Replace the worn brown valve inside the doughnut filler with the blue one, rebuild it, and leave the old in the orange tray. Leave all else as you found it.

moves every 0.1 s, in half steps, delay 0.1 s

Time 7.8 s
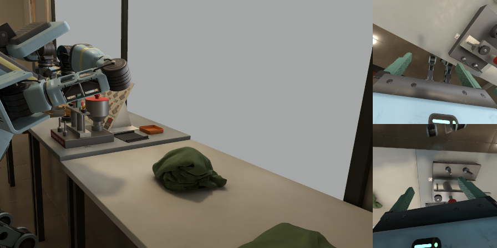C514 R376570584500600500419500558110e437528539 L328566642500600500582500442110e255524668

hold
R500492500
R500478500
R500464500
R499452499
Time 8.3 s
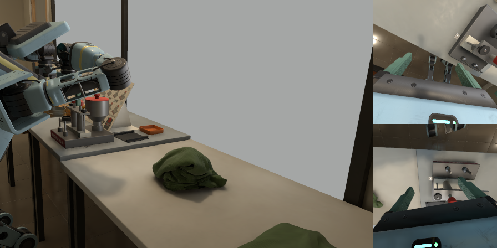C514 R376567584500600500419500558110e437528539 L328566642500600500581500442110e255524668

R499452499
R500462500
R500478500
hold
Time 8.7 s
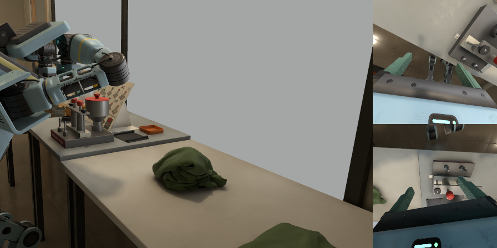C514 R376558584500600500419500558110e436523539 L327566642500600500581500442110e255524668

hold
R500500500
B501501499
B502504496
B504508492
B506513488
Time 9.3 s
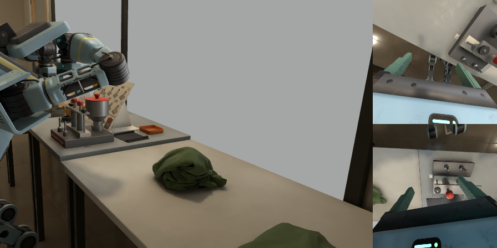C514 R376557584500600500419500559110e435523539 L328566642500600500581500442110e256524669

B509517484
B511521480
B512524477
B514527474
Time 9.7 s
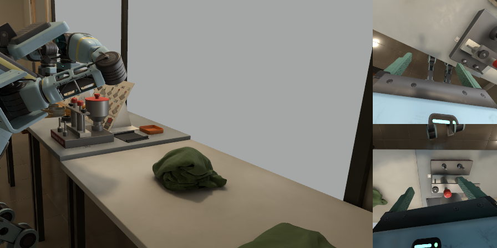C514 R374557588500600500422500562110e432523540 L329566648500600500579500438110e258524677

B515530471
B517532468
B518534466
B519536465
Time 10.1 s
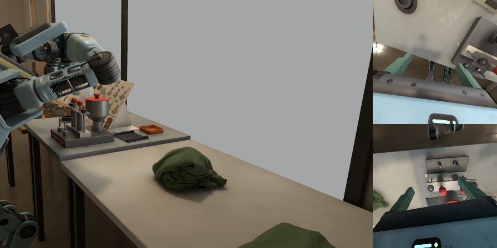C514 R372557594500600500427500569110e425523541 L332566657500600500573500432110e264524693

B520537464
B520538463
B520538463
B520538463
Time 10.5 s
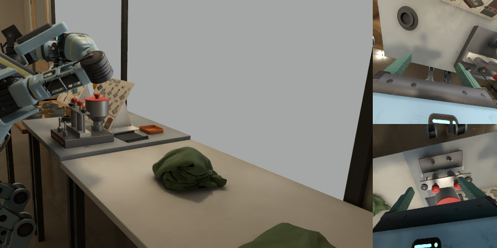C514 R370557602500600500435500576110e417523544 L337566669500600500565500424110e274524712

B520537464
B519535465
B518534467
B517532469
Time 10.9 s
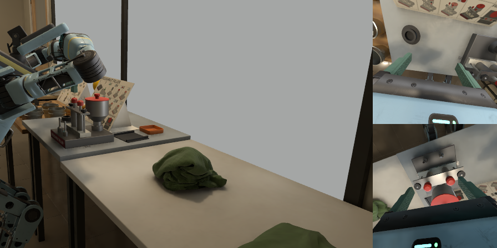C514 R369557610500600500444500583110e410523547 L344566681500600500556499417110e285524730

B515530471
B514527474
B512524477
B511520480
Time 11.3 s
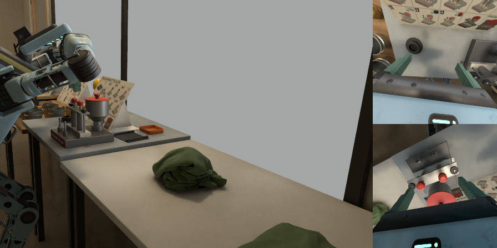C514 R369557617500600500451500587110e404523550 L350566690500600500549499413110e296524744

B509516483
B506512488
B504509492
hold
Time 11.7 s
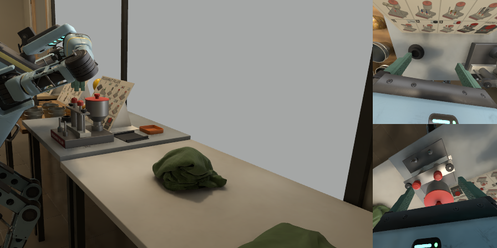C514 R370557621500600500456500590110e401523552 L354566694500600499544499410110e303524751

hold
hold
hold
hold
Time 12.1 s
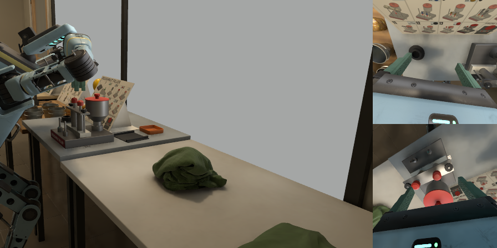C514 R369557621500600500456500590110e400523553 L355566695500600500544500410110e304524752

L499500504500498500460
L491500521500488503460
L481500540497474506460
L470500563495462509460
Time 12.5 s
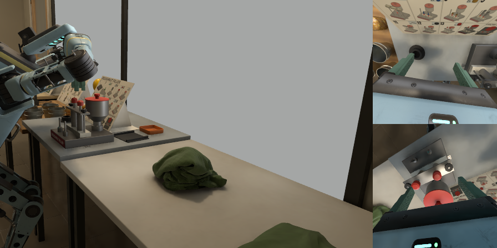C514 R369557621500600500456500590110e400523553 L354566695500600500545500411099e302524753

L466500578493452510460
L465498586490448510471e426520528
L468498586490450510500e423520526
L471500585489450509500e431524520
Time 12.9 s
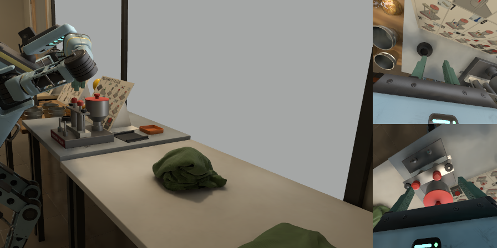C514 R369557621500600500456500590110e400523553 L347566712494600493573500432034e289528759

L476500585486450509500e435524515
L482502588485452507500
L488502588486452506500
L496506588483452506500
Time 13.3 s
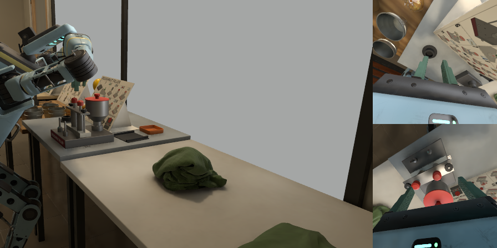C514 R369557621500600500456500590110e400523553 L342566731493598480593499463034e274534763

L505510588482452505500
L522514584480454500500
L538518578480454500500
L557526565482458499500
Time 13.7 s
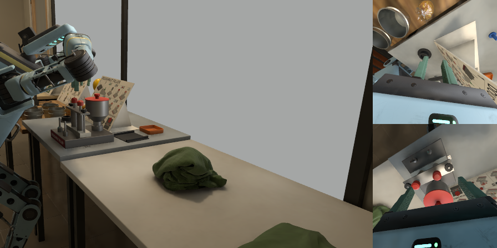C514 R369557621500600500456500590110e400523553 L342568750500594465600500498034e269539764

L572532549483462498500e542504499
L584536534484466496500e551500496
L585536521487470493500e555508497
L572532508491476495500e542512496
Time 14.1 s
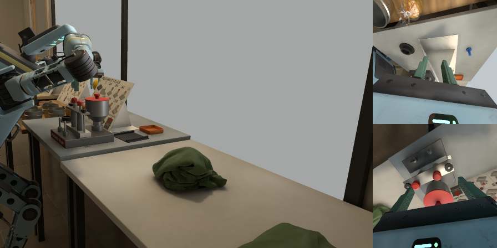C514 R369557621500600500456500590110e400523553 L356575762512588454596501527034e277540764

L554524502494484497500
L530512498497492497500
L511504497
hold
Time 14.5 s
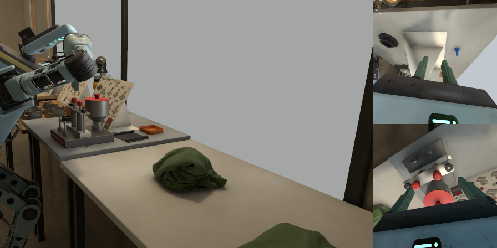C514 R370557621500600500456500590110e400523553 L368580763520585451592501539034e285542763

hold
hold
L518512498496494499500
L535524498494486497500
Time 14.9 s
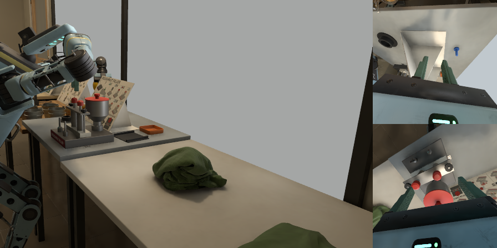C514 R369557621500600500456500590110e400523553 L368580763521585451592500539034e284542763

L549534495493482496500
L556536490491478495500
L558538489491476495500
L558538486493474496500
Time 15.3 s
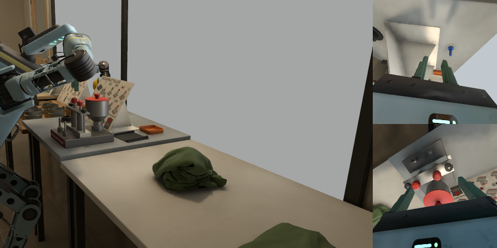C514 R369557621500600500456500590110e400523553 L377587762529581450586500551034e289545763

L558538483493474496500
L558538480493472493500
L556538482493472493500
L555536480493472493500
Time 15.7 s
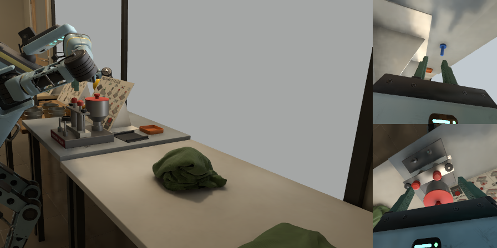C514 R369557621500600500456500590110e400523553 L390595759542578453575500567034e293550762

L548532482494476492500e511512497
L537526488494480492500e507508498
L520514494
hold
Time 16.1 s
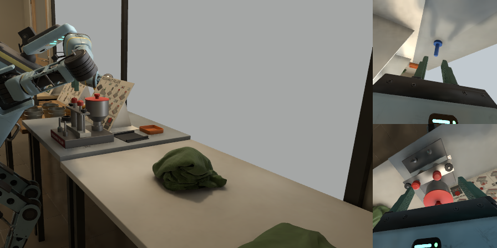C514 R369557621500600500456500590110e400523553 L400602755554573457562500579034e296553761

hold
hold
hold
L504510498
L507522496
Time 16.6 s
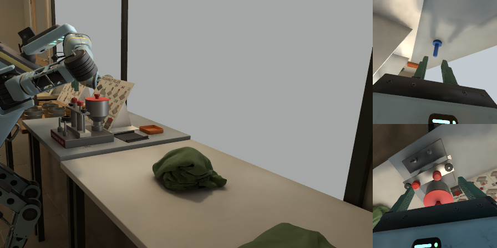C514 R369557621500600500456500590110e400523553 L401603755555572458561500579034e296553761

L508528491
L507528493499498499500
L508528494
L507526496
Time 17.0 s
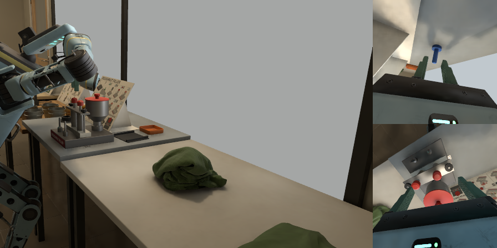C514 R369557621500600500456500590110e400523553 L403609753556572458560500580034e298556760

L504514496
hold
hold
hold
L500500500501500499466
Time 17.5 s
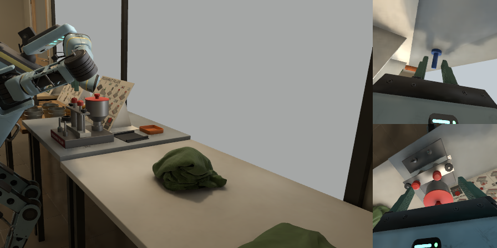C514 R369557621500600500456500590110e400523553 L403611753556572458560500580034e299558760

hold
hold
hold
hold
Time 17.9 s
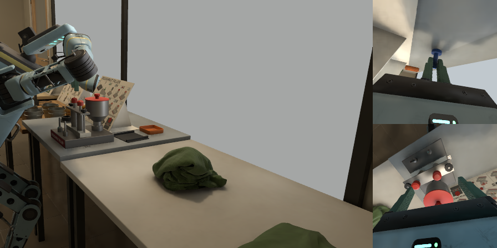C514 R369557621500600500456500590110e400523553 L403611753556572458560499580011e298557760

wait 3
L496482504
L490462507501502501500
L475448515504512504500
L458444521506522508500
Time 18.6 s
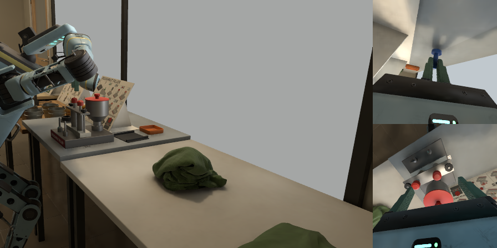C514 R369557621500600500456500590110e400523553 L402607753556572458561499580011e297556760

L445444525507528510500
L437446523507530507500
L431450520506528506500
L427452518504526504500
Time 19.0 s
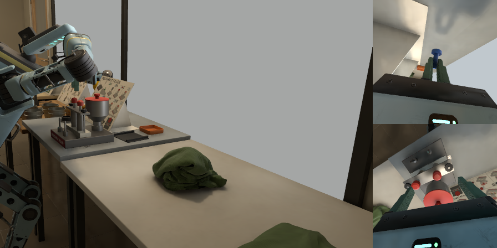C514 R369557621500600500456500590110e400523553 L392595758543577453574499567011e294550762

L424454516503522503500e455476509
L422458512501520501500
L421462504501518501500
L418468499500518503500
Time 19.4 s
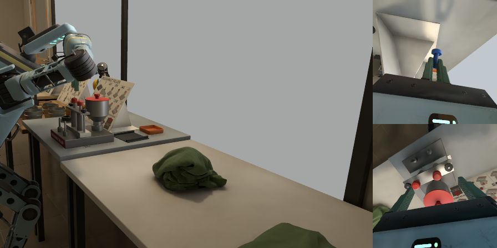C514 R369557621500600500456500590110e400523553 L375585761534579448584499554011e284546764

L418470493499516501500
L418476485501514501500
L419480475501514501500
L420486465503514503500
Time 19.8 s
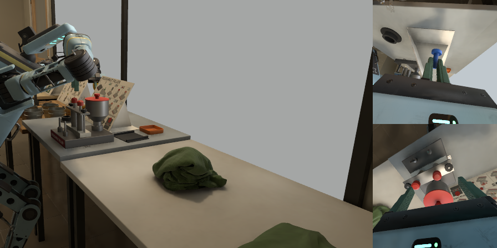C514 R369557621500600500456500590110e400523553 L358579760527579446590499544011e270545765

L428492453503514503500
L437494442503514503500
L446496432501514501500
L457498423501516501500
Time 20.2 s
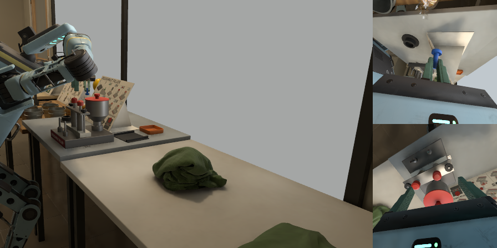C514 R369557621500600500456500590110e400523553 L342577750521581445594500535011e257547764

L469498417500516500500
L479496418500516500500
L486498431499514501500
L493498449497512500500
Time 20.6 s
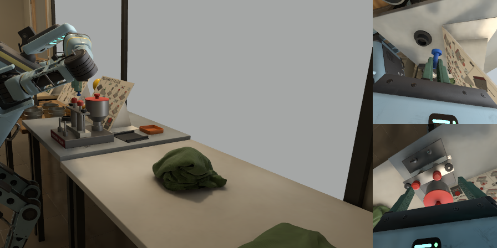C514 R369557621500600500456500590110e400523553 L335576733514582444597499524011e252548763

L498498473
hold
hold
hold
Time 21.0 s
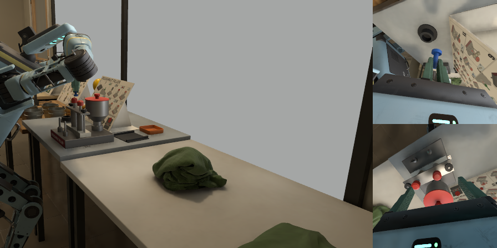C514 R369557621500600500456500590110e400523553 L334576727511581442598500519011e253548764

B499499501
B497496503
B495491506
B492486508
B489482511
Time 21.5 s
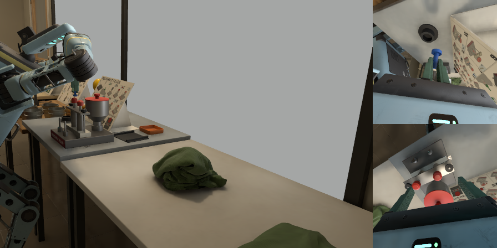C514 R369557620500600500456500590110e400523552 L333576725512581442598500520011e251548761

B486478514
B484475517
L499500499 B482471519
B480468521
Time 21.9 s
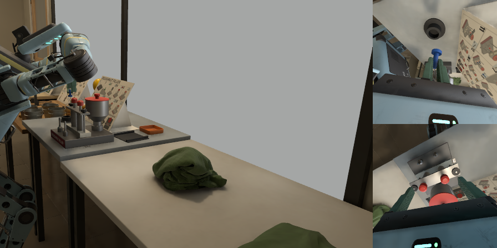C514 R368557613500600500452500588110e402523546 L328576717514581443597500523011e244548749

B479466523
B478464524
B477463524
B476461525
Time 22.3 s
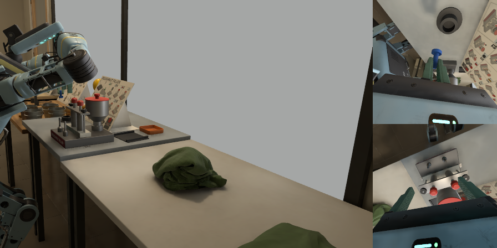C514 R366557602500600500446500584110e405523538 L319576703518581444595500530011e234548730

B476461525
B476462525
B477463525
B479464524
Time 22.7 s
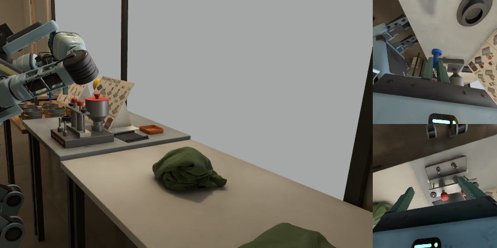C514 R365557589500600500440500580110e408523528 L311576686522581446593500537011e224548707

B480466522
B481469520
B482472519
B484475517
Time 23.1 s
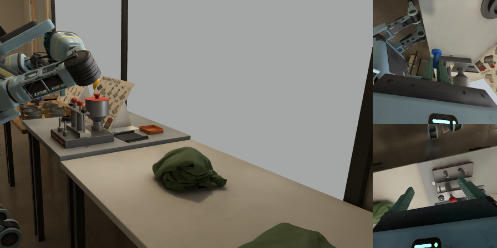C514 R366557577500600500435500576110e413523520 L305576671526581447590500543011e216548686

B487479514
B489483511
B492488508
B495492505
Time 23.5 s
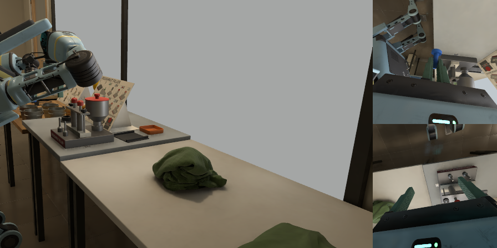C514 R366557570500600500432500573110e416523514 L301576660528581449588500547011e212548672

hold
hold
hold
hold
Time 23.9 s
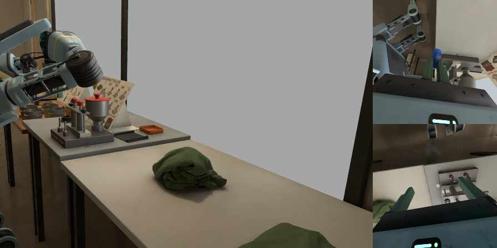C514 R366557569500600500431500572110e416523513 L300576658528581449588500548011e211548669

hold
L520510505499500499500
L541522515496502499500
L566536524493502496500
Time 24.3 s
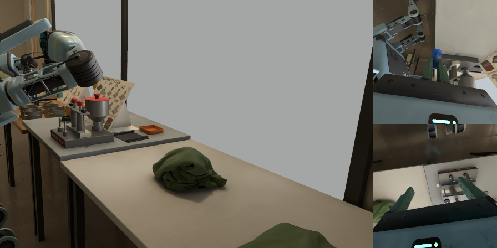C514 R366557569500600500431500572110e416523513 L302577659529581448588499548011e212548669

L583544529491502495500
L593550531491502495500
L597552532491502495500e593512528
L594554532491500495500e592514522
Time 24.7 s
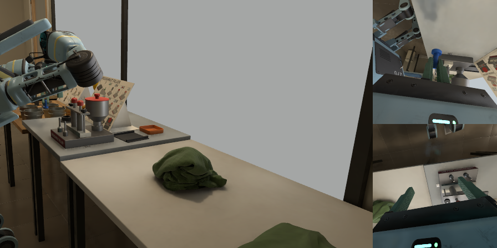C514 R366557569500600500431500572110e416523513 L318586665530576443589500546011e228550676

L590556531491500495500
L568560524493500496500
L547562517
L526556511499500499500
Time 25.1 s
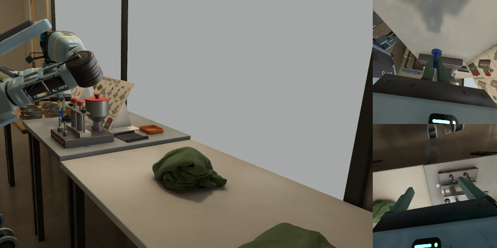C514 R366557569500600500431500572110e416523513 L336598671531572437589501545011e246554679

L513546504
L504526501
L500510500
hold
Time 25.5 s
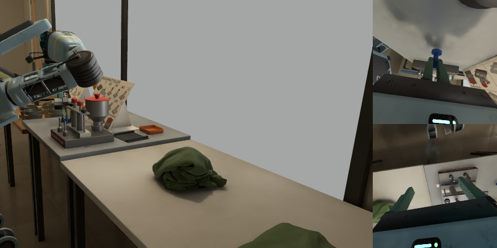C514 R366557569500600500431500572110e416523513 L339608672531571437589500545011e251559679

hold
hold
L500504500
L500506500
L501510501499500499500
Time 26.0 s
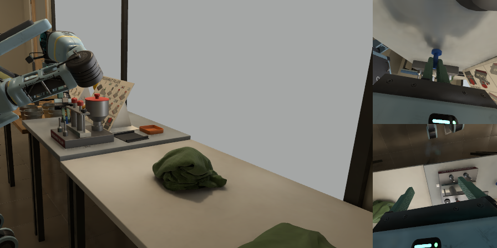C514 R366557569500600500431500572110e416523513 L339608672531571437589500545011e251559679

L501510501
L500510500
L500508500
L499510501
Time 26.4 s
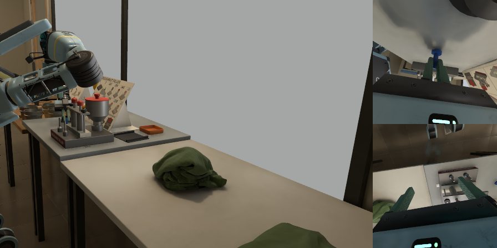C514 R366557569500600500431500572110e416523513 L339610672532570437589500545011e251560679

L499510501
L500500500
hold
hold
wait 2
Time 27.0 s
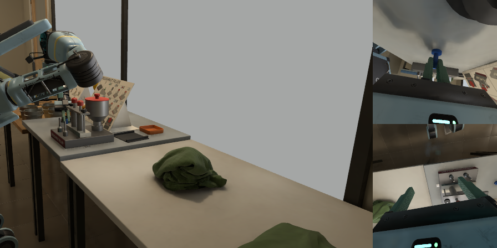C514 R366557569500600500431500572110e416523513 L339611672532571437589500545011e251560679

hold
R501500501500502500460 L500500500500500500524
R504500507499516501460
R509500511499532501460
R515502520497550503460
R517502525499564504461e496490499 L500496500
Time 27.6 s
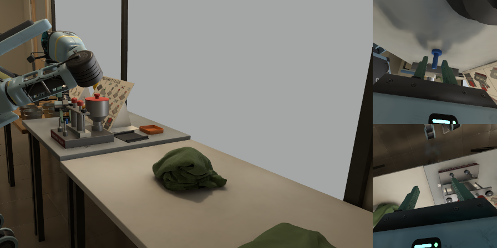C514 R367557570499600499440500580074e416523514 L339611672532571437589500545035e251560679

R519500529499574504500e496486496 L500478500
R520500531500578506500e496488496 L500454500
R522502532500578506500e496490499 L500428500
R522502532500576506500e497492497 L500408500
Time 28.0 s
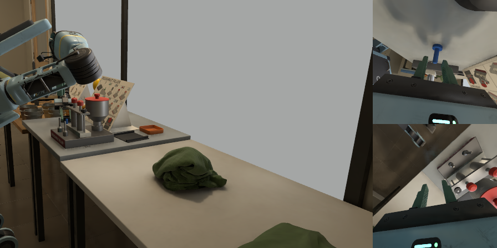C514 R371557576495600499488500599035e415520513 L339606672532571437589500545035e250558679

R522500532502576504500e496490499 L499394501
R522500532503576506500e496490496 L497390500
R522500532503578506500 L499388499
R522502532504578504500 L500392497501502501500
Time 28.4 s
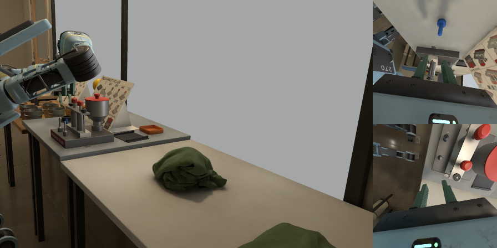C514 R376558583492600504544500590035e414518513 L339585673532570437589500545035e250550679

R522502535506576503500 L505394489506504503500
R523502533506576503500 L512402476510510504500e532444492
R525500532504578504500e499500510 L524430451520520508500
R525502532506578503500e499502513 L538460428529528511500
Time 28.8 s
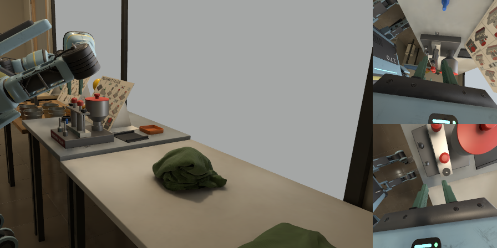C514 R381558590494599511586500551035e413517513 L340562670529573438591499542035e254540679

R525506532504576501500e497498514 L546486414536534512500
R523512528506568500500e502508516 L546500411537538511500
R515526520504546498500e507520513 L549504411538538506500
R506538508501522499500e509520505 L549508414540536505500
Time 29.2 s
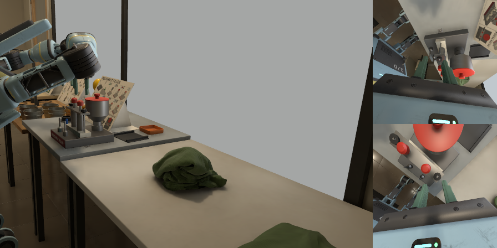C514 R386559597500599517600500499035e413517516 L350556653509588454598500519035e270529674

R503528503500508500500 L549508417538534501500
L545514427534532499500
L529528453521520498500
L512536481510508498500
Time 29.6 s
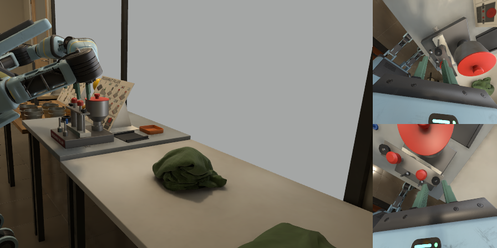C514 R387565598502599517599500488035e415520518 L360559635498598479600500493035e288522665

L503526497
L500510500
hold
hold
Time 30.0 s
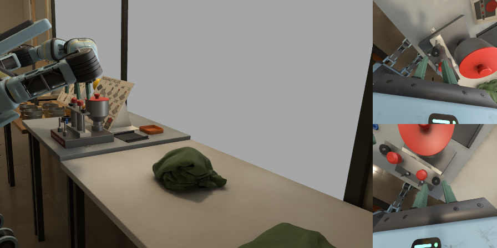C514 R387565598502599517599500488035e415520518 L362564633498599483599500489035e290523664

hold
hold
hold
R500520500500510500500 L500520497499512501500
R501540499500520500500 L501538496499522501500
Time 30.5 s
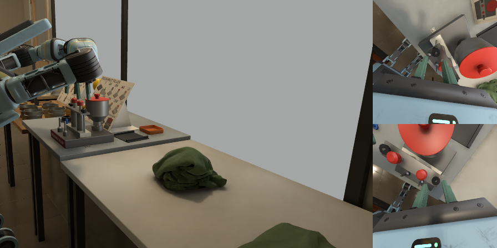C514 R387565598502598517599500488035e415520517 L362564633498599483599500489035e290523664

R501550499500520500500 L503548494500522500500
R501546499500516500500 L501546496500518500500
R500542500501510501500 L500542497
R500534500 L501534499
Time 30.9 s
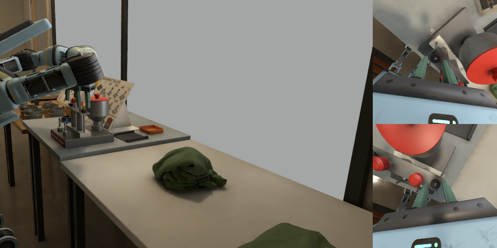C514 R387575598504599517597500474035e416523518 L362574632495598483596501474035e292528665

R500520500 L500520500
hold
hold
hold
R500500500500500500480 L500500500500500500480
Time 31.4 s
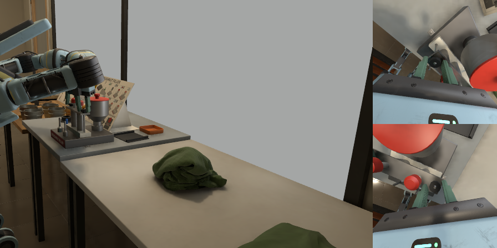C514 R387579598504598517597501474035e417526518 L362578632495598483596500474035e292531666

hold
hold
hold
hold
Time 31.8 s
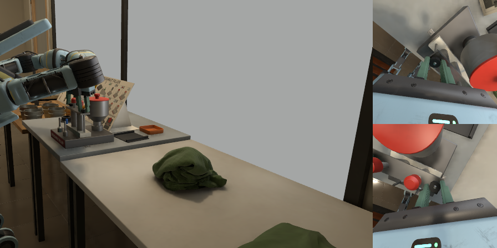C514 R387579598504598517597501474026e417526518 L362578632495598483596500474027e292531666

hold
R499500499499456499500e503504494 L500500500500456500500e486488503
R499498499499412499500 L501500499501412499500
R499498499499394499500 L501500499501394499500
R499498499499392499500 L501500499500392500500e468470505
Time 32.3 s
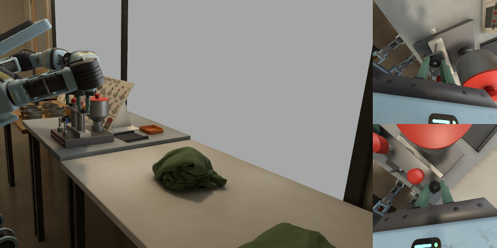C514 R387579598497599517599500515026e417527517 L362578632502599483599500515027e289529667

R499498499500392500500 L500500500500394500500
R499498499500392500500e502518516 L500500500500392500500
R499498499500392500500 L500500500500392500500
R499498499500392500500 L500502500500392500500
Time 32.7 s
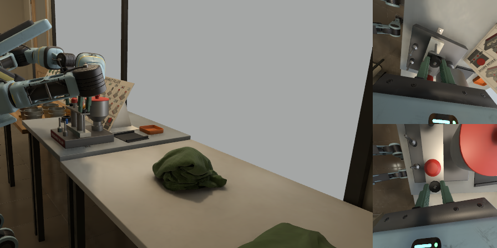C514 R387579598486599510559500581026e419533519 L362577632514598489559500581027e283522667

R499498499500392500500e496512530 L500502500500392500500
R500498497500400500500 L500502500500400500500
R500498497500436500500 L500502500500436500500
R499498499500476500500
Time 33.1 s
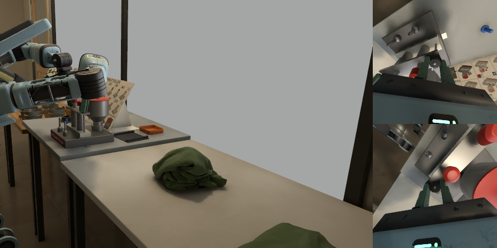C514 R386579598483599498489500599026e418536525 L362577632518598502490500599027e283515664

L500502500500496500500
hold
R499498499500508500510 L500502500500508500510
R499498499500544500509 L501502499500544500509
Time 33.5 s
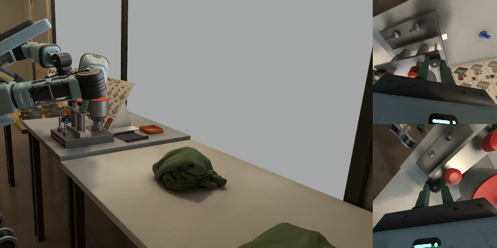C514 R386579598483599497485500599026e418537526 L362577632518598502485500599027e283514663

R500500500500586500500e505488469 L501500499500584500500
R501502501500606500500 L500498500500604500500
R501500501500608500500 L500500500500608500500
R501498501501606499500e499478475 L500500500500608500500
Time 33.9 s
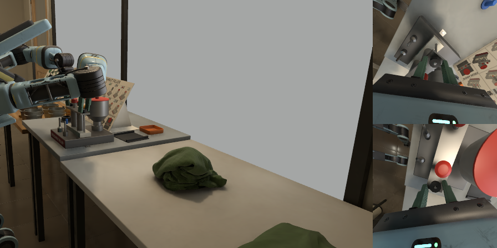C514 R386578598485599507545500589035e418535521 L362577632516598492544500590036e283520667

R500500500501608499500 L500500500500608500500
R500500500501608501500 L500498500501608499500e523526500
R500500500501608501500 L500500500500608500500
R501500501500608500500e490468502 L500500500500608500500
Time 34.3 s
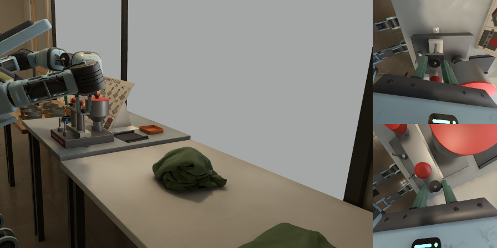C514 R386578598494599516592500540035e418530517 L362577632507598484592500540036e286528668

R501500501500608500500 L500502500500608500500e529518489
R500500500500582500500 L500500500500584500500
R500500500501542499500 L500498500500542500500
L500500500
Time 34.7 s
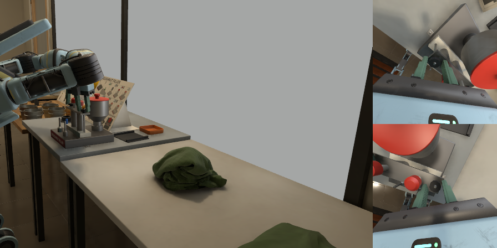C514 R387578598506599516595500468035e416524518 L362578632495598483595500468036e293532666

hold
hold
R500500500500456503485e510524493 L500500500500456500485
R499500499500414503500 L499500499500414500500
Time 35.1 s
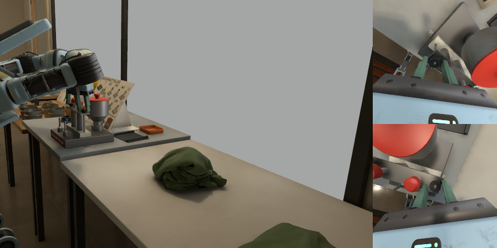C514 R387578598507598516594499467035e416523519 L362578631494598484594500466035e293532666

R500500497499396501500 L500500500500396500500e469476509
R497500500500394500500 L501500499500394500500
R497500500501392501491 L501500499500392500500
R497500500501392501500 L500500500500392500500
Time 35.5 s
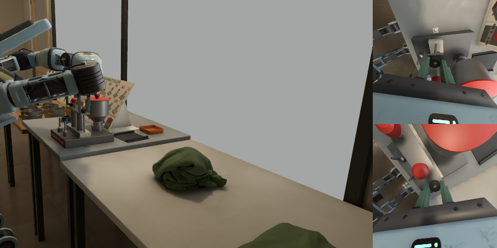C514 R387578598493599516591500541025e418531517 L362578631507599484591500542026e287528668

R497500500500392500500e500518520 L500500500500392500490e483466495
R497500500500392500500 L500502500500392500500
R496500499500392500500 L500502500500394500500
R496500499500392500500e494512533 L499502501500392500500e501458479
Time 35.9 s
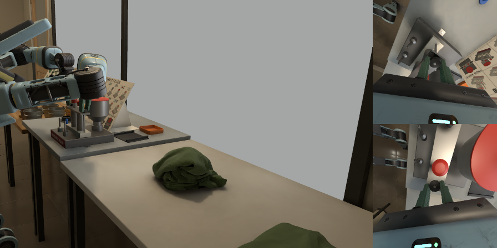C514 R387578598484599506534500594025e419535520 L362577632517598494534500594025e283521667

R496500499499412501500 L499502501500412500500
R496500499499452501500 L497502500500454500500
L499502499500486500500
hold
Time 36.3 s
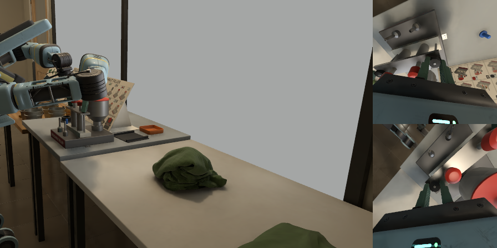C514 R387578598483599497484500599025e418537526 L362577632518598503485500599025e283515663

hold
R496500499500544500510 L499502499500546500510e498530517
R496500499500590500500 L499502499500590500500
R500500500499608501500e505486466 L500500500500608500500
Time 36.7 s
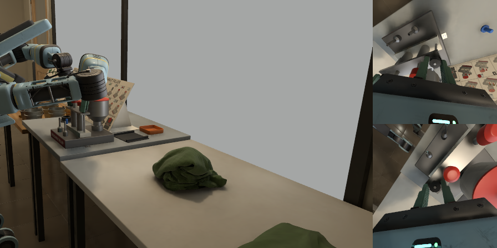C514 R386578598483599501505500600035e418537525 L362578632518598499505500600035e283517665

R501500501499608501500 L500498500500610500500
R501500501500608500500 L501500499500608500500
R500500500500608500500e498476479 L500500500500606500500e517526502
R500500500500608500500 L500500500500608500500
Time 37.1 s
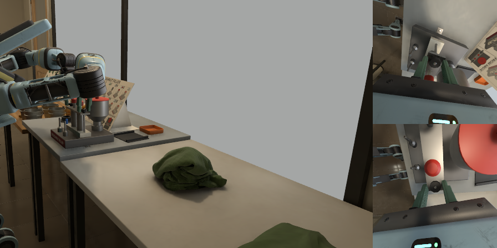C514 R386578598489599513576500565035e419534519 L362578631512598487576500565035e284526668

R500500500500608500500 L500500500500608500500
R501500501500608500500e492470500 L500500500500608500500
R501500501500608500500 L500500500500608500500
R500498500500584500500 L499500499500584500500
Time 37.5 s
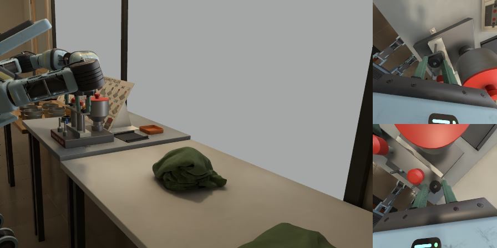C514 R387578598501599517600500492035e418528517 L362578632499599483600500492035e290531667

R500500500500540500500 L500500500500542500500
Le503496497
R500500500500502500500
hold
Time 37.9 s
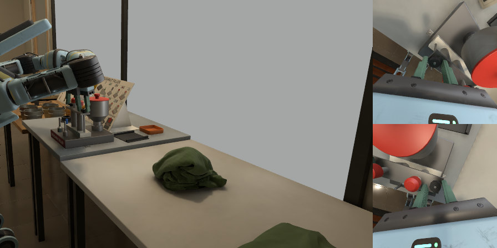C514 R387578598506599516593500464035e416525519 L362578631494599484593500463035e293533666

hold
R500500500500454500485 L500500500500454500485
R500500500500410500500 L500500500500410500500e473484510
R501500499500394500500 L500500500500394500500
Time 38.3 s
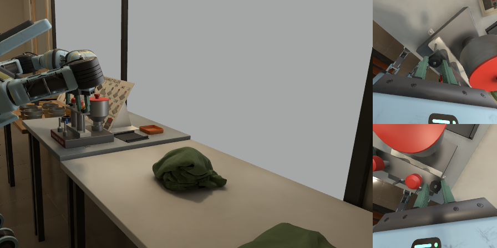C514 R387578598503599517599500485028e417526518 L362578632497599483599500486027e292532666

R499500499500392500500 L500500500500394500500
R499500499500392500500 L500500500500392500500e473476505
R499500499500392500500 L500502500500392500500
R499500499500392500490 L500502500500394500490e483466495
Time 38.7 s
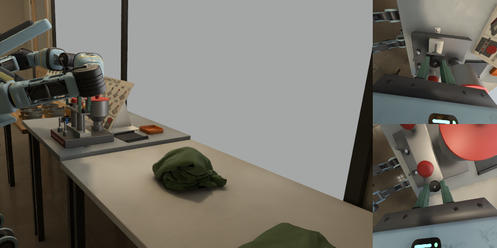C514 R387578598490599514580500560027e419533518 L362577632510599486580500561027e285528668

R499500499500392500500 L500502500500392500500
R499502499500392500500 L500502500500392500500
R499502499500394500500e495512531 L500502500501392501500
R499502499500416500500 L500502500501416501500
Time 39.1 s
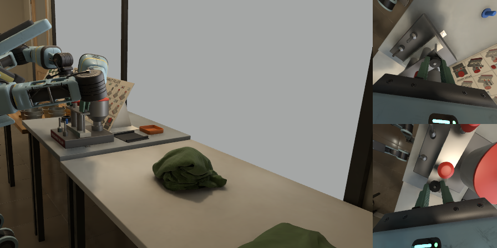C514 R387578598483599504522500598027e419538523 L362577632517598496522500597027e283520667

R499502499499458501500 L500502500500458500500
hold
hold
R499502499500544500510 L500502500500546500510
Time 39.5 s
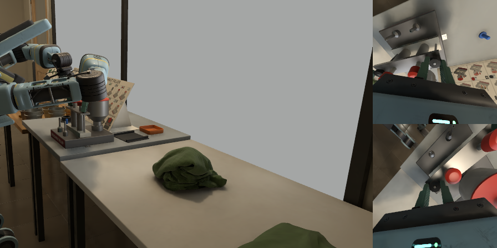C514 R387578598483598497484500599027e418539526 L362577632517598503484500599027e284517664

R499502499500588500508e505486469 L499502499500590500508
R500500500500608500500 L499502499500608500500
R501498501500610500500 L501498499500610500500
R501500501500608500500 L501498501500608500500
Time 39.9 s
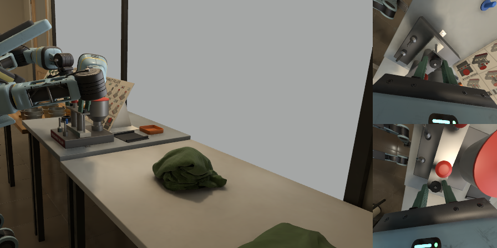C514 R386578598485599508544500590035e419536521 L362577631515599492544500590035e283523667

R501500501500608500500e500480480 L500500500500606500500
R500500500500608500500 L500500500500606500500
R500498500501606501500e494472492 L500500500500608500500
R500500500501606501500 L500500500500608500500e528518491
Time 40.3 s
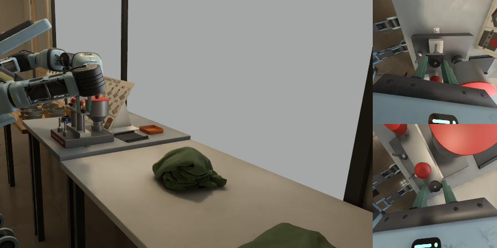C514 R386578598495599516595500531035e419532517 L362577632505599484595500531035e287530668

R501500501500608500500 L500500500500608500500
R501500501500584500500 L500500500500582500500
R500500500500542500500 L500502500499542501500
L500500500
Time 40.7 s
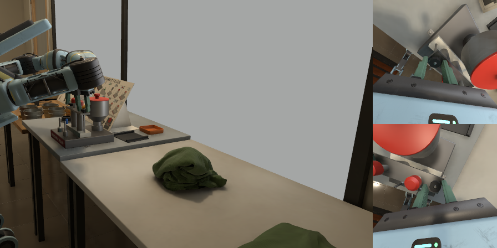C514 R387578598506598517594500465035e417527519 L362577631494598484594500466035e293534666

hold
hold
R500500500499456501485 L500500500501454499485e482490507
R500502500499412501500 L500498500501410499500
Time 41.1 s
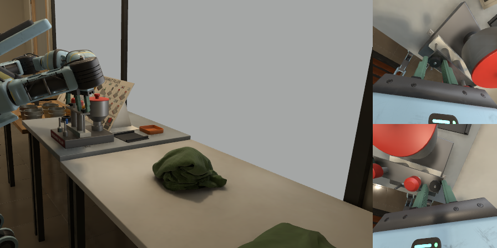C514 R387578598506598516593500464035e417527519 L362578631493598484593500464035e293534666

R499502499500394500500 L501498501501394499500
R499502499500392500500 L500498500499394499500e469478509
R499502499501392501500 L500498500499392499500
R499502499501392501492 L500498500500392500500
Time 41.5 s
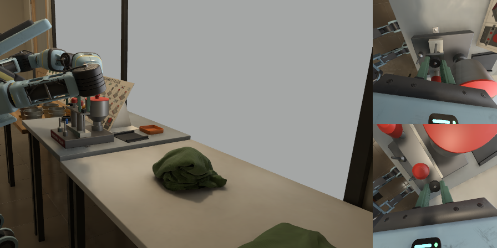C514 R387578598493599515590500543025e419532517 L362577631508598484590500543027e287530668

R499502499500392500500 L500500500500394500490e483464495
R499502499500390500500 L500500500500392500500
R499502499500392500500 L500500500500392500500
R499502499500392500500e494508533 L500500500501392501500
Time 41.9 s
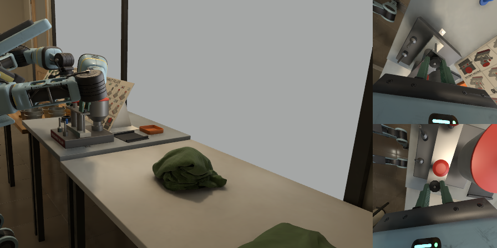C514 R387578598483598506532500595025e419538521 L362577632517598494532500595027e283523668

R499502499500416500500 L499500501500416500500
R499502499500458500500 L500500500500458500500
hold
hold
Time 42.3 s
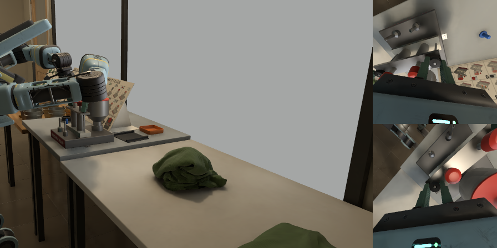C514 R387578598483598497484500599025e418539526 L362577632518598503484500599027e284518665

R499502499500546500510 L499500499500546500510
R499502499500590500500 L499500499500590500508
R500500500500608500500 L500500500501606501500
R500498500500606500500e502480472 L500498500501606501500
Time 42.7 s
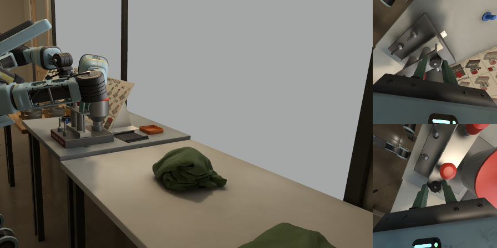C514 R386578597483598504526500597035e419539523 L362577632517598496526500597035e283522667

R501500501500608500500 L501500499500608500500
R501500501500608500500 L500500500500608500500
R500500500500608500500 L500500500500608500500
R500498500500608500500e493470496 L500500500500606500500
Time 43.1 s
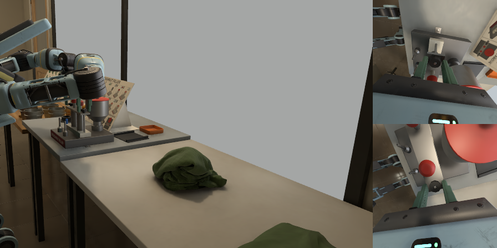C514 R386578598492599515587500549035e419535518 L362577631509599485587500549035e285529669

R500500500501608501500 L500500500500608500500e529516489
R500500500500608500500 L500500500500608500500
R500500500500584500500 L500500500500584500500
R501500501500540500500 L500502500500540500500
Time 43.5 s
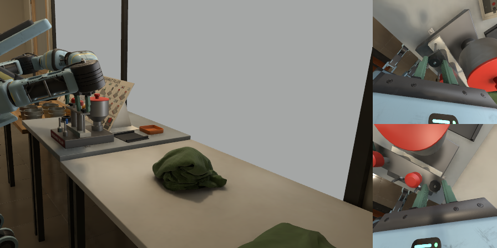C514 R386578598505599517596500474035e418529518 L362577631496598483596500474035e292534667

L500500500500510500500
hold
hold
R497500500500456500485 L500500500500456500485
R497500500500412500500 L500500500500412500500e469482512
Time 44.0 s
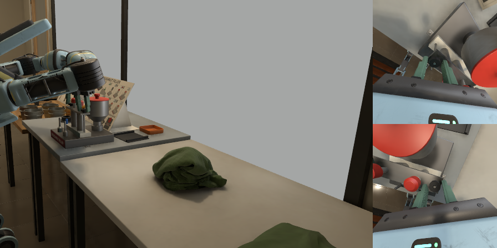C514 R387578598506599516593500464035e417528519 L362577631494598484593500464035e293534666

R500500500500394500500 L500500500500394500500
R497500500500392500500 L501500499500392500500
R497500500500392500500 L501500499500392500500
R497500500501392501500 L500500500500392500492
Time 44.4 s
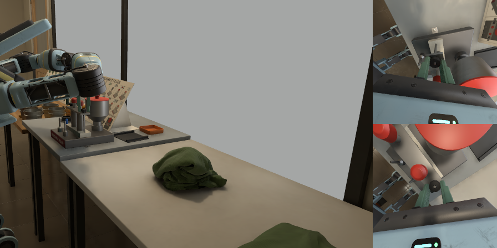C514 R387578598495599516594500534027e419534518 L362577632506599484594500534025e287531669

R497500500501392501490 L500500500500392500500e484468496
R496500499500390500500 L500500500500392500500
R496500499500392500500 L500500500500394500500
R496500499499392501500e494508533 L500502500500392500500e502462483
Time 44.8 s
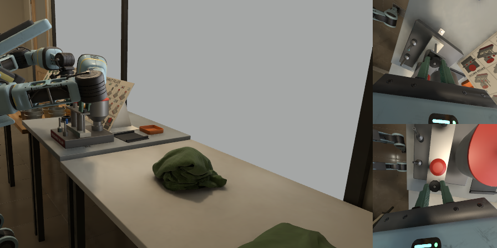C514 R387578598485599507542500591027e419539521 L362577632516598493541500591025e283525668

R496500499499414501500 L500502500500416500500
R496500499499458501500 L500502500500458500500
hold
hold
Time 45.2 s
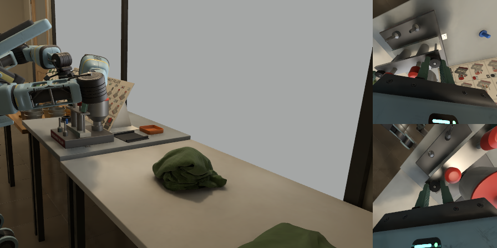C514 R387578598483599498485500599027e418540526 L362577632517598503485500599025e284519666

R496500499499544501510 L500502500500546500510e500526511
R496500499499588501508 L500500500500590500500
R497500500500608500500 L501500499500608500500
R500500500500610500500 L500498500500608500500
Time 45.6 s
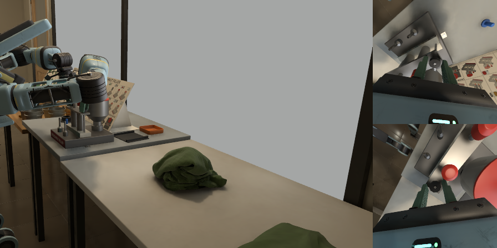C514 R386578598483598503515500599036e419540524 L362577632517598497516500599035e283523668

R501500501500608500500e501478476 L500500500500608500500
R501500501500608500500 L500500500500608500500
R501498501500608500500 L499500499500608500500
R500500500501606501500 L499502499500606500500e528516491
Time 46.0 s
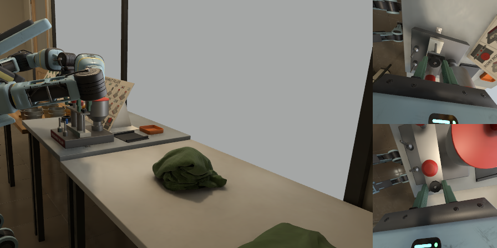C514 R386578598491599514582500557035e419536519 L362577632510599486582500557035e286531669

R500500500501606501500e493472499 L500500500500608500500
R501500499500608500500 L500500500500608500500
R500498500500586500500 L500500500500584500500
R500500500500542500500 L501500501500540500500
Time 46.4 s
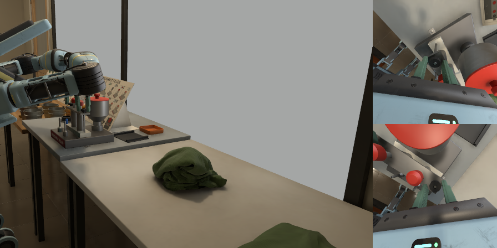C514 R387578598503598517598500482035e418530518 L362577631497599483598500481035e292534667

hold
hold
L500500500500500500500
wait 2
R500500500499456501485 L499500499500456500485
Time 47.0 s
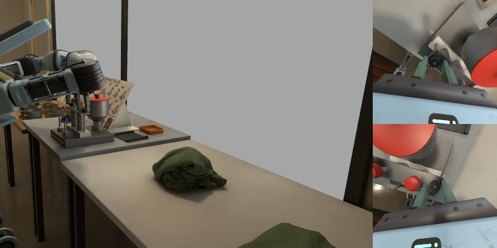C514 R387578598506598516593500464035e417529519 L362577631494598484593500464035e294535666

R500500500499412501500 L499500499500412500500
R500502500500392500500 L500500500500392500500e465480513
R499502501500392500500 L500500500500392500500
R499502501501392501500 L500500500500392500500
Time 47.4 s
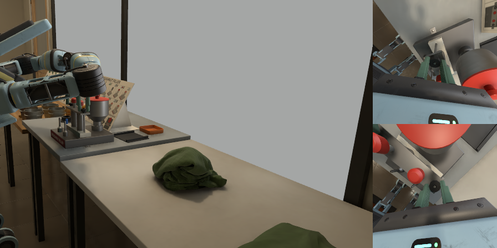C514 R387578598498599517599500514026e419534518 L362577631503599483599500514027e289533668

R497502500501392501500 L500500500500394500500
R497502500500392500490 L500500500500392500490e483468498
R497502500500392500500 L500502500500392500500
R497502500500392500500 L500502500500392500500
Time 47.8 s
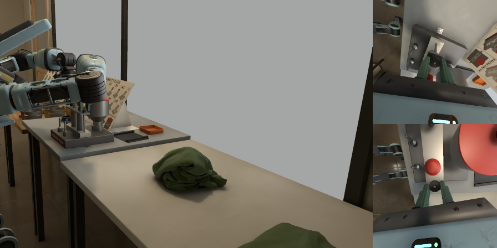C514 R387578598486598510559500581026e420539520 L362577632514598490559500581026e284528669

R499502499500392500500e494510533 L499502501500394500500
R499502499500416500500 L497502500500416500500
R499502499500458500500 L497502500501458501500
hold
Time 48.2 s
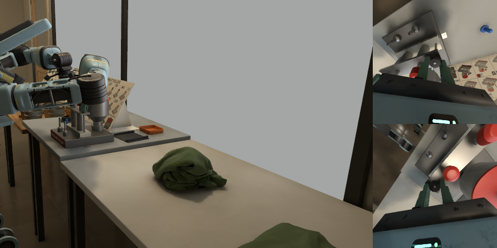C514 R387578598483598498490500599026e418541527 L362577632518598502490500599026e284521667

hold
R497502500500544500510 L499502499501544501510
R497502500500588500509 L499502499501588501509
R500500500500606500500e506486465 L499500499500608500500
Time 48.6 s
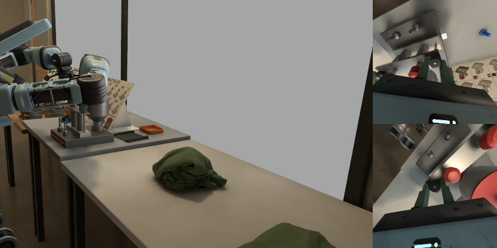C514 R386578598483598499497500600036e419541526 L362577632518598501496500600026e284522667

R501500501500608500500 L500498500500608500500
R501498501500608500500 L500500500500608500500
R500500500500608500500 L501500499500608500500
R501500501500608500500e498476484 L500500500500608500500
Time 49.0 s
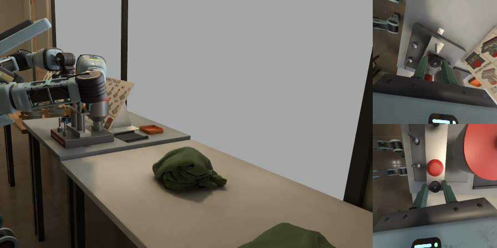C514 R386578598487599511569500573035e419538520 L362577631513598488569500573035e285530669

R500500500500608500500 L500500500500608500500
R500498500500608500500 L500500500501608501500e531516488
R500498500500606500500 L500498500500606500500
R500500500500584500500 L500500500500584500500
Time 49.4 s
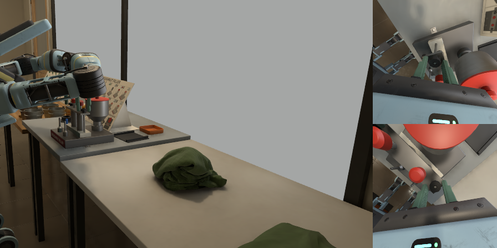C514 R386578598500599517600500501035e419533518 L362577631500599483600500501035e290535668

R500502500500542500500 L500502500500542500500
hold
L500500500
hold
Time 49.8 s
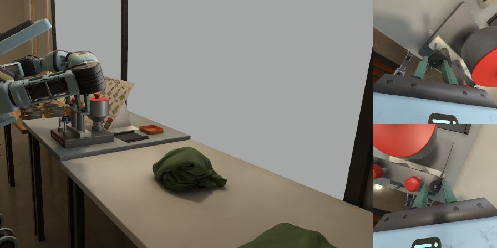C514 R387578598506599516593500464035e418531520 L362577631494599484593500463035e294537666

R500500500500476500485 L500500500500476500485e492492503
R500498500500434500500 L500500500500434500500
R500498500500404500500 L500498503500402500500
R499498501501392501500 L501498501500392500500e471480511
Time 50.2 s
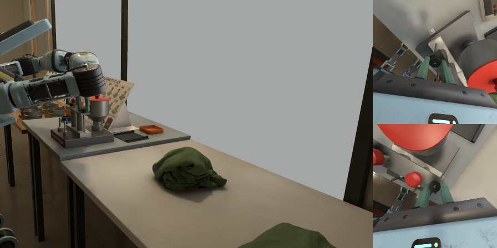C514 R387578598501599517600500494027e418533519 L362577631499599483600500494027e292535667

R500498500501392501500 L501498501500392500500
R499498499500392500500 L500498503500392500500
R499498499500392500490 L499500501500392500490
R499498499500392500500 L499500501501392501500e484466496
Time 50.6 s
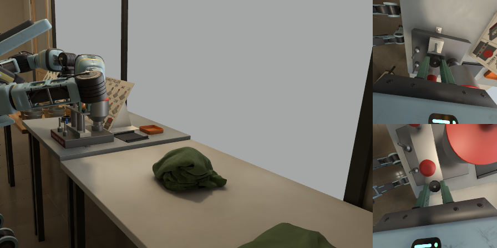C514 R387578598488599512574500567026e420538519 L362577631512598487574500568027e286531669

R499498499500392500500 L499500501501392501500
R499498499501392501500e495506528 L499500501501392501500
R499498499501398501500 L499500501501400501500
R499498499500436500500 L497500500501436501500
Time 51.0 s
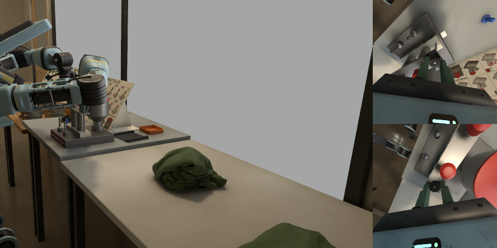C514 R387578598482598501503500600026e419542525 L362577632517598499503500600027e284524668

L497500500
R499498499500496500500
hold
hold
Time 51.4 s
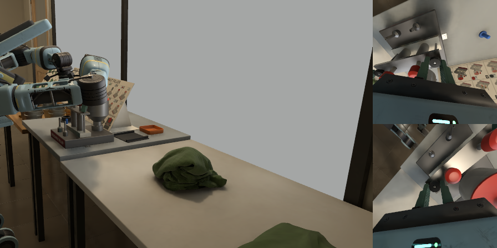C514 R387578598483598497484500599026e418542527 L362577632517598502484500599027e285522667

R499498499500546500510 L497500500501544501510
R499498499500590500509 L499500499500588500508
R500500500500608500500 L499498499500608500500e497526511
R501502501500608500500 L500500500500608500500
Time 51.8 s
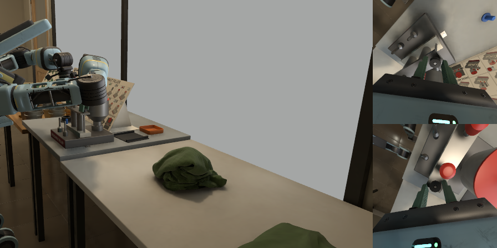C514 R386578598483598504525500597035e419542524 L362577632517598495525500597035e284526668

R501500501500608500500 L501500499500608500500
R500500500500606500500e501480479 L500500500500606500500
R500500500500608500500 L500500500500608500500
R500500500500608500500 L500500500500608500500
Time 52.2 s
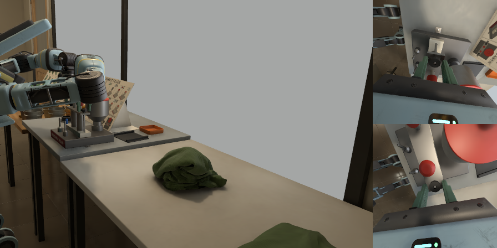C514 R387578598492599515587500549035e420539519 L362577632508599485587500550035e286531669

R501500501500608500500e494474500 L500500500500608500500e529514489
R501500501500608500500 L500500500500608500500
R500500500500584500500 L500500500500584500500
R500500500500542500500 L500500500500540500500
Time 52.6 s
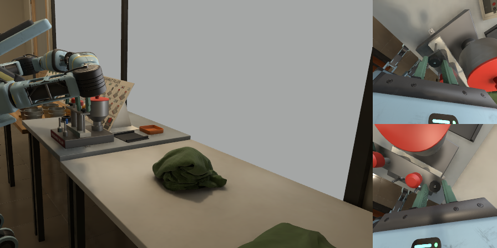C514 R387578598505599517597500474035e419533519 L362577631495598483596500474035e292535667

L500500500500510500500
hold
hold
R500500500500454500485 L500500500500456500485
R500500500500410500500e507518484 L501500501501412499500e475484512
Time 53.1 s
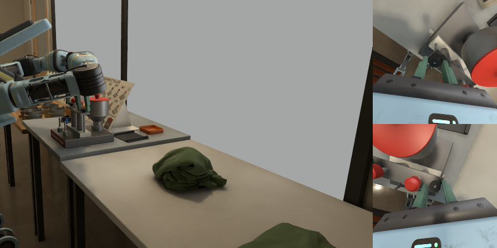C514 R387578598506599516593500464035e418532520 L362577631494598484593500464035e294536666

R500500497500394500500 L501500501501394499500
R499500499500394500500 L500500500500392500500
R499500499500392500500 L500500500500392500500
R499500499500392500500e502516510 L500500500500392500492e479472502
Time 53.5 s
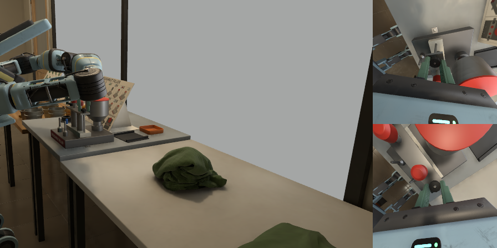C514 R387578598494599516594500534027e420537518 L362577632506599484594500534025e288533669

R499500499500392500490 L500500500500392500500
R499500499500392500500 L500500500500392500500
R499500499500392500500 L500502500500394500500
R499500499500392500500e494508530 L500502500500394500500e503466486
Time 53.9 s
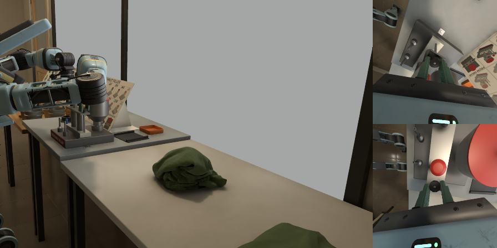C514 R387578598484599507541500591027e419541522 L362577632516599493541500591025e284527669

R499500499500416500500 L500502500500416500500
R499500499500458500500 L500502500500458500500
hold
hold
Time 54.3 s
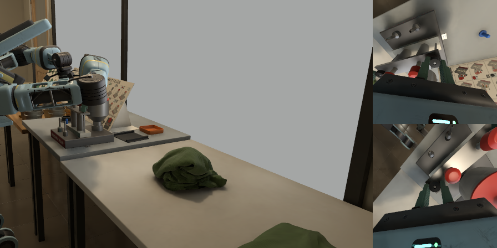C514 R387578598483599498485500599027e418542527 L362577632517598503485500599025e284522667

R499500499500546500510 L500502500500544500510
R499500499500590500508 L500502500500590500500
R499500499500608500500 L500500500500608500500e500530511
R501500501500608500500 L500498500500608500500
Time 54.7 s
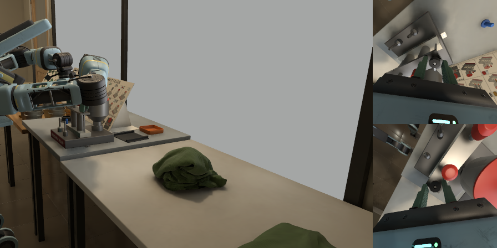C514 R386578598483599503515500599035e419542524 L362577632517599497516500599035e284525668

R501500501501608501500e502478472 L500498497500608500500
R501500501501608501500 L500500500500608500500
R501500501500608500500 L500500500500608500500
R500500500500608500500 L500502500500608500500
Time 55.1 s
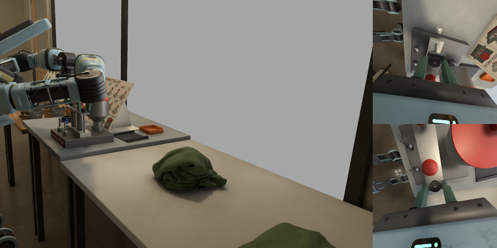C514 R387578598490598515582500558035e420538519 L362577631510599486582500557035e286531669

R500500500500608500500 L500500500500608500500e531516488
R500500500501608501500e492470506 L500500500500606500500
R500500500501584501500 L500500500500584500500
R500498500500542500500 L500498500500542500500
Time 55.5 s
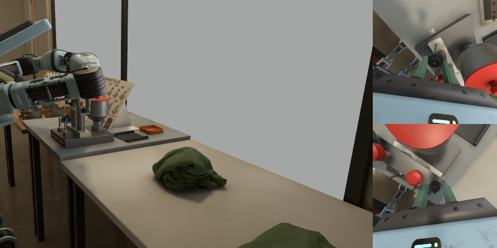C514 R387578598503598517598500482035e419533519 L362577631497599483598500482035e292535667

hold
hold
L500500500500500500500
hold
hold
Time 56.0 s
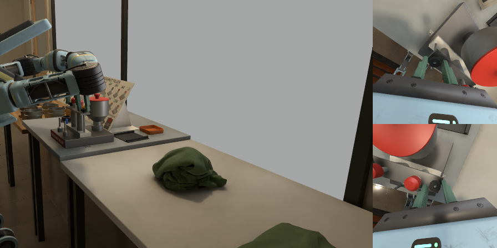C514 R387578598506598516593500464035e418531520 L362577631494599484593500464035e294536666

R501500501500456500485 L500502500500456500485
R501498501500412500500 L500502500500412500500e472484512
R500500500500394500500 L500500500500394500500
R500500500500392500500 L500500500500392500500
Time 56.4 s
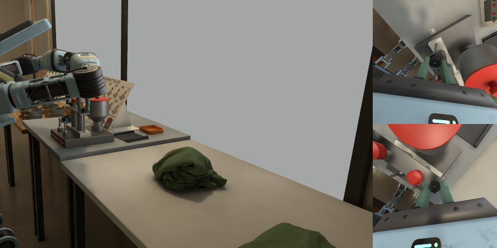C514 R387578598499598517600500504026e419534519 L362577631501599483600500504027e291534668

R500500500500392500500 L500502500500392500500
R499500499500392500500e500514511 L500502500500390500490
R499500499500392500490 L500502500500392500500
R499500499500392500500 L500502500500392500500e489468495
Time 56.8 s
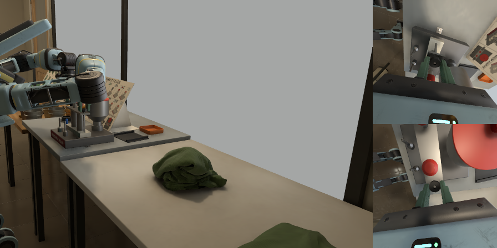C514 R387578598487598512567500575026e420539519 L362577632513598488566500575027e285530669

R499500499500392500500 L500502500501392501500
R499500499500392500500 L500502500501392501500
R499500499500416500500 L499502501500418500500
R499500499500458500500 L500502500500460500500
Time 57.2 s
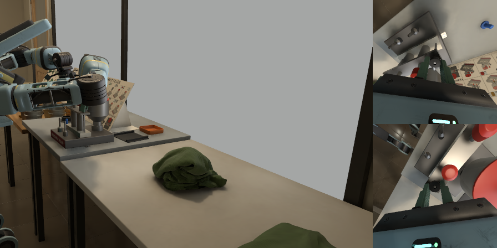C514 R387578598483598499495500600026e419542526 L362577632517598501495500600027e284524667

L500502500501488501500
hold
hold
R499500499500544500510e502490483 L500502500500546500510e494508506
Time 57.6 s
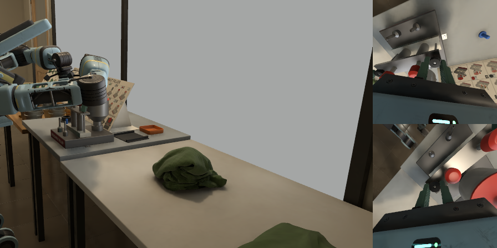C514 R387578598483598497484500599026e418542527 L362577632517598503484500599027e285522667

R500500500500590500509 L500502500500590500508
R500500500500608500500 L500502500500608500500
R501500501500608500500 L500500500500608500500
R501500501500608500500e502480474 L500500500500608500500e510526504
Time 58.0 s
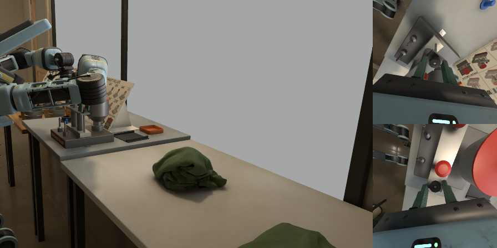C514 R386578598484598508544500590035e419541523 L362577632515598492544500590035e284527669

R501500501500608500500 L501498499500608500500
R500498500500608500500 L500498497500608500500
R500500500501608501500 L500500500500608500500
R501500501500608500500 L499500501500608500500
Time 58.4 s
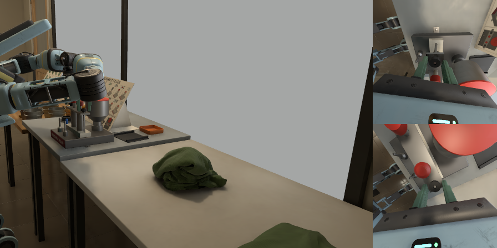C514 R387578598495599516595500531035e419537519 L362577631505598483595500530035e287532669

R501500501500606500500e492470509 L500500500500606500500e531510485
R500500500500584500500 L500500500500584500500
R500500500501542499500 L500500500500542500500
R500500500
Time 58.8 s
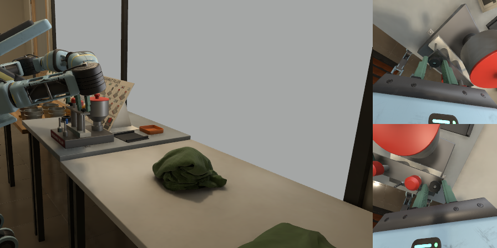C514 R387578598506598516594500465035e418532520 L362577631494598484594500465035e293535666

R500500500500500500500
hold
R499500499499476501485 L500498500500476500485
R499500499499434501500 L500498500501434499500
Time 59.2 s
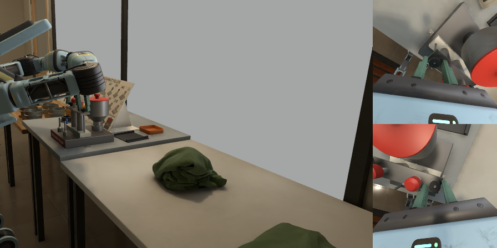C514 R387578598506598517594500466035e418531520 L362577631494598484594500465032e294536666

R499500499500404500500 L500498500501402499500
R499500501501392501500e507522493 L500498500500392500500e466480512
R497500500501390501500 L500498500500392500492
R497500500500392500500 L500500500500392500500
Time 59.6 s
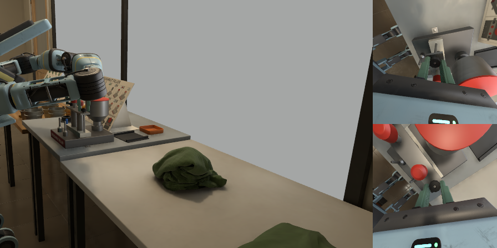C514 R387578598494598516594500534026e419536518 L362577631506599484594500534025e288533669

R497500500500392500490 L500500500500392500500e479474502
R497500500500392500500 L500500500500392500500
R499500499501392501500 L500500500500392500500
R497500497501392501500e495508528 L500500500500392500500e498464487
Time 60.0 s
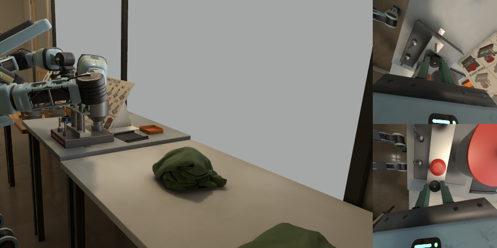C514 R387578598484598507542500591026e419540521 L362577632516598493541500591025e284528669

R497500497500400500500 L499500501500400500500
R497500497500434500500 L499500501500436500500
L499500501500474500500
hold
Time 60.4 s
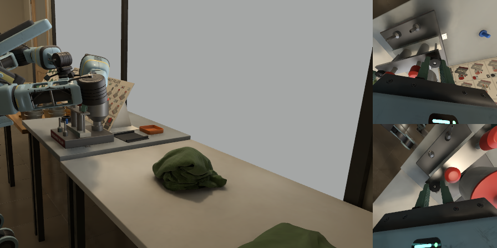C514 R387578598482598498486500599026e418542527 L362577632517598502486500599025e284522667

hold
R497500497500544500510 L500500500500546500510
R499500499500588500509 L500500500500590500500
R500500500500608500500e506486467 L500500500500606500500e497526511
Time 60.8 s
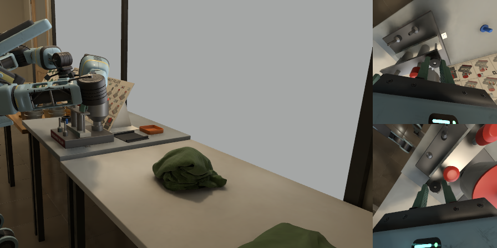C514 R386578597482598501506500600035e419542526 L362577632517598499506500600025e284523667

R501500501500608500500 L500500500500608500500
R501498501500608500500 L500500500500608500500
R500500500500608500500 L499500499500608500500
R500500500500608500500e497476489 L499500499500608500500
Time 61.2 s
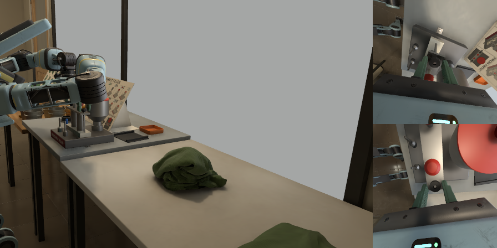C514 R386577598488598513575500566035e420539520 L362577632511599487575500566035e285529669

R500500500500608500500 L500500500500608500500e527520492
R501500501500608500500 L500500500500608500500
R501500501500608500500 L500498500500608500500
R500500500500584500500 L500500500500584500500
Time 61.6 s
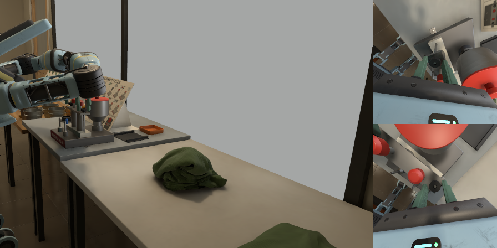C514 R387578598501598517600500491035e419534518 L362577631498599483600500491035e290534668

R500498500500542500500 L500500500500542500500e508498494
hold
hold
hold
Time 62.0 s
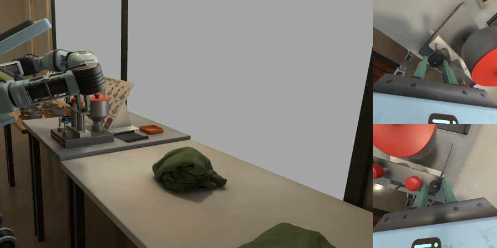C514 R387577598506598516593500464035e418531520 L362577631494598484593500464035e294535666

R500502500500454500485 L501500501500454500485
R500502500500410500500e505516489 L503500500500410500500
R500500500501394501500 L503500500501394499500
R497500500501394501500 L501500501500394500500
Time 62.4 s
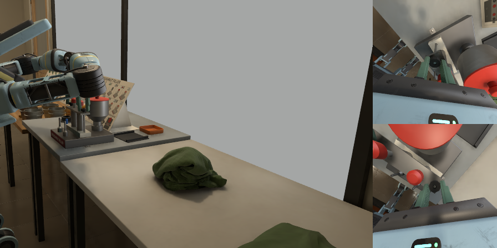C514 R387578598499599517600500505027e419533519 L362577631501599483600500505027e291534668

R497500500500392500500 L501500501500392500500e472474506
R497500500500392500500 L500500500501392499490
R497500500500392500490 L501500501500392500500
R499498499500390500500e498514523 L501498501500392500500
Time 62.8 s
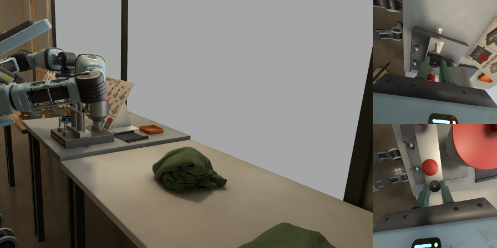C514 R387578598487598512567500575027e420539519 L362577632513599489566500575027e285530669

R499496499500392500500 L501498501501392499500
R497496497500392500500 L500496500500392500500e501460484
R497494497501416501500 L500496500500416500500
R497494497499458501500 L500496500501460499500
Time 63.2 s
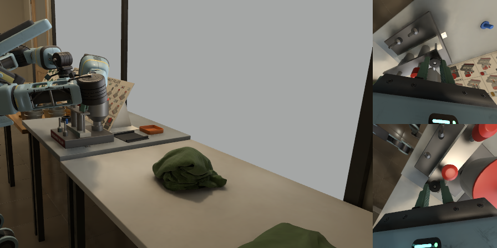C514 R387578598483599499495500600027e419541525 L362576632517598501495500600027e284523667

L500496500501488499500
hold
hold
R499498499500544500510 L500498500500544500510
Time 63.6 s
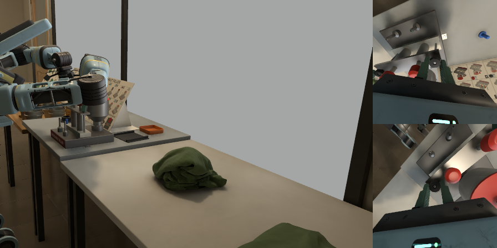C514 R387578598483598497484500599027e418542527 L362576632517598503484500599027e284521666

R497500500500590500508e506488470 L501500499500590500509e497518509
R500502500499608501500 L500502500500608500500e502544516
R500502500499608501500 L500502500500608500500
R501500501500608500500 L499504501500606500500
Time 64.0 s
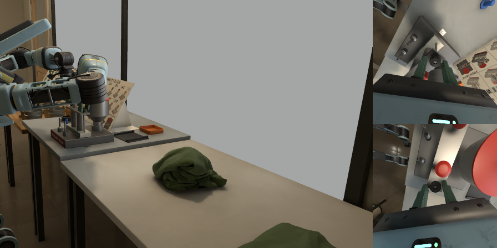C514 R386578597484598508544500590035e419540522 L362576632516598492544500590036e284526668

R501500501500606500500 L499500499500608500500
R501500499500606500500e497476489 L499500499500608500500
R500500500500608500500 L501500499500606500500
R500498500500608500500 L500500500500608500500e528510488
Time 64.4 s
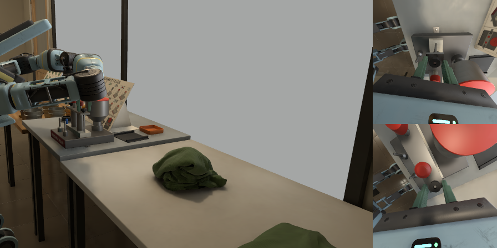C514 R386578598495598516595500531035e419537518 L362577632505598484595500531036e287534669

R500500500499608501500 L500500500500608500500
R500500500500584500500 L500500500500584500500
R500500500500542500500 L500502500500542500500
hold
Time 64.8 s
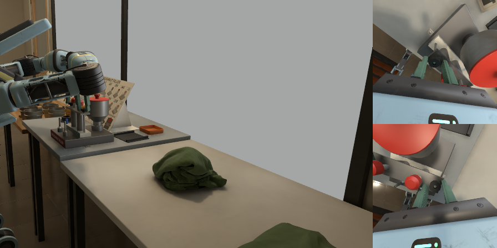C514 R387578598506598516594500466035e418532520 L362577631494598484594500465036e294536666

hold
R500500500500454500485 L500500500500454500485
R500500500500410500500e507518487 L500500500500410500500
R500500500500394500500 L499498501500394500500
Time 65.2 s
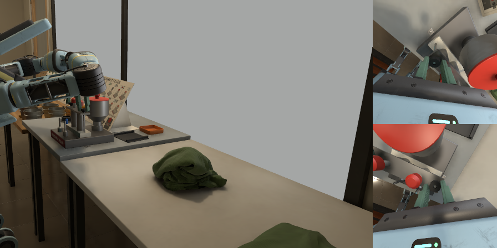C514 R387578598502599517599500485026e418532519 L362577632497598483599500485026e293536667

R499500501500392500500 L501500499500392500500e469474509
R499500501500392500500 L501500499500392500492
R497500500501392501492e502518510 L501500499501392499500
R497498500501392501500 L501498499500392500500
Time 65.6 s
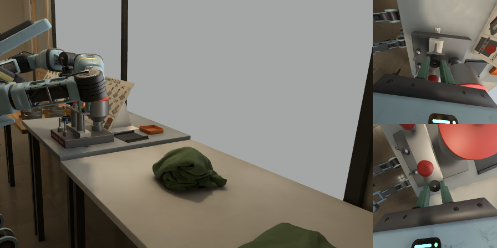C514 R387578598490599513580500560025e420537519 L362577632510599486580500560025e286532669

R497496500500392500500 L501498499500392500500
R497496500501392501500 L501496499501394499500
R496494499501390501500e492504531 L500496500500392500500
R496494499500414500500 L501494501500416500500
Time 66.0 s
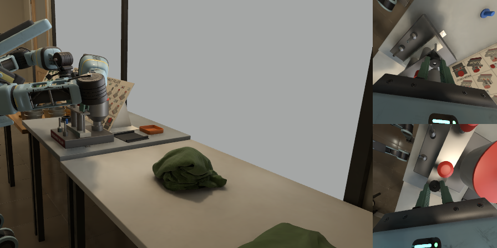C514 R387577598483599502513500599025e419541524 L362576632517599498513500599025e284526669

R496494499500458500500 L501494501501458499500
L501494501501488499500
hold
hold
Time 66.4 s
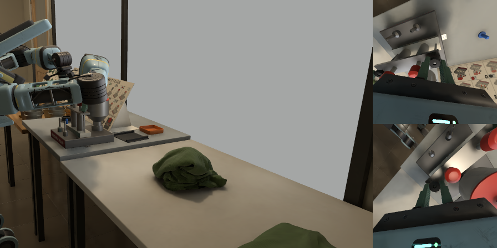C514 R387577598483599497485500599025e418541527 L362576632517599503484500599025e285523667

R496496499500544500510 L501498499501546499510
R496498499500588500500 L501500499500590500500e495522511
R497500500501606501500 L501500499500608500500
R497500500501608501500 L500500500500608500500
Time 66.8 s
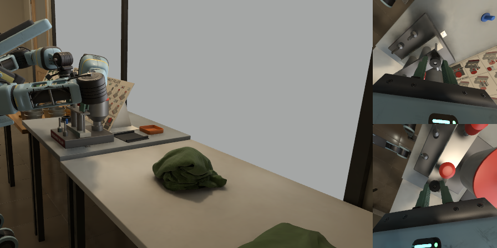C514 R387577598484599504524500597025e419540524 L362576631516599496525500597035e284526668

R497500500500610500500 L499502501500608500500
R497500500500610500500e500478480 L500500500500606500500
R500498500500610500500 L500500500500608500500e521520495
R501498501501610501500 L499500499500608500500
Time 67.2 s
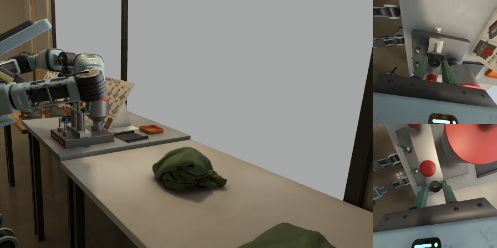C514 R386578598492599515587500550035e419537519 L362576632509599485587500549035e286532669

R501500501501608501500 L500498500500608500500
R500500500500608500500 L499500501500608500500
R500500500500584500500 L500500500500584500500e524502487
R500500500500542500500 L500500500500542500500
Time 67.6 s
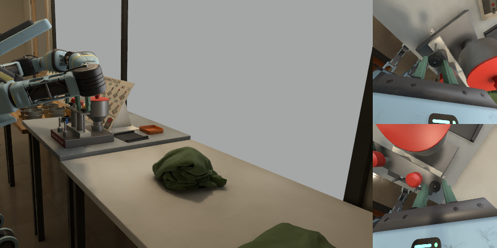C514 R387577598504598517597500474035e418532519 L362576631496599483597500474035e292536667

hold
R500498500
hold
R500500500500476500485e501498493 L500502500500476500485
R500500500500434500500 L500502500500434500500
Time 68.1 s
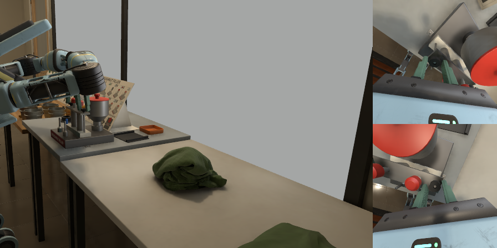C514 R387577598506599516593500464035e418531520 L362576631494599484593500464035e294536666

R500498500500404500500 L500500500500404500500
R499498501500394500500 L500500500500394500500
R497498500500392500500e504520501 L500500500500392500500
R497498500500392500500 L500500500500392500500
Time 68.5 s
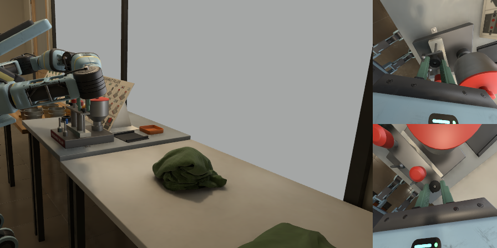C514 R387577598496599516597500524027e419535518 L362576631504599483597500524027e289534669

R499498499500392500490 L500500500500392500490
R499496499500392500500 L500500500500392500500e487468496
R499496499500392500500 L500498500500394500500
R499494499500392500500e494506530 L500498500501392501500
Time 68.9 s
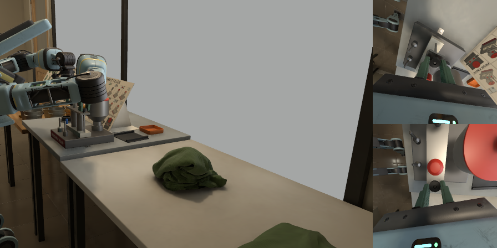C514 R387577598485599508551500586027e419539521 L362576632515598491550500586027e284529669

R499492499500400500500 L499496501501400501500
R499492499500436500500 L499496501501436499500
hold
R499492499500496500500
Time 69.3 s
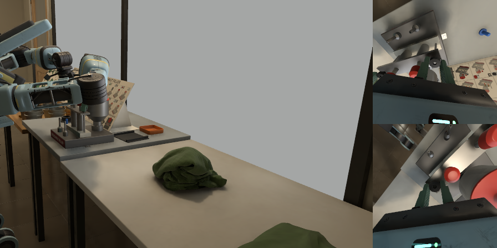C514 R387577598483599498486500599027e418541527 L362576632517599502487500599027e285523667

L500496500
hold
R499494499500508500510 L500496500500506500510
R499496499500544500508 L500498500500544500508e497510506
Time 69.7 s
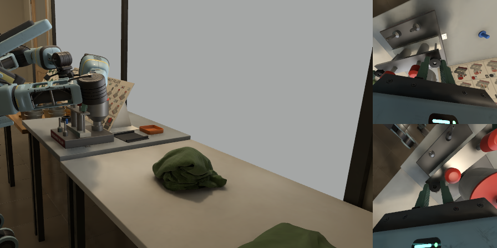C514 R387577598483599497484500599027e418541527 L362576632517599502485500599027e285523667

R500500500500586500500 L500502500500584500500
R501504501500606500500 L500506500500604500500
R501504501500608500500e505484469 L500504500500608500500e503530508
R500502500501608501500 L499500499500608500500
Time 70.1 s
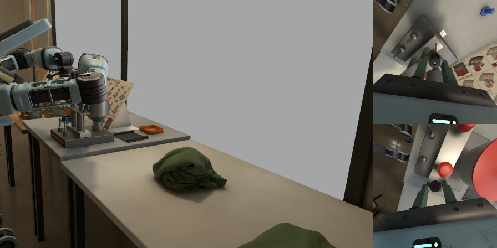C514 R386577598484599505526500597035e419540523 L362576632516599495526500597035e284528669

R500500500501608501500 L500498497500608500500
R500500500500606500500 L500500500500608500500
R501500501500608500500e496472496 L500500500500608500500e525516491
R500500500500608500500 L500500500500608500500
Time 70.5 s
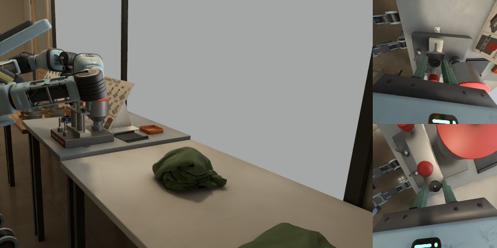C514 R387577598493599516591500540035e419536518 L362576632507599484592500540035e288533669

R500498500500608500500 L500500500500608500500
R500500500500584500500 L500502500500584500500
R500500500501542501500 L500500500500542500500
hold
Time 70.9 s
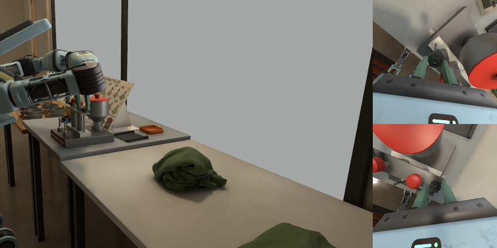C514 R387577598506599516595500469035e418531520 L362577631494599484595500468035e294536666

R500500500500500500500
hold
R500500500500476500485 L500500500500476500485
R500500500500434500500e504510490 L500500500500434500500e478486509
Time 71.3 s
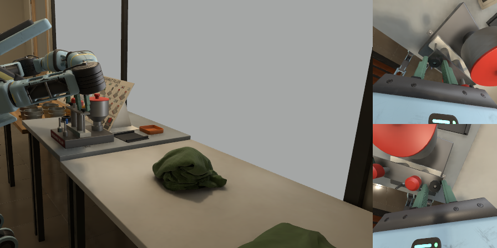C514 R387577598506598516593500464035e418531520 L362577631494599484593500464035e294537666

R500500500500404500500 L500498500500402500500
R499500501500392500500 L500498500500392500500
R499500501500392500500 L500498500500394500500
R499500501500392500492e502516510 L500500500500392500492
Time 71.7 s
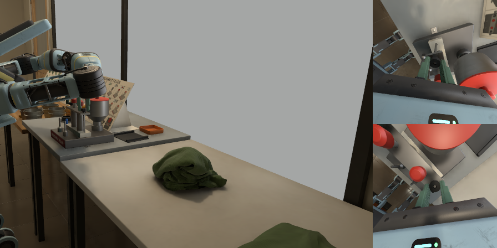C514 R387577598496599517597500524025e419535518 L362577631504599483597500524025e289534669

R499500499500392500500 L500500500500392500500
R499498499500392500500 L500498500500392500500e484466496
R499496499500392500500 L500496500500392500500
R499494499500392500500 L500496500500392500500
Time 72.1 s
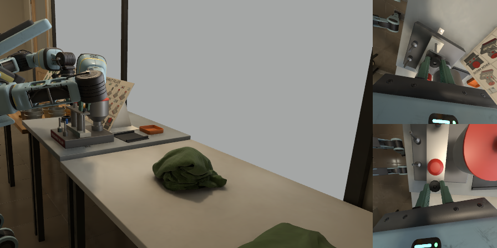C514 R387577598485599509550500587025e419539521 L362576632515598491550500587025e284528669

R499496499500400500500 L500496500500400500500
R500500500500436500500e492500520 L500498500501436501500
hold
L500498500500496500500
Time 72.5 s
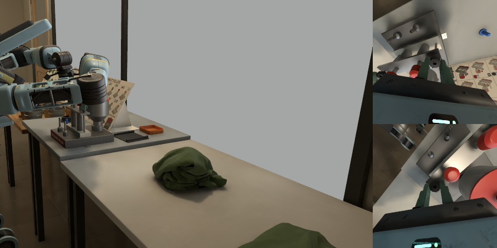C514 R387576598483598498486500599025e418541527 L362576632517599502486500599025e285523667

hold
hold
R500488500 L500488500
R499474499 L500474500
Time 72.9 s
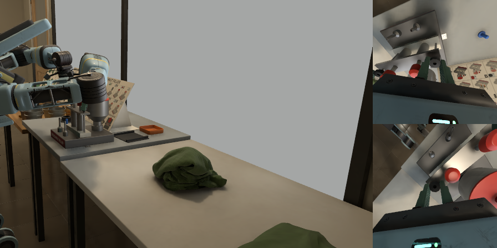C514 R387576598483598497485500599025e418540527 L362576632517599503484500599025e285522667

R499460499 L500458500500502500500
R498456493500504500500e494464494 L496452502500508500500
R499468463500524500500e503460456 L482464505500532500500e475490506
R499486429500546500500e512476418 L468484511500556500500
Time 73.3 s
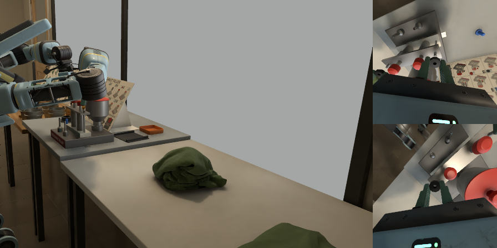C514 R386569597483598498486500599025e417536527 L362568632517599502487500599025e284520666

R498508410500558500500 L459496511500570500500
R498530410499558501500 L456504514500574500500
R500556434499544501500 L455506515500576500500
R501580462500526500500 L455506515499576501500
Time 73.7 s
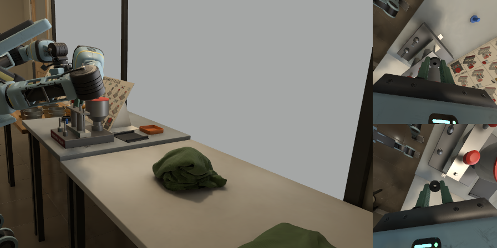C514 R386570580484599504524500597025e420534507 L354566634517598494534500594025e276523670

R500592483499512499500 L455506515500576503500e471526516
R503594494 L455506515500576500500e471522513
R503594500 L455508515500576500500e472520512
R500594500500500500500 L458514515500574500500
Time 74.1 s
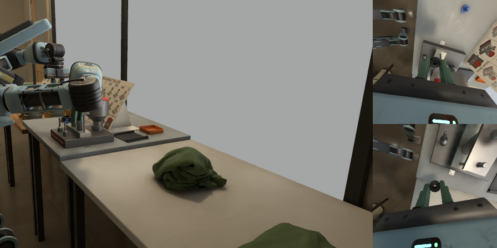C514 R386589575484599506536500593025e421543499 L344567637511598486579500561025e269529674

R500592500 L463542512500562500500
R501586499 L471572511500546500500
R501568501 L483592506500526503500
R500548500 L494596503501510501500e495542509
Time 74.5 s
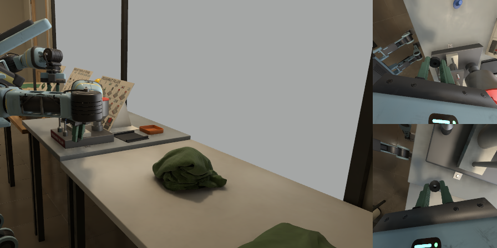C514 R386608574484599506536500593025e422552499 L336576640504598483598500520025e263537677

R500534500 L500596500500502500500e494540506
R501526499 L501594499e496540504
R500514500 L501594499
L500586500
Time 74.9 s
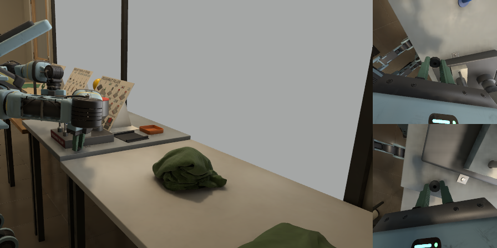C514 R386616574484599506536500593025e422557499 L335597640502599483599501516025e263546679

R500506500 L500574500
L501550501
L500538500
L500528500
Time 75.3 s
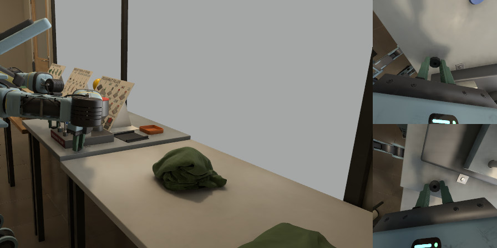C514 R386616574484599506536500593025e422556499 L335613640502599483599501516025e263554679

L501514501
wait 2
L500502500
L500506500
L500510500
R500500500 L500500500
hold
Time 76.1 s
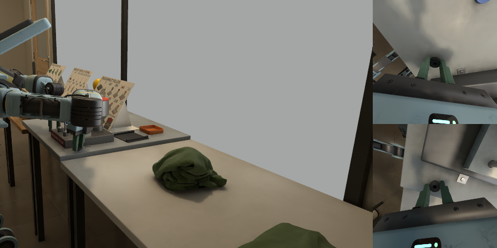C514 R386616574484599506536500593025e422556499 L335616640502599483599500516025e263556679

hold
hold
hold
hold
R500500500500500500526 L500500500500500500519
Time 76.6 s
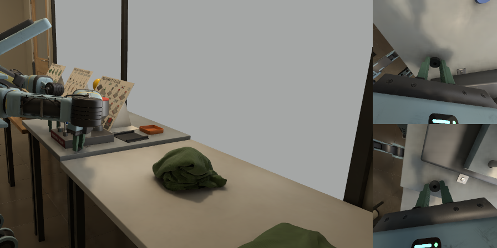C514 R386616574484599506536500593025e422556499 L335616640502599483599500516025e263556679

hold
hold
hold
R500492500 L500492500
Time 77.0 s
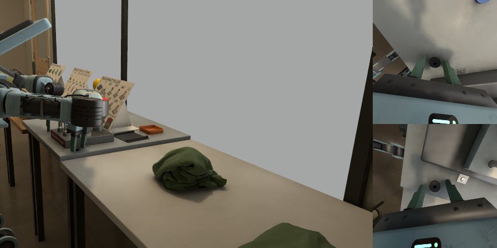C514 R386616574484599506536500593051e422556499 L335616640502599483599500516044e263556679

R500470500 L500472500
R500444500 L500448500
R500422500 L500426500
R499404501501502501500 L500410503500506500500
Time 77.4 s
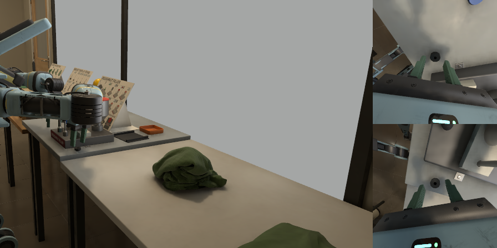C514 R386608574484599506536500593051e422554499 L335608640502599483599500516044e263553679

R497396500502504504500e498452496 L503402511503518500500e506448497
R497392500503510508500e497450494 L505406521506534500500
R497388503505518513500 L508416532508554500500
R496388504507524515500 L512428539511568500500
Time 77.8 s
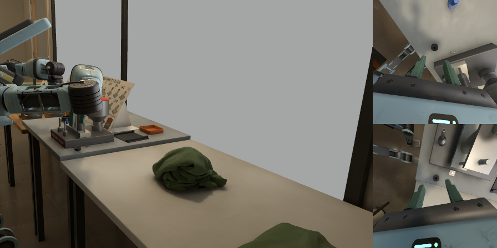C514 R386585575481598509541500591051e421544498 L336588644500599486600499497044e264544678

R495386514510530518500 L514434544513574498500
R492398534512532520500e495464509 L514438544513574495500
R489424570513534518500e496468535 L515442542510572493500e507466493
R486456598514534517500e498482554 L514448538508564494500e500456492
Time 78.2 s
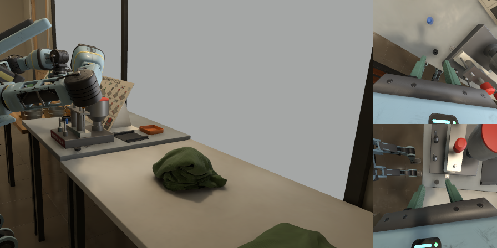C514 R385563580472593522561500580051e420537497 L339574653498600495584499446044e268538677

R485486611514532517500e500494564 L511462529507550496500e500466492
R482510602513526512500 L507474518504532496500e500488497
R479536580510518507500 L503488508503516497500e497498500
R478550554506510503500
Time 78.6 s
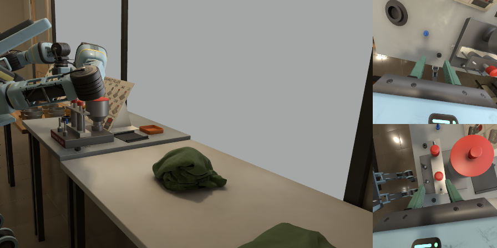C514 R381561602468588536576501565051e420534509 L341566658500600499563499422044e268531675

R481552534
R486542520
R493522510
hold
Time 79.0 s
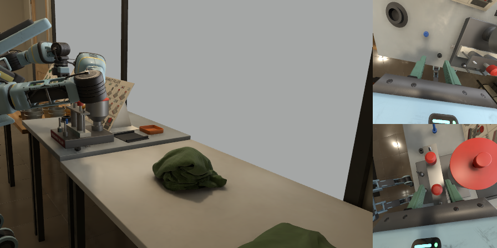C514 R377570608469587538578500563051e420538516 L341566658500600500562500422044e268531675

hold
hold
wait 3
R497514506
R495526511
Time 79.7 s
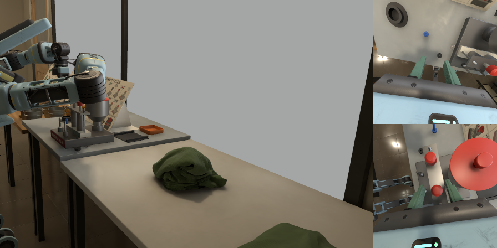C514 R377570609469587539578500563051e420538516 L341566658500600500562500422044e268531675

R492532514
R490532516
R489532514501502501500
R490530513
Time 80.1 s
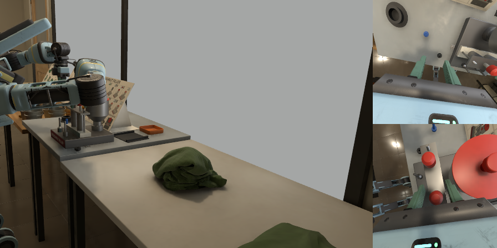C514 R375577612469587539578500563051e420541519 L341566658500600500562500422044e268531675

R492526511500500500500
R492524511
hold
R499504501
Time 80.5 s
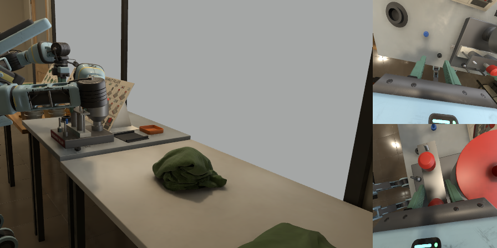C514 R373583614468587539578500563051e420544521 L341566658500600500562500422044e268531675

hold
hold
R500500500500500500481
hold
hold
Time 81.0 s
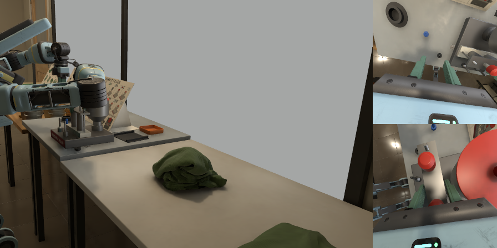C514 R373583614469587539578500563044e420544521 L341566658500600500562500422044e268531675

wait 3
R500486500
R500470500
R500456500
R499448499e496470499
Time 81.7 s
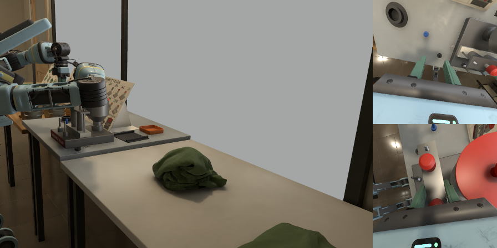C514 R373580614469587539578500563044e420543522 L341566658500600500562500422044e268531675

R500436500
R500428500501500501500
R499424499
R500424494
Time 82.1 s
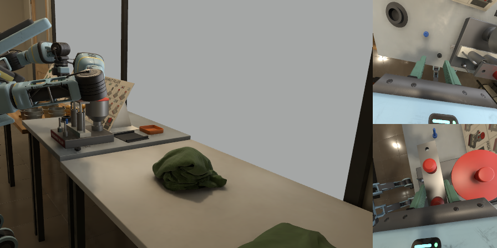C514 R373568614469587539578500563044e419536522 L341566658500600500562500422044e268531675

R505426480
R515434462
R533454440e507490443
R547478425e511502419 L503498497
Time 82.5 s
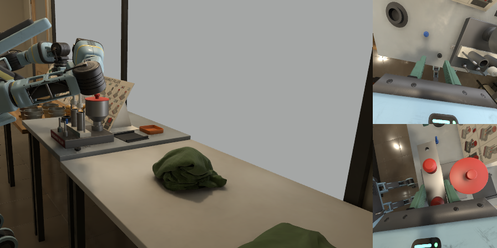C514 R375553610469587539578500562044e418531520 L341566658500600500562500422044e268531675

R555494420 L515496484499500501500
R556498418 L533492468e536478485
R558500417 L551488452497500503500e555464475
R559500418 L564484442497500503500e571464466
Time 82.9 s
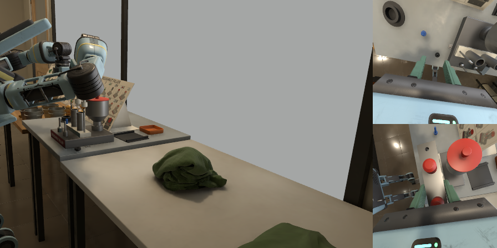C514 R386551594469586539578500562044e420533502 L344565655500600499562499422044e272530674

R559500418 L569484436499500504500
R558500420 L571486435497500503500
R555500420 L571486435496498504500
R554498424 L569484436
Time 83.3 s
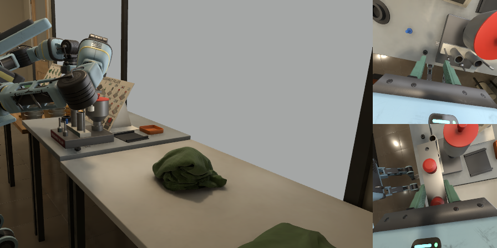C514 R398551576468586539578500562044e419538485 L359562642497600497562500422044e288524666

R544500437 L569484436497500503500
R532498455 L567484439497500503500
R516498477 L554488452497500503500
L538492467
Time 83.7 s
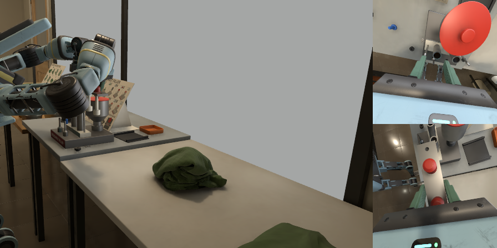C514 R408552563469587539578500562044e416541474 L374559628494600495563500422044e305522653

L519496483
hold
hold
hold
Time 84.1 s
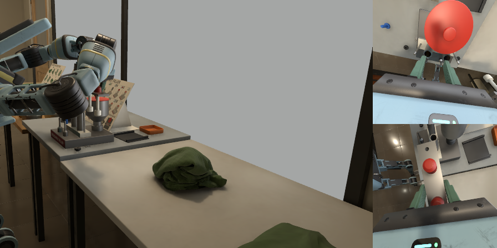C514 R409552562469587539578500562044e416541474 L379558623493600494563500422044e311522647

hold
L487512496508500489500e478490520
L473524493518500478500
L460532492525500471500
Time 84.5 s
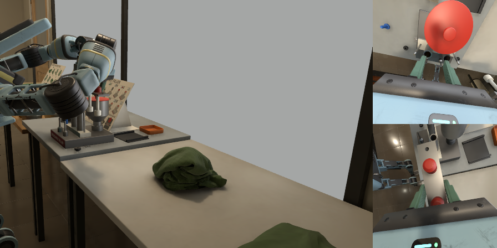C514 R409552562469587539578500562044e416541474 L378559623496600497563500422044e309521649

L459534491526500467500
L459542491528500465500
L463554492526500467500
L472564495522502471500
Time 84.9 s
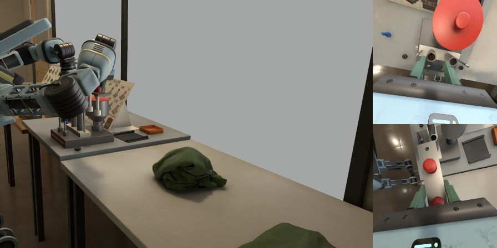C514 R409552562469587539578500562044e416541474 L370566622520597516563500422044e297519658

L492564503511502483500
L506560508503500494500e504522507
Re497494494 L512554511
L511548508
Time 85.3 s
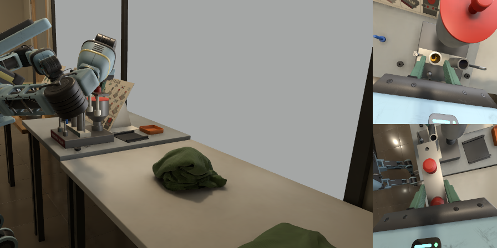C514 R409552562469587539578500562044e416541474 L368580622533591526563499422044e294523661

L510536507
L506528506
hold
hold
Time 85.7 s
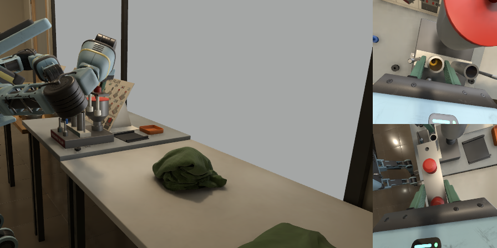C514 R409552562469587539578500562044e415541473 L370588624533591526563500422044e296527662

L500500500
hold
L500500500500500500483
hold
hold
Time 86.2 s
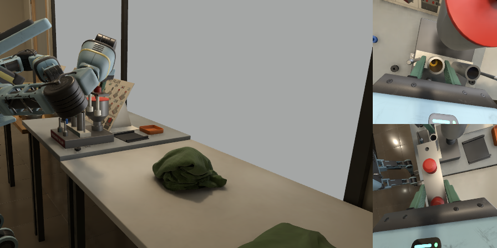C514 R409552562469587539578500562044e415541473 L370589624533591526563500422043e296527662

hold
hold
hold
L500480500501500499490
L499460499
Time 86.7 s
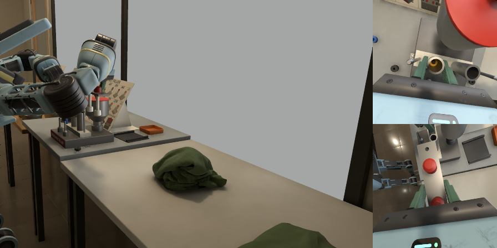C514 R409552562469587539578500562044e415541473 L370588624533591526563500422035e297527662

L489444492
L474440484
L451446470
L433456469
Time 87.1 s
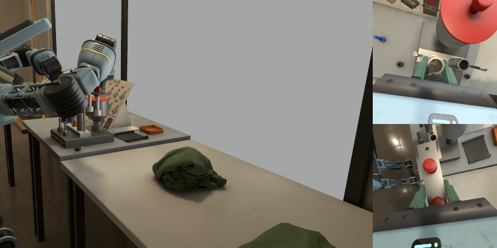C514 R409552562469587539578500562044e415541473 L366577621533590526563500422035e294522661

L422470503
L420484548e415496540
L437494583e402514547
L461498598e408524542
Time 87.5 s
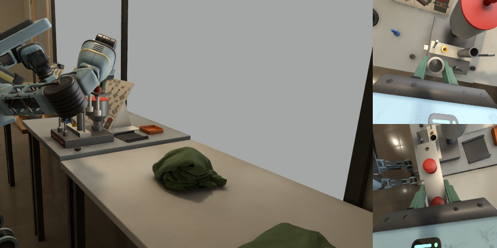C514 R409552562469587539578500562044e415540473 L351571625534590526562499422035e282518666

L501500600e437526528
L536498598e471522516
L556498595e497520509
L563502591e516522504
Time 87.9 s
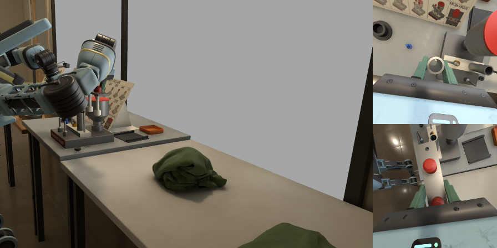C514 R409552562469587539578500562044e415541473 L353572647533591526563500422035e269523673

L561520581e523524502
L554542568e524530504
L536566546e520536505
L519582524e513538507
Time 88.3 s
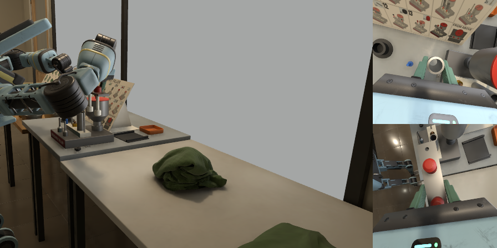C514 R409552562469587539578500562044e415541473 L364578663533591526563500422035e273529673

L507588507500502500500
L503582500
L500568497
L499548499
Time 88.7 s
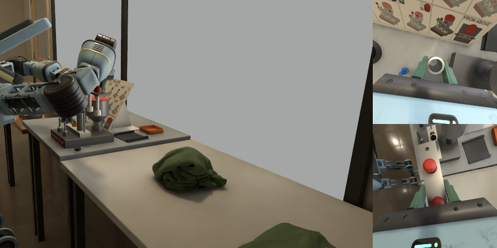C514 R409552562469587539578500562044e415540473 L366597665533591526562500422035e275538675

L499534499
L499524499
L499514499
hold
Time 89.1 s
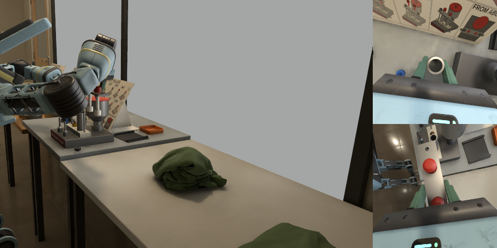C514 R409552562469587539578500562044e415540473 L366604665533591526562500422035e275542675

L500500500
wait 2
L500504500
L500510500
L500498500
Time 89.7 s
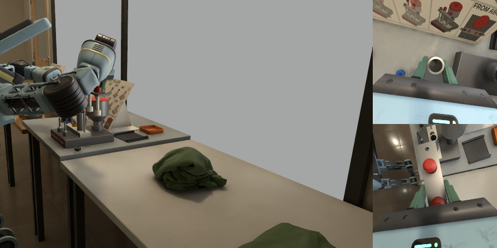C514 R409552562469587539578500562044e415540473 L366604665533591526562501422035e276542675

hold
hold
hold
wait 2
L500500500500500500510
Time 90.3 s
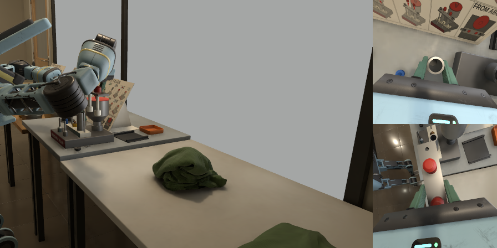C514 R409552562469587539578500562044e415540473 L366604665533591526562500422035e276542675

L500500500500500500503
L499496499
L499478499
L500454500
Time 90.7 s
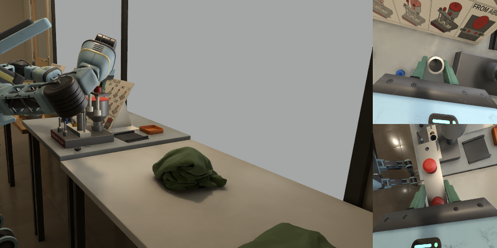C514 R409552562469587539578500562044e415540473 L366603665533591526562500422038e276542675

L499430501
L497414500
L494408494
L488410486
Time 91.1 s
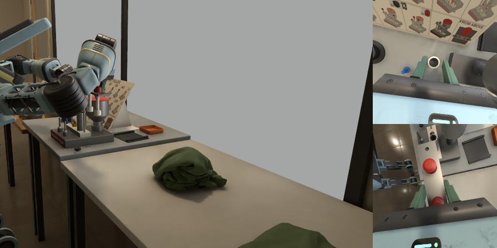C514 R409552562469587539578500562044e415540473 L366587665533591526562500422038e274536675

L472424465e484458493
L455440443e479458493
L440466423500498500500e476468496
L435488412e482476496
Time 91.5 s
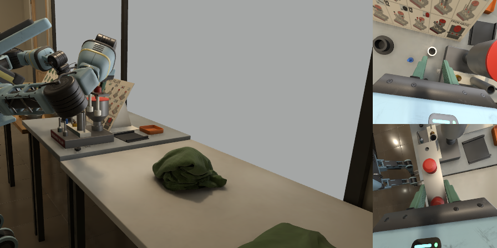C514 R409552562469587539578500562044e415540473 L359572656533591526562500422038e271527673

L439498405
L451502401500500500500
L484502396
L521502398
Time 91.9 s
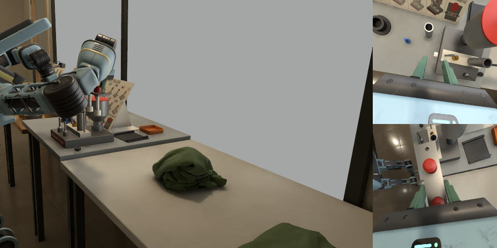C514 R409552562469587539578500562044e415540473 L348571635534590527563500422038e270522672

L555506408e599476451
L572510431e594486449
L573520473e567508467
L567530514e538524489
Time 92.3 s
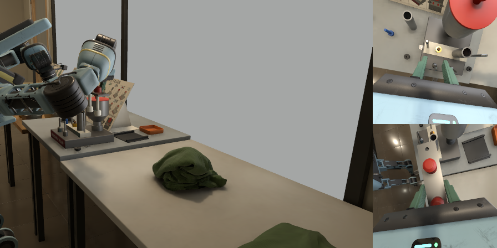C514 R409552562469587539578500562044e415540473 L360573618533591527563500422038e289518663

L554538533
L539542529
L520540517
L507538507
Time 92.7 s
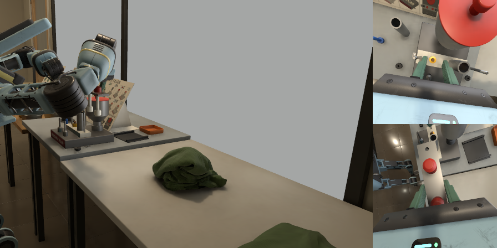C514 R409552562469587539578500562044e415540473 L370581623533591526563500422038e295523661

L499538501
L499536501
L500536500
L500536500
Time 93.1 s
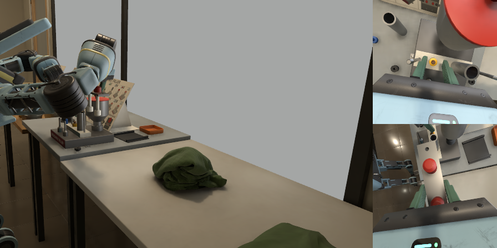C514 R409552562469587539578500562044e415540473 L370589624533591526563500422038e297528662

L500536500
L499536499
L499534499
L500532500
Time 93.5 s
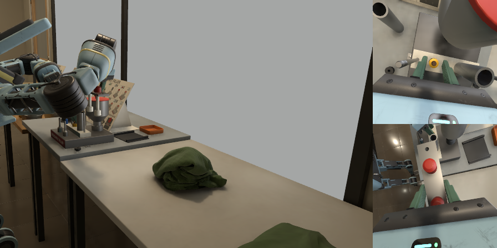C514 R409552562469587539578500562044e415540473 L370597623533591527563500422038e298532663

L500520500
hold
hold
L499500499500500500477
hold
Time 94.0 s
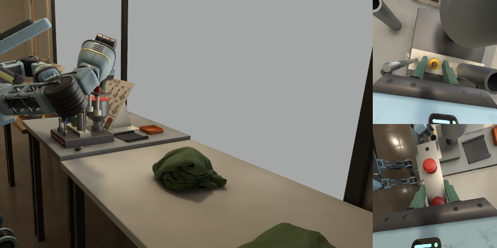C514 R409552562469587539578500562044e415540473 L370600623533590527563500422038e299535663

L500500500
hold
hold
hold
L500480500e496482499
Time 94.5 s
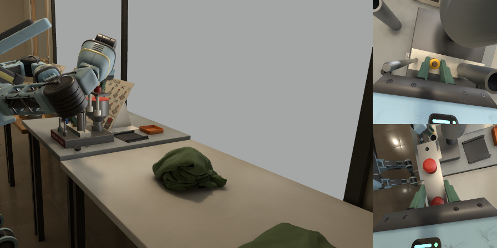C514 R409552562469587539578500562044e415540473 L370600623533590527563500422025e299535663

L500458500
L499442499
L491440495
L470442479
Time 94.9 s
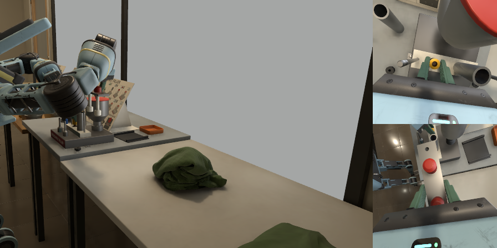C514 R409552562469587539578500562044e415540473 L370593623533591526563500422025e298530662

L446450467
L428460483
L418472516
L420486554e409494543
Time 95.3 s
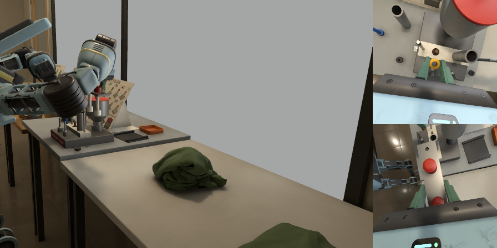C514 R409552562469587539578500562044e415540473 L360582619534590527562500422025e293524663

L428496581e391506548
L433500593e382520545
L434500595e380526535
L433500593e377532527
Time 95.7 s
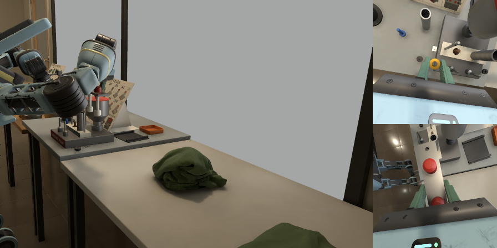C514 R409552562469587539578500562044e415540473 L344580634534590526562499422025e270525673

L434504592e379536517
L440520586e391536506
L449540573
L464562549
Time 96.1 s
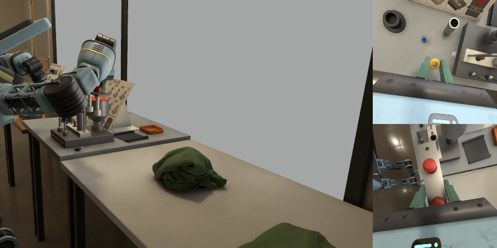C514 R409552562469587539578500562044e415540473 L330582654533591526562500422025e245532677

L479582527
L493590510
L499584501499500499500
L499568499
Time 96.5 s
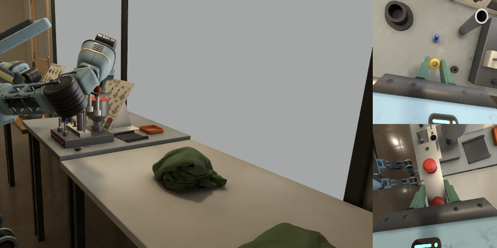C514 R409552562469587539578500562044e415540473 L325599661533591527563500422025e237542677

L500552500e506514503
L499538499e507508501
L500526497
L499514499
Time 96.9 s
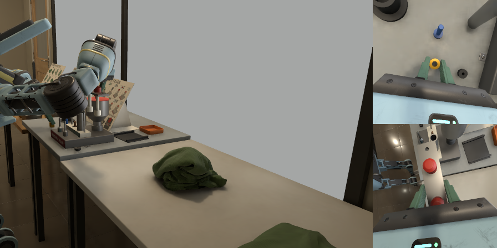C514 R409552562469587539578500562044e415541473 L325611661533591526563500422025e238547678

L500504500
hold
hold
L500500500
hold
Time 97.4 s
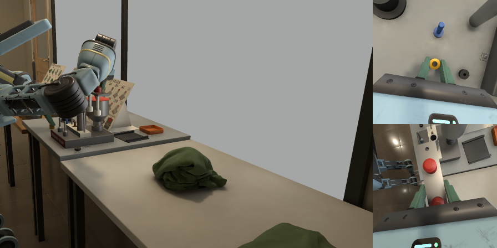C514 R409552562469587539578500562044e415541473 L325613661533591526563500422025e238548678

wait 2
L500500500500500500510
L500500500500500500503
L500492500
L499474501
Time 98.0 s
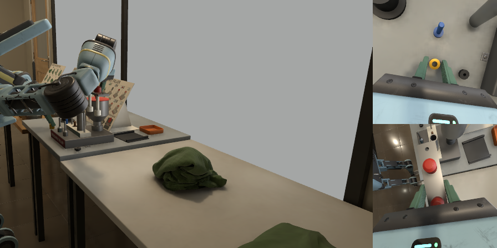C514 R409552562469587539578500562044e415541473 L325613661533591526563500422028e238548678

L497452500
L497432500
L500418497
L501414496e497460494
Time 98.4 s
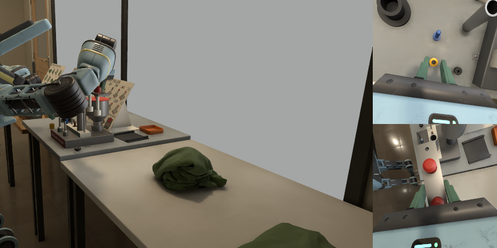C514 R409552562469587539578500562044e415541473 L325601661533591526563499422028e236544678

L508416486e514454494
L523424467
L538440445
L551466427501500501500
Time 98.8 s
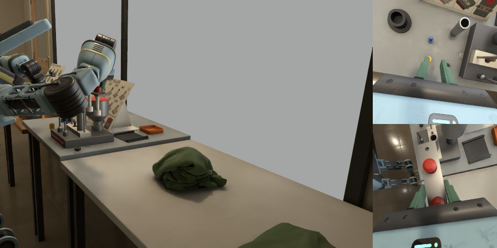C514 R409552562469587539578500562044e415541473 L329584656534591526563499422028e239535677

L558486417
L562496412e617462482
L562500412e615464472
L562500412e614474465
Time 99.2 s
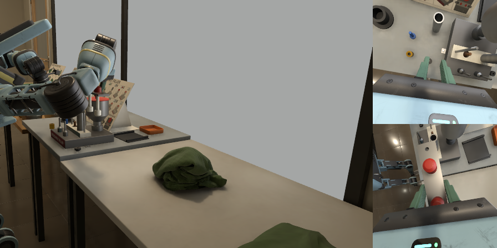C514 R409552562469587539578500562044e415541473 L341580638533591527563500422028e262527675

L562500412e611480457
L566502417e605484451
L569508436e590492453
L569520477e560512472
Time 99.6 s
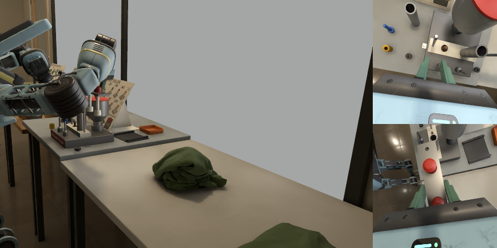C514 R409552562469587539578500562044e415541473 L356581619533591526563500422028e286521666

L564532514
L554536533
L537538530
L519538518
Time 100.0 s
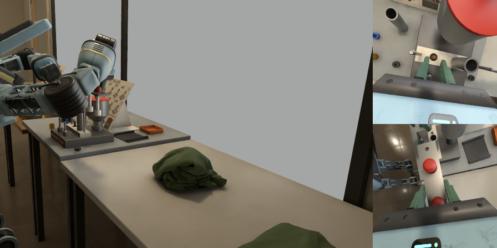C514 R409552562469587539578500562044e415541473 L368588622533591526563500422028e296526662

L506536506
L500536500
L500534500
L499532501
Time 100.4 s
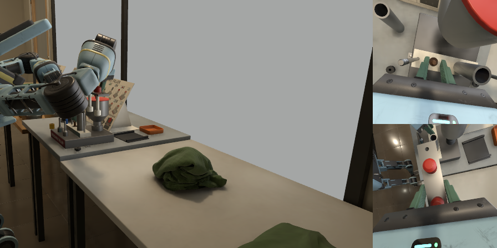C514 R409552562469587539578500562044e415541473 L370596623533591526563500422028e298531662

L497526500
L499514499
hold
hold
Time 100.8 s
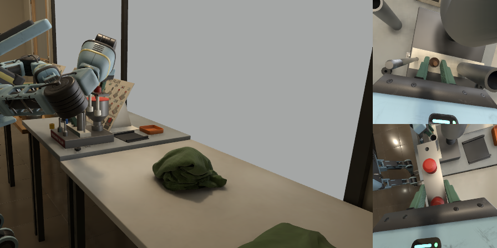C514 R409552562469587539578500562044e415541473 L370600623533591527563500422028e299534663

L500500500500500500472
hold
hold
hold
hold
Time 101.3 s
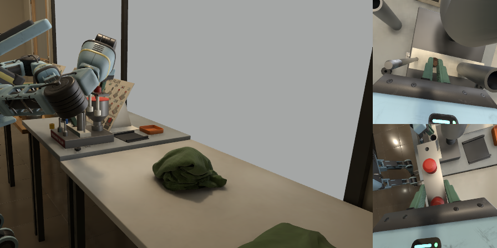C514 R409552562469587539578500562044e415541473 L370600623533591527563500422011e299534663

hold
L500480500
L500460500
L500446500
L496444499e489462495
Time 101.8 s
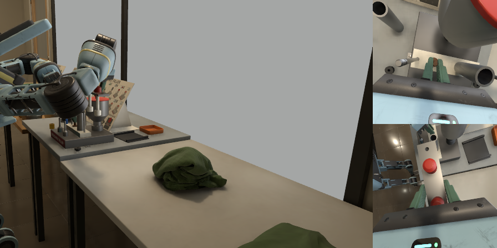C514 R409552562469587539578500562044e415541473 L370595623533591526563500422011e298532662

L484444490
L468446478
L446452470
L429460476
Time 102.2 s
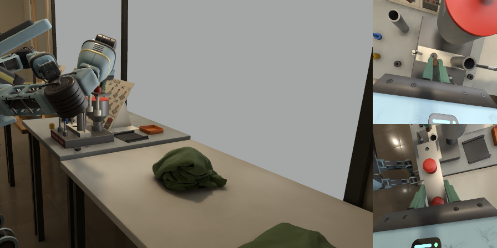C514 R409552562469587539578500562044e415541473 L365583620534590526562500422011e295524662

L421476516
L423490557
L432498585e395516549
L447500596e393522542
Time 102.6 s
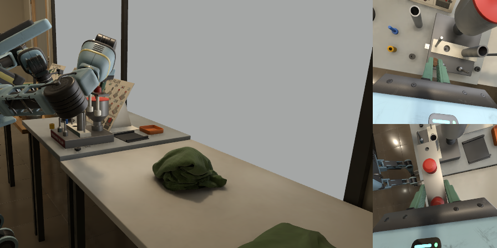C514 R409552562469587539578500562044e415541473 L349578626534590526562499422011e282521667

L467502601e403524532
L485506602
L498524595
L500548578
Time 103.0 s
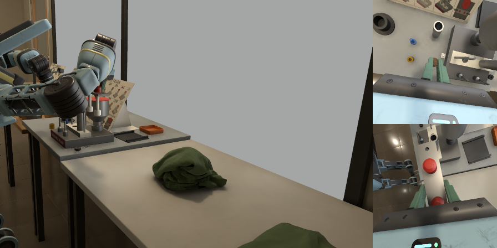C514 R409552562469587539578500562044e415541473 L343579648533591526563500422011e261527675

L501570548
L500582520
L500586503
L500582497e507536507
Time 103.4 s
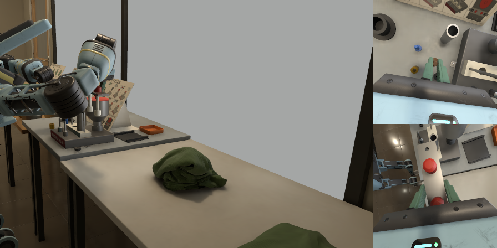C514 R409552562469587539578500562044e415541473 L343595657533591527563500422011e257536678

L500566497499500499500e509524503
L499548499e506520503
L500534500
L499526499
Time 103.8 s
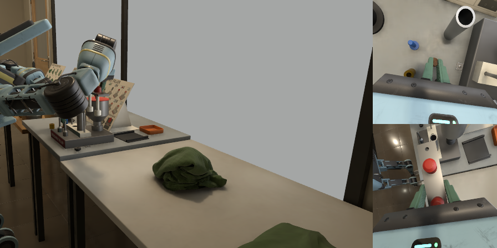C514 R409552562469587539578500562044e415541473 L343608656533591526563500422011e258543679

L500514500
hold
hold
hold
L500500500
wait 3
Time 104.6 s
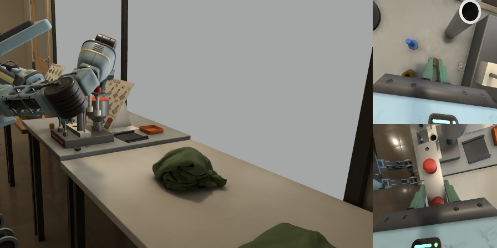C514 R409552562469587539578500562044e415541474 L343610656533591526563500422011e259544679

L500500500500500500524
hold
hold
hold
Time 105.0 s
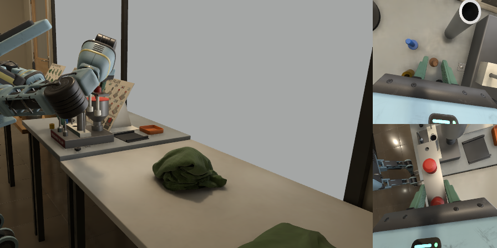C514 R409552562469587539578500562044e415541474 L343610656533591526563500422035e259544679

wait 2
L500492500
L497472500
L497450500
L500428500
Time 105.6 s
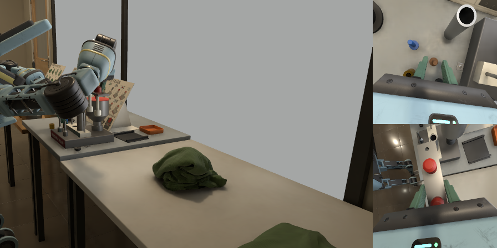C514 R409552562469587539578500562044e415541474 L343606656533591526563500422035e258543679

L497414506
L492412520
L485432541e465470494
L476470568
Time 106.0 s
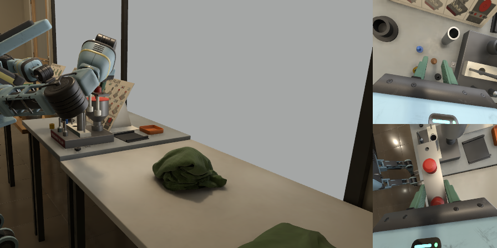C514 R409552562469587539578500562044e415541474 L342589659533591526563499422035e255536678

L475512575
L481552554
L492570526
L497564509
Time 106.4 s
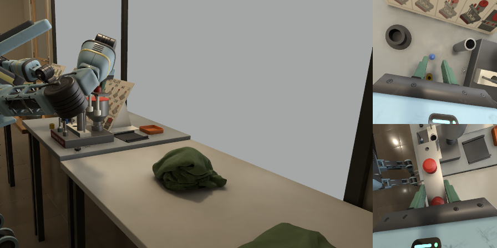C514 R409552562469587539578500562044e415541474 L337594672533591526563499422035e245539678

L499546501
L499522499
hold
hold
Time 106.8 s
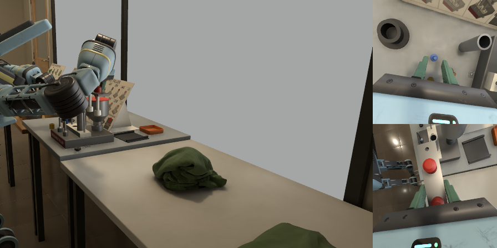C514 R409552562469587539578500562044e415541474 L337602673533591526563500422035e245543679

hold
hold
L509510505
L513520510
L513528510e514506503
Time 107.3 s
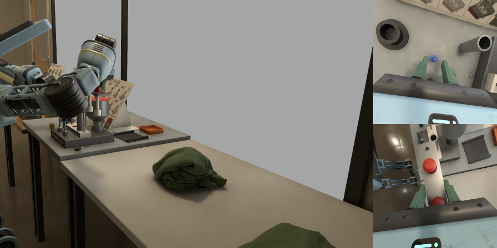C514 R409552562469587539578500562044e415541474 L338603673533591526563500422035e246544679

L507530507e510504501
L503528503
L501524501
L500514500
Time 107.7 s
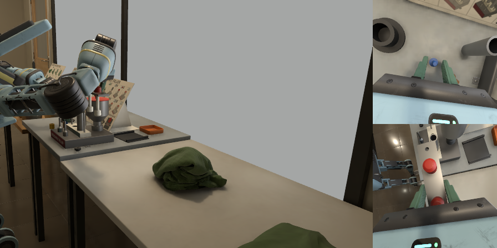C514 R409552562469587539578500562044e415541474 L340609674533591526563500422035e248545679

hold
hold
hold
L500500500500500500466
hold
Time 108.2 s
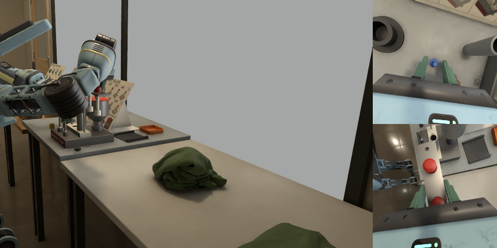C514 R409552562469587539578500562044e415541474 L340611675533591526563500422035e248546679

hold
hold
hold
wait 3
L500478500
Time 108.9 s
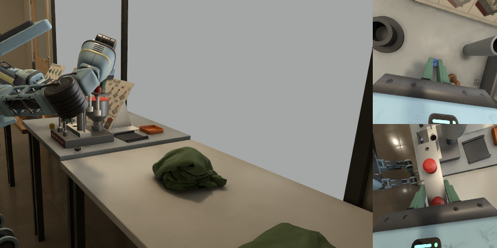C514 R409552562469587539578500562044e415541474 L340611675533591526563500422011e248546679

L500454500
L500430500
L499418499
L498412496
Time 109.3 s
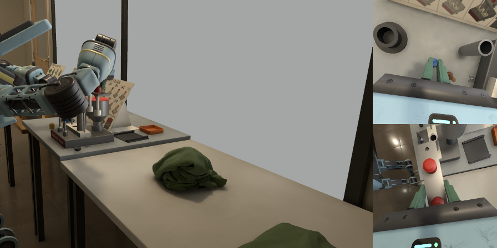C514 R409552562469587539578500562044e415541474 L340602675533591526563500422011e247543679

L500414486e501460493
L502422463e514456491
L503436436501500501500
L504462412
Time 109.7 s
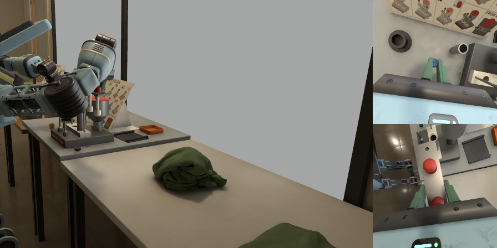C514 R409552562469587539578500562044e415541474 L340583671533591526563499422011e248535677

L505484397
L506496392
L509500392e568466484
L519502394e584464476
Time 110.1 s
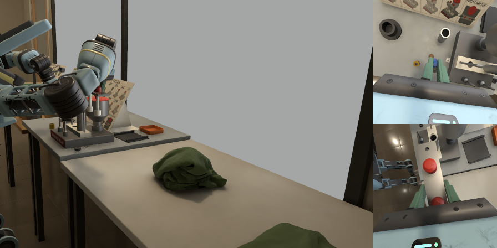C514 R409552562469587539578500562044e415541474 L342578650533590527563500422011e258528676

L532500395e598468467
L547500401500500500500e605474460
L560502411e607480453
L571508435e594492454
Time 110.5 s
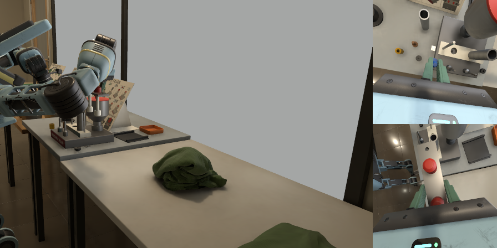C514 R409552562469587539578500562044e415541474 L349578627533591527563500422011e278521669

L576514462
L571522501
L560528530
L540536533
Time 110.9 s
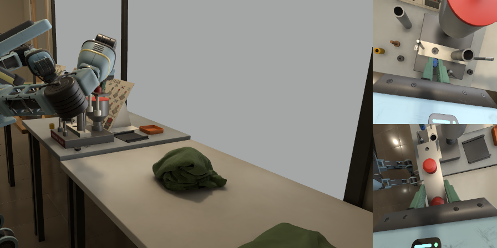C514 R409552562469587539578500562044e415541474 L364581618532591527563501422011e295522661

L523542522
L510542510
L503536503
L499522499
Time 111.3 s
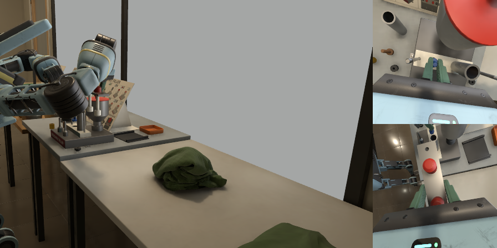C514 R409552562469587539578500562044e415541474 L370590623533591527563500422011e297528662

L499508499
hold
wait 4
L499502501
L499506501
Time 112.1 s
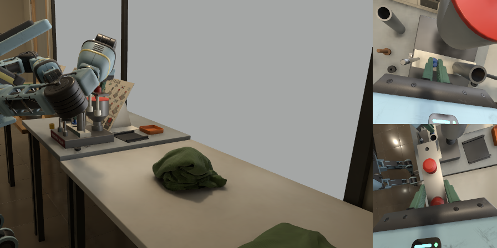C514 R409552562469587539578500562044e415541473 L370593623533590527563500422011e298529662

L499510501
L497510500
L499510499
L500510500
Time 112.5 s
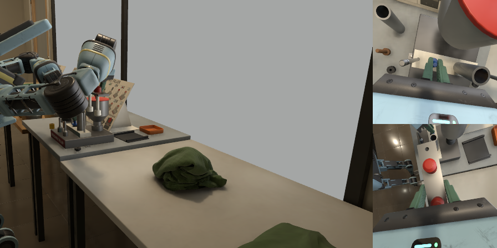C514 R409552562469587539578500562044e415541473 L370594623533590527563500422011e298530662

L500510500
L500510500
L500510500
L500510500
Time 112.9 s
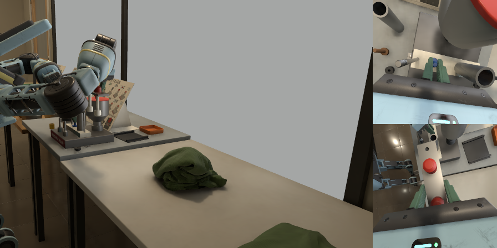C514 R409552562469587539578500562044e415541473 L370596623533590527563500422011e298532662

L499510499
L499510499
L500510500e499498501
L500510500
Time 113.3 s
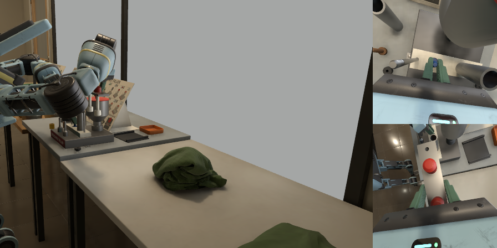C514 R409552562469587539578500562044e415541473 L370599623533590527563500422011e299533662

L500506500
L499504501497500500500
hold
L499500499500500500500
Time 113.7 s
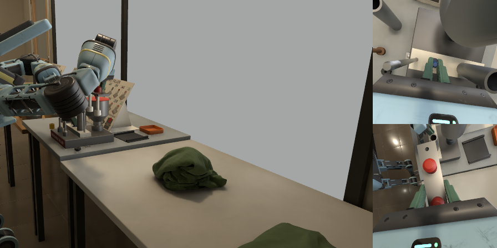C514 R409552562469587539578500562044e415541473 L370600623533591526563500422011e299533662

L499500499
L500500500500500500534
hold
hold
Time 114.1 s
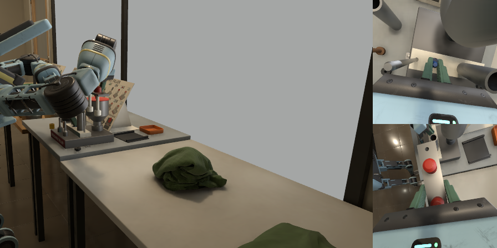C514 R409552562469587539578500562044e415541473 L370600623533591526563500422019e299533662

hold
hold
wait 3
L499490499
L500472500
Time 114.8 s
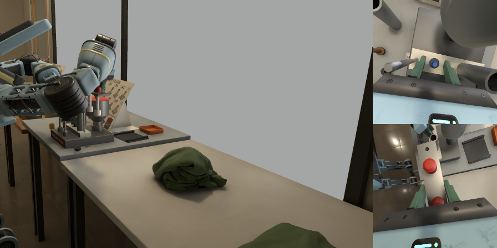C514 R409552562469587539578500562044e415541473 L370600624533591526563500422045e299533662

L500454500
L499448501
L494446497
L484444490
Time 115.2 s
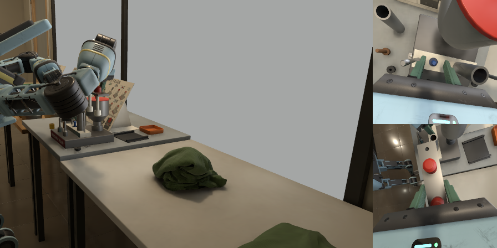C514 R409552562469587539578500562044e415541473 L370592623533591526563499422045e297529662

L464448477
L441454466501500501500e479460496
L428466483
L424478524
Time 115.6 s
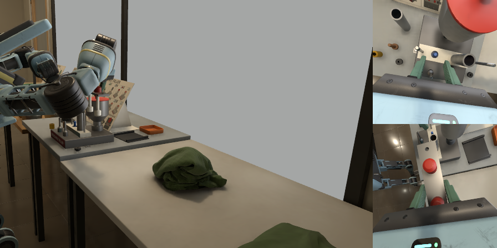C514 R409552562469587539578500562044e415541473 L363581619533591526563500422045e293522662

L426492562
L430498579
L431500583500500500500e388520542
L434500583e385524534
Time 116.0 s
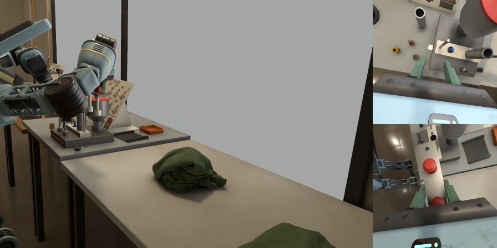C514 R409552562469587539578500562044e415541473 L347578629533591526563500422045e276522670

L435500585e382528525
L437504583e389532515
L439514578e394538509
L446534568e410546505
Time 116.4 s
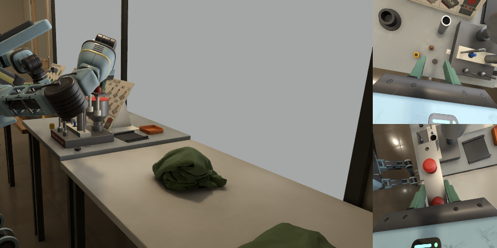C514 R409552562469587539578500562044e415541473 L333578647533591526562500422045e250528676

L459554552e432542501
L475568532500500500500
L489576514
L496578504
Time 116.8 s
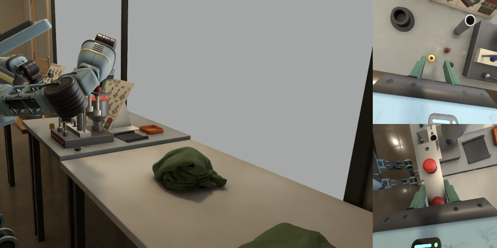C514 R409552562469587539578500562044e415541473 L324589659533591526562500422045e235537676

L499568501
L499556499
L499536499
L500516500
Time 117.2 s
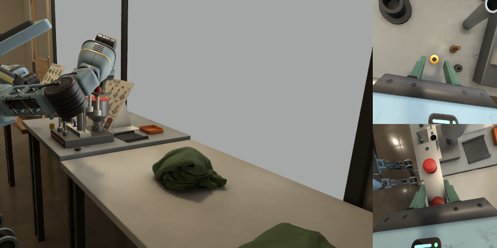C514 R409552562469587539578500562044e415541473 L323604660533591526563500422045e236545677

hold
hold
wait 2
L507512504
L513524510
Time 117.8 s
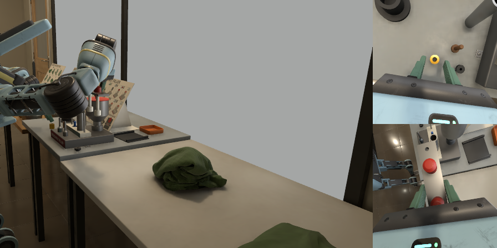C514 R409552562469587539578500562044e415541473 L323606660533591526563500422045e236546678

L510532507
L504532504e506508503
L501520501499500499500e506500500
L500506500
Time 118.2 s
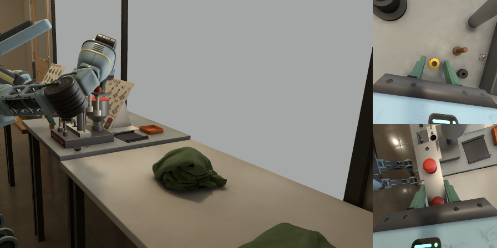C514 R409552562469587539578500562044e415541473 L325612661533591526563500422045e238548678

hold
hold
hold
L500500500500500500471
hold
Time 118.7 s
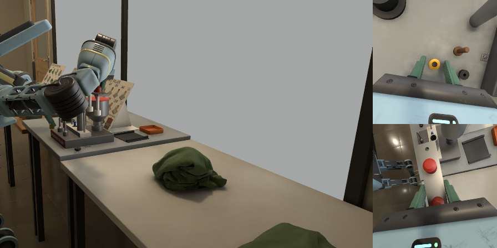C514 R409552562469587539578500562044e415541474 L325613661533591526563499422045e238547678

hold
hold
hold
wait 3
L499478499
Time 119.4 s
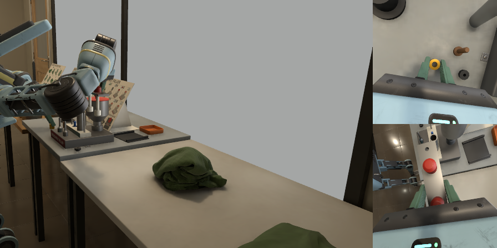C514 R409552562469587539578500562044e415541474 L326613661533591526563499422025e238547678

L499452499
L500428500
L500416500501500501500
L503408497
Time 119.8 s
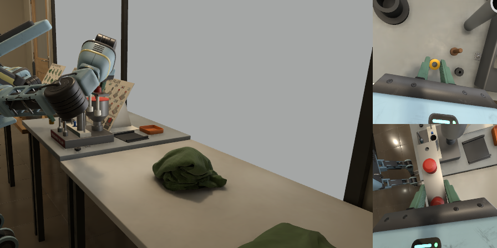C514 R409552562469587539578500562044e415541474 L325604661533591526563499422025e237544678

L510410487
L525422466e542450496
L540440444e569448497
L554464427e597454494
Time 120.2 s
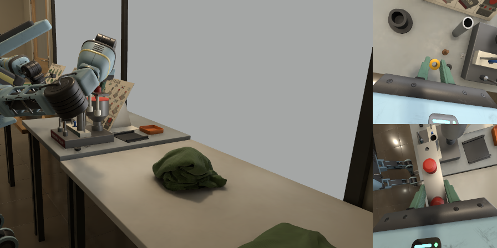C514 R408552562469587539578500562044e415541474 L328585657533591526563500422025e240535677

L560486414e611458488
L565498410500500500500
L565500410
L565500407
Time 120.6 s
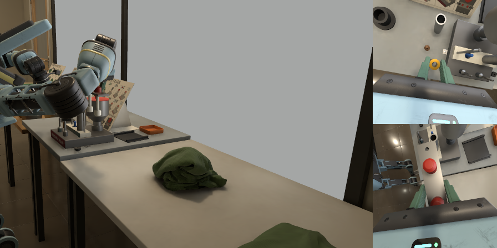C514 R409552562469587539578500562044e415541474 L341581640533591526563500422025e263526674

L565500410e612478452
L572504425e602484448
L575508448
L572516489
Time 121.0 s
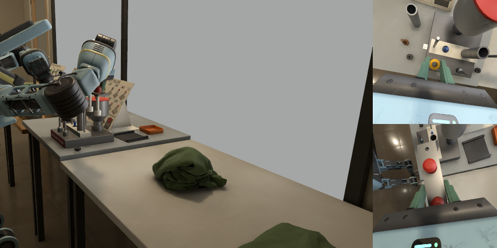C514 R409552562469587539578500562044e415541474 L356581621532591527563500422025e288522665

L564522526
L546530533
L527532523
L510522510
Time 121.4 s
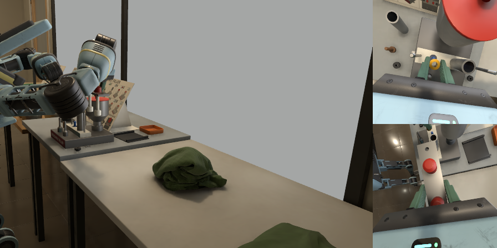C514 R409552562469587539578500562044e415541474 L369586622532591526563500422025e296526661

hold
L499500501
hold
hold
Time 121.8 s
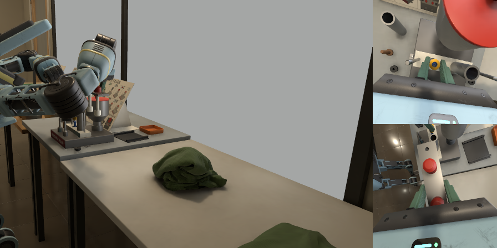C514 R409552562469587539578500562044e415541474 L371589624533591526563500422025e297528662

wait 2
L497502500
L497506500
L497508500
L499510499
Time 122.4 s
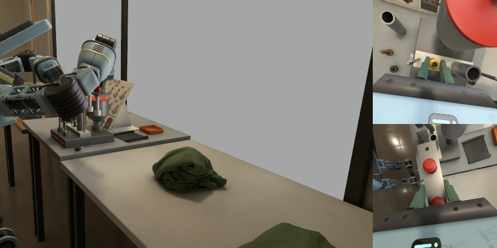C514 R409552562469587539578500562044e415541474 L370590624533591526563500422025e297528662

L499510499
L499510499
L500510500
L500510500
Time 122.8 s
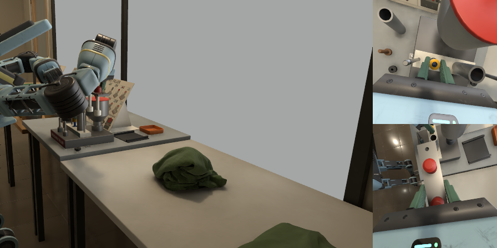C514 R409552562469587539578500562044e415541474 L370592624533591526563500422025e297530662

L500510500
L500510500
L500510500
L500510500
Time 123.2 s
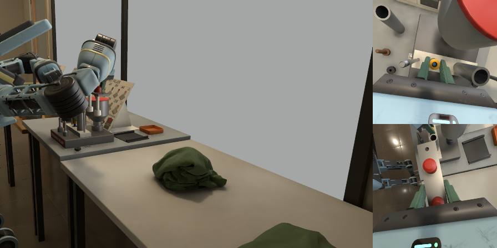C514 R409552562469587539578500562044e415541474 L370594624533591526563500422025e298531662

L499510499
L497510500
L499510501
L500510500
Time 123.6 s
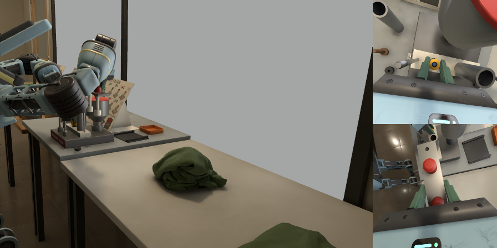C514 R409552562469587539578500562044e415541474 L370597624533591526563500422025e298532663

L500508500
hold
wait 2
L499502499
L499504499
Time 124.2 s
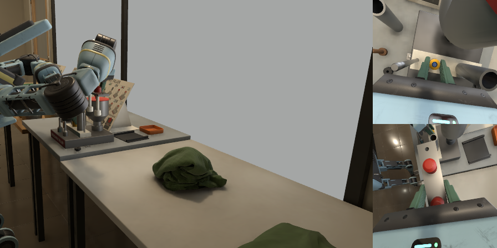C514 R409552562469587539578500562044e415541474 L370598624533591526563500422025e298533663

L500508500
L500508500
L500508500
L499508499e501498499
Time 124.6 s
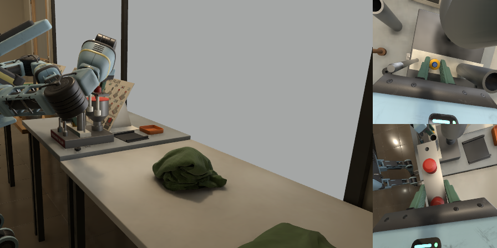C514 R409552562469587539578500562044e415541474 L370600624533591526563500422025e299534663

L499506499
hold
hold
L500502500501500501525
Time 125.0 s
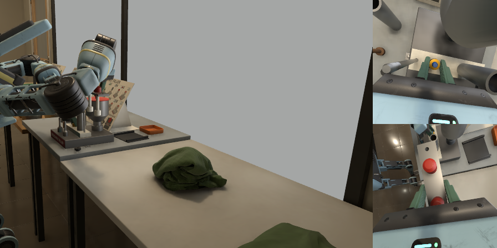C514 R409552562469587539578500562044e415541474 L370601624533591526563500422025e299534662

hold
L499500501500500500500
hold
L500500500
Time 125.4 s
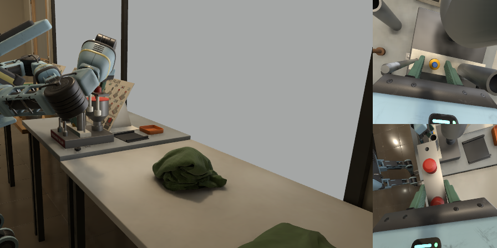C514 R409552562469587539578500562044e415541474 L370601624533591527563500422050e299534662

hold
L500490500
L500472500
L499456499
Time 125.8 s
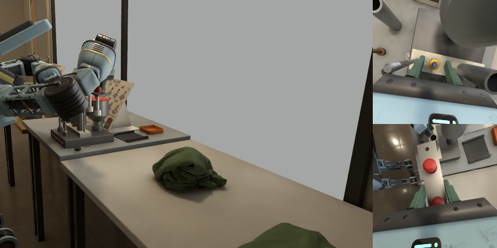C514 R409552562469587539578500562044e415541474 L370599624533591527563500422050e299534662

L499446499
L489444492
L471448478
L447454471
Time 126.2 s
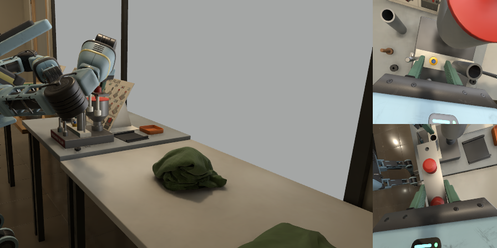C514 R409552562469587539578500562044e415541474 L369588622533591527563500422050e297528662

L429460476e466466506
L424472504e445472520
L427486544
L439496578
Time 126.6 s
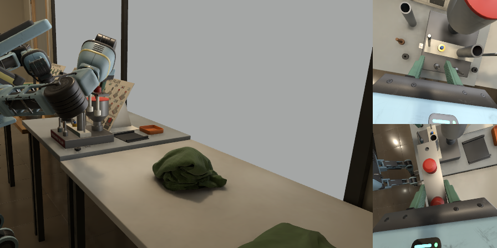C514 R409552562469587539578500562044e415541473 L354581620533590527563500422050e289521664

L461500596
L494500599
L527500596e462520516
L551500591e490514507
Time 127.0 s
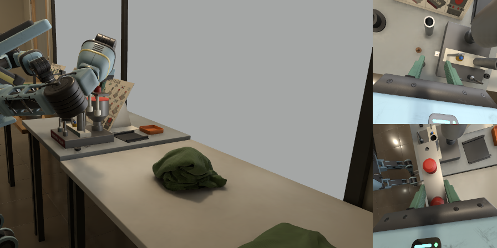C514 R408552562469587539578500562044e415541474 L348580638533591526563500422050e271526673

L560500588e509514503
L558512581e518518501
L551532568
L535544547
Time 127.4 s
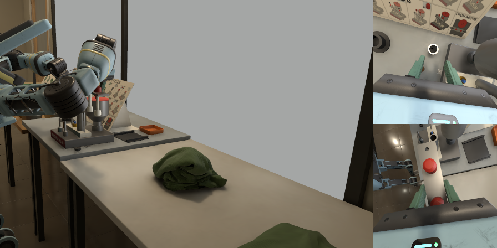C514 R409552562469587539578500562044e415541473 L361582659532591526563500422050e271529674

L519546524
L506534506
L500518500
hold
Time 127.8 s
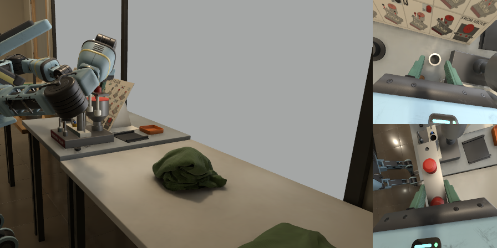C514 R409552562469587539578500562044e415541474 L364591664532591527563501422050e273535675

hold
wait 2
L506516503
L510532504499500499500
L509542505
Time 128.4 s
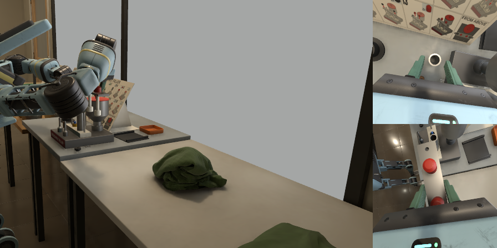C514 R409552562469587539578500562044e415541474 L364592664533591527563501422050e274536675

L507540507
L506538503
L504532501
L501518501
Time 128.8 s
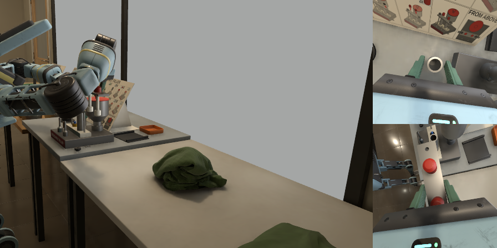C514 R409552562469587539578500562044e415541474 L366601665533591526563500422050e276540675

L500506500
hold
hold
L500498500500500500477
hold
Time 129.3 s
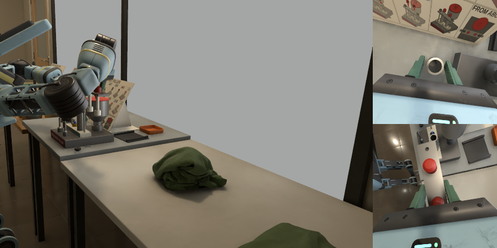C514 R409552562469587539578500562044e415541474 L366604665533591526563500422050e276542675

hold
hold
hold
hold
L500480500500500500490
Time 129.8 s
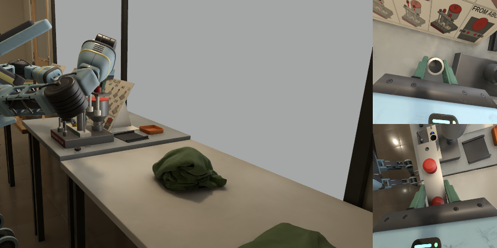C514 R409552562469587539578500562044e415541474 L367603665533591526563500422035e276542675

L500456500e494472497
L500430500
L497418500
L496412496
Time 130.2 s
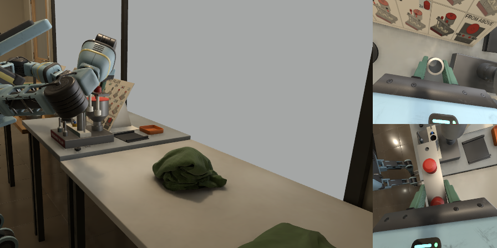C514 R409552562469587539578500562044e415541473 L367595665533591526563500422035e275537675

L493412490
L480418475
L465430455
L449456435e476464493
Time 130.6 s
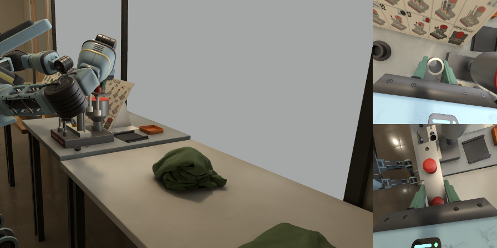C514 R409552562469587539578500562044e415541473 L365577663533591526563500422035e273529673

L439480422e474470495
L435494415e483478495
L440498412500500500500e496480493
L463502406e524476484
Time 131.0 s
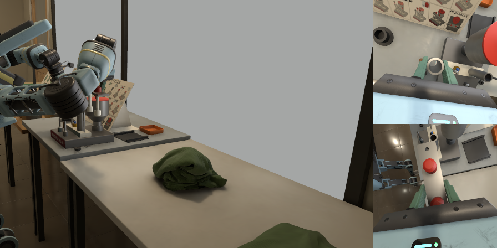C514 R409552562469587539578500562044e415541474 L353571647533590526563500422035e268523672

L489502398e555470472
L523500400501500501500e583470460
L551502413e594476451
L570510445501500496500
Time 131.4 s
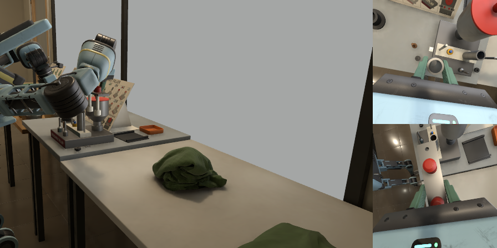C514 R409552562469587539578500562044e415541474 L350571626533590527563500422035e279517667

L574518477504500493500
L567526511505502491500
L553532529507502490500
L532536525
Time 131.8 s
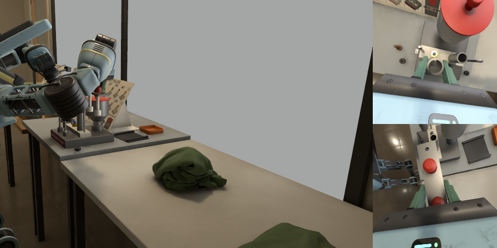C514 R409552562469587539578500562044e415541474 L365575620536588530563500422035e293518660

L512534514
L502520504501500499500
L499506501
hold
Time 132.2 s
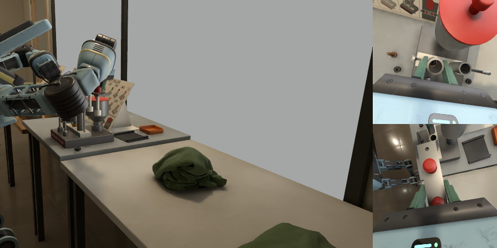C514 R409552562469587539578500562044e415541474 L370582623539587531563500422035e295522661

hold
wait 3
L500500500
L500504500
L499506499
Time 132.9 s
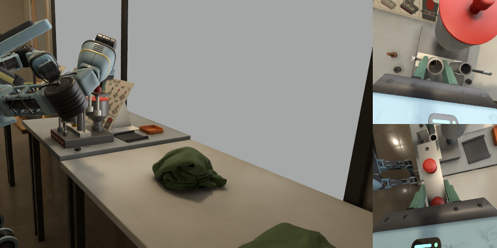C514 R409552562469587539578500562044e415541474 L370582623539587532563500422035e295522661

L499506499
L499506499
L497508500
L497506500
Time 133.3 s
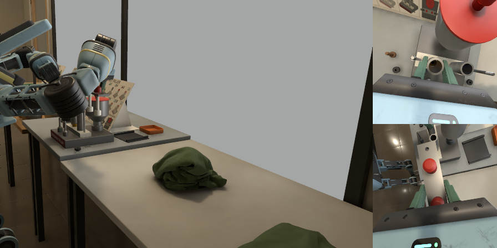C514 R409552562469587539578500562044e415541474 L370584623539586532562500422035e295523661

L499502499
L500500500
L500500500
L501502501
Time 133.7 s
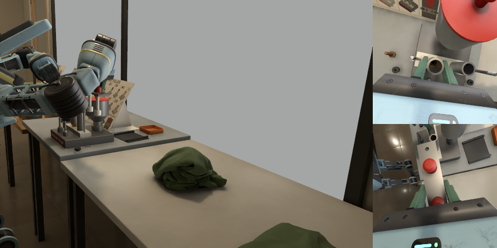C514 R409552562469587539578500562044e415541474 L369585623539587532562500422035e296524661

L501502501499500499500
L500502500
L500502500497500503500
L501506501496500507500
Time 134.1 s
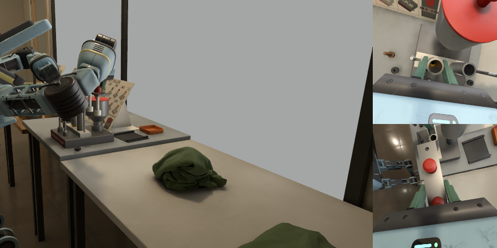C514 R409552562469587539578500562044e415541474 L370585623539587531562500422035e296524661

L503508503493500507500
L503508503494500506500
L501508501496500504500
L500508500497500503500
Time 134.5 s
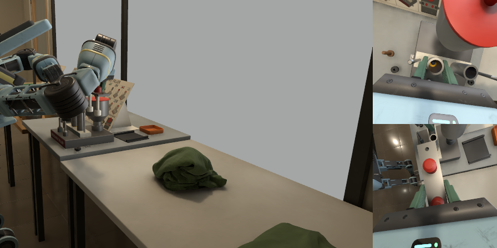C514 R409552562469587539578500562044e415541474 L370587624535590527563499422035e296526662

hold
hold
L500502500500500500510
L500502500500500500509
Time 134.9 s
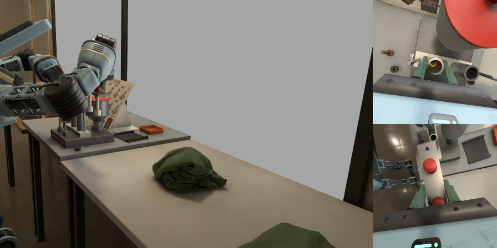C514 R409552562469587539578500562044e415541474 L370588624534590526563499422035e296527662

hold
hold
L499498499
L490486493e496484496
L478474485
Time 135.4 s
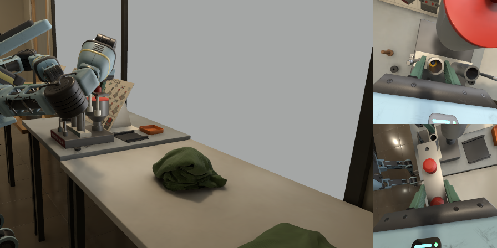C514 R409552562469587539578500562044e415541474 L370588624534591526563499422044e296527662

L456472471500496503500
R499496501 L436478463499492504500
R489496514 L426488487489474512500
R477496533 L430498524479452519500
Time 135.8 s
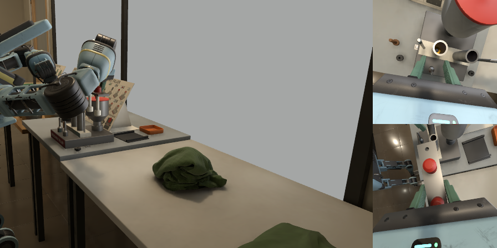C514 R408552562469587539578500562044e415541474 L360583617530591527566500425044e294522661

R462496557 L439504547471440522500e455510529
R451496572 L443506554468436522500
R446494576 L447506555466438518500
R445494578 L452506551465438513500
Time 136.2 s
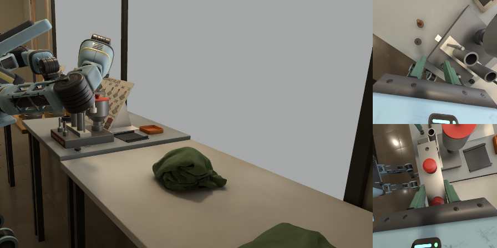C514 R400552575469587539578500562044e418539483 L347583627507599514592499461044e285524667

R446494579e507476573 L453512549465438508500
R445494580e503474578 L457520548466440504500
R446492579e499476582 L468544539472454501500
R445494578e495478584 L479566524480470500500
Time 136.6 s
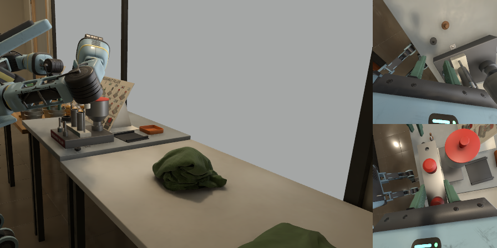C514 R388551592469587539578500562044e420534499 L337587638501599489600499504044e268531675

R448496577e490478579 L490576513490484499500
R449500576e487482577 L496576504497492500500
R459512563 L499564501500498500500
R470528549 L500548500
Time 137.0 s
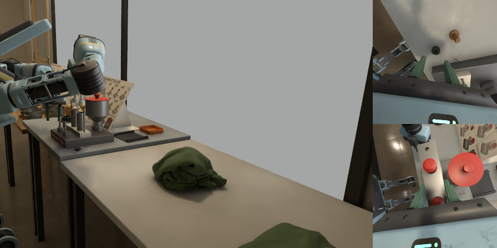C514 R376552609469587539578500563044e418530517 L335603640503598483599500516044e262541678

R486538529 L501528499
R495536511
R500520500
hold
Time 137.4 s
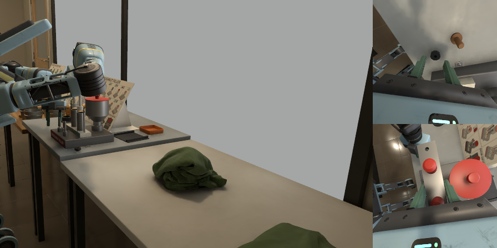C514 R373560614468587539578500563044e418533523 L335609640503598483599500515044e263544678

hold
hold
R500504500
R500510500
R501514499
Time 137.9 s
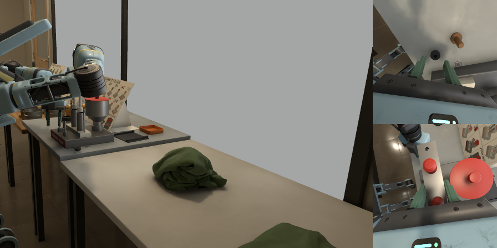C514 R373561614469587539578500563044e418533523 L335608640503598483599500515044e263544678

R501514499
R499518499
R499518499
R501510499500500500500
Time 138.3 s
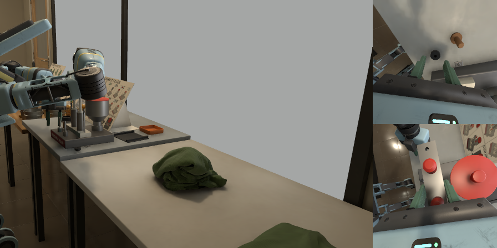C514 R373565614468587539578500563044e418536523 L335608640503598483599500515044e263544678

hold
hold
hold
R500508500
R500522500
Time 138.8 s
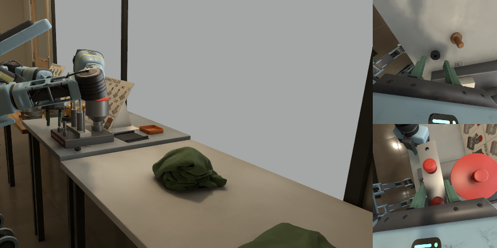C514 R373566614469587539578500563044e419536523 L335608640503598483599500515044e263544678

R500530500
R500528500e503508494
R499526499
R499520499
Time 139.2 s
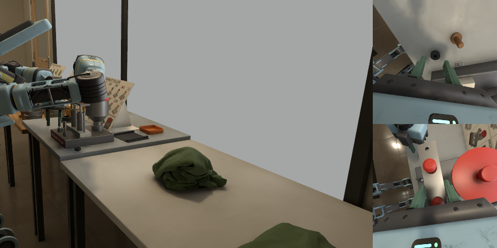C514 R374573614469587539578500563044e419539522 L335608640503598483599500515044e263544678

R499512499
hold
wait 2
R501498499
R503502500
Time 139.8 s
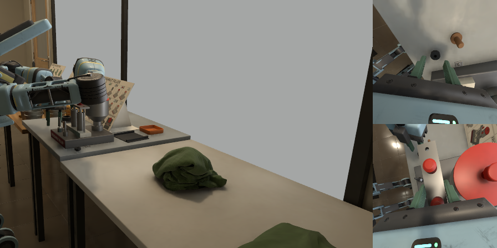C514 R373576614469587539578500563044e419540522 L335608640503598483599500515044e263544678

R500506500
R500508500
R500508500
R500506500
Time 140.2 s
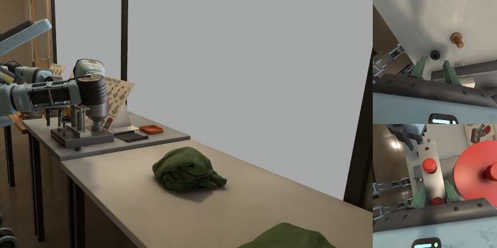C514 R373578614469587539578500563044e420541522 L335608640503598483599500515044e263544678

R500506500
R501508499
R501508499
R500508500
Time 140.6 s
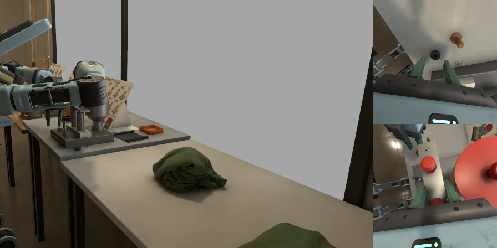C514 R373580614468587539578500563044e420543522 L335608640503598483599500515044e263544678

R499504499
R499502499
hold
hold
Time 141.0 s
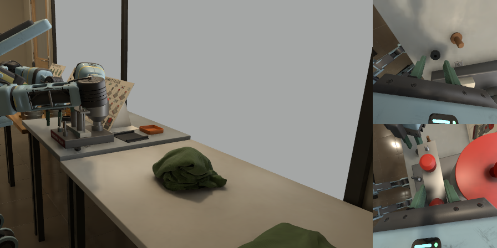C514 R373581614468587539578500563044e420543521 L335608640503598483599500515044e263544678

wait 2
R501502499
R501508499
hold
R500500500
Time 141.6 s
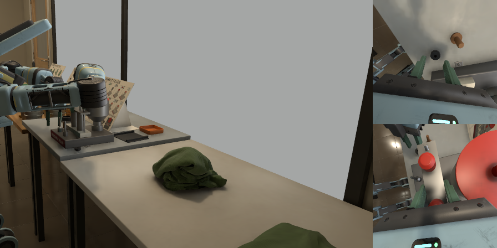C514 R373583614468587539578500563044e420544521 L335608640503598483599500515044e263544678

R500500500
hold
R500502500500500500510
R500502500500500500507
R501500499
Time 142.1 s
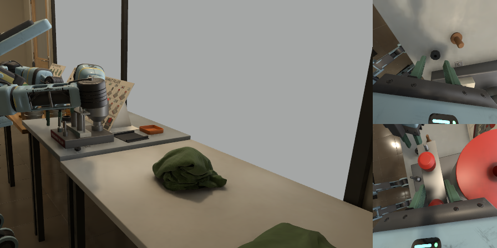C514 R374583614469587539578500563053e420544521 L335608640503598483599500515044e263544678

R504486493
R511468486
R515456478
R518450476
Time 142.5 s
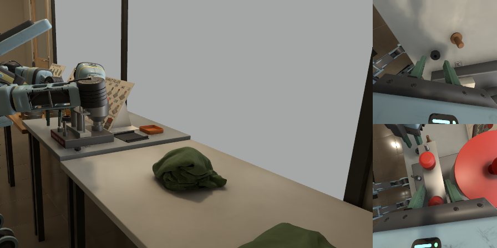C514 R375580613469587539578500563051e420543520 L335608640503598483599500515044e263544678

R521438470e499470472
R525428460499496499500
R525446433490480490500
R524470409483464483500
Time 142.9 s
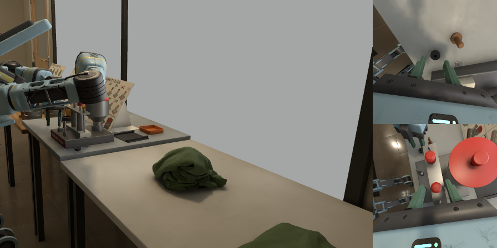C514 R379567606469587538577500563051e420537513 L335608640503598483599500515044e263544678

R520496395478452476500
R519516391477446472500
R516544405480452472500e501500462
R513568429485462478500
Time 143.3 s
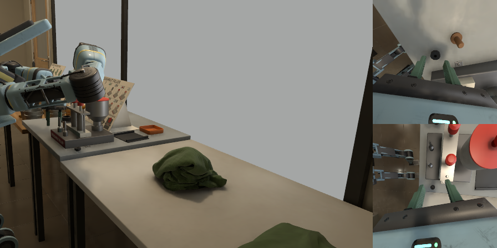C514 R384564585475595517553499585051e420535505 L335608640503598483599500515044e263544678

R508586457491478486500
R504596482496490493500
R503598494
R503596500
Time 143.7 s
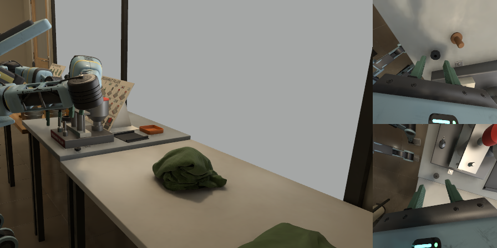C514 R386581575484598506537500593051e421541500 L335608640503598483599500515044e263544678

R500594500e503536494
R500588500 Le499492499
R501570501
R500550500
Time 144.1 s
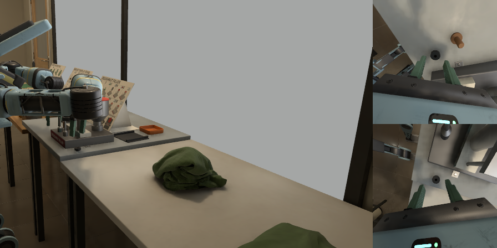C514 R386601574484599506536500593051e422550498 L335608640503598483599500515044e263544678

R500528500
hold
hold
hold
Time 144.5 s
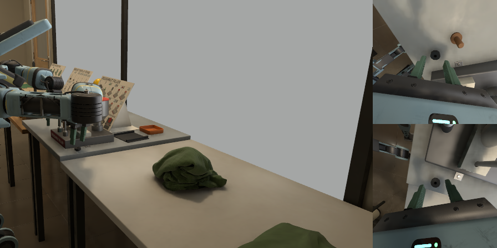C514 R386608574484598506536500593051e422553498 L335608640503598483599500515044e263543678

hold
R501518499500506500500 L499516501500508500500
R501536499500512500500 L499532501500514500500
R500540500500510500500 L500538500500512500500
R501532501 L500530500
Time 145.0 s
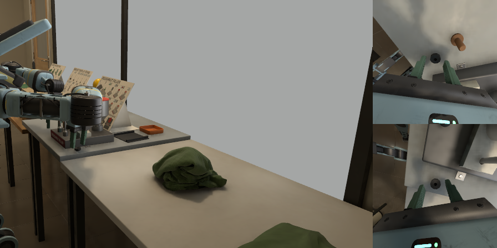C514 R386613574484598507541500591051e422555498 L335613641502598483600500509044e263545678

R501518501 L500518500
R500506500
hold
hold
R500500500500500500468 L500500500500500500475
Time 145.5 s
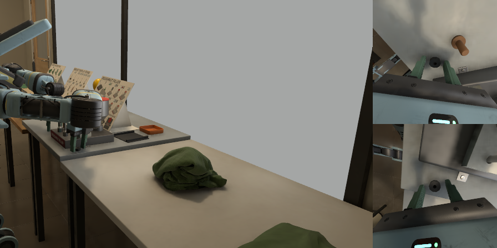C514 R386616574484598507542500591051e422557498 L335616641502598483600500508044e264547678

hold
hold
hold
hold
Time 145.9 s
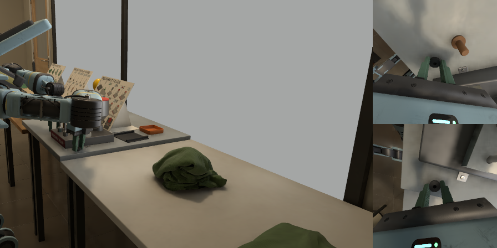C514 R386616574484598507542500591026e422557498 L335616641502598483600500508026e264547678

hold
L500500500500500500490
R500500500500500500490
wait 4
R500480500 L500480500
R500456500 L500456500
R499432499 L500432500
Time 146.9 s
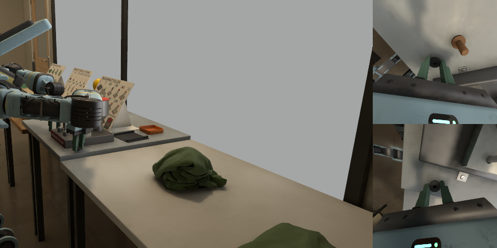C514 R386615574484598507542500591025e422556498 L335615641502598483600500508025e264547678

R499416499 L499420499
R499406499500496500500e500454503 L500408500500492500500e491450495
R497402500500492500500e499452507 L501404501499482501500
R497398500500484500500e497454511 L501406501499460501500e494474494
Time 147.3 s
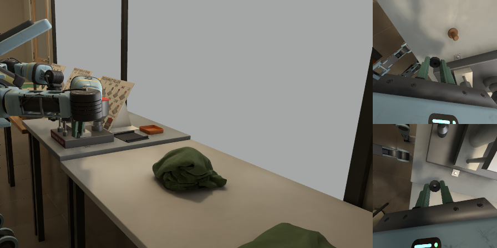C514 R386598574485599507541500591025e422549498 L335598640502598483599499510025e262539678

R497396500499474501500e496456516 L501410501501440501500e483456492
R499396507499466501500e495456526 L503414503501430501500e480438486
R500402517500464500500e494458541 L504414501500428500500e486442483
R499426544500462500500e493466565 L513426498500428500500e493452485
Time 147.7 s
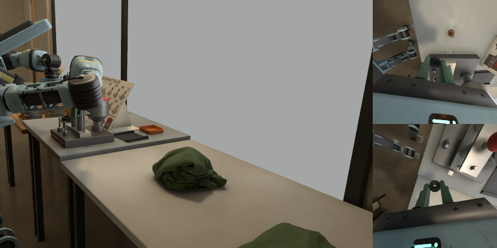C514 R386576575483598505524500597025e421539501 L336578641508599485588500547025e259528676

R499454571500460500500e489472587 L524442495500430500500
R500480586500464500500 L541464489500432500500e535470484
R502494585500468500500 L555478480500434500500e555486486
R501512562500478500500 L565492476500436500500e567482479
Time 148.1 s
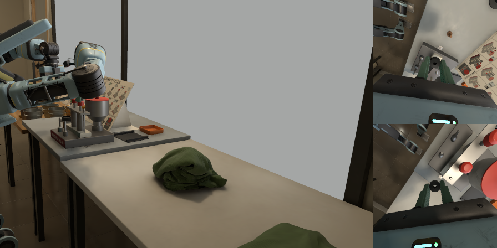C514 R386564588483598500496500600025e419533518 L341565640515598491552500585025e261519672

R502522538501488499500 L569496475500436500500
R503518517 L570498473500436500500
R502506504500498500500 L566500475501442499500
R500500500 L546512483501458499500
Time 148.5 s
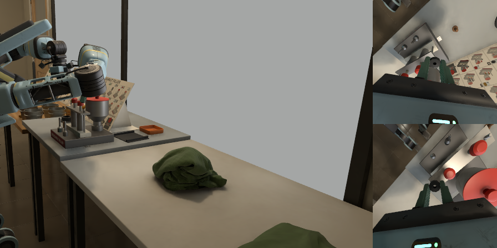C514 R386567597483599497485500599025e417534527 L355563634517599498507501600025e276515666

L527520490500474500500
L511516497500488500500
hold
hold
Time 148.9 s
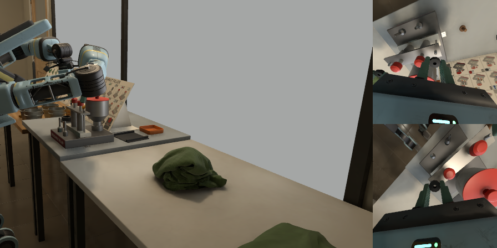C514 R386567597483598497485500599025e417534528 L362566632517599502485500599025e283513663

hold
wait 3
R501514501 L500514500500498500500
R504528501 L500526500
R504532501 L500532500
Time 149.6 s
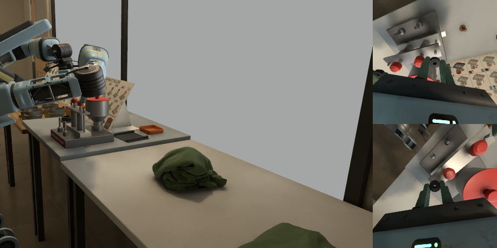C514 R386568598483598497485500599025e417535527 L362567632517599503485500599025e283514663

R504528501 L501526499
R501522501503500500500 L499520499
R500518500 L499516499
L500510500
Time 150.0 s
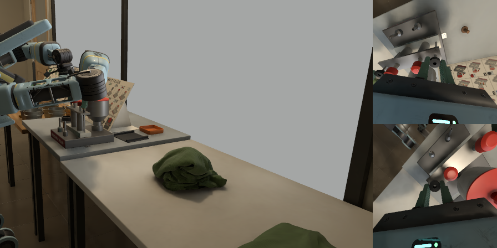C514 R387574598483598498485500599025e418538527 L362573631517599503484500599025e284516664

hold
hold
hold
R500504500 L500502500
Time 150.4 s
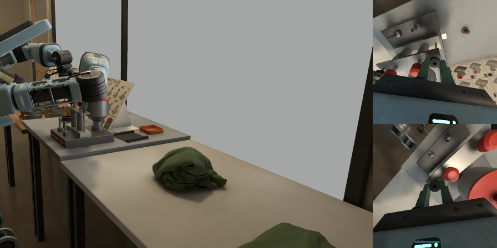C514 R387575598483598498485499599025e418539526 L362574632517599503484500599025e284517664

R501508501 L500506500
R501510501 L500510500
R500510500 L500510500e501498499
hold
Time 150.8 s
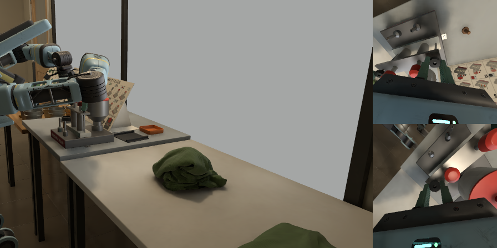C514 R387577598482598498485499599025e418539526 L362576632517599503484500599025e284517664

hold
hold
R501502501500544500500 L501502499499544499500e497528514
R501502501500590500500 L501502499499590499500
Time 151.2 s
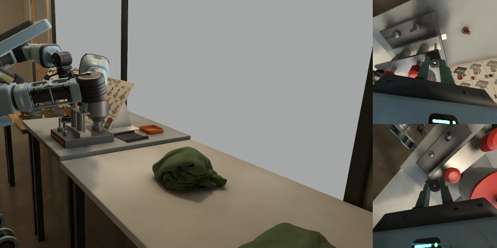C514 R387577598483598498488499599025e418540526 L362576632517599503488500599025e284517664

R501504501500608500500e505484466 L503502497499608499500
R501504501500608500500 L501502496497608500500
R501504501500608500500 L501502496499608499500
R503504503500608500500 L500502497499608499500e516530504
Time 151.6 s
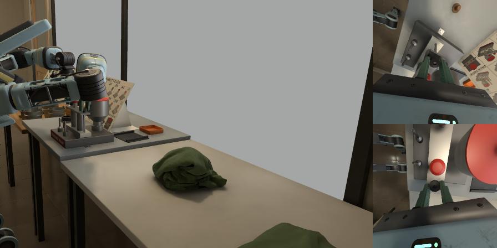C514 R387577598487598511561499579025e419537520 L362576632514599490561500579025e284525668

R503504503500608500500 L500502497497610500500
R503504503500610500500 L500500497497610500500
R503504503499610501500e492472503 L500500497497608500500e531518491
R503504503499610501500 L500500497499608501500
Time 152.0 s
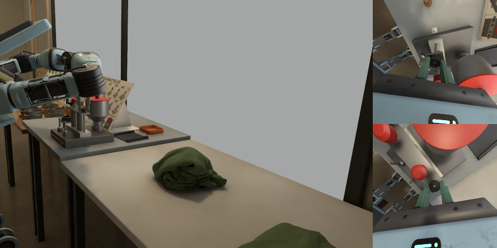C514 R387577598498598517599500511025e419533517 L362576632502598483599500512025e288532668

R503502503500584500500 L501500499500584500500
R503502503500542500500 L501500499497544500500
hold
hold
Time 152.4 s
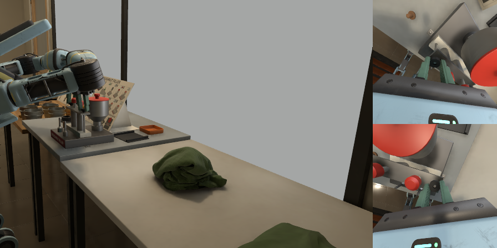C514 R387577598506599516593500464025e417528519 L362576632494598483593500464025e293534666

L501500499500500500500
R503502503501476499510 L501500499500476500510
R503502503501434499500 L501500499500434500500
R503502503501404499500 L500500500500404500500e469482512
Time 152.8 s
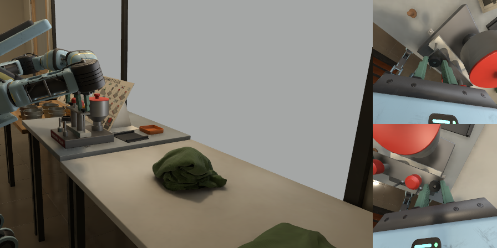C514 R387578598504598517597500477034e417529519 L362576631496598483597500477035e293534666

R501500501500394500500 L500498500500394500500
R497500500500392500500 L500498500500392500500
R499500499500392500500 L500500500500392500500
R500500500500392500500 L501502501500392500500e479468499
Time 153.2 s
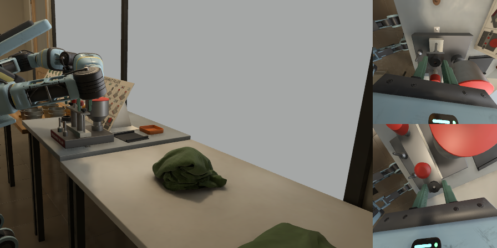C514 R387578598491598515586500552035e419535518 L362576631509598485586500552035e287530668

R500500500500392500500 L501502501500392500500
R499500499500392500500 L499500501500392500500
R499502499500394500500 L499500501500392500500
R500500500500400500500e494504530 L500500500500400500500e504462482
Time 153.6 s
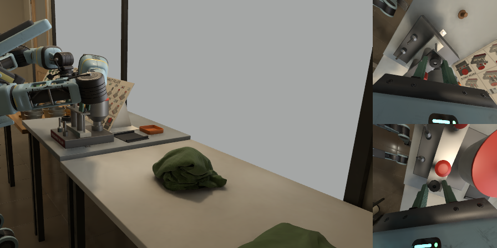C514 R387578598483598504523500597035e419540522 L362576632517598496522500598035e283523668

R500500500500436500500 L500500500500438500500
L500498500500476500500
hold
hold
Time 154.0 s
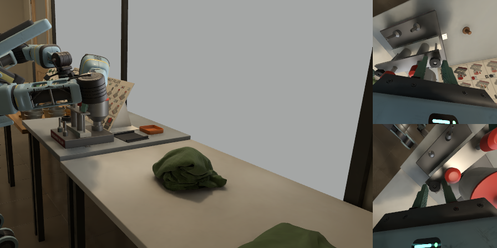C514 R387578598482598498485500599035e418541527 L362576632517598503484500599035e284518665

R500500500501544499485 L500500500500546500485e499528513
R501500501500588497500 L500502500501590501500
R503500500500606500500 L501502499500608500500
R501500501500608500500 L501502499499608501500
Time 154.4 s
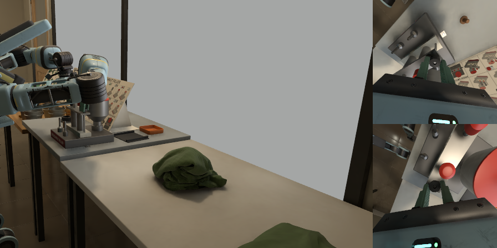C514 R387578598484599505526500597027e419540524 L362576632516599496525500597027e284523667

R503500503500610500500e501478476 L501502499499610501500e511528505
R503500503500610500500 L501502499499610499490
R503500503501608501490 L501500499499610499500
R503500503501608501500 L501500499499608501500
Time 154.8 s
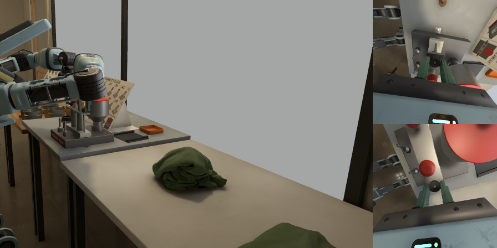C514 R387578598492599515587500549027e419536519 L362576632508599485587500549027e286529669

R503498503501608499500e493470502 L501500499499608501500
R504498504501608499500 L500500500497608500500
R504498504503584500500 L500500500497584500500
R504498504501542499500 L500500500499542501500
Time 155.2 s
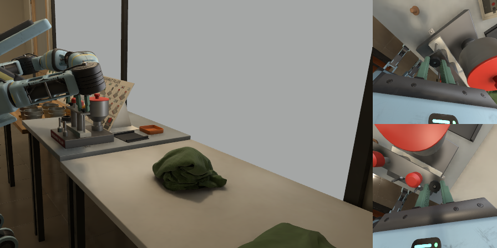C514 R387578598505599516596500474027e418531519 L362576631495599484596500473027e292534667

R504498504501512499500
hold
L501500499500500500500
R504498504501476499510 L501500499500476500510e493490502
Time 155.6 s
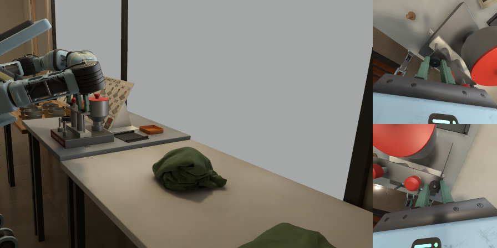C514 R387578598507599516593500463027e418530520 L362576631493598484593500463027e294535666

R504498504500434500508e505512489 L501500499500434500508
R500502500500402500500 L500500500500404500500
R499500499500392500500 L500500500500394500500
R499500499500392500500 L501500501500392500500
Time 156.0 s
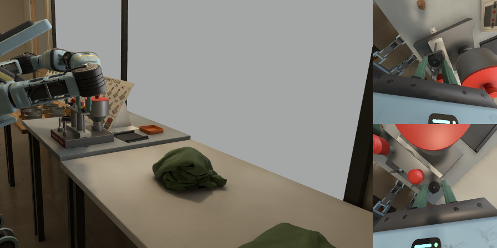C514 R387578598498598517599500514035e419533518 L362576631502599483599500513035e290533668

R500500500500392500500 L501502501500390500500e473474505
R500502500500392500500 L500500500500392500500
R499502499500392500500 L500500500500392500500
R499500499500392500500 L499500501500392500500e491466492
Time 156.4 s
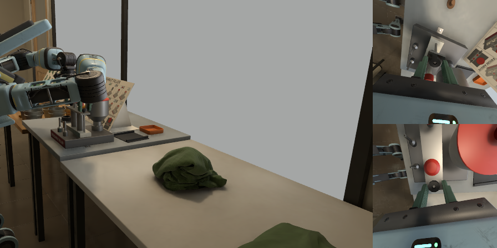C514 R387578598486598510559500581035e420538520 L362576631514599490560500580035e285528669

R500500500499392499500 L500500503500392500500
R500500500499400499500 L500500500500400500500
R500500500500436500500 L500502500500436500500
L500500500500476500500
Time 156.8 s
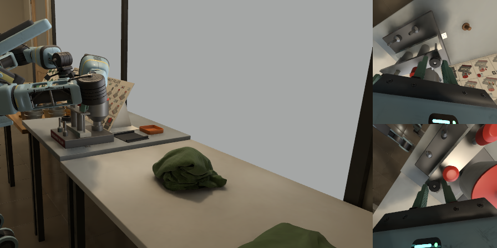C514 R387578598483599498489500599035e419542526 L362577632517599502490500599035e284521666

R500500500500496500500
hold
hold
R500502500500546500485 L500500500500544500485e494508506
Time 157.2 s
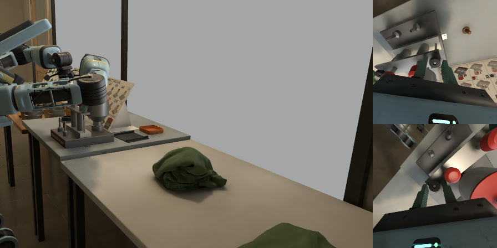C514 R387578598483599497485500599035e418542527 L362576632517599502485500599035e284520666

R500502500500590500500 L500500500500588500500
R500500500500606500500e506486465 L500498500500606500500
R501500501500608500500 L501498499500608500500e507542513
R500500503500608500500 L501498499500608500492
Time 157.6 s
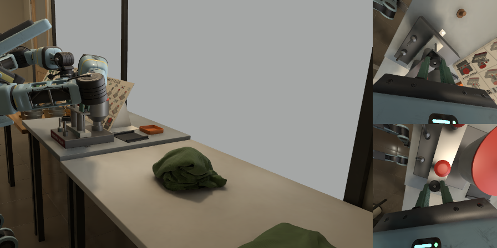C514 R387578598485599507544500590026e419541523 L362577632515599493545500590025e284525668

R501500501501608499500 L500498500500608500500
R503500503501608499492e498474484 L500498500500608500500
R503500503500608500500 L500498500499608501500
R503500503500610500500 L500496500499608501500
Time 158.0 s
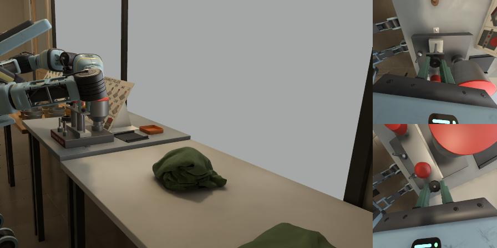C514 R387578598495599516595500531025e419537518 L362577631505599484595500530025e287532669

R503500503501608499500 L500496500499608501500e531510485
R503500503501584499500 L501496501499584501500
R503500503501542499500 L501496501500542500500
R503500503501512499500
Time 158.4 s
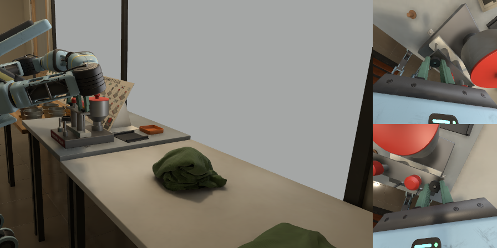C514 R387578598506599516594500465025e418532520 L362577631494599484593500465025e294535666

hold
hold
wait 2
R503500503500454500510e503504491 L503496500500456500510
R503500503500410500500 L503496500500410500500
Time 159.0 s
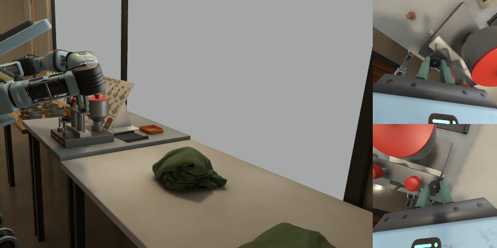C514 R387578598507599516593500463025e418532520 L362577631493599484593500463025e294536666

R503500503500394500500 L503498500500392500500
R500500500500392500500 L500502500500392500500e468478511
R499500499500392500500 L499502501500392500500
R499500499500392500500 L499500501500392500500
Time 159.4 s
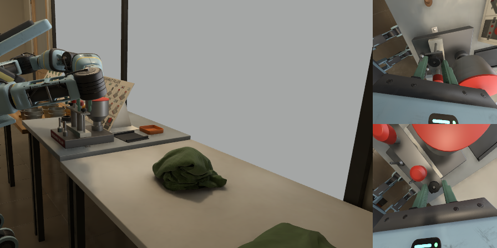C514 R387578598494599516594500533035e419536519 L362576631505599484594500533035e288532669

R500500500500392500500e499514518 L500502500500394500500
R500500500500392500500 L500502500500392500500
R499500499500392500500 L500500500500392500500
R499502499500392500500 L500500500500392500500
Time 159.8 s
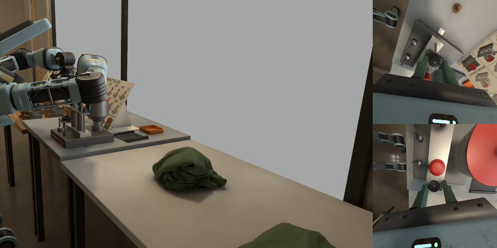C514 R387578598485599507542500591035e419540522 L362576632515599493542500591035e284527669

R500500500500418500500 L500500500500418500500e504470484
R500500500500458500500e497496514 L500500500500458500500
hold
L500498500
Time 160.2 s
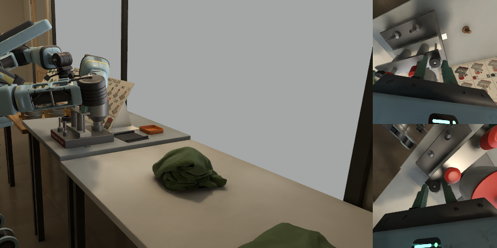C514 R387578598483598497486500599035e418542527 L362577632517599502485500599035e285521666

hold
hold
R500502500500544500485 L500500500500544500485
R500502500500588500500 L500500500500588500500
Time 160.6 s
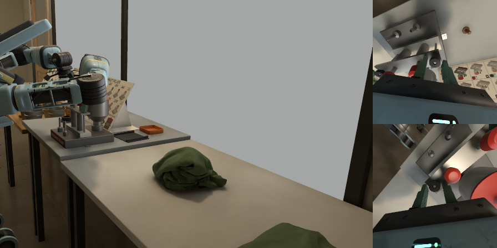C514 R387578598483599498489500599034e418541527 L362576632517599502489500599035e285521666

R501500501500606500500 L500500500500606500500
R501500501500608500500e504484470 L501500499500608500500e506530508
R501500501500608500500 L501500499500608500500
R501500501500608500490 L501500499500608500500
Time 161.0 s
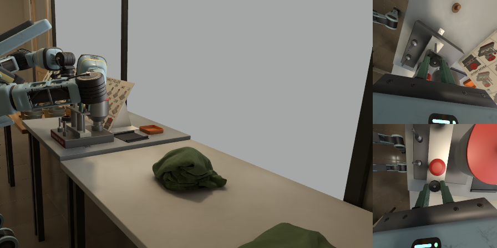C514 R387578598487599510562500579027e419540521 L362576632513599490561500579027e284528669

R503500503500608500500 L501500499500608500490
R503500503500608500500e494472494 L500500500499608499500e527514492
R503500503500608500500 L500500500497608500500
R503500503500608500500 L500500500500608500500
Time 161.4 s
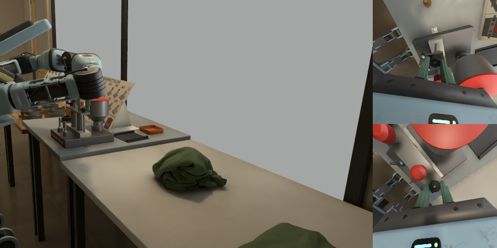C514 R387578598498599517599500511026e419535518 L362577631502599483599500511027e289533668

R503500503501584499500 L501498501500584500500
R503498503501542499500 L503498500500542500500
hold
hold
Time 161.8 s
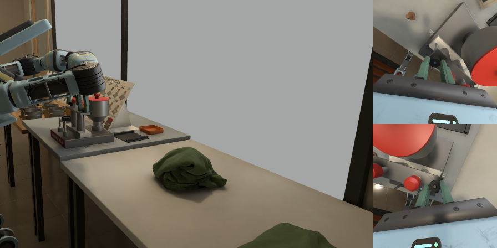C514 R387578598506599516593500464026e418531520 L362577631494599484593500463026e294536666

R504500504500456500510 L503498500500454500510
R503500503500412500508e507516487 L503500500500410500509
R501500501500392500500 L501500501500392500500
R499498501500392500500 L500500500500392500500e468478511
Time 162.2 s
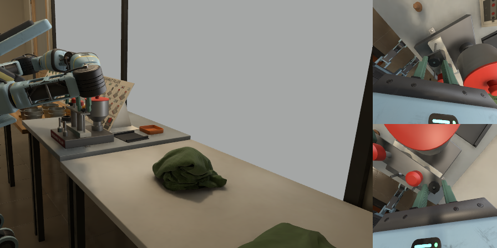C514 R387578598499599517600500503034e419533519 L362577631501599483600500504035e291535667

R499500499500392500500 L500500500500392500500
R499500499501390501500 L500500500500392500500
R500500500501392501500e500516514 L500500500500394500500
R500502500500392500500 L499502501500392500500
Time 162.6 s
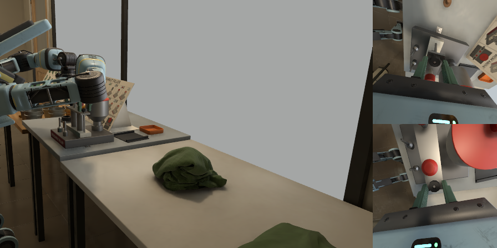C514 R387578598487598511567500574034e420539520 L362577631512599489567500574035e286530669

R499500499500392500500 L499500501501392499500e494462489
R499500499500392500500 L500500500501392499500
R500500500500416500500 L500500500500416500500
R500502500500458500500 L500500500500458500500
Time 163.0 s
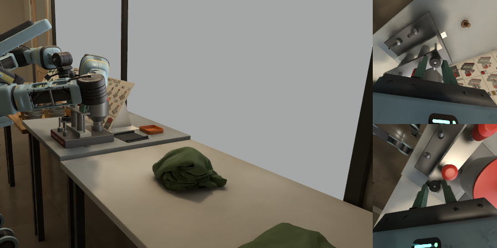C514 R387578598482598499495500600034e419541525 L362576631517598502495499600035e284523667

L500500500500488500500
R500500500 L500500500
hold
R500498500501524499486 L500500500500526500485
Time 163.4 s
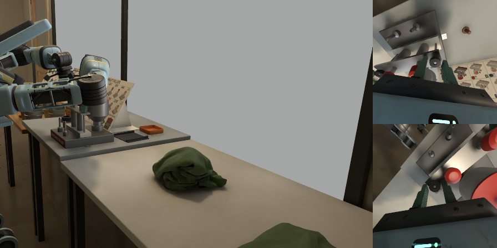C514 R387578598483598497485500599034e418542527 L362576632517598503485499599035e285522666

R500498500501566499500e504488476 L500500500497568500500e497510506
R501500501500596500500 L499500499497596500500e493540519
R501500501500606500500 L499500499499606499500
R501500501500608500500 L500500500500608500500
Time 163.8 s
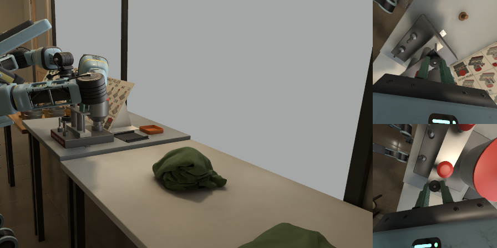C514 R387578598483599504526500597026e419540523 L362577632517599496526500597026e284525668

R503500503500608500500e502482474 L500500500500608500490
R503500503501608499490 L500500500500608500500
R503500503501608499500 L500498500500608500500
R503500503500608500500e494474497 L500498500500608500500e528516491
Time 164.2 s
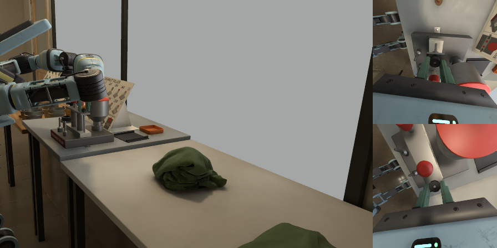C514 R387578598493599516592500540026e419537518 L362577631507599484592500539026e287533669

R503498503500608500500 L500498500500608500500
R503498503501600499500 L501498501500600500500
R503498503501564499500 L501498501500562500500
L501498501500522500500
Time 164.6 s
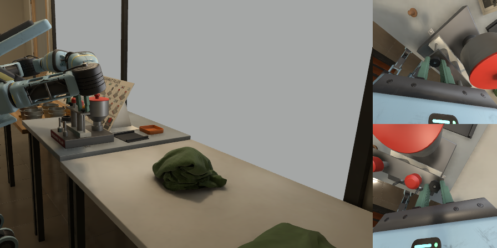C514 R387578598506599516595500468026e418532519 L362577631494598484594500467026e293537667

R504498504501504499500 L501498501500504500500
hold
hold
R504498504501456499510 L501498501500456500510e486490506
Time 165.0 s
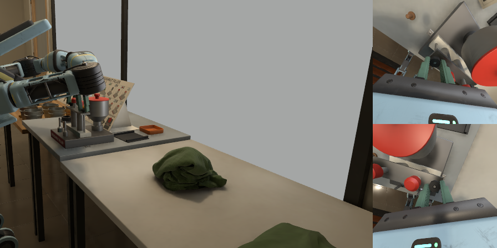C514 R387578598506599516593500463026e418531520 L362577631493598484593500463026e294537666

R503498503501412499509 L503498500500410500500
R503500503500392500500e507520490 L503498500500392500500
R500502500500390500500 L500502500500392500500
R499500499500392500500 L499502501500392500500e470474508
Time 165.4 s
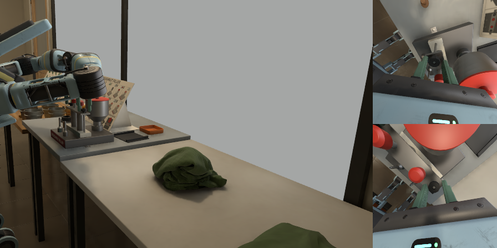C514 R387578598496598517597500524035e419534518 L362576631504599483597500524036e290535668

R499500499500392500500 L500502500500392500500
R500500500500392500500 L500498500500392500500
R500500500500392500500e496512527 L500500500500392500500
R499500499500392500500 L499502501500392500500
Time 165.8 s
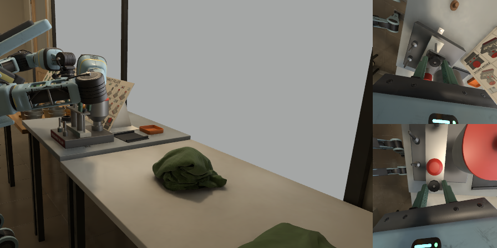C514 R387578598485598509551500586035e420539520 L362577631515599491550500586036e285530669

R499500499500394500500 L500500500500394500500
R500502500500418500500 L500500500500418500500
R500502500500458500500 L500500500500458500500
R500500500
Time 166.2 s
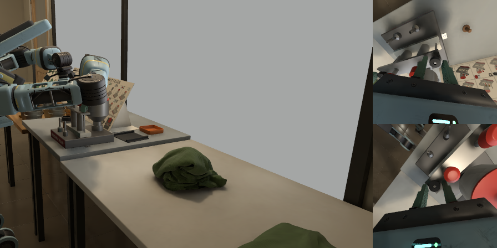C514 R387578598482598498487500599035e418542527 L362577632517598502487500599036e285524667

hold
hold
R500500500501546499485e502488483 L501500501500546500484e494508506
R500500500501590499500 L500500500500590500500
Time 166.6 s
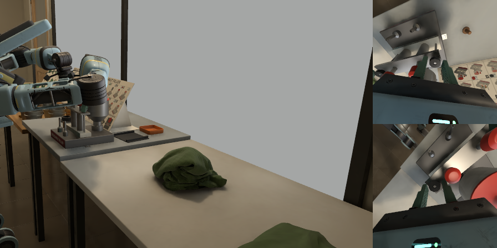C514 R387578598483598498488500599035e418542527 L362577631517599502489500599034e285524667

R500500500500606500500 L501500499500606500500
R500500503500606500500 L501498499500608500500
R500500503500608500500e501480476 L500498500499608499500e509528505
R500500503500608500492 L500498500499608499490
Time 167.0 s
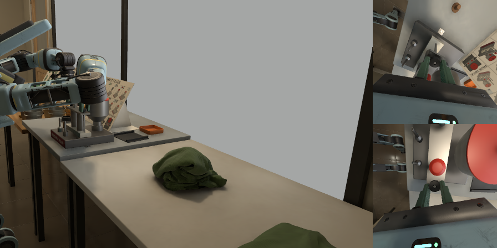C514 R387578598487599511561499579025e420540521 L362577631513599490562500578026e285530669

R502500504501608501500 L500498500500608500500
R502498504501608501500 L500498500500608500500e528518491
R502498504501608499500 L500498500500608500500
R502498504503610500500e492472509 L501498501500608500500
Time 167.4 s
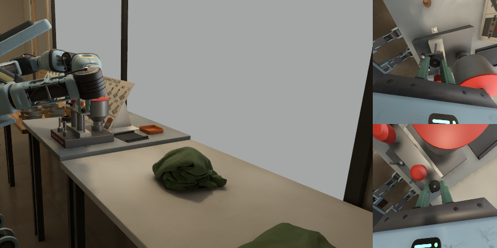C514 R387578597499599517599500511025e419535518 L362577631502599483599500511026e289535669

R504498504503586500500 L501498501499584501500
R504498504501542499500 L501498501499540501500
L501498501500512500500
hold
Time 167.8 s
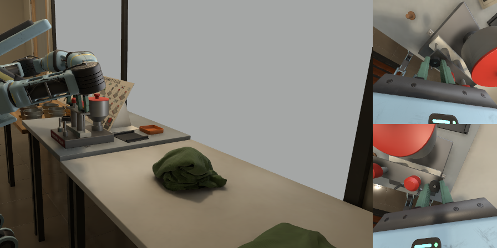C514 R387578597507599515593499463025e418531520 L362577631493598484593500463026e294537666

hold
R504498504501456499510 L503498500500454500510e487486505
R504498504501410499500 L503498500500410500509
R503500503500392500500 L501498501500392500500
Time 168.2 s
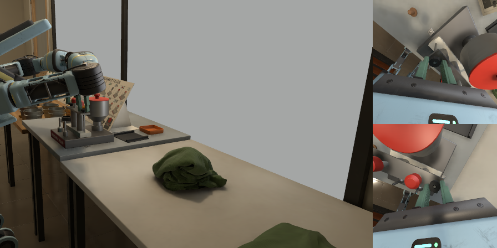C514 R387578598503598517599499484033e418532519 L362577631497598483599500484036e293536667

R500502500500392500500e506524497 L500502500500392500500
R497500500500392500500 L500500500500392500500
R499498499500392500500 L500500500500392500500
R500500500500392500500e499514518 L500500500500392500500e480472500
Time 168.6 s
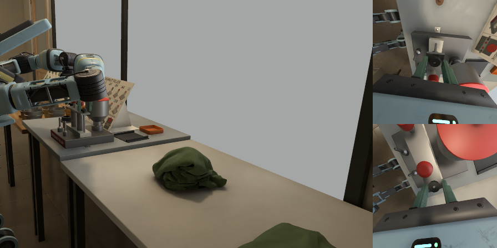C514 R387578598490599514580499559035e420537519 L362576631510599486581500559035e287533669

R500502500500392500500 L499502501500392500500
R499500499499392499500 L500500503500392500500
R499500499499392499500 L500500500500392500500e501466487
R500500500500416500500 L500500500500416500500
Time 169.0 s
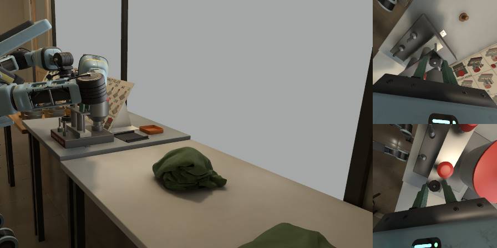C514 R387578598484599502513500599035e419540523 L362577632517598498513500599035e284527669

R500500500500458500500 L500500500500460500500
L500500500500490500500
L500500500
hold
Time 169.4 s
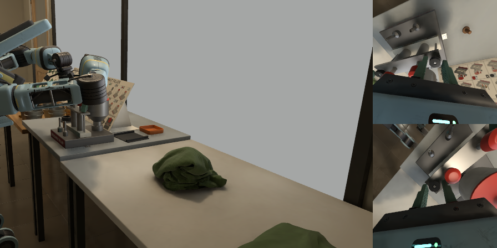C514 R387578598483599498485500599035e418541527 L362577632517598503485500599035e285523667

R500500500500524500485 L500500500500524500485
R500502500500566500500e504490476 L500500500500566500500
R500502500500598500500 L500500500500596500500e493526513
R501502501501608501500 L500500497500606500500
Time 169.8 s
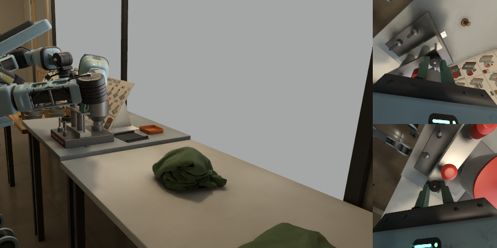C514 R387578598484599503517500599027e419541525 L362577632517598497517500599027e284525668

R501502501501608501500 L501500499500608500500
R501502501500608500500 L501500499499608501500
R503502503500608500490 L500500500500608500490e520520497
R503502503500608500500 L500500500500608500500
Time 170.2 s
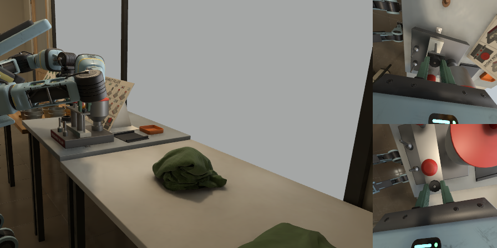C514 R387578598490599514582500557027e420538519 L362577631510599486582500557027e286532669

R503502503500608500500e493472502 L500498500499608501500
R503502503500608500500 L500498500499608501500
R503502503500600500500 L501498501500600500500
R503502503500564500500 L501498501500562500500
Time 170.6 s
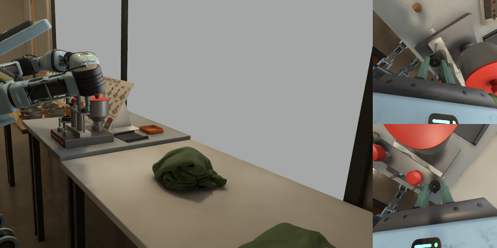C514 R387578598503599517598500482027e418532518 L362577631497599483598500481027e292536667

L503498500500524500500
hold
hold
R504502504500456500510 L503498500500454500510
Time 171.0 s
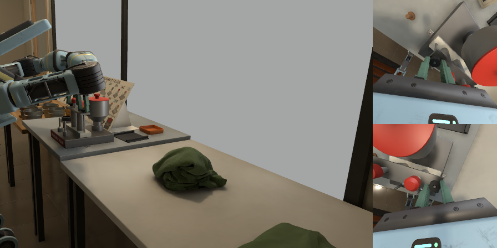C514 R387578598506599516593500463027e418531520 L362577631494599484593500463027e294537666

R503502503500412500508 L503498500500410500508e472484512
R501500501500394500500 L503500500500392500500
R500500500500392500500 L503500500500392500500
R500500500500392500500 L503500500500392500500
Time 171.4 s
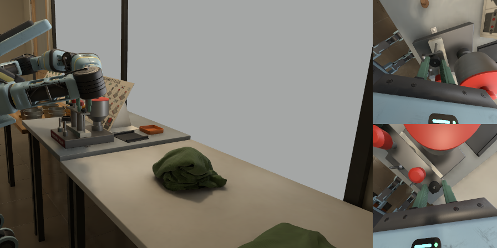C514 R387578598496599517597500524035e419535518 L362577631504598483597500524029e290535668

R499500499500392500500 L501500501500392500500e473472505
R499500499500392500500 L499500501500392500500
R499500499500392500500 L499500501500392500500
R500502500500392500500 L500500500500392500500
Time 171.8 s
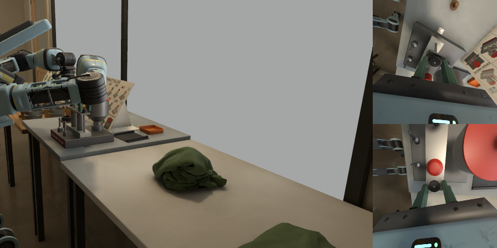C514 R387578598485599509551500586035e420540521 L362577631515599491551500586035e285530669

R500502500500392500500e492508531 L500500500500392500500e501466487
R500500500500416500500 L500500500500416500500
R499498499500460500500 L500500500500460500500
L499502501500488500500
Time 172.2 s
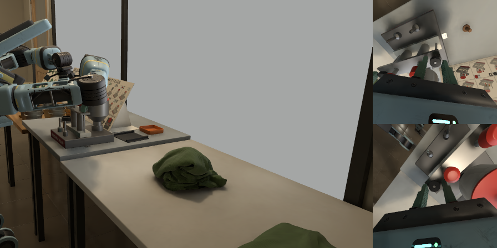C514 R387578598483598498487500599035e418542527 L362577631517598502487500599035e285523667

R500500500 L500500500
R500500500500500500500
hold
hold
R501500501500544500485 L500500500500546500485
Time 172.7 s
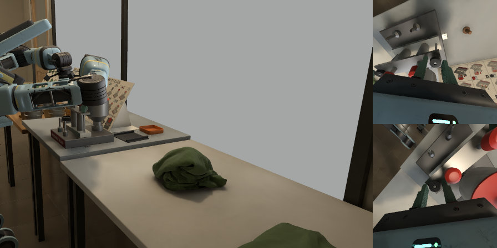C514 R387578598483598497485500599035e418542527 L362577631517598503485500599035e285523667

R501500501500588500500 L500500500500590500500e495524511
R501500501500606500500 L499500501500606500500
R501500501500608500500e504482470 L500500500500608500500
R503500503500608500500 L500500500499608501500
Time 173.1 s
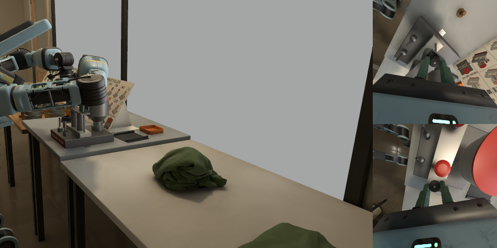C514 R387578598484598507545500589025e419542523 L362577632516598493545500589027e284527669

R503500503501608499492 L500500500499608501500
R503500503501608499500 L500500500500608500490e520522497
R503500503501610499500 L500500500500608500500
R504500504501610499500e494472500 L500500500500608500500
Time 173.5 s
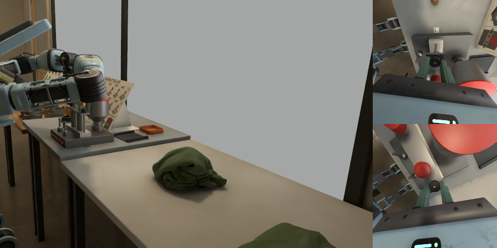C514 R387578598494598516595501531025e420538518 L362577631505599484595500530027e288533669

R504500504499608499500 L501498501499608501500
R504500504499584499500 L501498501499584501500
R504500504501542499500 L501498501500540500500
L501498501500510500500
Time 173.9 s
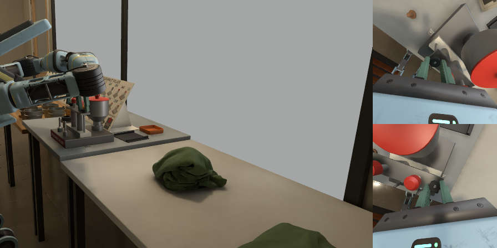C514 R387578598505599516594501465025e418533520 L362577631494599484593500464027e294537666

hold
hold
R504500504501456499510 L503498500500456500510e487488505
R504500504501412499500 L503498500500412500508
R501500501501394499500e507522490 L501500501500394500500
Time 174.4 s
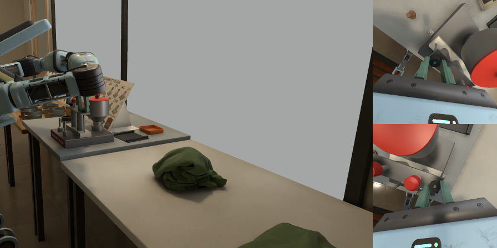C514 R387578598504599517597501475034e418533520 L362577631496599483597500475035e293536667

R499500499501392499500 L500502500500392500500
R499500499500390500500 L500502500500390500500
R500502500500392500500e500518511 L500502500500392500500e476476505
R500500500500394500500 L500500500500394500500
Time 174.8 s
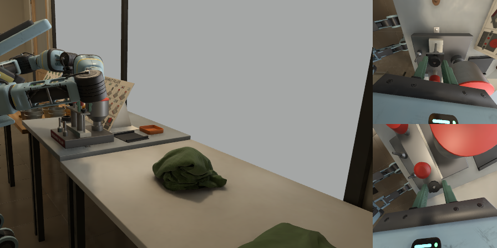C514 R387578598491598515586500552035e420539519 L362577631509599485586500552035e287533669

R499500499500394500500 L499500501500394500500
R499500499500392500500 L499500501500392500500
R500500500500390500500e494508533 L500500500500392500500e500462486
R500500500500416500500 L500500500501416499500
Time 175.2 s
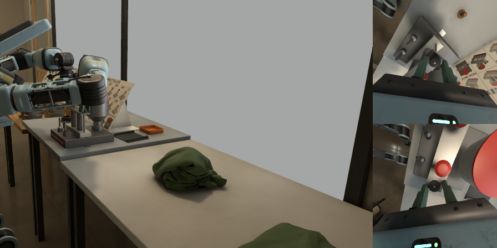C514 R387578598483598504523500597035e419542524 L362577632516599496523500597035e284527669

R499500499500460500500 L500500500500458500500
R500500500500490500500
L500500500500500500500
hold
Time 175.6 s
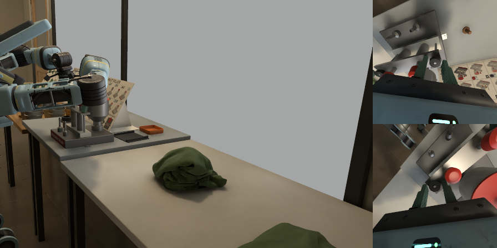C514 R387578598483598497485500599035e418542527 L362577632517599503485500599035e285523667

hold
R500500500501544499485 L500500500500544500486
R500502500500588497500 L500500500500588500500
R500500500500608500500e505484466 L500500500500608500500
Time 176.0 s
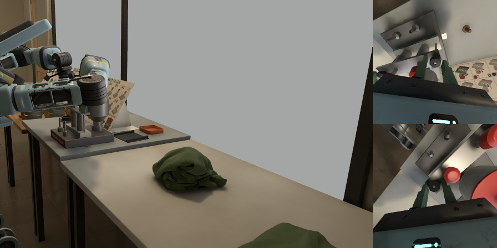C514 R387578598483599499496500600028e419542526 L362577632517598501497500600030e284524667

R501500501500608500500 L500500500499608501500
R501500501500608500500 L500500500499608501500e511524503
R501500501500608500490 L500500500500608500500
R502500504501608499500 L500498500499608499490
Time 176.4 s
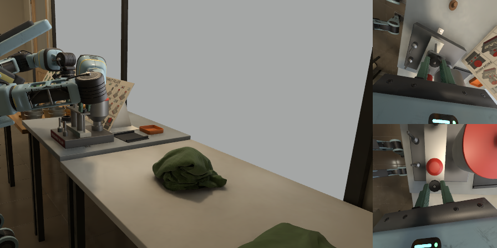C514 R387578598488599512569500572027e420539520 L362577631512599488569500572026e285531669

R502500504501610499500 L500498500500608500500
R503500503501608499500 L500498500500608500500e531516488
R504500504501608499500 L500498500500608500500
R504500504501586499500e493478510 L501498501500584500500
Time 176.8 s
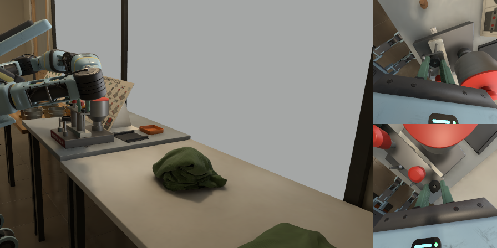C514 R387578597500599517600500501027e419535519 L362577631500599483600500501026e291535668

R504500504501542499500 L501498501499542501500
R504500504501512499500
L501498501500500500500
hold
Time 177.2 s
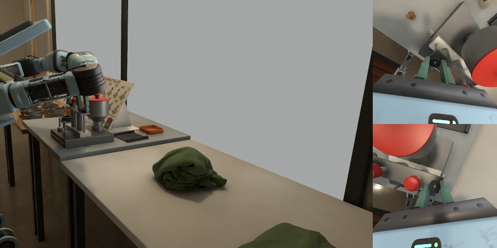C514 R387578597506599516593500463027e418532520 L362577631493598484593500463026e294537666

hold
hold
R504500504501454499510 L501498501500456500510e486490506
R504500504501410499508 L503498500501412499509
R503500503500392500500 L503500500501392499500
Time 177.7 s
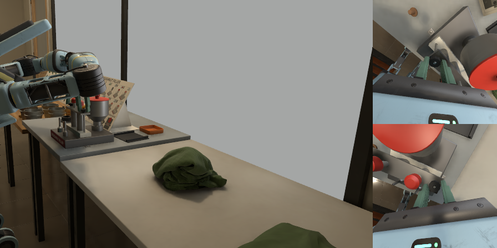C514 R387578598503599517599500485036e418533519 L362577631497598483599500484035e293536667

R500500500500392500500e504520496 L500502500500392500500e469482512
R499500499500392500500 L499500501500392500500
R499500499500392500500 L500500500500392500500
R499502499500392500500 L500502500500392500500e480472500
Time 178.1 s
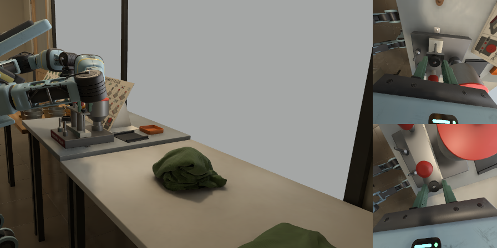C514 R387578598490599514580500560035e420538519 L362577631510599487580500560035e287532669

R500502500500392500500 L500500500500392500500
R500500500500392500500e495508528 L499500501500392500500
R499500499500392500500 L500500500500392500500
R499500499500416500500 L500500500500416500500
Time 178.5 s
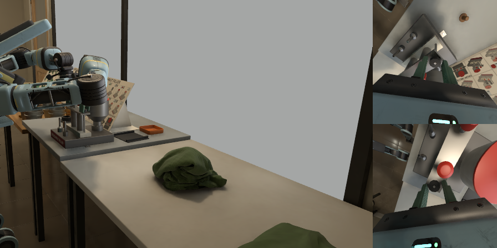C514 R387578598483599502513500599035e419541524 L362577632517599498513500599035e284526668

R500500500500458500500 L500500500500458500500
hold
R500500500
hold
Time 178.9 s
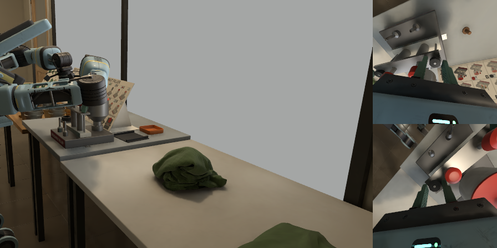C514 R387578598483598497484500599035e418542527 L362577632517599503485500599035e285523667

R500500500500526500485 L500500500500524500485
R500500500500568500500 L500500500499568499500
R500500500500596500500e505486469 L500500500499598499500e496522510
R500500503500606500500 L501500499500606500500e503538511
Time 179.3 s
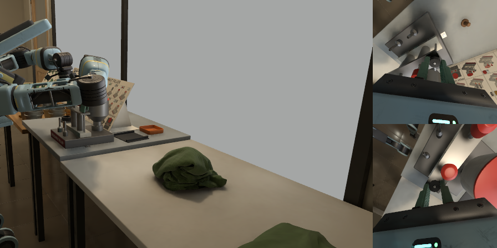C514 R387578598483599503517500599026e419542525 L362577632517598497517500599026e284525668

R501500501500608500500 L501500499500606500500
R501500501501608499500 L501500499499608499500
R503500503501608499492 L501500499499610499492
R503500503500608500500e497474492 L500500500500608500500e524516492
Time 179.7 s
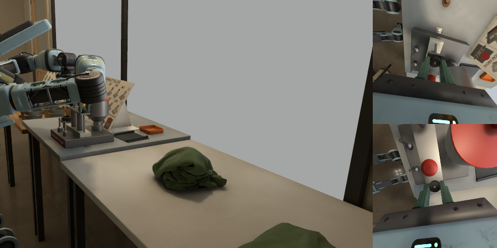C514 R387578598490599514582500557025e420539519 L362577631510599486582500557025e286533670

R503500503500608500500 L500500500500608500500
R503500503501608499500 L500500500500608500500
R503500503501602499500 L501498501500600500500
R503500503501566499500 L501498501500564500500
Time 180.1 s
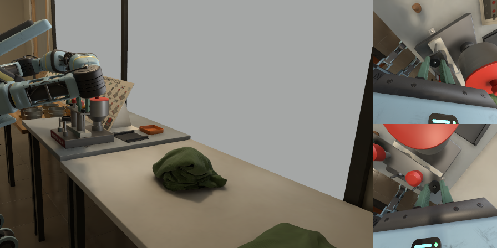C514 R387579598503599517598500482025e419534519 L362577631497599483598500481025e292537668

hold
hold
hold
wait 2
R503500503500456500510 L503498500500456500510e486492506
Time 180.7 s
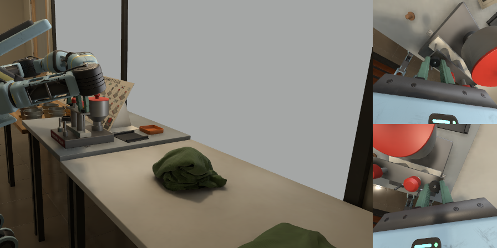C514 R387579598506599516593500463025e418532520 L362577631494599484593500463025e294538667

R503500503500412500500e507518487 L503500500500412500500
R501500501500392500500 L500500500499394501500
R500500500500390500500 L500500500499392501500
R499500499500392500500e503518503 L500500500500392500500e472480509
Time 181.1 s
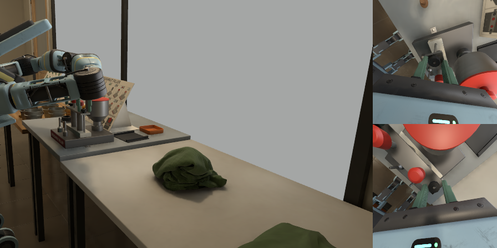C514 R387578598496599517597500524035e419535518 L362577631504599483597500523035e290536668

R500500500500392500500 L500500500500392500500
R499500499500392500500 L500502500500390500500
R499502499500392500500 L501502501500392500500e487468496
R500500500500392500500 L500500500500394500500
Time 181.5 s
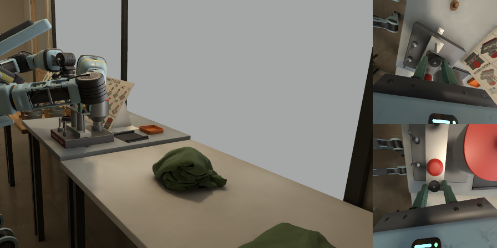C514 R387578598485598509551500586035e420540521 L362577631515599491551500586035e285531670

R500500500500392500500e494506533 L499500501500392500500
R500500500500416500500 L499500501500416500500
R499500499500458500500 L500500500500458500500
R500500500
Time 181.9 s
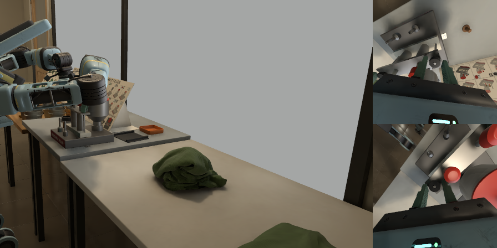C514 R387578598483598498487500599035e418542527 L362577632517598502487500599035e285525668

L500500500
hold
R500500500500524500485 L500500500500524500485
R500500500500568500500 L500500500499566499500
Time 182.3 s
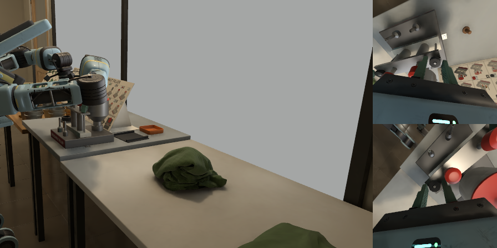C514 R387578598483598498487500599035e418542527 L362577632517599502487500599035e285525667

R501500501499598499500 L500500500499596499500e493528513
R501500501501608499500 L500500500500608500500
R501500501501608499500e504482470 L500500500500608500500
R501500501500608500500 L500500500500608500500
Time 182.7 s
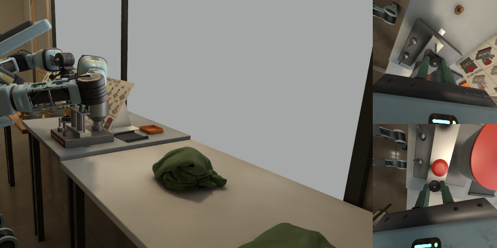C514 R387578598486599509554500584027e419541522 L362577632515598491554500584027e284530669

R503500503500608500490 L500498500500608500490
R503500503500606500500 L500498500500606500500
R503500503501608499500e494472497 L500498500500608500500e527512490
R503500503501608499500 L500498500500608500500
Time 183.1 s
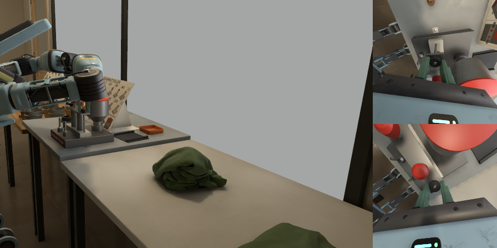C514 R387579598497599516598500521027e419537518 L362577631504599483598500520027e288536669

R504500504501600499500 L501498501500600500500
R504500504501564499500 L501498501500564500500
R504500504501524499500
hold
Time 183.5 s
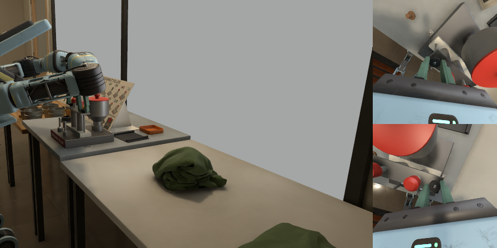C514 R387579598506599516593500464027e418532520 L362577631494599484593500463027e294538667

L501498501500500500500
hold
R504500504501494499510 L501498501500492500510
R504500504501456499508 L501498501500456500508
R501502501500414500500e505516489 L500500500500416500500e473488513
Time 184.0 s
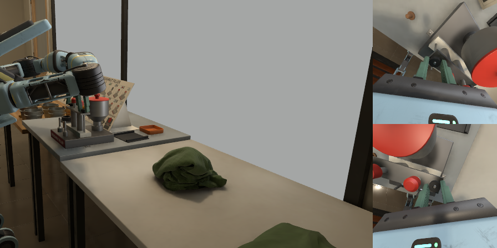C514 R387578598506599516593500464035e418532520 L362577631494599484594500465036e294538667

R499500499500396500500 L500502500499396499500
R499498499500394500500 L501500499499394499500
R499502499499392499500 L500502500500392500500e473478508
R500500500500390500500 L500500500500392500500
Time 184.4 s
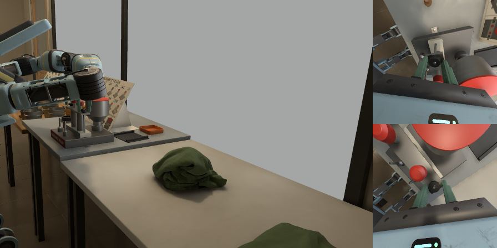C514 R387578598495599516595500532035e419537518 L362577631506598484594499533035e288535669

R500500500500392500500 L500500500499394501500
R499500499500392500500e496510524 L500502500499392501500
R499500499500392500500 L501500501500392500500e494466492
R500500500500392500500 L499500501500392500500
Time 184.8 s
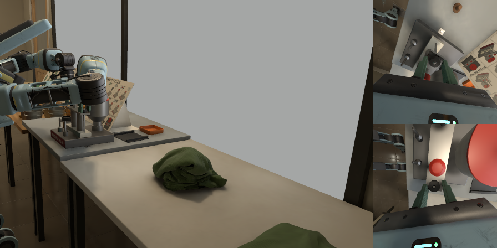C514 R387579598485599507543500590035e419540522 L362577631516598493542500591035e285530669

R500502500500416500500 L500500500500416500500
R500500500500458500500 L500502500500458500500
R500500500
hold
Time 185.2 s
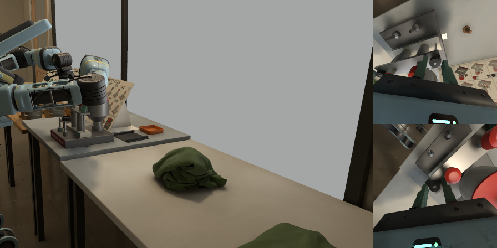C514 R387579598483599498486500599035e418542527 L362577632517598503486500599035e285525667

hold
R500500500500544500485 L500500500500544500485
R500500500500590500500 L500498500500588500500e490524513
R501500501500608500500e505484469 L500498500500608500500
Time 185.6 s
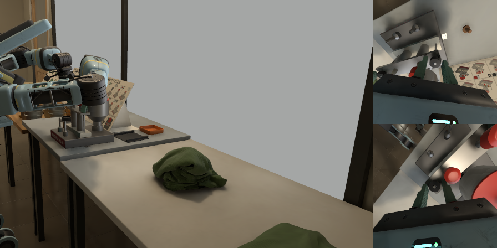C514 R387579598483599499497500600030e419542526 L362577631517598501497500600029e285526668

R501500501500608500500 L501498499500608500500
R501500501500608500500 L501498499499608499500
R503500503500608500500 L501498499499608499492
R503500503501608499490e497476489 L501498499500608500500
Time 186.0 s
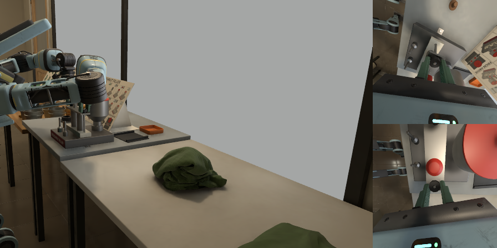C514 R387579598488599511569500572026e420539520 L362577632513598488569500572025e285532670

R503500503501608499500 L501498499500608500500e527512490
R503500503501608499500 L500498500500608500500
R503500503501608499500 L500496500500608500500
R503500503501584499500 L500496500500584500500
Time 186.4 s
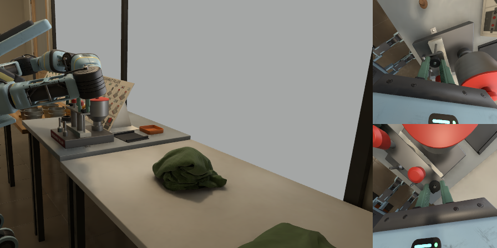C514 R387579598499599517600500501026e419534518 L362577631500599483600500501025e291536668

R504500504501542499500 L500496500500540500500
hold
L503496500500502500500
hold
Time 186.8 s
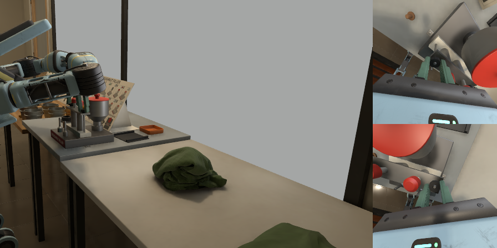C514 R387579598506599516593500463026e418532520 L362578631494599484593500464025e294538667

hold
R503500503501456499510 L501496499500454500510
R503500503501412499500e505516489 L501498499500410500500e471484513
R501500501500392500500 L500498500500394500500
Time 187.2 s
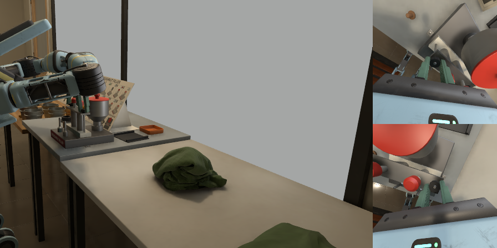C514 R387579598504599517597500474031e418533519 L362577631496599483597500475029e293537667

R500498500500392500500 L500500500500392500500
R499500499500392500500 L501502501500392500500
R500500500500392500500e502518510 L501502501499392499500
R500500500500392500500 L500500500499392499500e480470500
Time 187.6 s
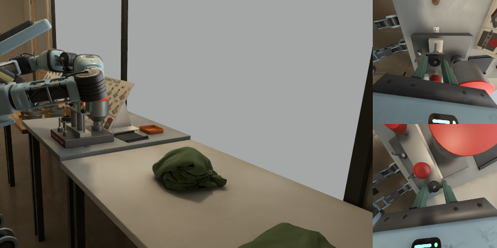C514 R387579598491599515586500551036e420538519 L362577631509599486586500551035e287534669

R497500500500392500500 L499500501500392500500
R499500499500392500500 L500500500500392500500
R500502500500392500500 L500502500500392500500
R500502500500416500500e495502526 L500500500499416501500
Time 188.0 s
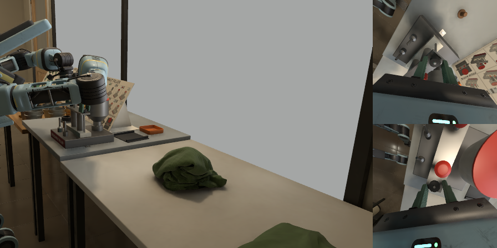C514 R387579598483599504523500597036e419541524 L362577631517598497523499597035e284528669

R499500499500458500500 L500500500500458500500
hold
L500500500
hold
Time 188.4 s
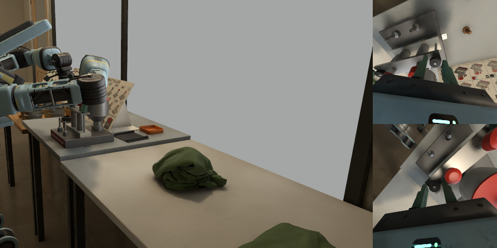C514 R387579598483598497485500599036e418541527 L362577631517598503485500599035e285525667

R501500501500524500484 L500500500497524500485
R501500501500566500500 L500500500497566500500
R501500501500596500500 L500500500500596500500
R501500501501606499500 L500500500500606500500
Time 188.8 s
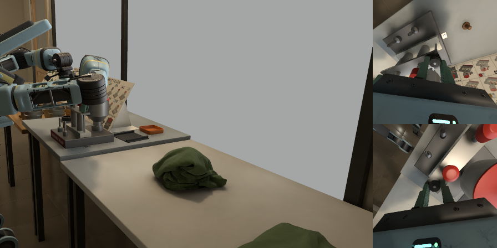C514 R387579598483598501507500600027e419541525 L362577632517598498507500600027e284527669

R503500503501608499500e502482474 L500500500499608499500
R502500504501608499500 L500500500499608499500
R502500504501608499490 L500500500500608500490
R503500506501608499500e497476492 L500500500500608500500
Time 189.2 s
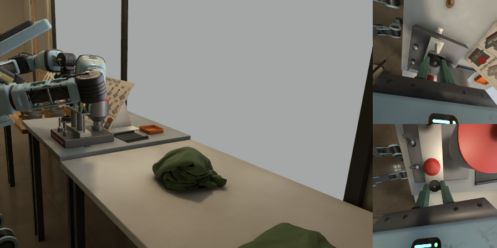C514 R387579597489599513576500565027e420538519 L362577631511598486576500565027e286534670

R504500504501610499500 L500498500499608499500
R504500504501610499500 L500498500499608499500e529510487
R504500504501602499500 L501498501500602500500
R504500504501564499500 L501498501500564500500
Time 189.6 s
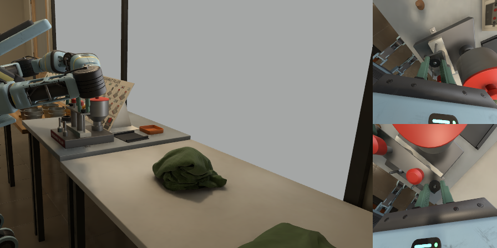C514 R387579597501599516600500491027e419533519 L362577631498598482600500491027e292538668

hold
hold
hold
R506500506501456499510 L501498501500456500510
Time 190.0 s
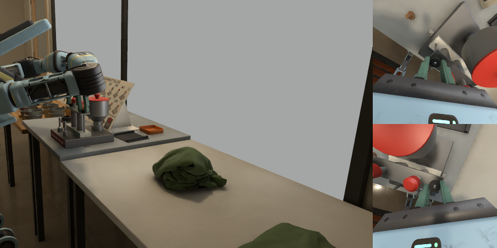C514 R387579597506599515593500464027e418532520 L362578631493598483593500463027e294539667

R504500504501412499508 L503498500500412500508
R504500504501392499500 L503500500500392500500e468480513
R500500500500390500500 L500502500500392500500
R497500500500392500500 L499500501500392500500
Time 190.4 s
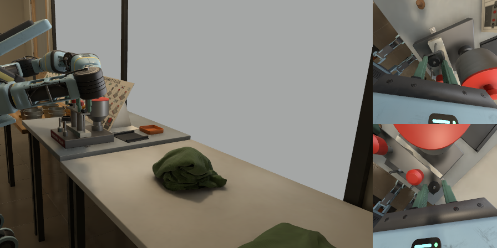C514 R387579598498599517599500514035e419536519 L362577631502598483599500514035e290537669

R500502500500394500500 L499500501500392500500
R500500500500392500500 L500500500500394500500
R499500499500392500500 L500500500500392500500
R499500499500392500500e495508528 L500502500499392501500e497468492
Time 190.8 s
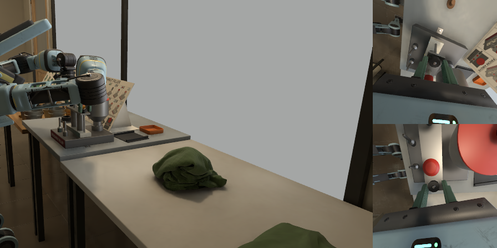C514 R387579598486599510559500581035e420541521 L362577632514598490559500580035e285532670

R499500499500392500500 L500500500499392501500
R501500499500416500500 L500500500500416500500
R500502500500458500500 L500500500500458500500
hold
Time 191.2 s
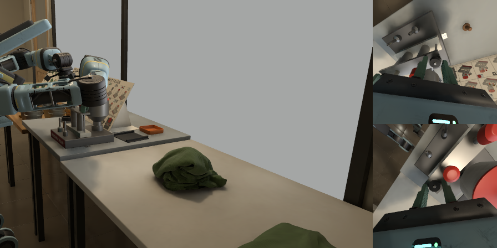C514 R387579598483598498490500599035e419543527 L362577632517598501490500599035e285526668

hold
hold
R500500500499546499485 L500500500501546499485
R500500500499590499500 L500500500501590499500
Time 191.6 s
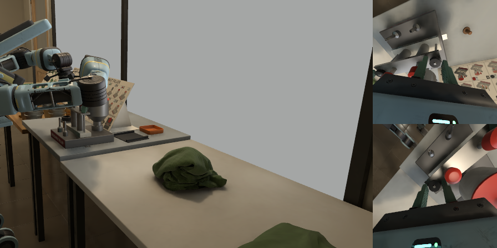C514 R387579598483599498485500599035e418543527 L362577632517599502485501599035e285526668

R499498501500606500500e506484467 L500500500500606500500e496526510
R500498503500608500500 L500500500500606500500
R500498503501610499500 L500500500500608500500
R502498504501608499490 L500500500500608500500
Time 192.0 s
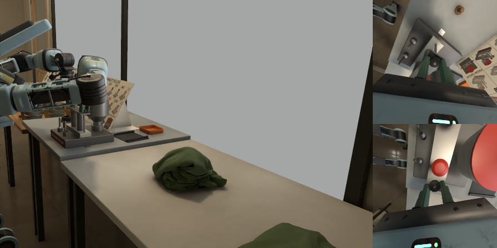C514 R387579598486599508553501585026e420541522 L362577632515598491553500585026e285532670

R500500500500486500500 L499500501500486500490
hold
hold
R500500500500492500490
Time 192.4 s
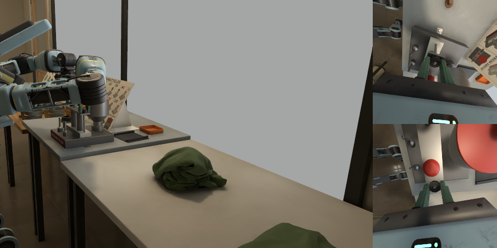C514 R387579598487599511567501575026e420541521 L362577632513599489567500574025e286534670

hold
hold
R501500501500512500500
R503500503501524501500
R503500503501522501500
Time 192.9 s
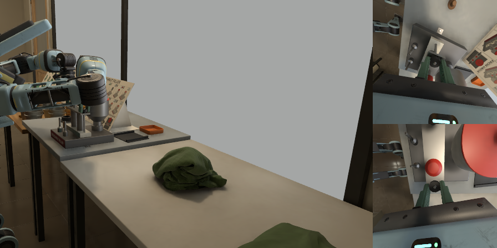C514 R387579598487599510566501575025e420541521 L362577632513599489565500576025e285533670

hold
R503500503500508500500
hold
hold
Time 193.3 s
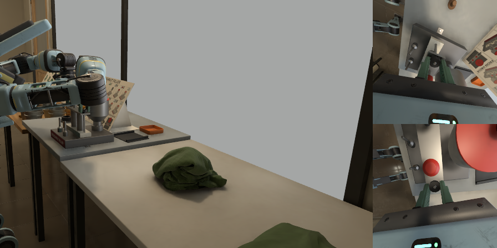C514 R387579598488599512571500570025e420541520 L362577632513599489564500576025e285533670

L500500500500542500500
L500500500500586500500e514514497
L500500500499608501500
L500500500499610501500
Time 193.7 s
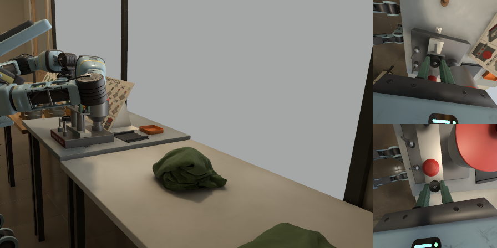C514 R387579598488599512572501570025e420541520 L362578631510599486584500554025e287535670

R500500500500500500500 L500500500500464500500
hold
hold
hold
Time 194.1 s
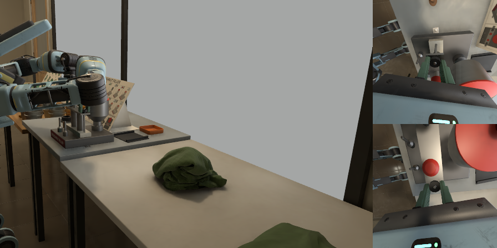C514 R387579598488599512572501570025e420541520 L362578631507599485590500544025e288536670

hold
L501500501500510500500
L501500501500522500500
L501500501500520500500
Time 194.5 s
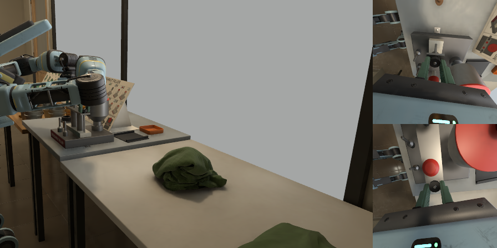C514 R387579598488599512572501570025e420541520 L362578631508599485588500548025e287536670

hold
hold
R500500500500500500510 L501500501500504500510
L501500501500504500509
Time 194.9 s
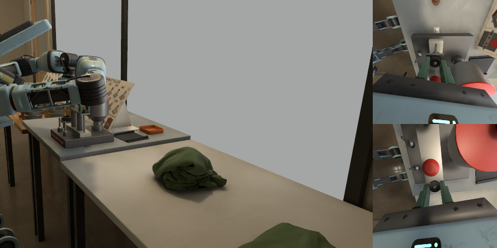C514 R387579598488599512572500570025e420541520 L362578631507599484591500542025e288537670

hold
hold
R500496500 L499498499
R500480500 L499480499
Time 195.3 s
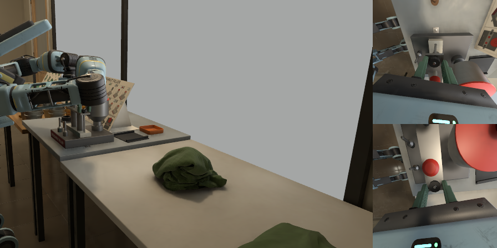C514 R387579598488599512572501570035e420541520 L362578632507599484591500540034e288537669

R500460500 L500460500
R500446500 L500444500e500468492
R500438497 L497440503501502499500e498462490
R502438480 L485440513509512503500
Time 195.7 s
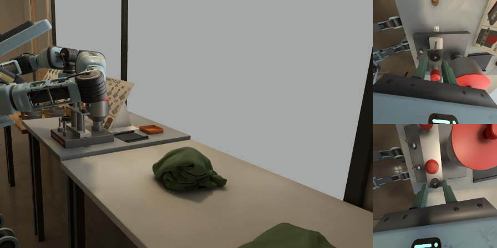C514 R387572598488599512572501570035e419537521 L362570632507598484592500540034e288533668

R505444457 L471450525519524507500
R511466428 L456476541533540509500
R515488404 L443500554543552508500e462462502
R516500394 L439512561547556506500e444464510
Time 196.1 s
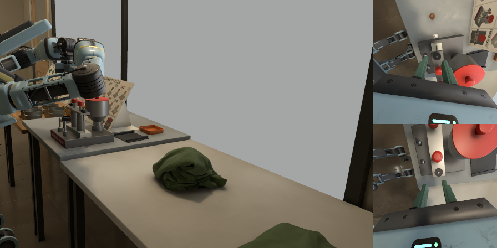C514 R388560589488599512572500570035e419533514 L356560637502600497597499523034e287526667

R515500392 L439514561548556502500e437482517
R515502398 L446526556545556496500e433504524
R515502406 L457542548544554492500
R511500425 L474564533537546491500
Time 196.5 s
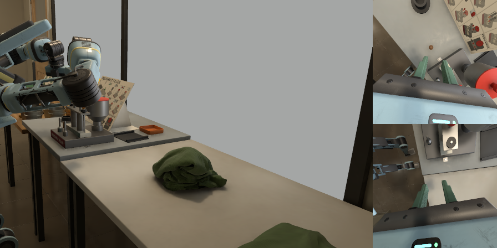C514 R392560567488599512572500569035e420537492 L344564649507595530598499481034e273522670

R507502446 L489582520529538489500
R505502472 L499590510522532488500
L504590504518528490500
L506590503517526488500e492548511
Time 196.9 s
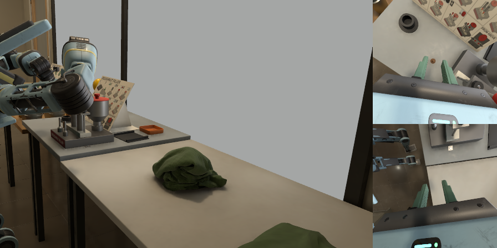C514 R393560554488599512572500569035e417539480 L340580655526584547588500452034e265531676

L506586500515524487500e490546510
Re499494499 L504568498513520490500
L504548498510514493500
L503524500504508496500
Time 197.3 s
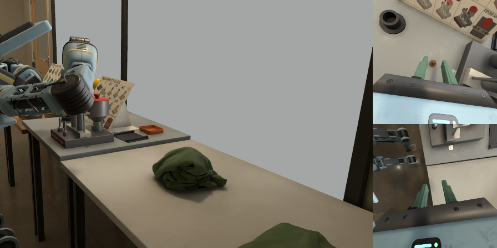C514 R393560554488599511572501570035e417539480 L341598655541576551578500437034e263540678

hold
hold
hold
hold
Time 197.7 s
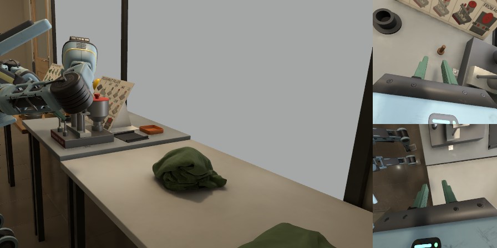C514 R393560554488599512572501569035e417539480 L341601655544574551576500435034e262542678

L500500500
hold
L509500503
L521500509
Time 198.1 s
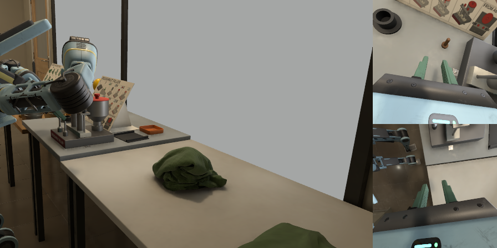C514 R393560554488599512572501569035e417539480 L341601655544574551576500435034e262542678

L537500519
L547500526
L549500524
L541498520
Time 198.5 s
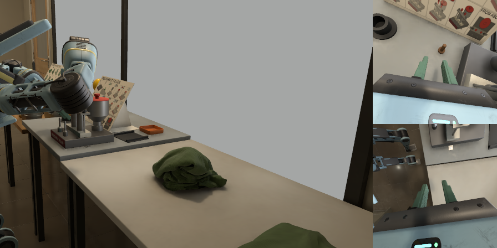C514 R393560554488599512572501570035e417539480 L349601659544574551576500435034e266542678

L526498514
L511498505
hold
hold
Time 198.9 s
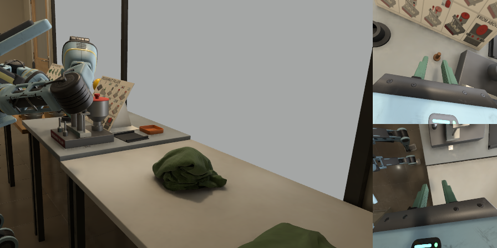C514 R393560554488599512572501570035e417539480 L355601662544574551576500435034e269543677

hold
hold
L511500508
L526500514500502500500
L530500515
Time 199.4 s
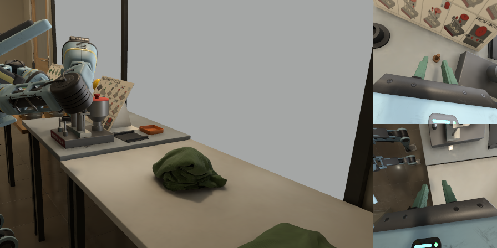C514 R393560554488599512572501570035e417539480 L356601663544574551576500435034e269543677

L527500515
L517500508
hold
hold
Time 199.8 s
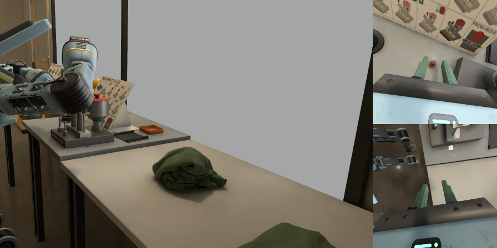C514 R393560554488599512572501569035e417539480 L361601665544574550575500434034e272543676

hold
hold
L504512504
L506526508
L506532508
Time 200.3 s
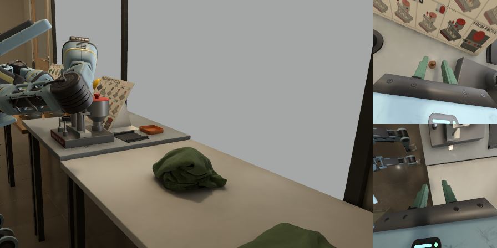C514 R393560554488599512572501570035e417539480 L361603665544574550575500434034e272543676

L506530506
L503528503
L501526501
L501516501
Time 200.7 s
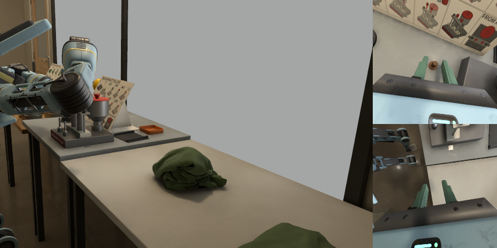C514 R393560554488599512572501569035e417539480 L362609667544574550575500434034e274547676

hold
hold
hold
L500500500500500500466
hold
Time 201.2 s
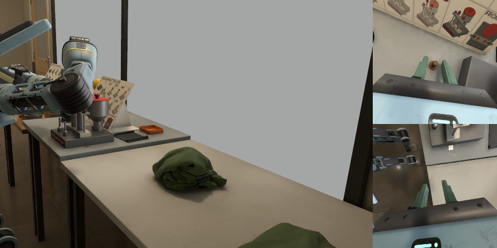C514 R393560554488599512572501570035e417539480 L362610667544574550575500434034e274548676

hold
hold
hold
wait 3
L500476500
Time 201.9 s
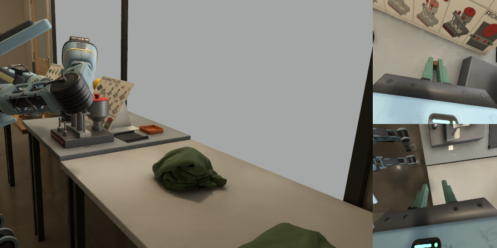C514 R393560554488599512572501570035e417539480 L362610667544574550575500434011e274548676

L500450500
L496428499
L491414497499498501500e484450496
L484404496496494504500e487440493
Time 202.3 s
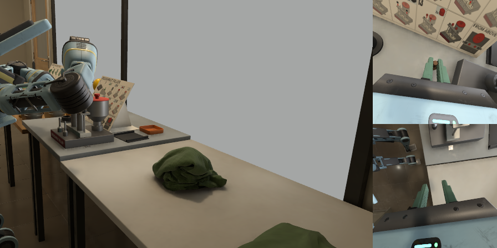C514 R393560554488599512572501570035e417539480 L362599666544574550575500434011e272544676

L480398495493492507500e481440493
L476392493492492506500e479440491
L472394492490490507500
L469390492490488510500
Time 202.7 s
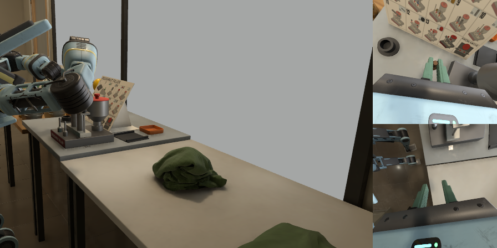C514 R393560554488599512572501570035e417539480 L357577665539579548579499438011e268531675

L470392491490488510500
L473394491490490507500
L474400492492490506500
L477420495492492506500
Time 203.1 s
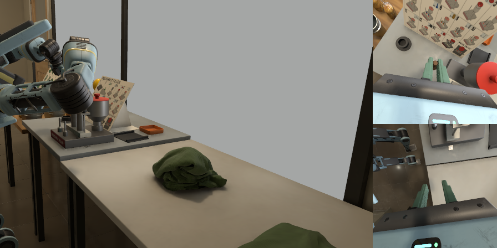C514 R393560554488599512572501569035e417539480 L351553663530584545583499445011e266520672

L484444496496494504500
L493472499497496503500e497482492
hold
L500500500500500500500
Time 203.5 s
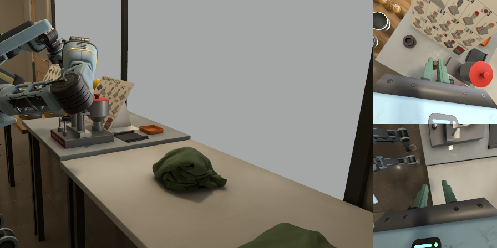C514 R393560554488599512572501569035e417539480 L348543662526587543585500448011e265514669

hold
hold
B500498500
B500495500
B499491500
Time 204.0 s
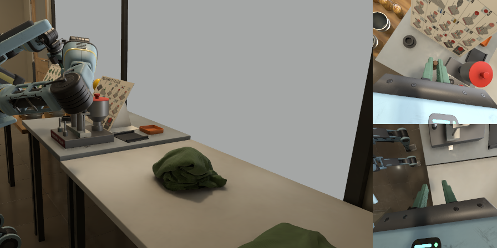C514 R393560554488599512572501570035e417539480 L348543662526587543585500448011e265514669

B499487500
B499483500
B499479500
B499476500
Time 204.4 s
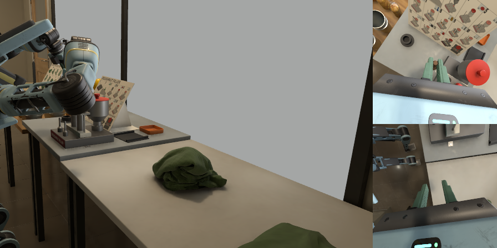C514 R397560550488599512572501570035e421539476 L351543658526587543585500448011e268514665

B499473500
B498471500
B498468501
B498466501
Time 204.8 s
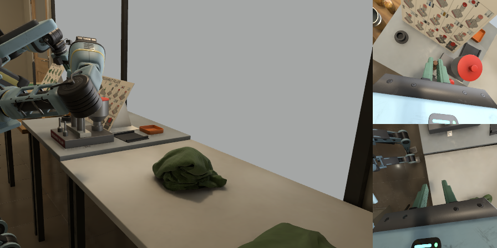C514 R403560543488599512572501570035e428539467 L358543651526587543585500448011e276514656

B498464500
B498463500
B498462500
B498461500
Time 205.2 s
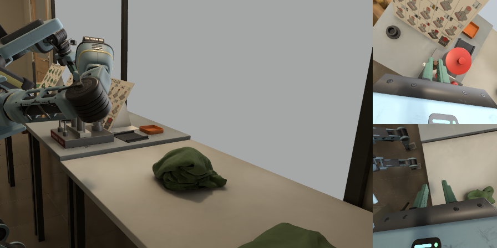C514 R414560530488599512572501570035e438539456 L369543638526587543585500448011e286514644

B497461500
B497462500
B498462500
B498463500
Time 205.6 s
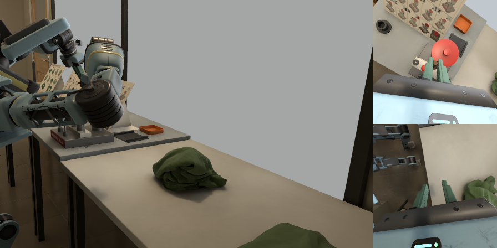C514 R425560517488599512572501570035e449539443 L380543625526587543585500448011e296514631

B498464501
B498465501
B498467500
B498470500
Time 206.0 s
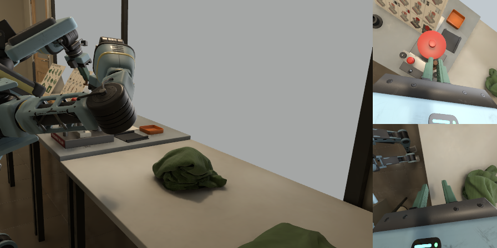C514 R435560505488599512572501570035e459539431 L389543613526587543586500448011e306514619

B499473500
B499476500
B499479500
B499482500
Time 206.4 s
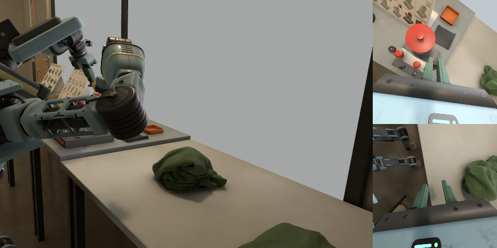C514 R443560496488599512572501570035e467539422 L397543604526586543586500448011e314514610

B499486500
B499489500
B499493500
hold
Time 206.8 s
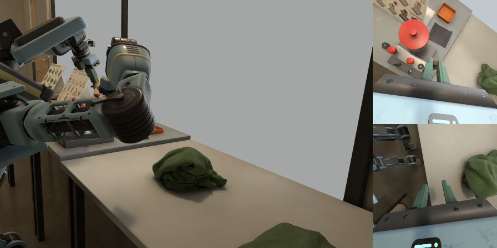C514 R447560491488599512572501570035e471539417 L402543599526586543586500448011e318514605

B502498498
B504495495
B507490490
B510486486
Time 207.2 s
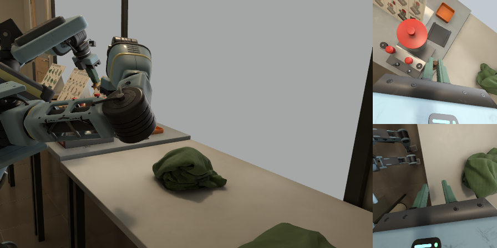C514 R448560490488599512572501569035e472539415 L403543598527586543585500448011e321514605

B513482482
B515478478
B517474474
B519471472
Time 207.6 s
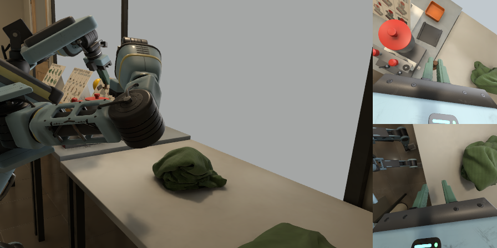C514 R458560482489599512576501565035e478539406 L419543592529587541582500443011e336514603

B521468469
B523466466
B524464464
B525463463
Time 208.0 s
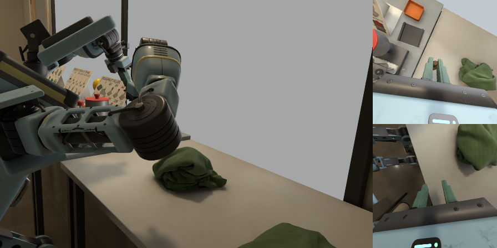C514 R474560467490599513581501558035e487539390 L445543580532587538577500436011e364514599

B526462462
R500500500 B526461461
B526460461
B526460461
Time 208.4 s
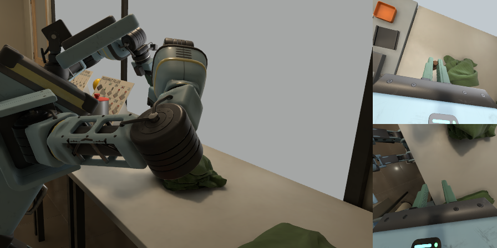C514 R492560447491599514587501548035e496539368 L476543562536587534569500428011e398514590

B525461462
B524464463
B523466465
B522467467
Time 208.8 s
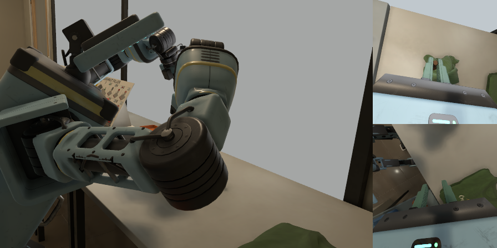C514 R507560424493599515592501538035e502539346 L505543540540587530560500420011e430514577

B521469470
B519473473
B516477476
B514480480
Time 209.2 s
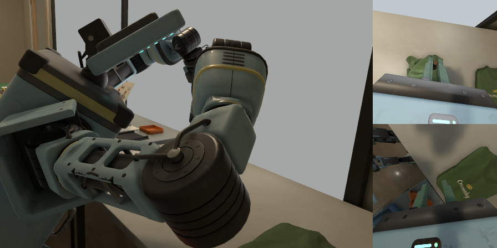C514 R518561404494599516596501530035e505539327 L526543521543587526553500415011e454514565

B511484484
B508488488
B505492492
hold
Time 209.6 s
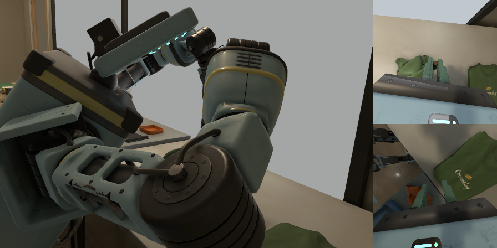C514 R523561393495599516597501525035e506539317 L537543509544587524548500412011e468514556

hold
hold
hold
hold
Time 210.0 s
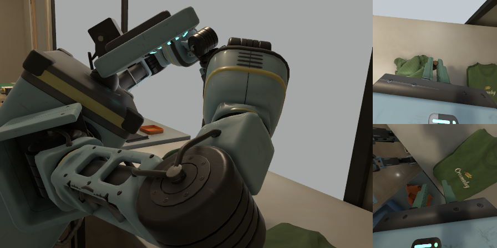C514 R523560392495599516597501524035e506539316 L537543508544586524548500412011e469514556

L492506520500494500500
L481512546501484499500
L470518574501476499500
L464522590503470497500
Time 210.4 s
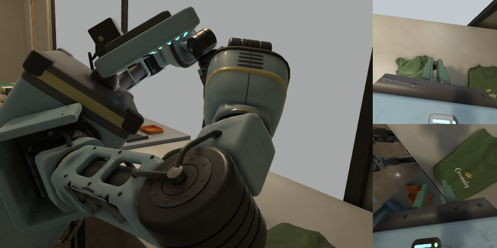C514 R523560392495599516597501524035e506539316 L536544513543586526552500415011e467515558

L462526600503464497500
L463526603501462499500e448522539
L464524604501462499500e448522536
L463522603503462497500e453526532
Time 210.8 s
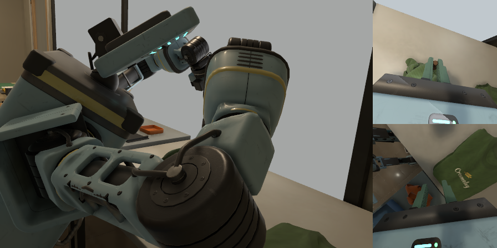C514 R523560392495599516597501524035e506539316 L528550533537585538572500430011e456521568

L463522603503460500500e455528529
L464524604503460500500e455528526
L464524604504460498500e454528525
L464524601504462498500
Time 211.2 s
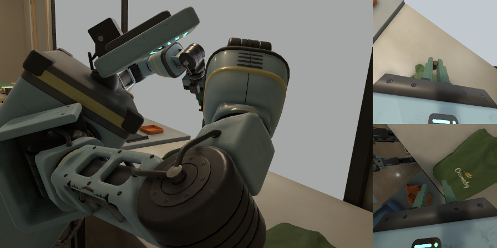C514 R523560392495599516597501524035e506539316 L520555556525584548589500454011e446527574

L464524601503462500500
L463524603503462500500
L460526600504464498500
L457528600504464498500
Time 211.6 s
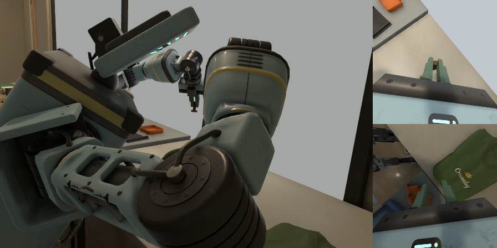C514 R523560392495599516597501524035e506539316 L512560578510583555598500481011e438533579

L455528599506466500500
L455530596506468500500e468520508
L452530593506468500500e469518506
L450530593506470500500e470516505
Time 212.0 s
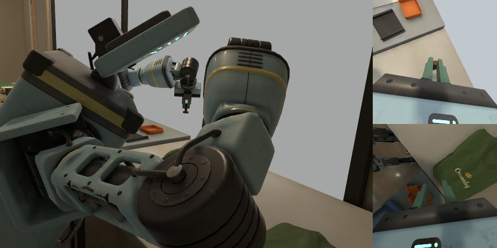C514 R523560392495599516597501524035e506539316 L502567599496581559600500507011e430539581

L448532592504472501500e470522505
L447532590506474500500e472520503
L444534587507476501500e476524505
L442534583507478501500e476520502
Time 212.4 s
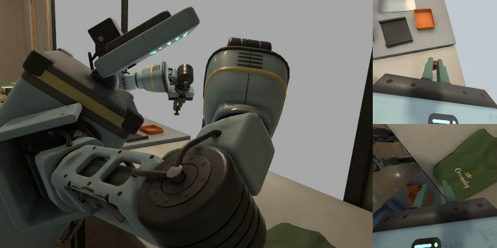C514 R523560392495599516597501524035e506539316 L490573619483579559596500528011e424543582

L442538580506482503500
L445534575506484503500
L453528560506488503500
L466520542504492501500
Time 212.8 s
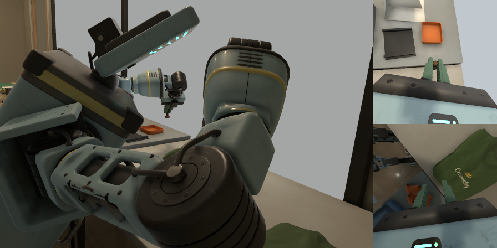C514 R523560392495599516597501524035e506539316 L478581637472576559591501542011e419547582

L483510520503496500500
hold
hold
hold
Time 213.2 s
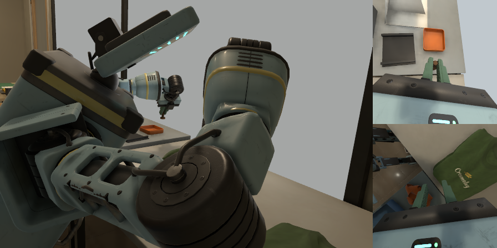C514 R523560392495599516597501524035e506539316 L473584642470574560589500545011e418548582

hold
L489508517500498500500
L477518539
L469526556500496500500
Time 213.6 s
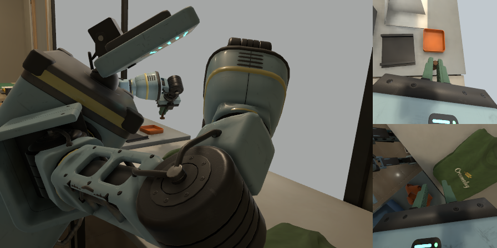C514 R523560392495599516597501524035e506539316 L471585645469574559589500546011e418549582

L465528563500496500500
L462530566500496500500
L462532566
L465534563501498499500
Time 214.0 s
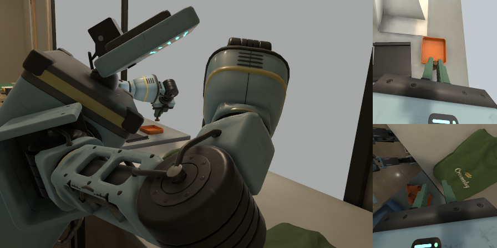C514 R523560392495599516597501524035e506539316 L463591658467575558587500549011e418550582

L469538556501498499500
L478544540500498500500
L488550524
L496550510
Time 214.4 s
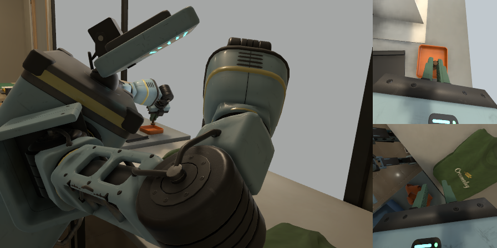C514 R523560392495599516597501524035e506539316 L457600668466575557586500551011e421551583

L499540501
L500524500
hold
hold
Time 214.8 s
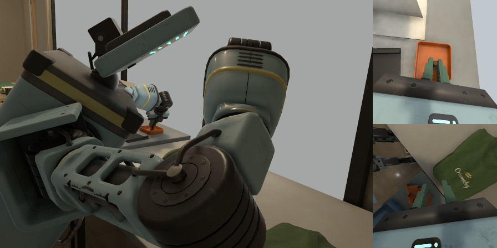C514 R523560392495599516597501524035e506539316 L457607669466574558586500550011e423552583

hold
L499502499
L500506500
L500508500
L500510500
L500510500
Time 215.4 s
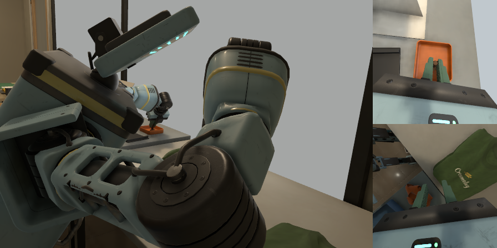C514 R523560392495599516597501524035e506539316 L457608669466574558586500550011e423553583

L500510500
L501510499
L500500500
hold
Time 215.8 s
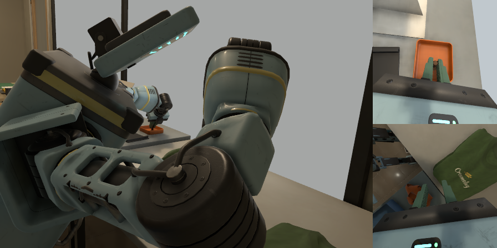C514 R523560392495599516597501524035e506539316 L457609669466574558586500550011e424553583

hold
hold
hold
hold
L500500500500500500529
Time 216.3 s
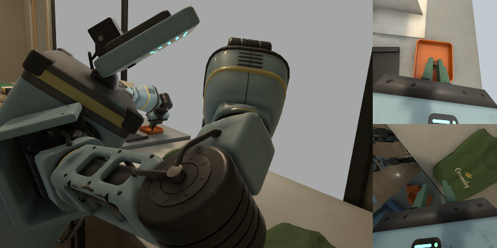C514 R523560392495599516597501524035e506539316 L457609669466574558586500550011e423553583

hold
hold
hold
hold
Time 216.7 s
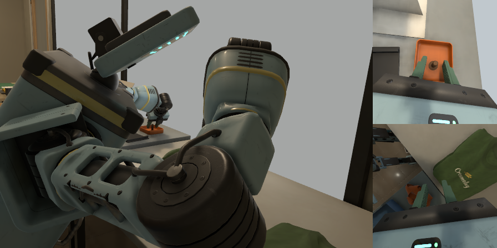C514 R523560392495599516597501524035e506539316 L457609669466574558586500550040e423553583

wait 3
L501494499
L501480496
L504464490
L508454486
L515448476
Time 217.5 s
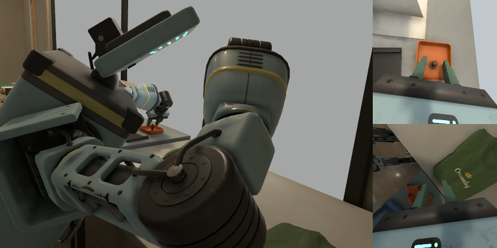C514 R523560392495599516597501524035e506539316 L457605668466574558586500550040e422552583

L521442467
L522438460
L523438458
L525438457
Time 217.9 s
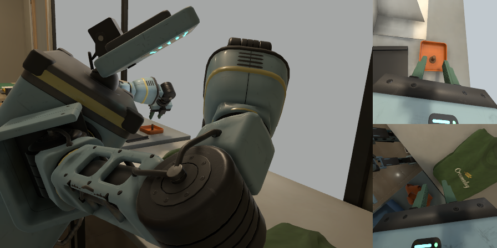C514 R523560392495599516597501524035e506539316 L461593662467575558587500550040e419550582

L525440457
L522444463
L518456470
L512472481
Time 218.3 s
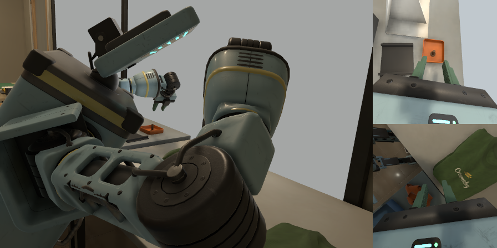C514 R523560392495599516597501524035e506539316 L466580653467575558586500550040e419549582

L505488491
hold
hold
hold
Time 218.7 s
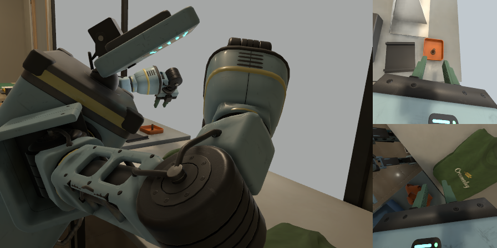C514 R523560392495599516597501524035e506539316 L468576650467575557586500550040e419548582

hold
hold
hold
hold
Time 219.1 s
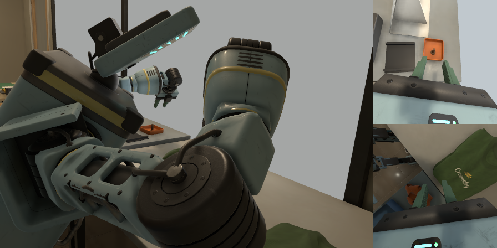C514 R523560392495599516597501524035e506539316 L468576650466575557586500550040e419548582

hold
hold
hold
hold
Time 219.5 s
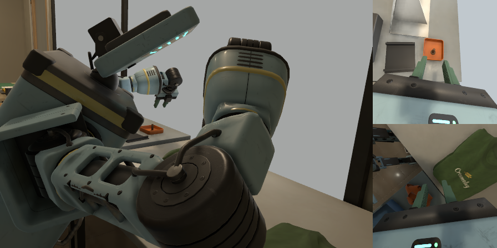C514 R523560392495599516597501524035e506539316 L468576650466575557586500550040e419548582

done
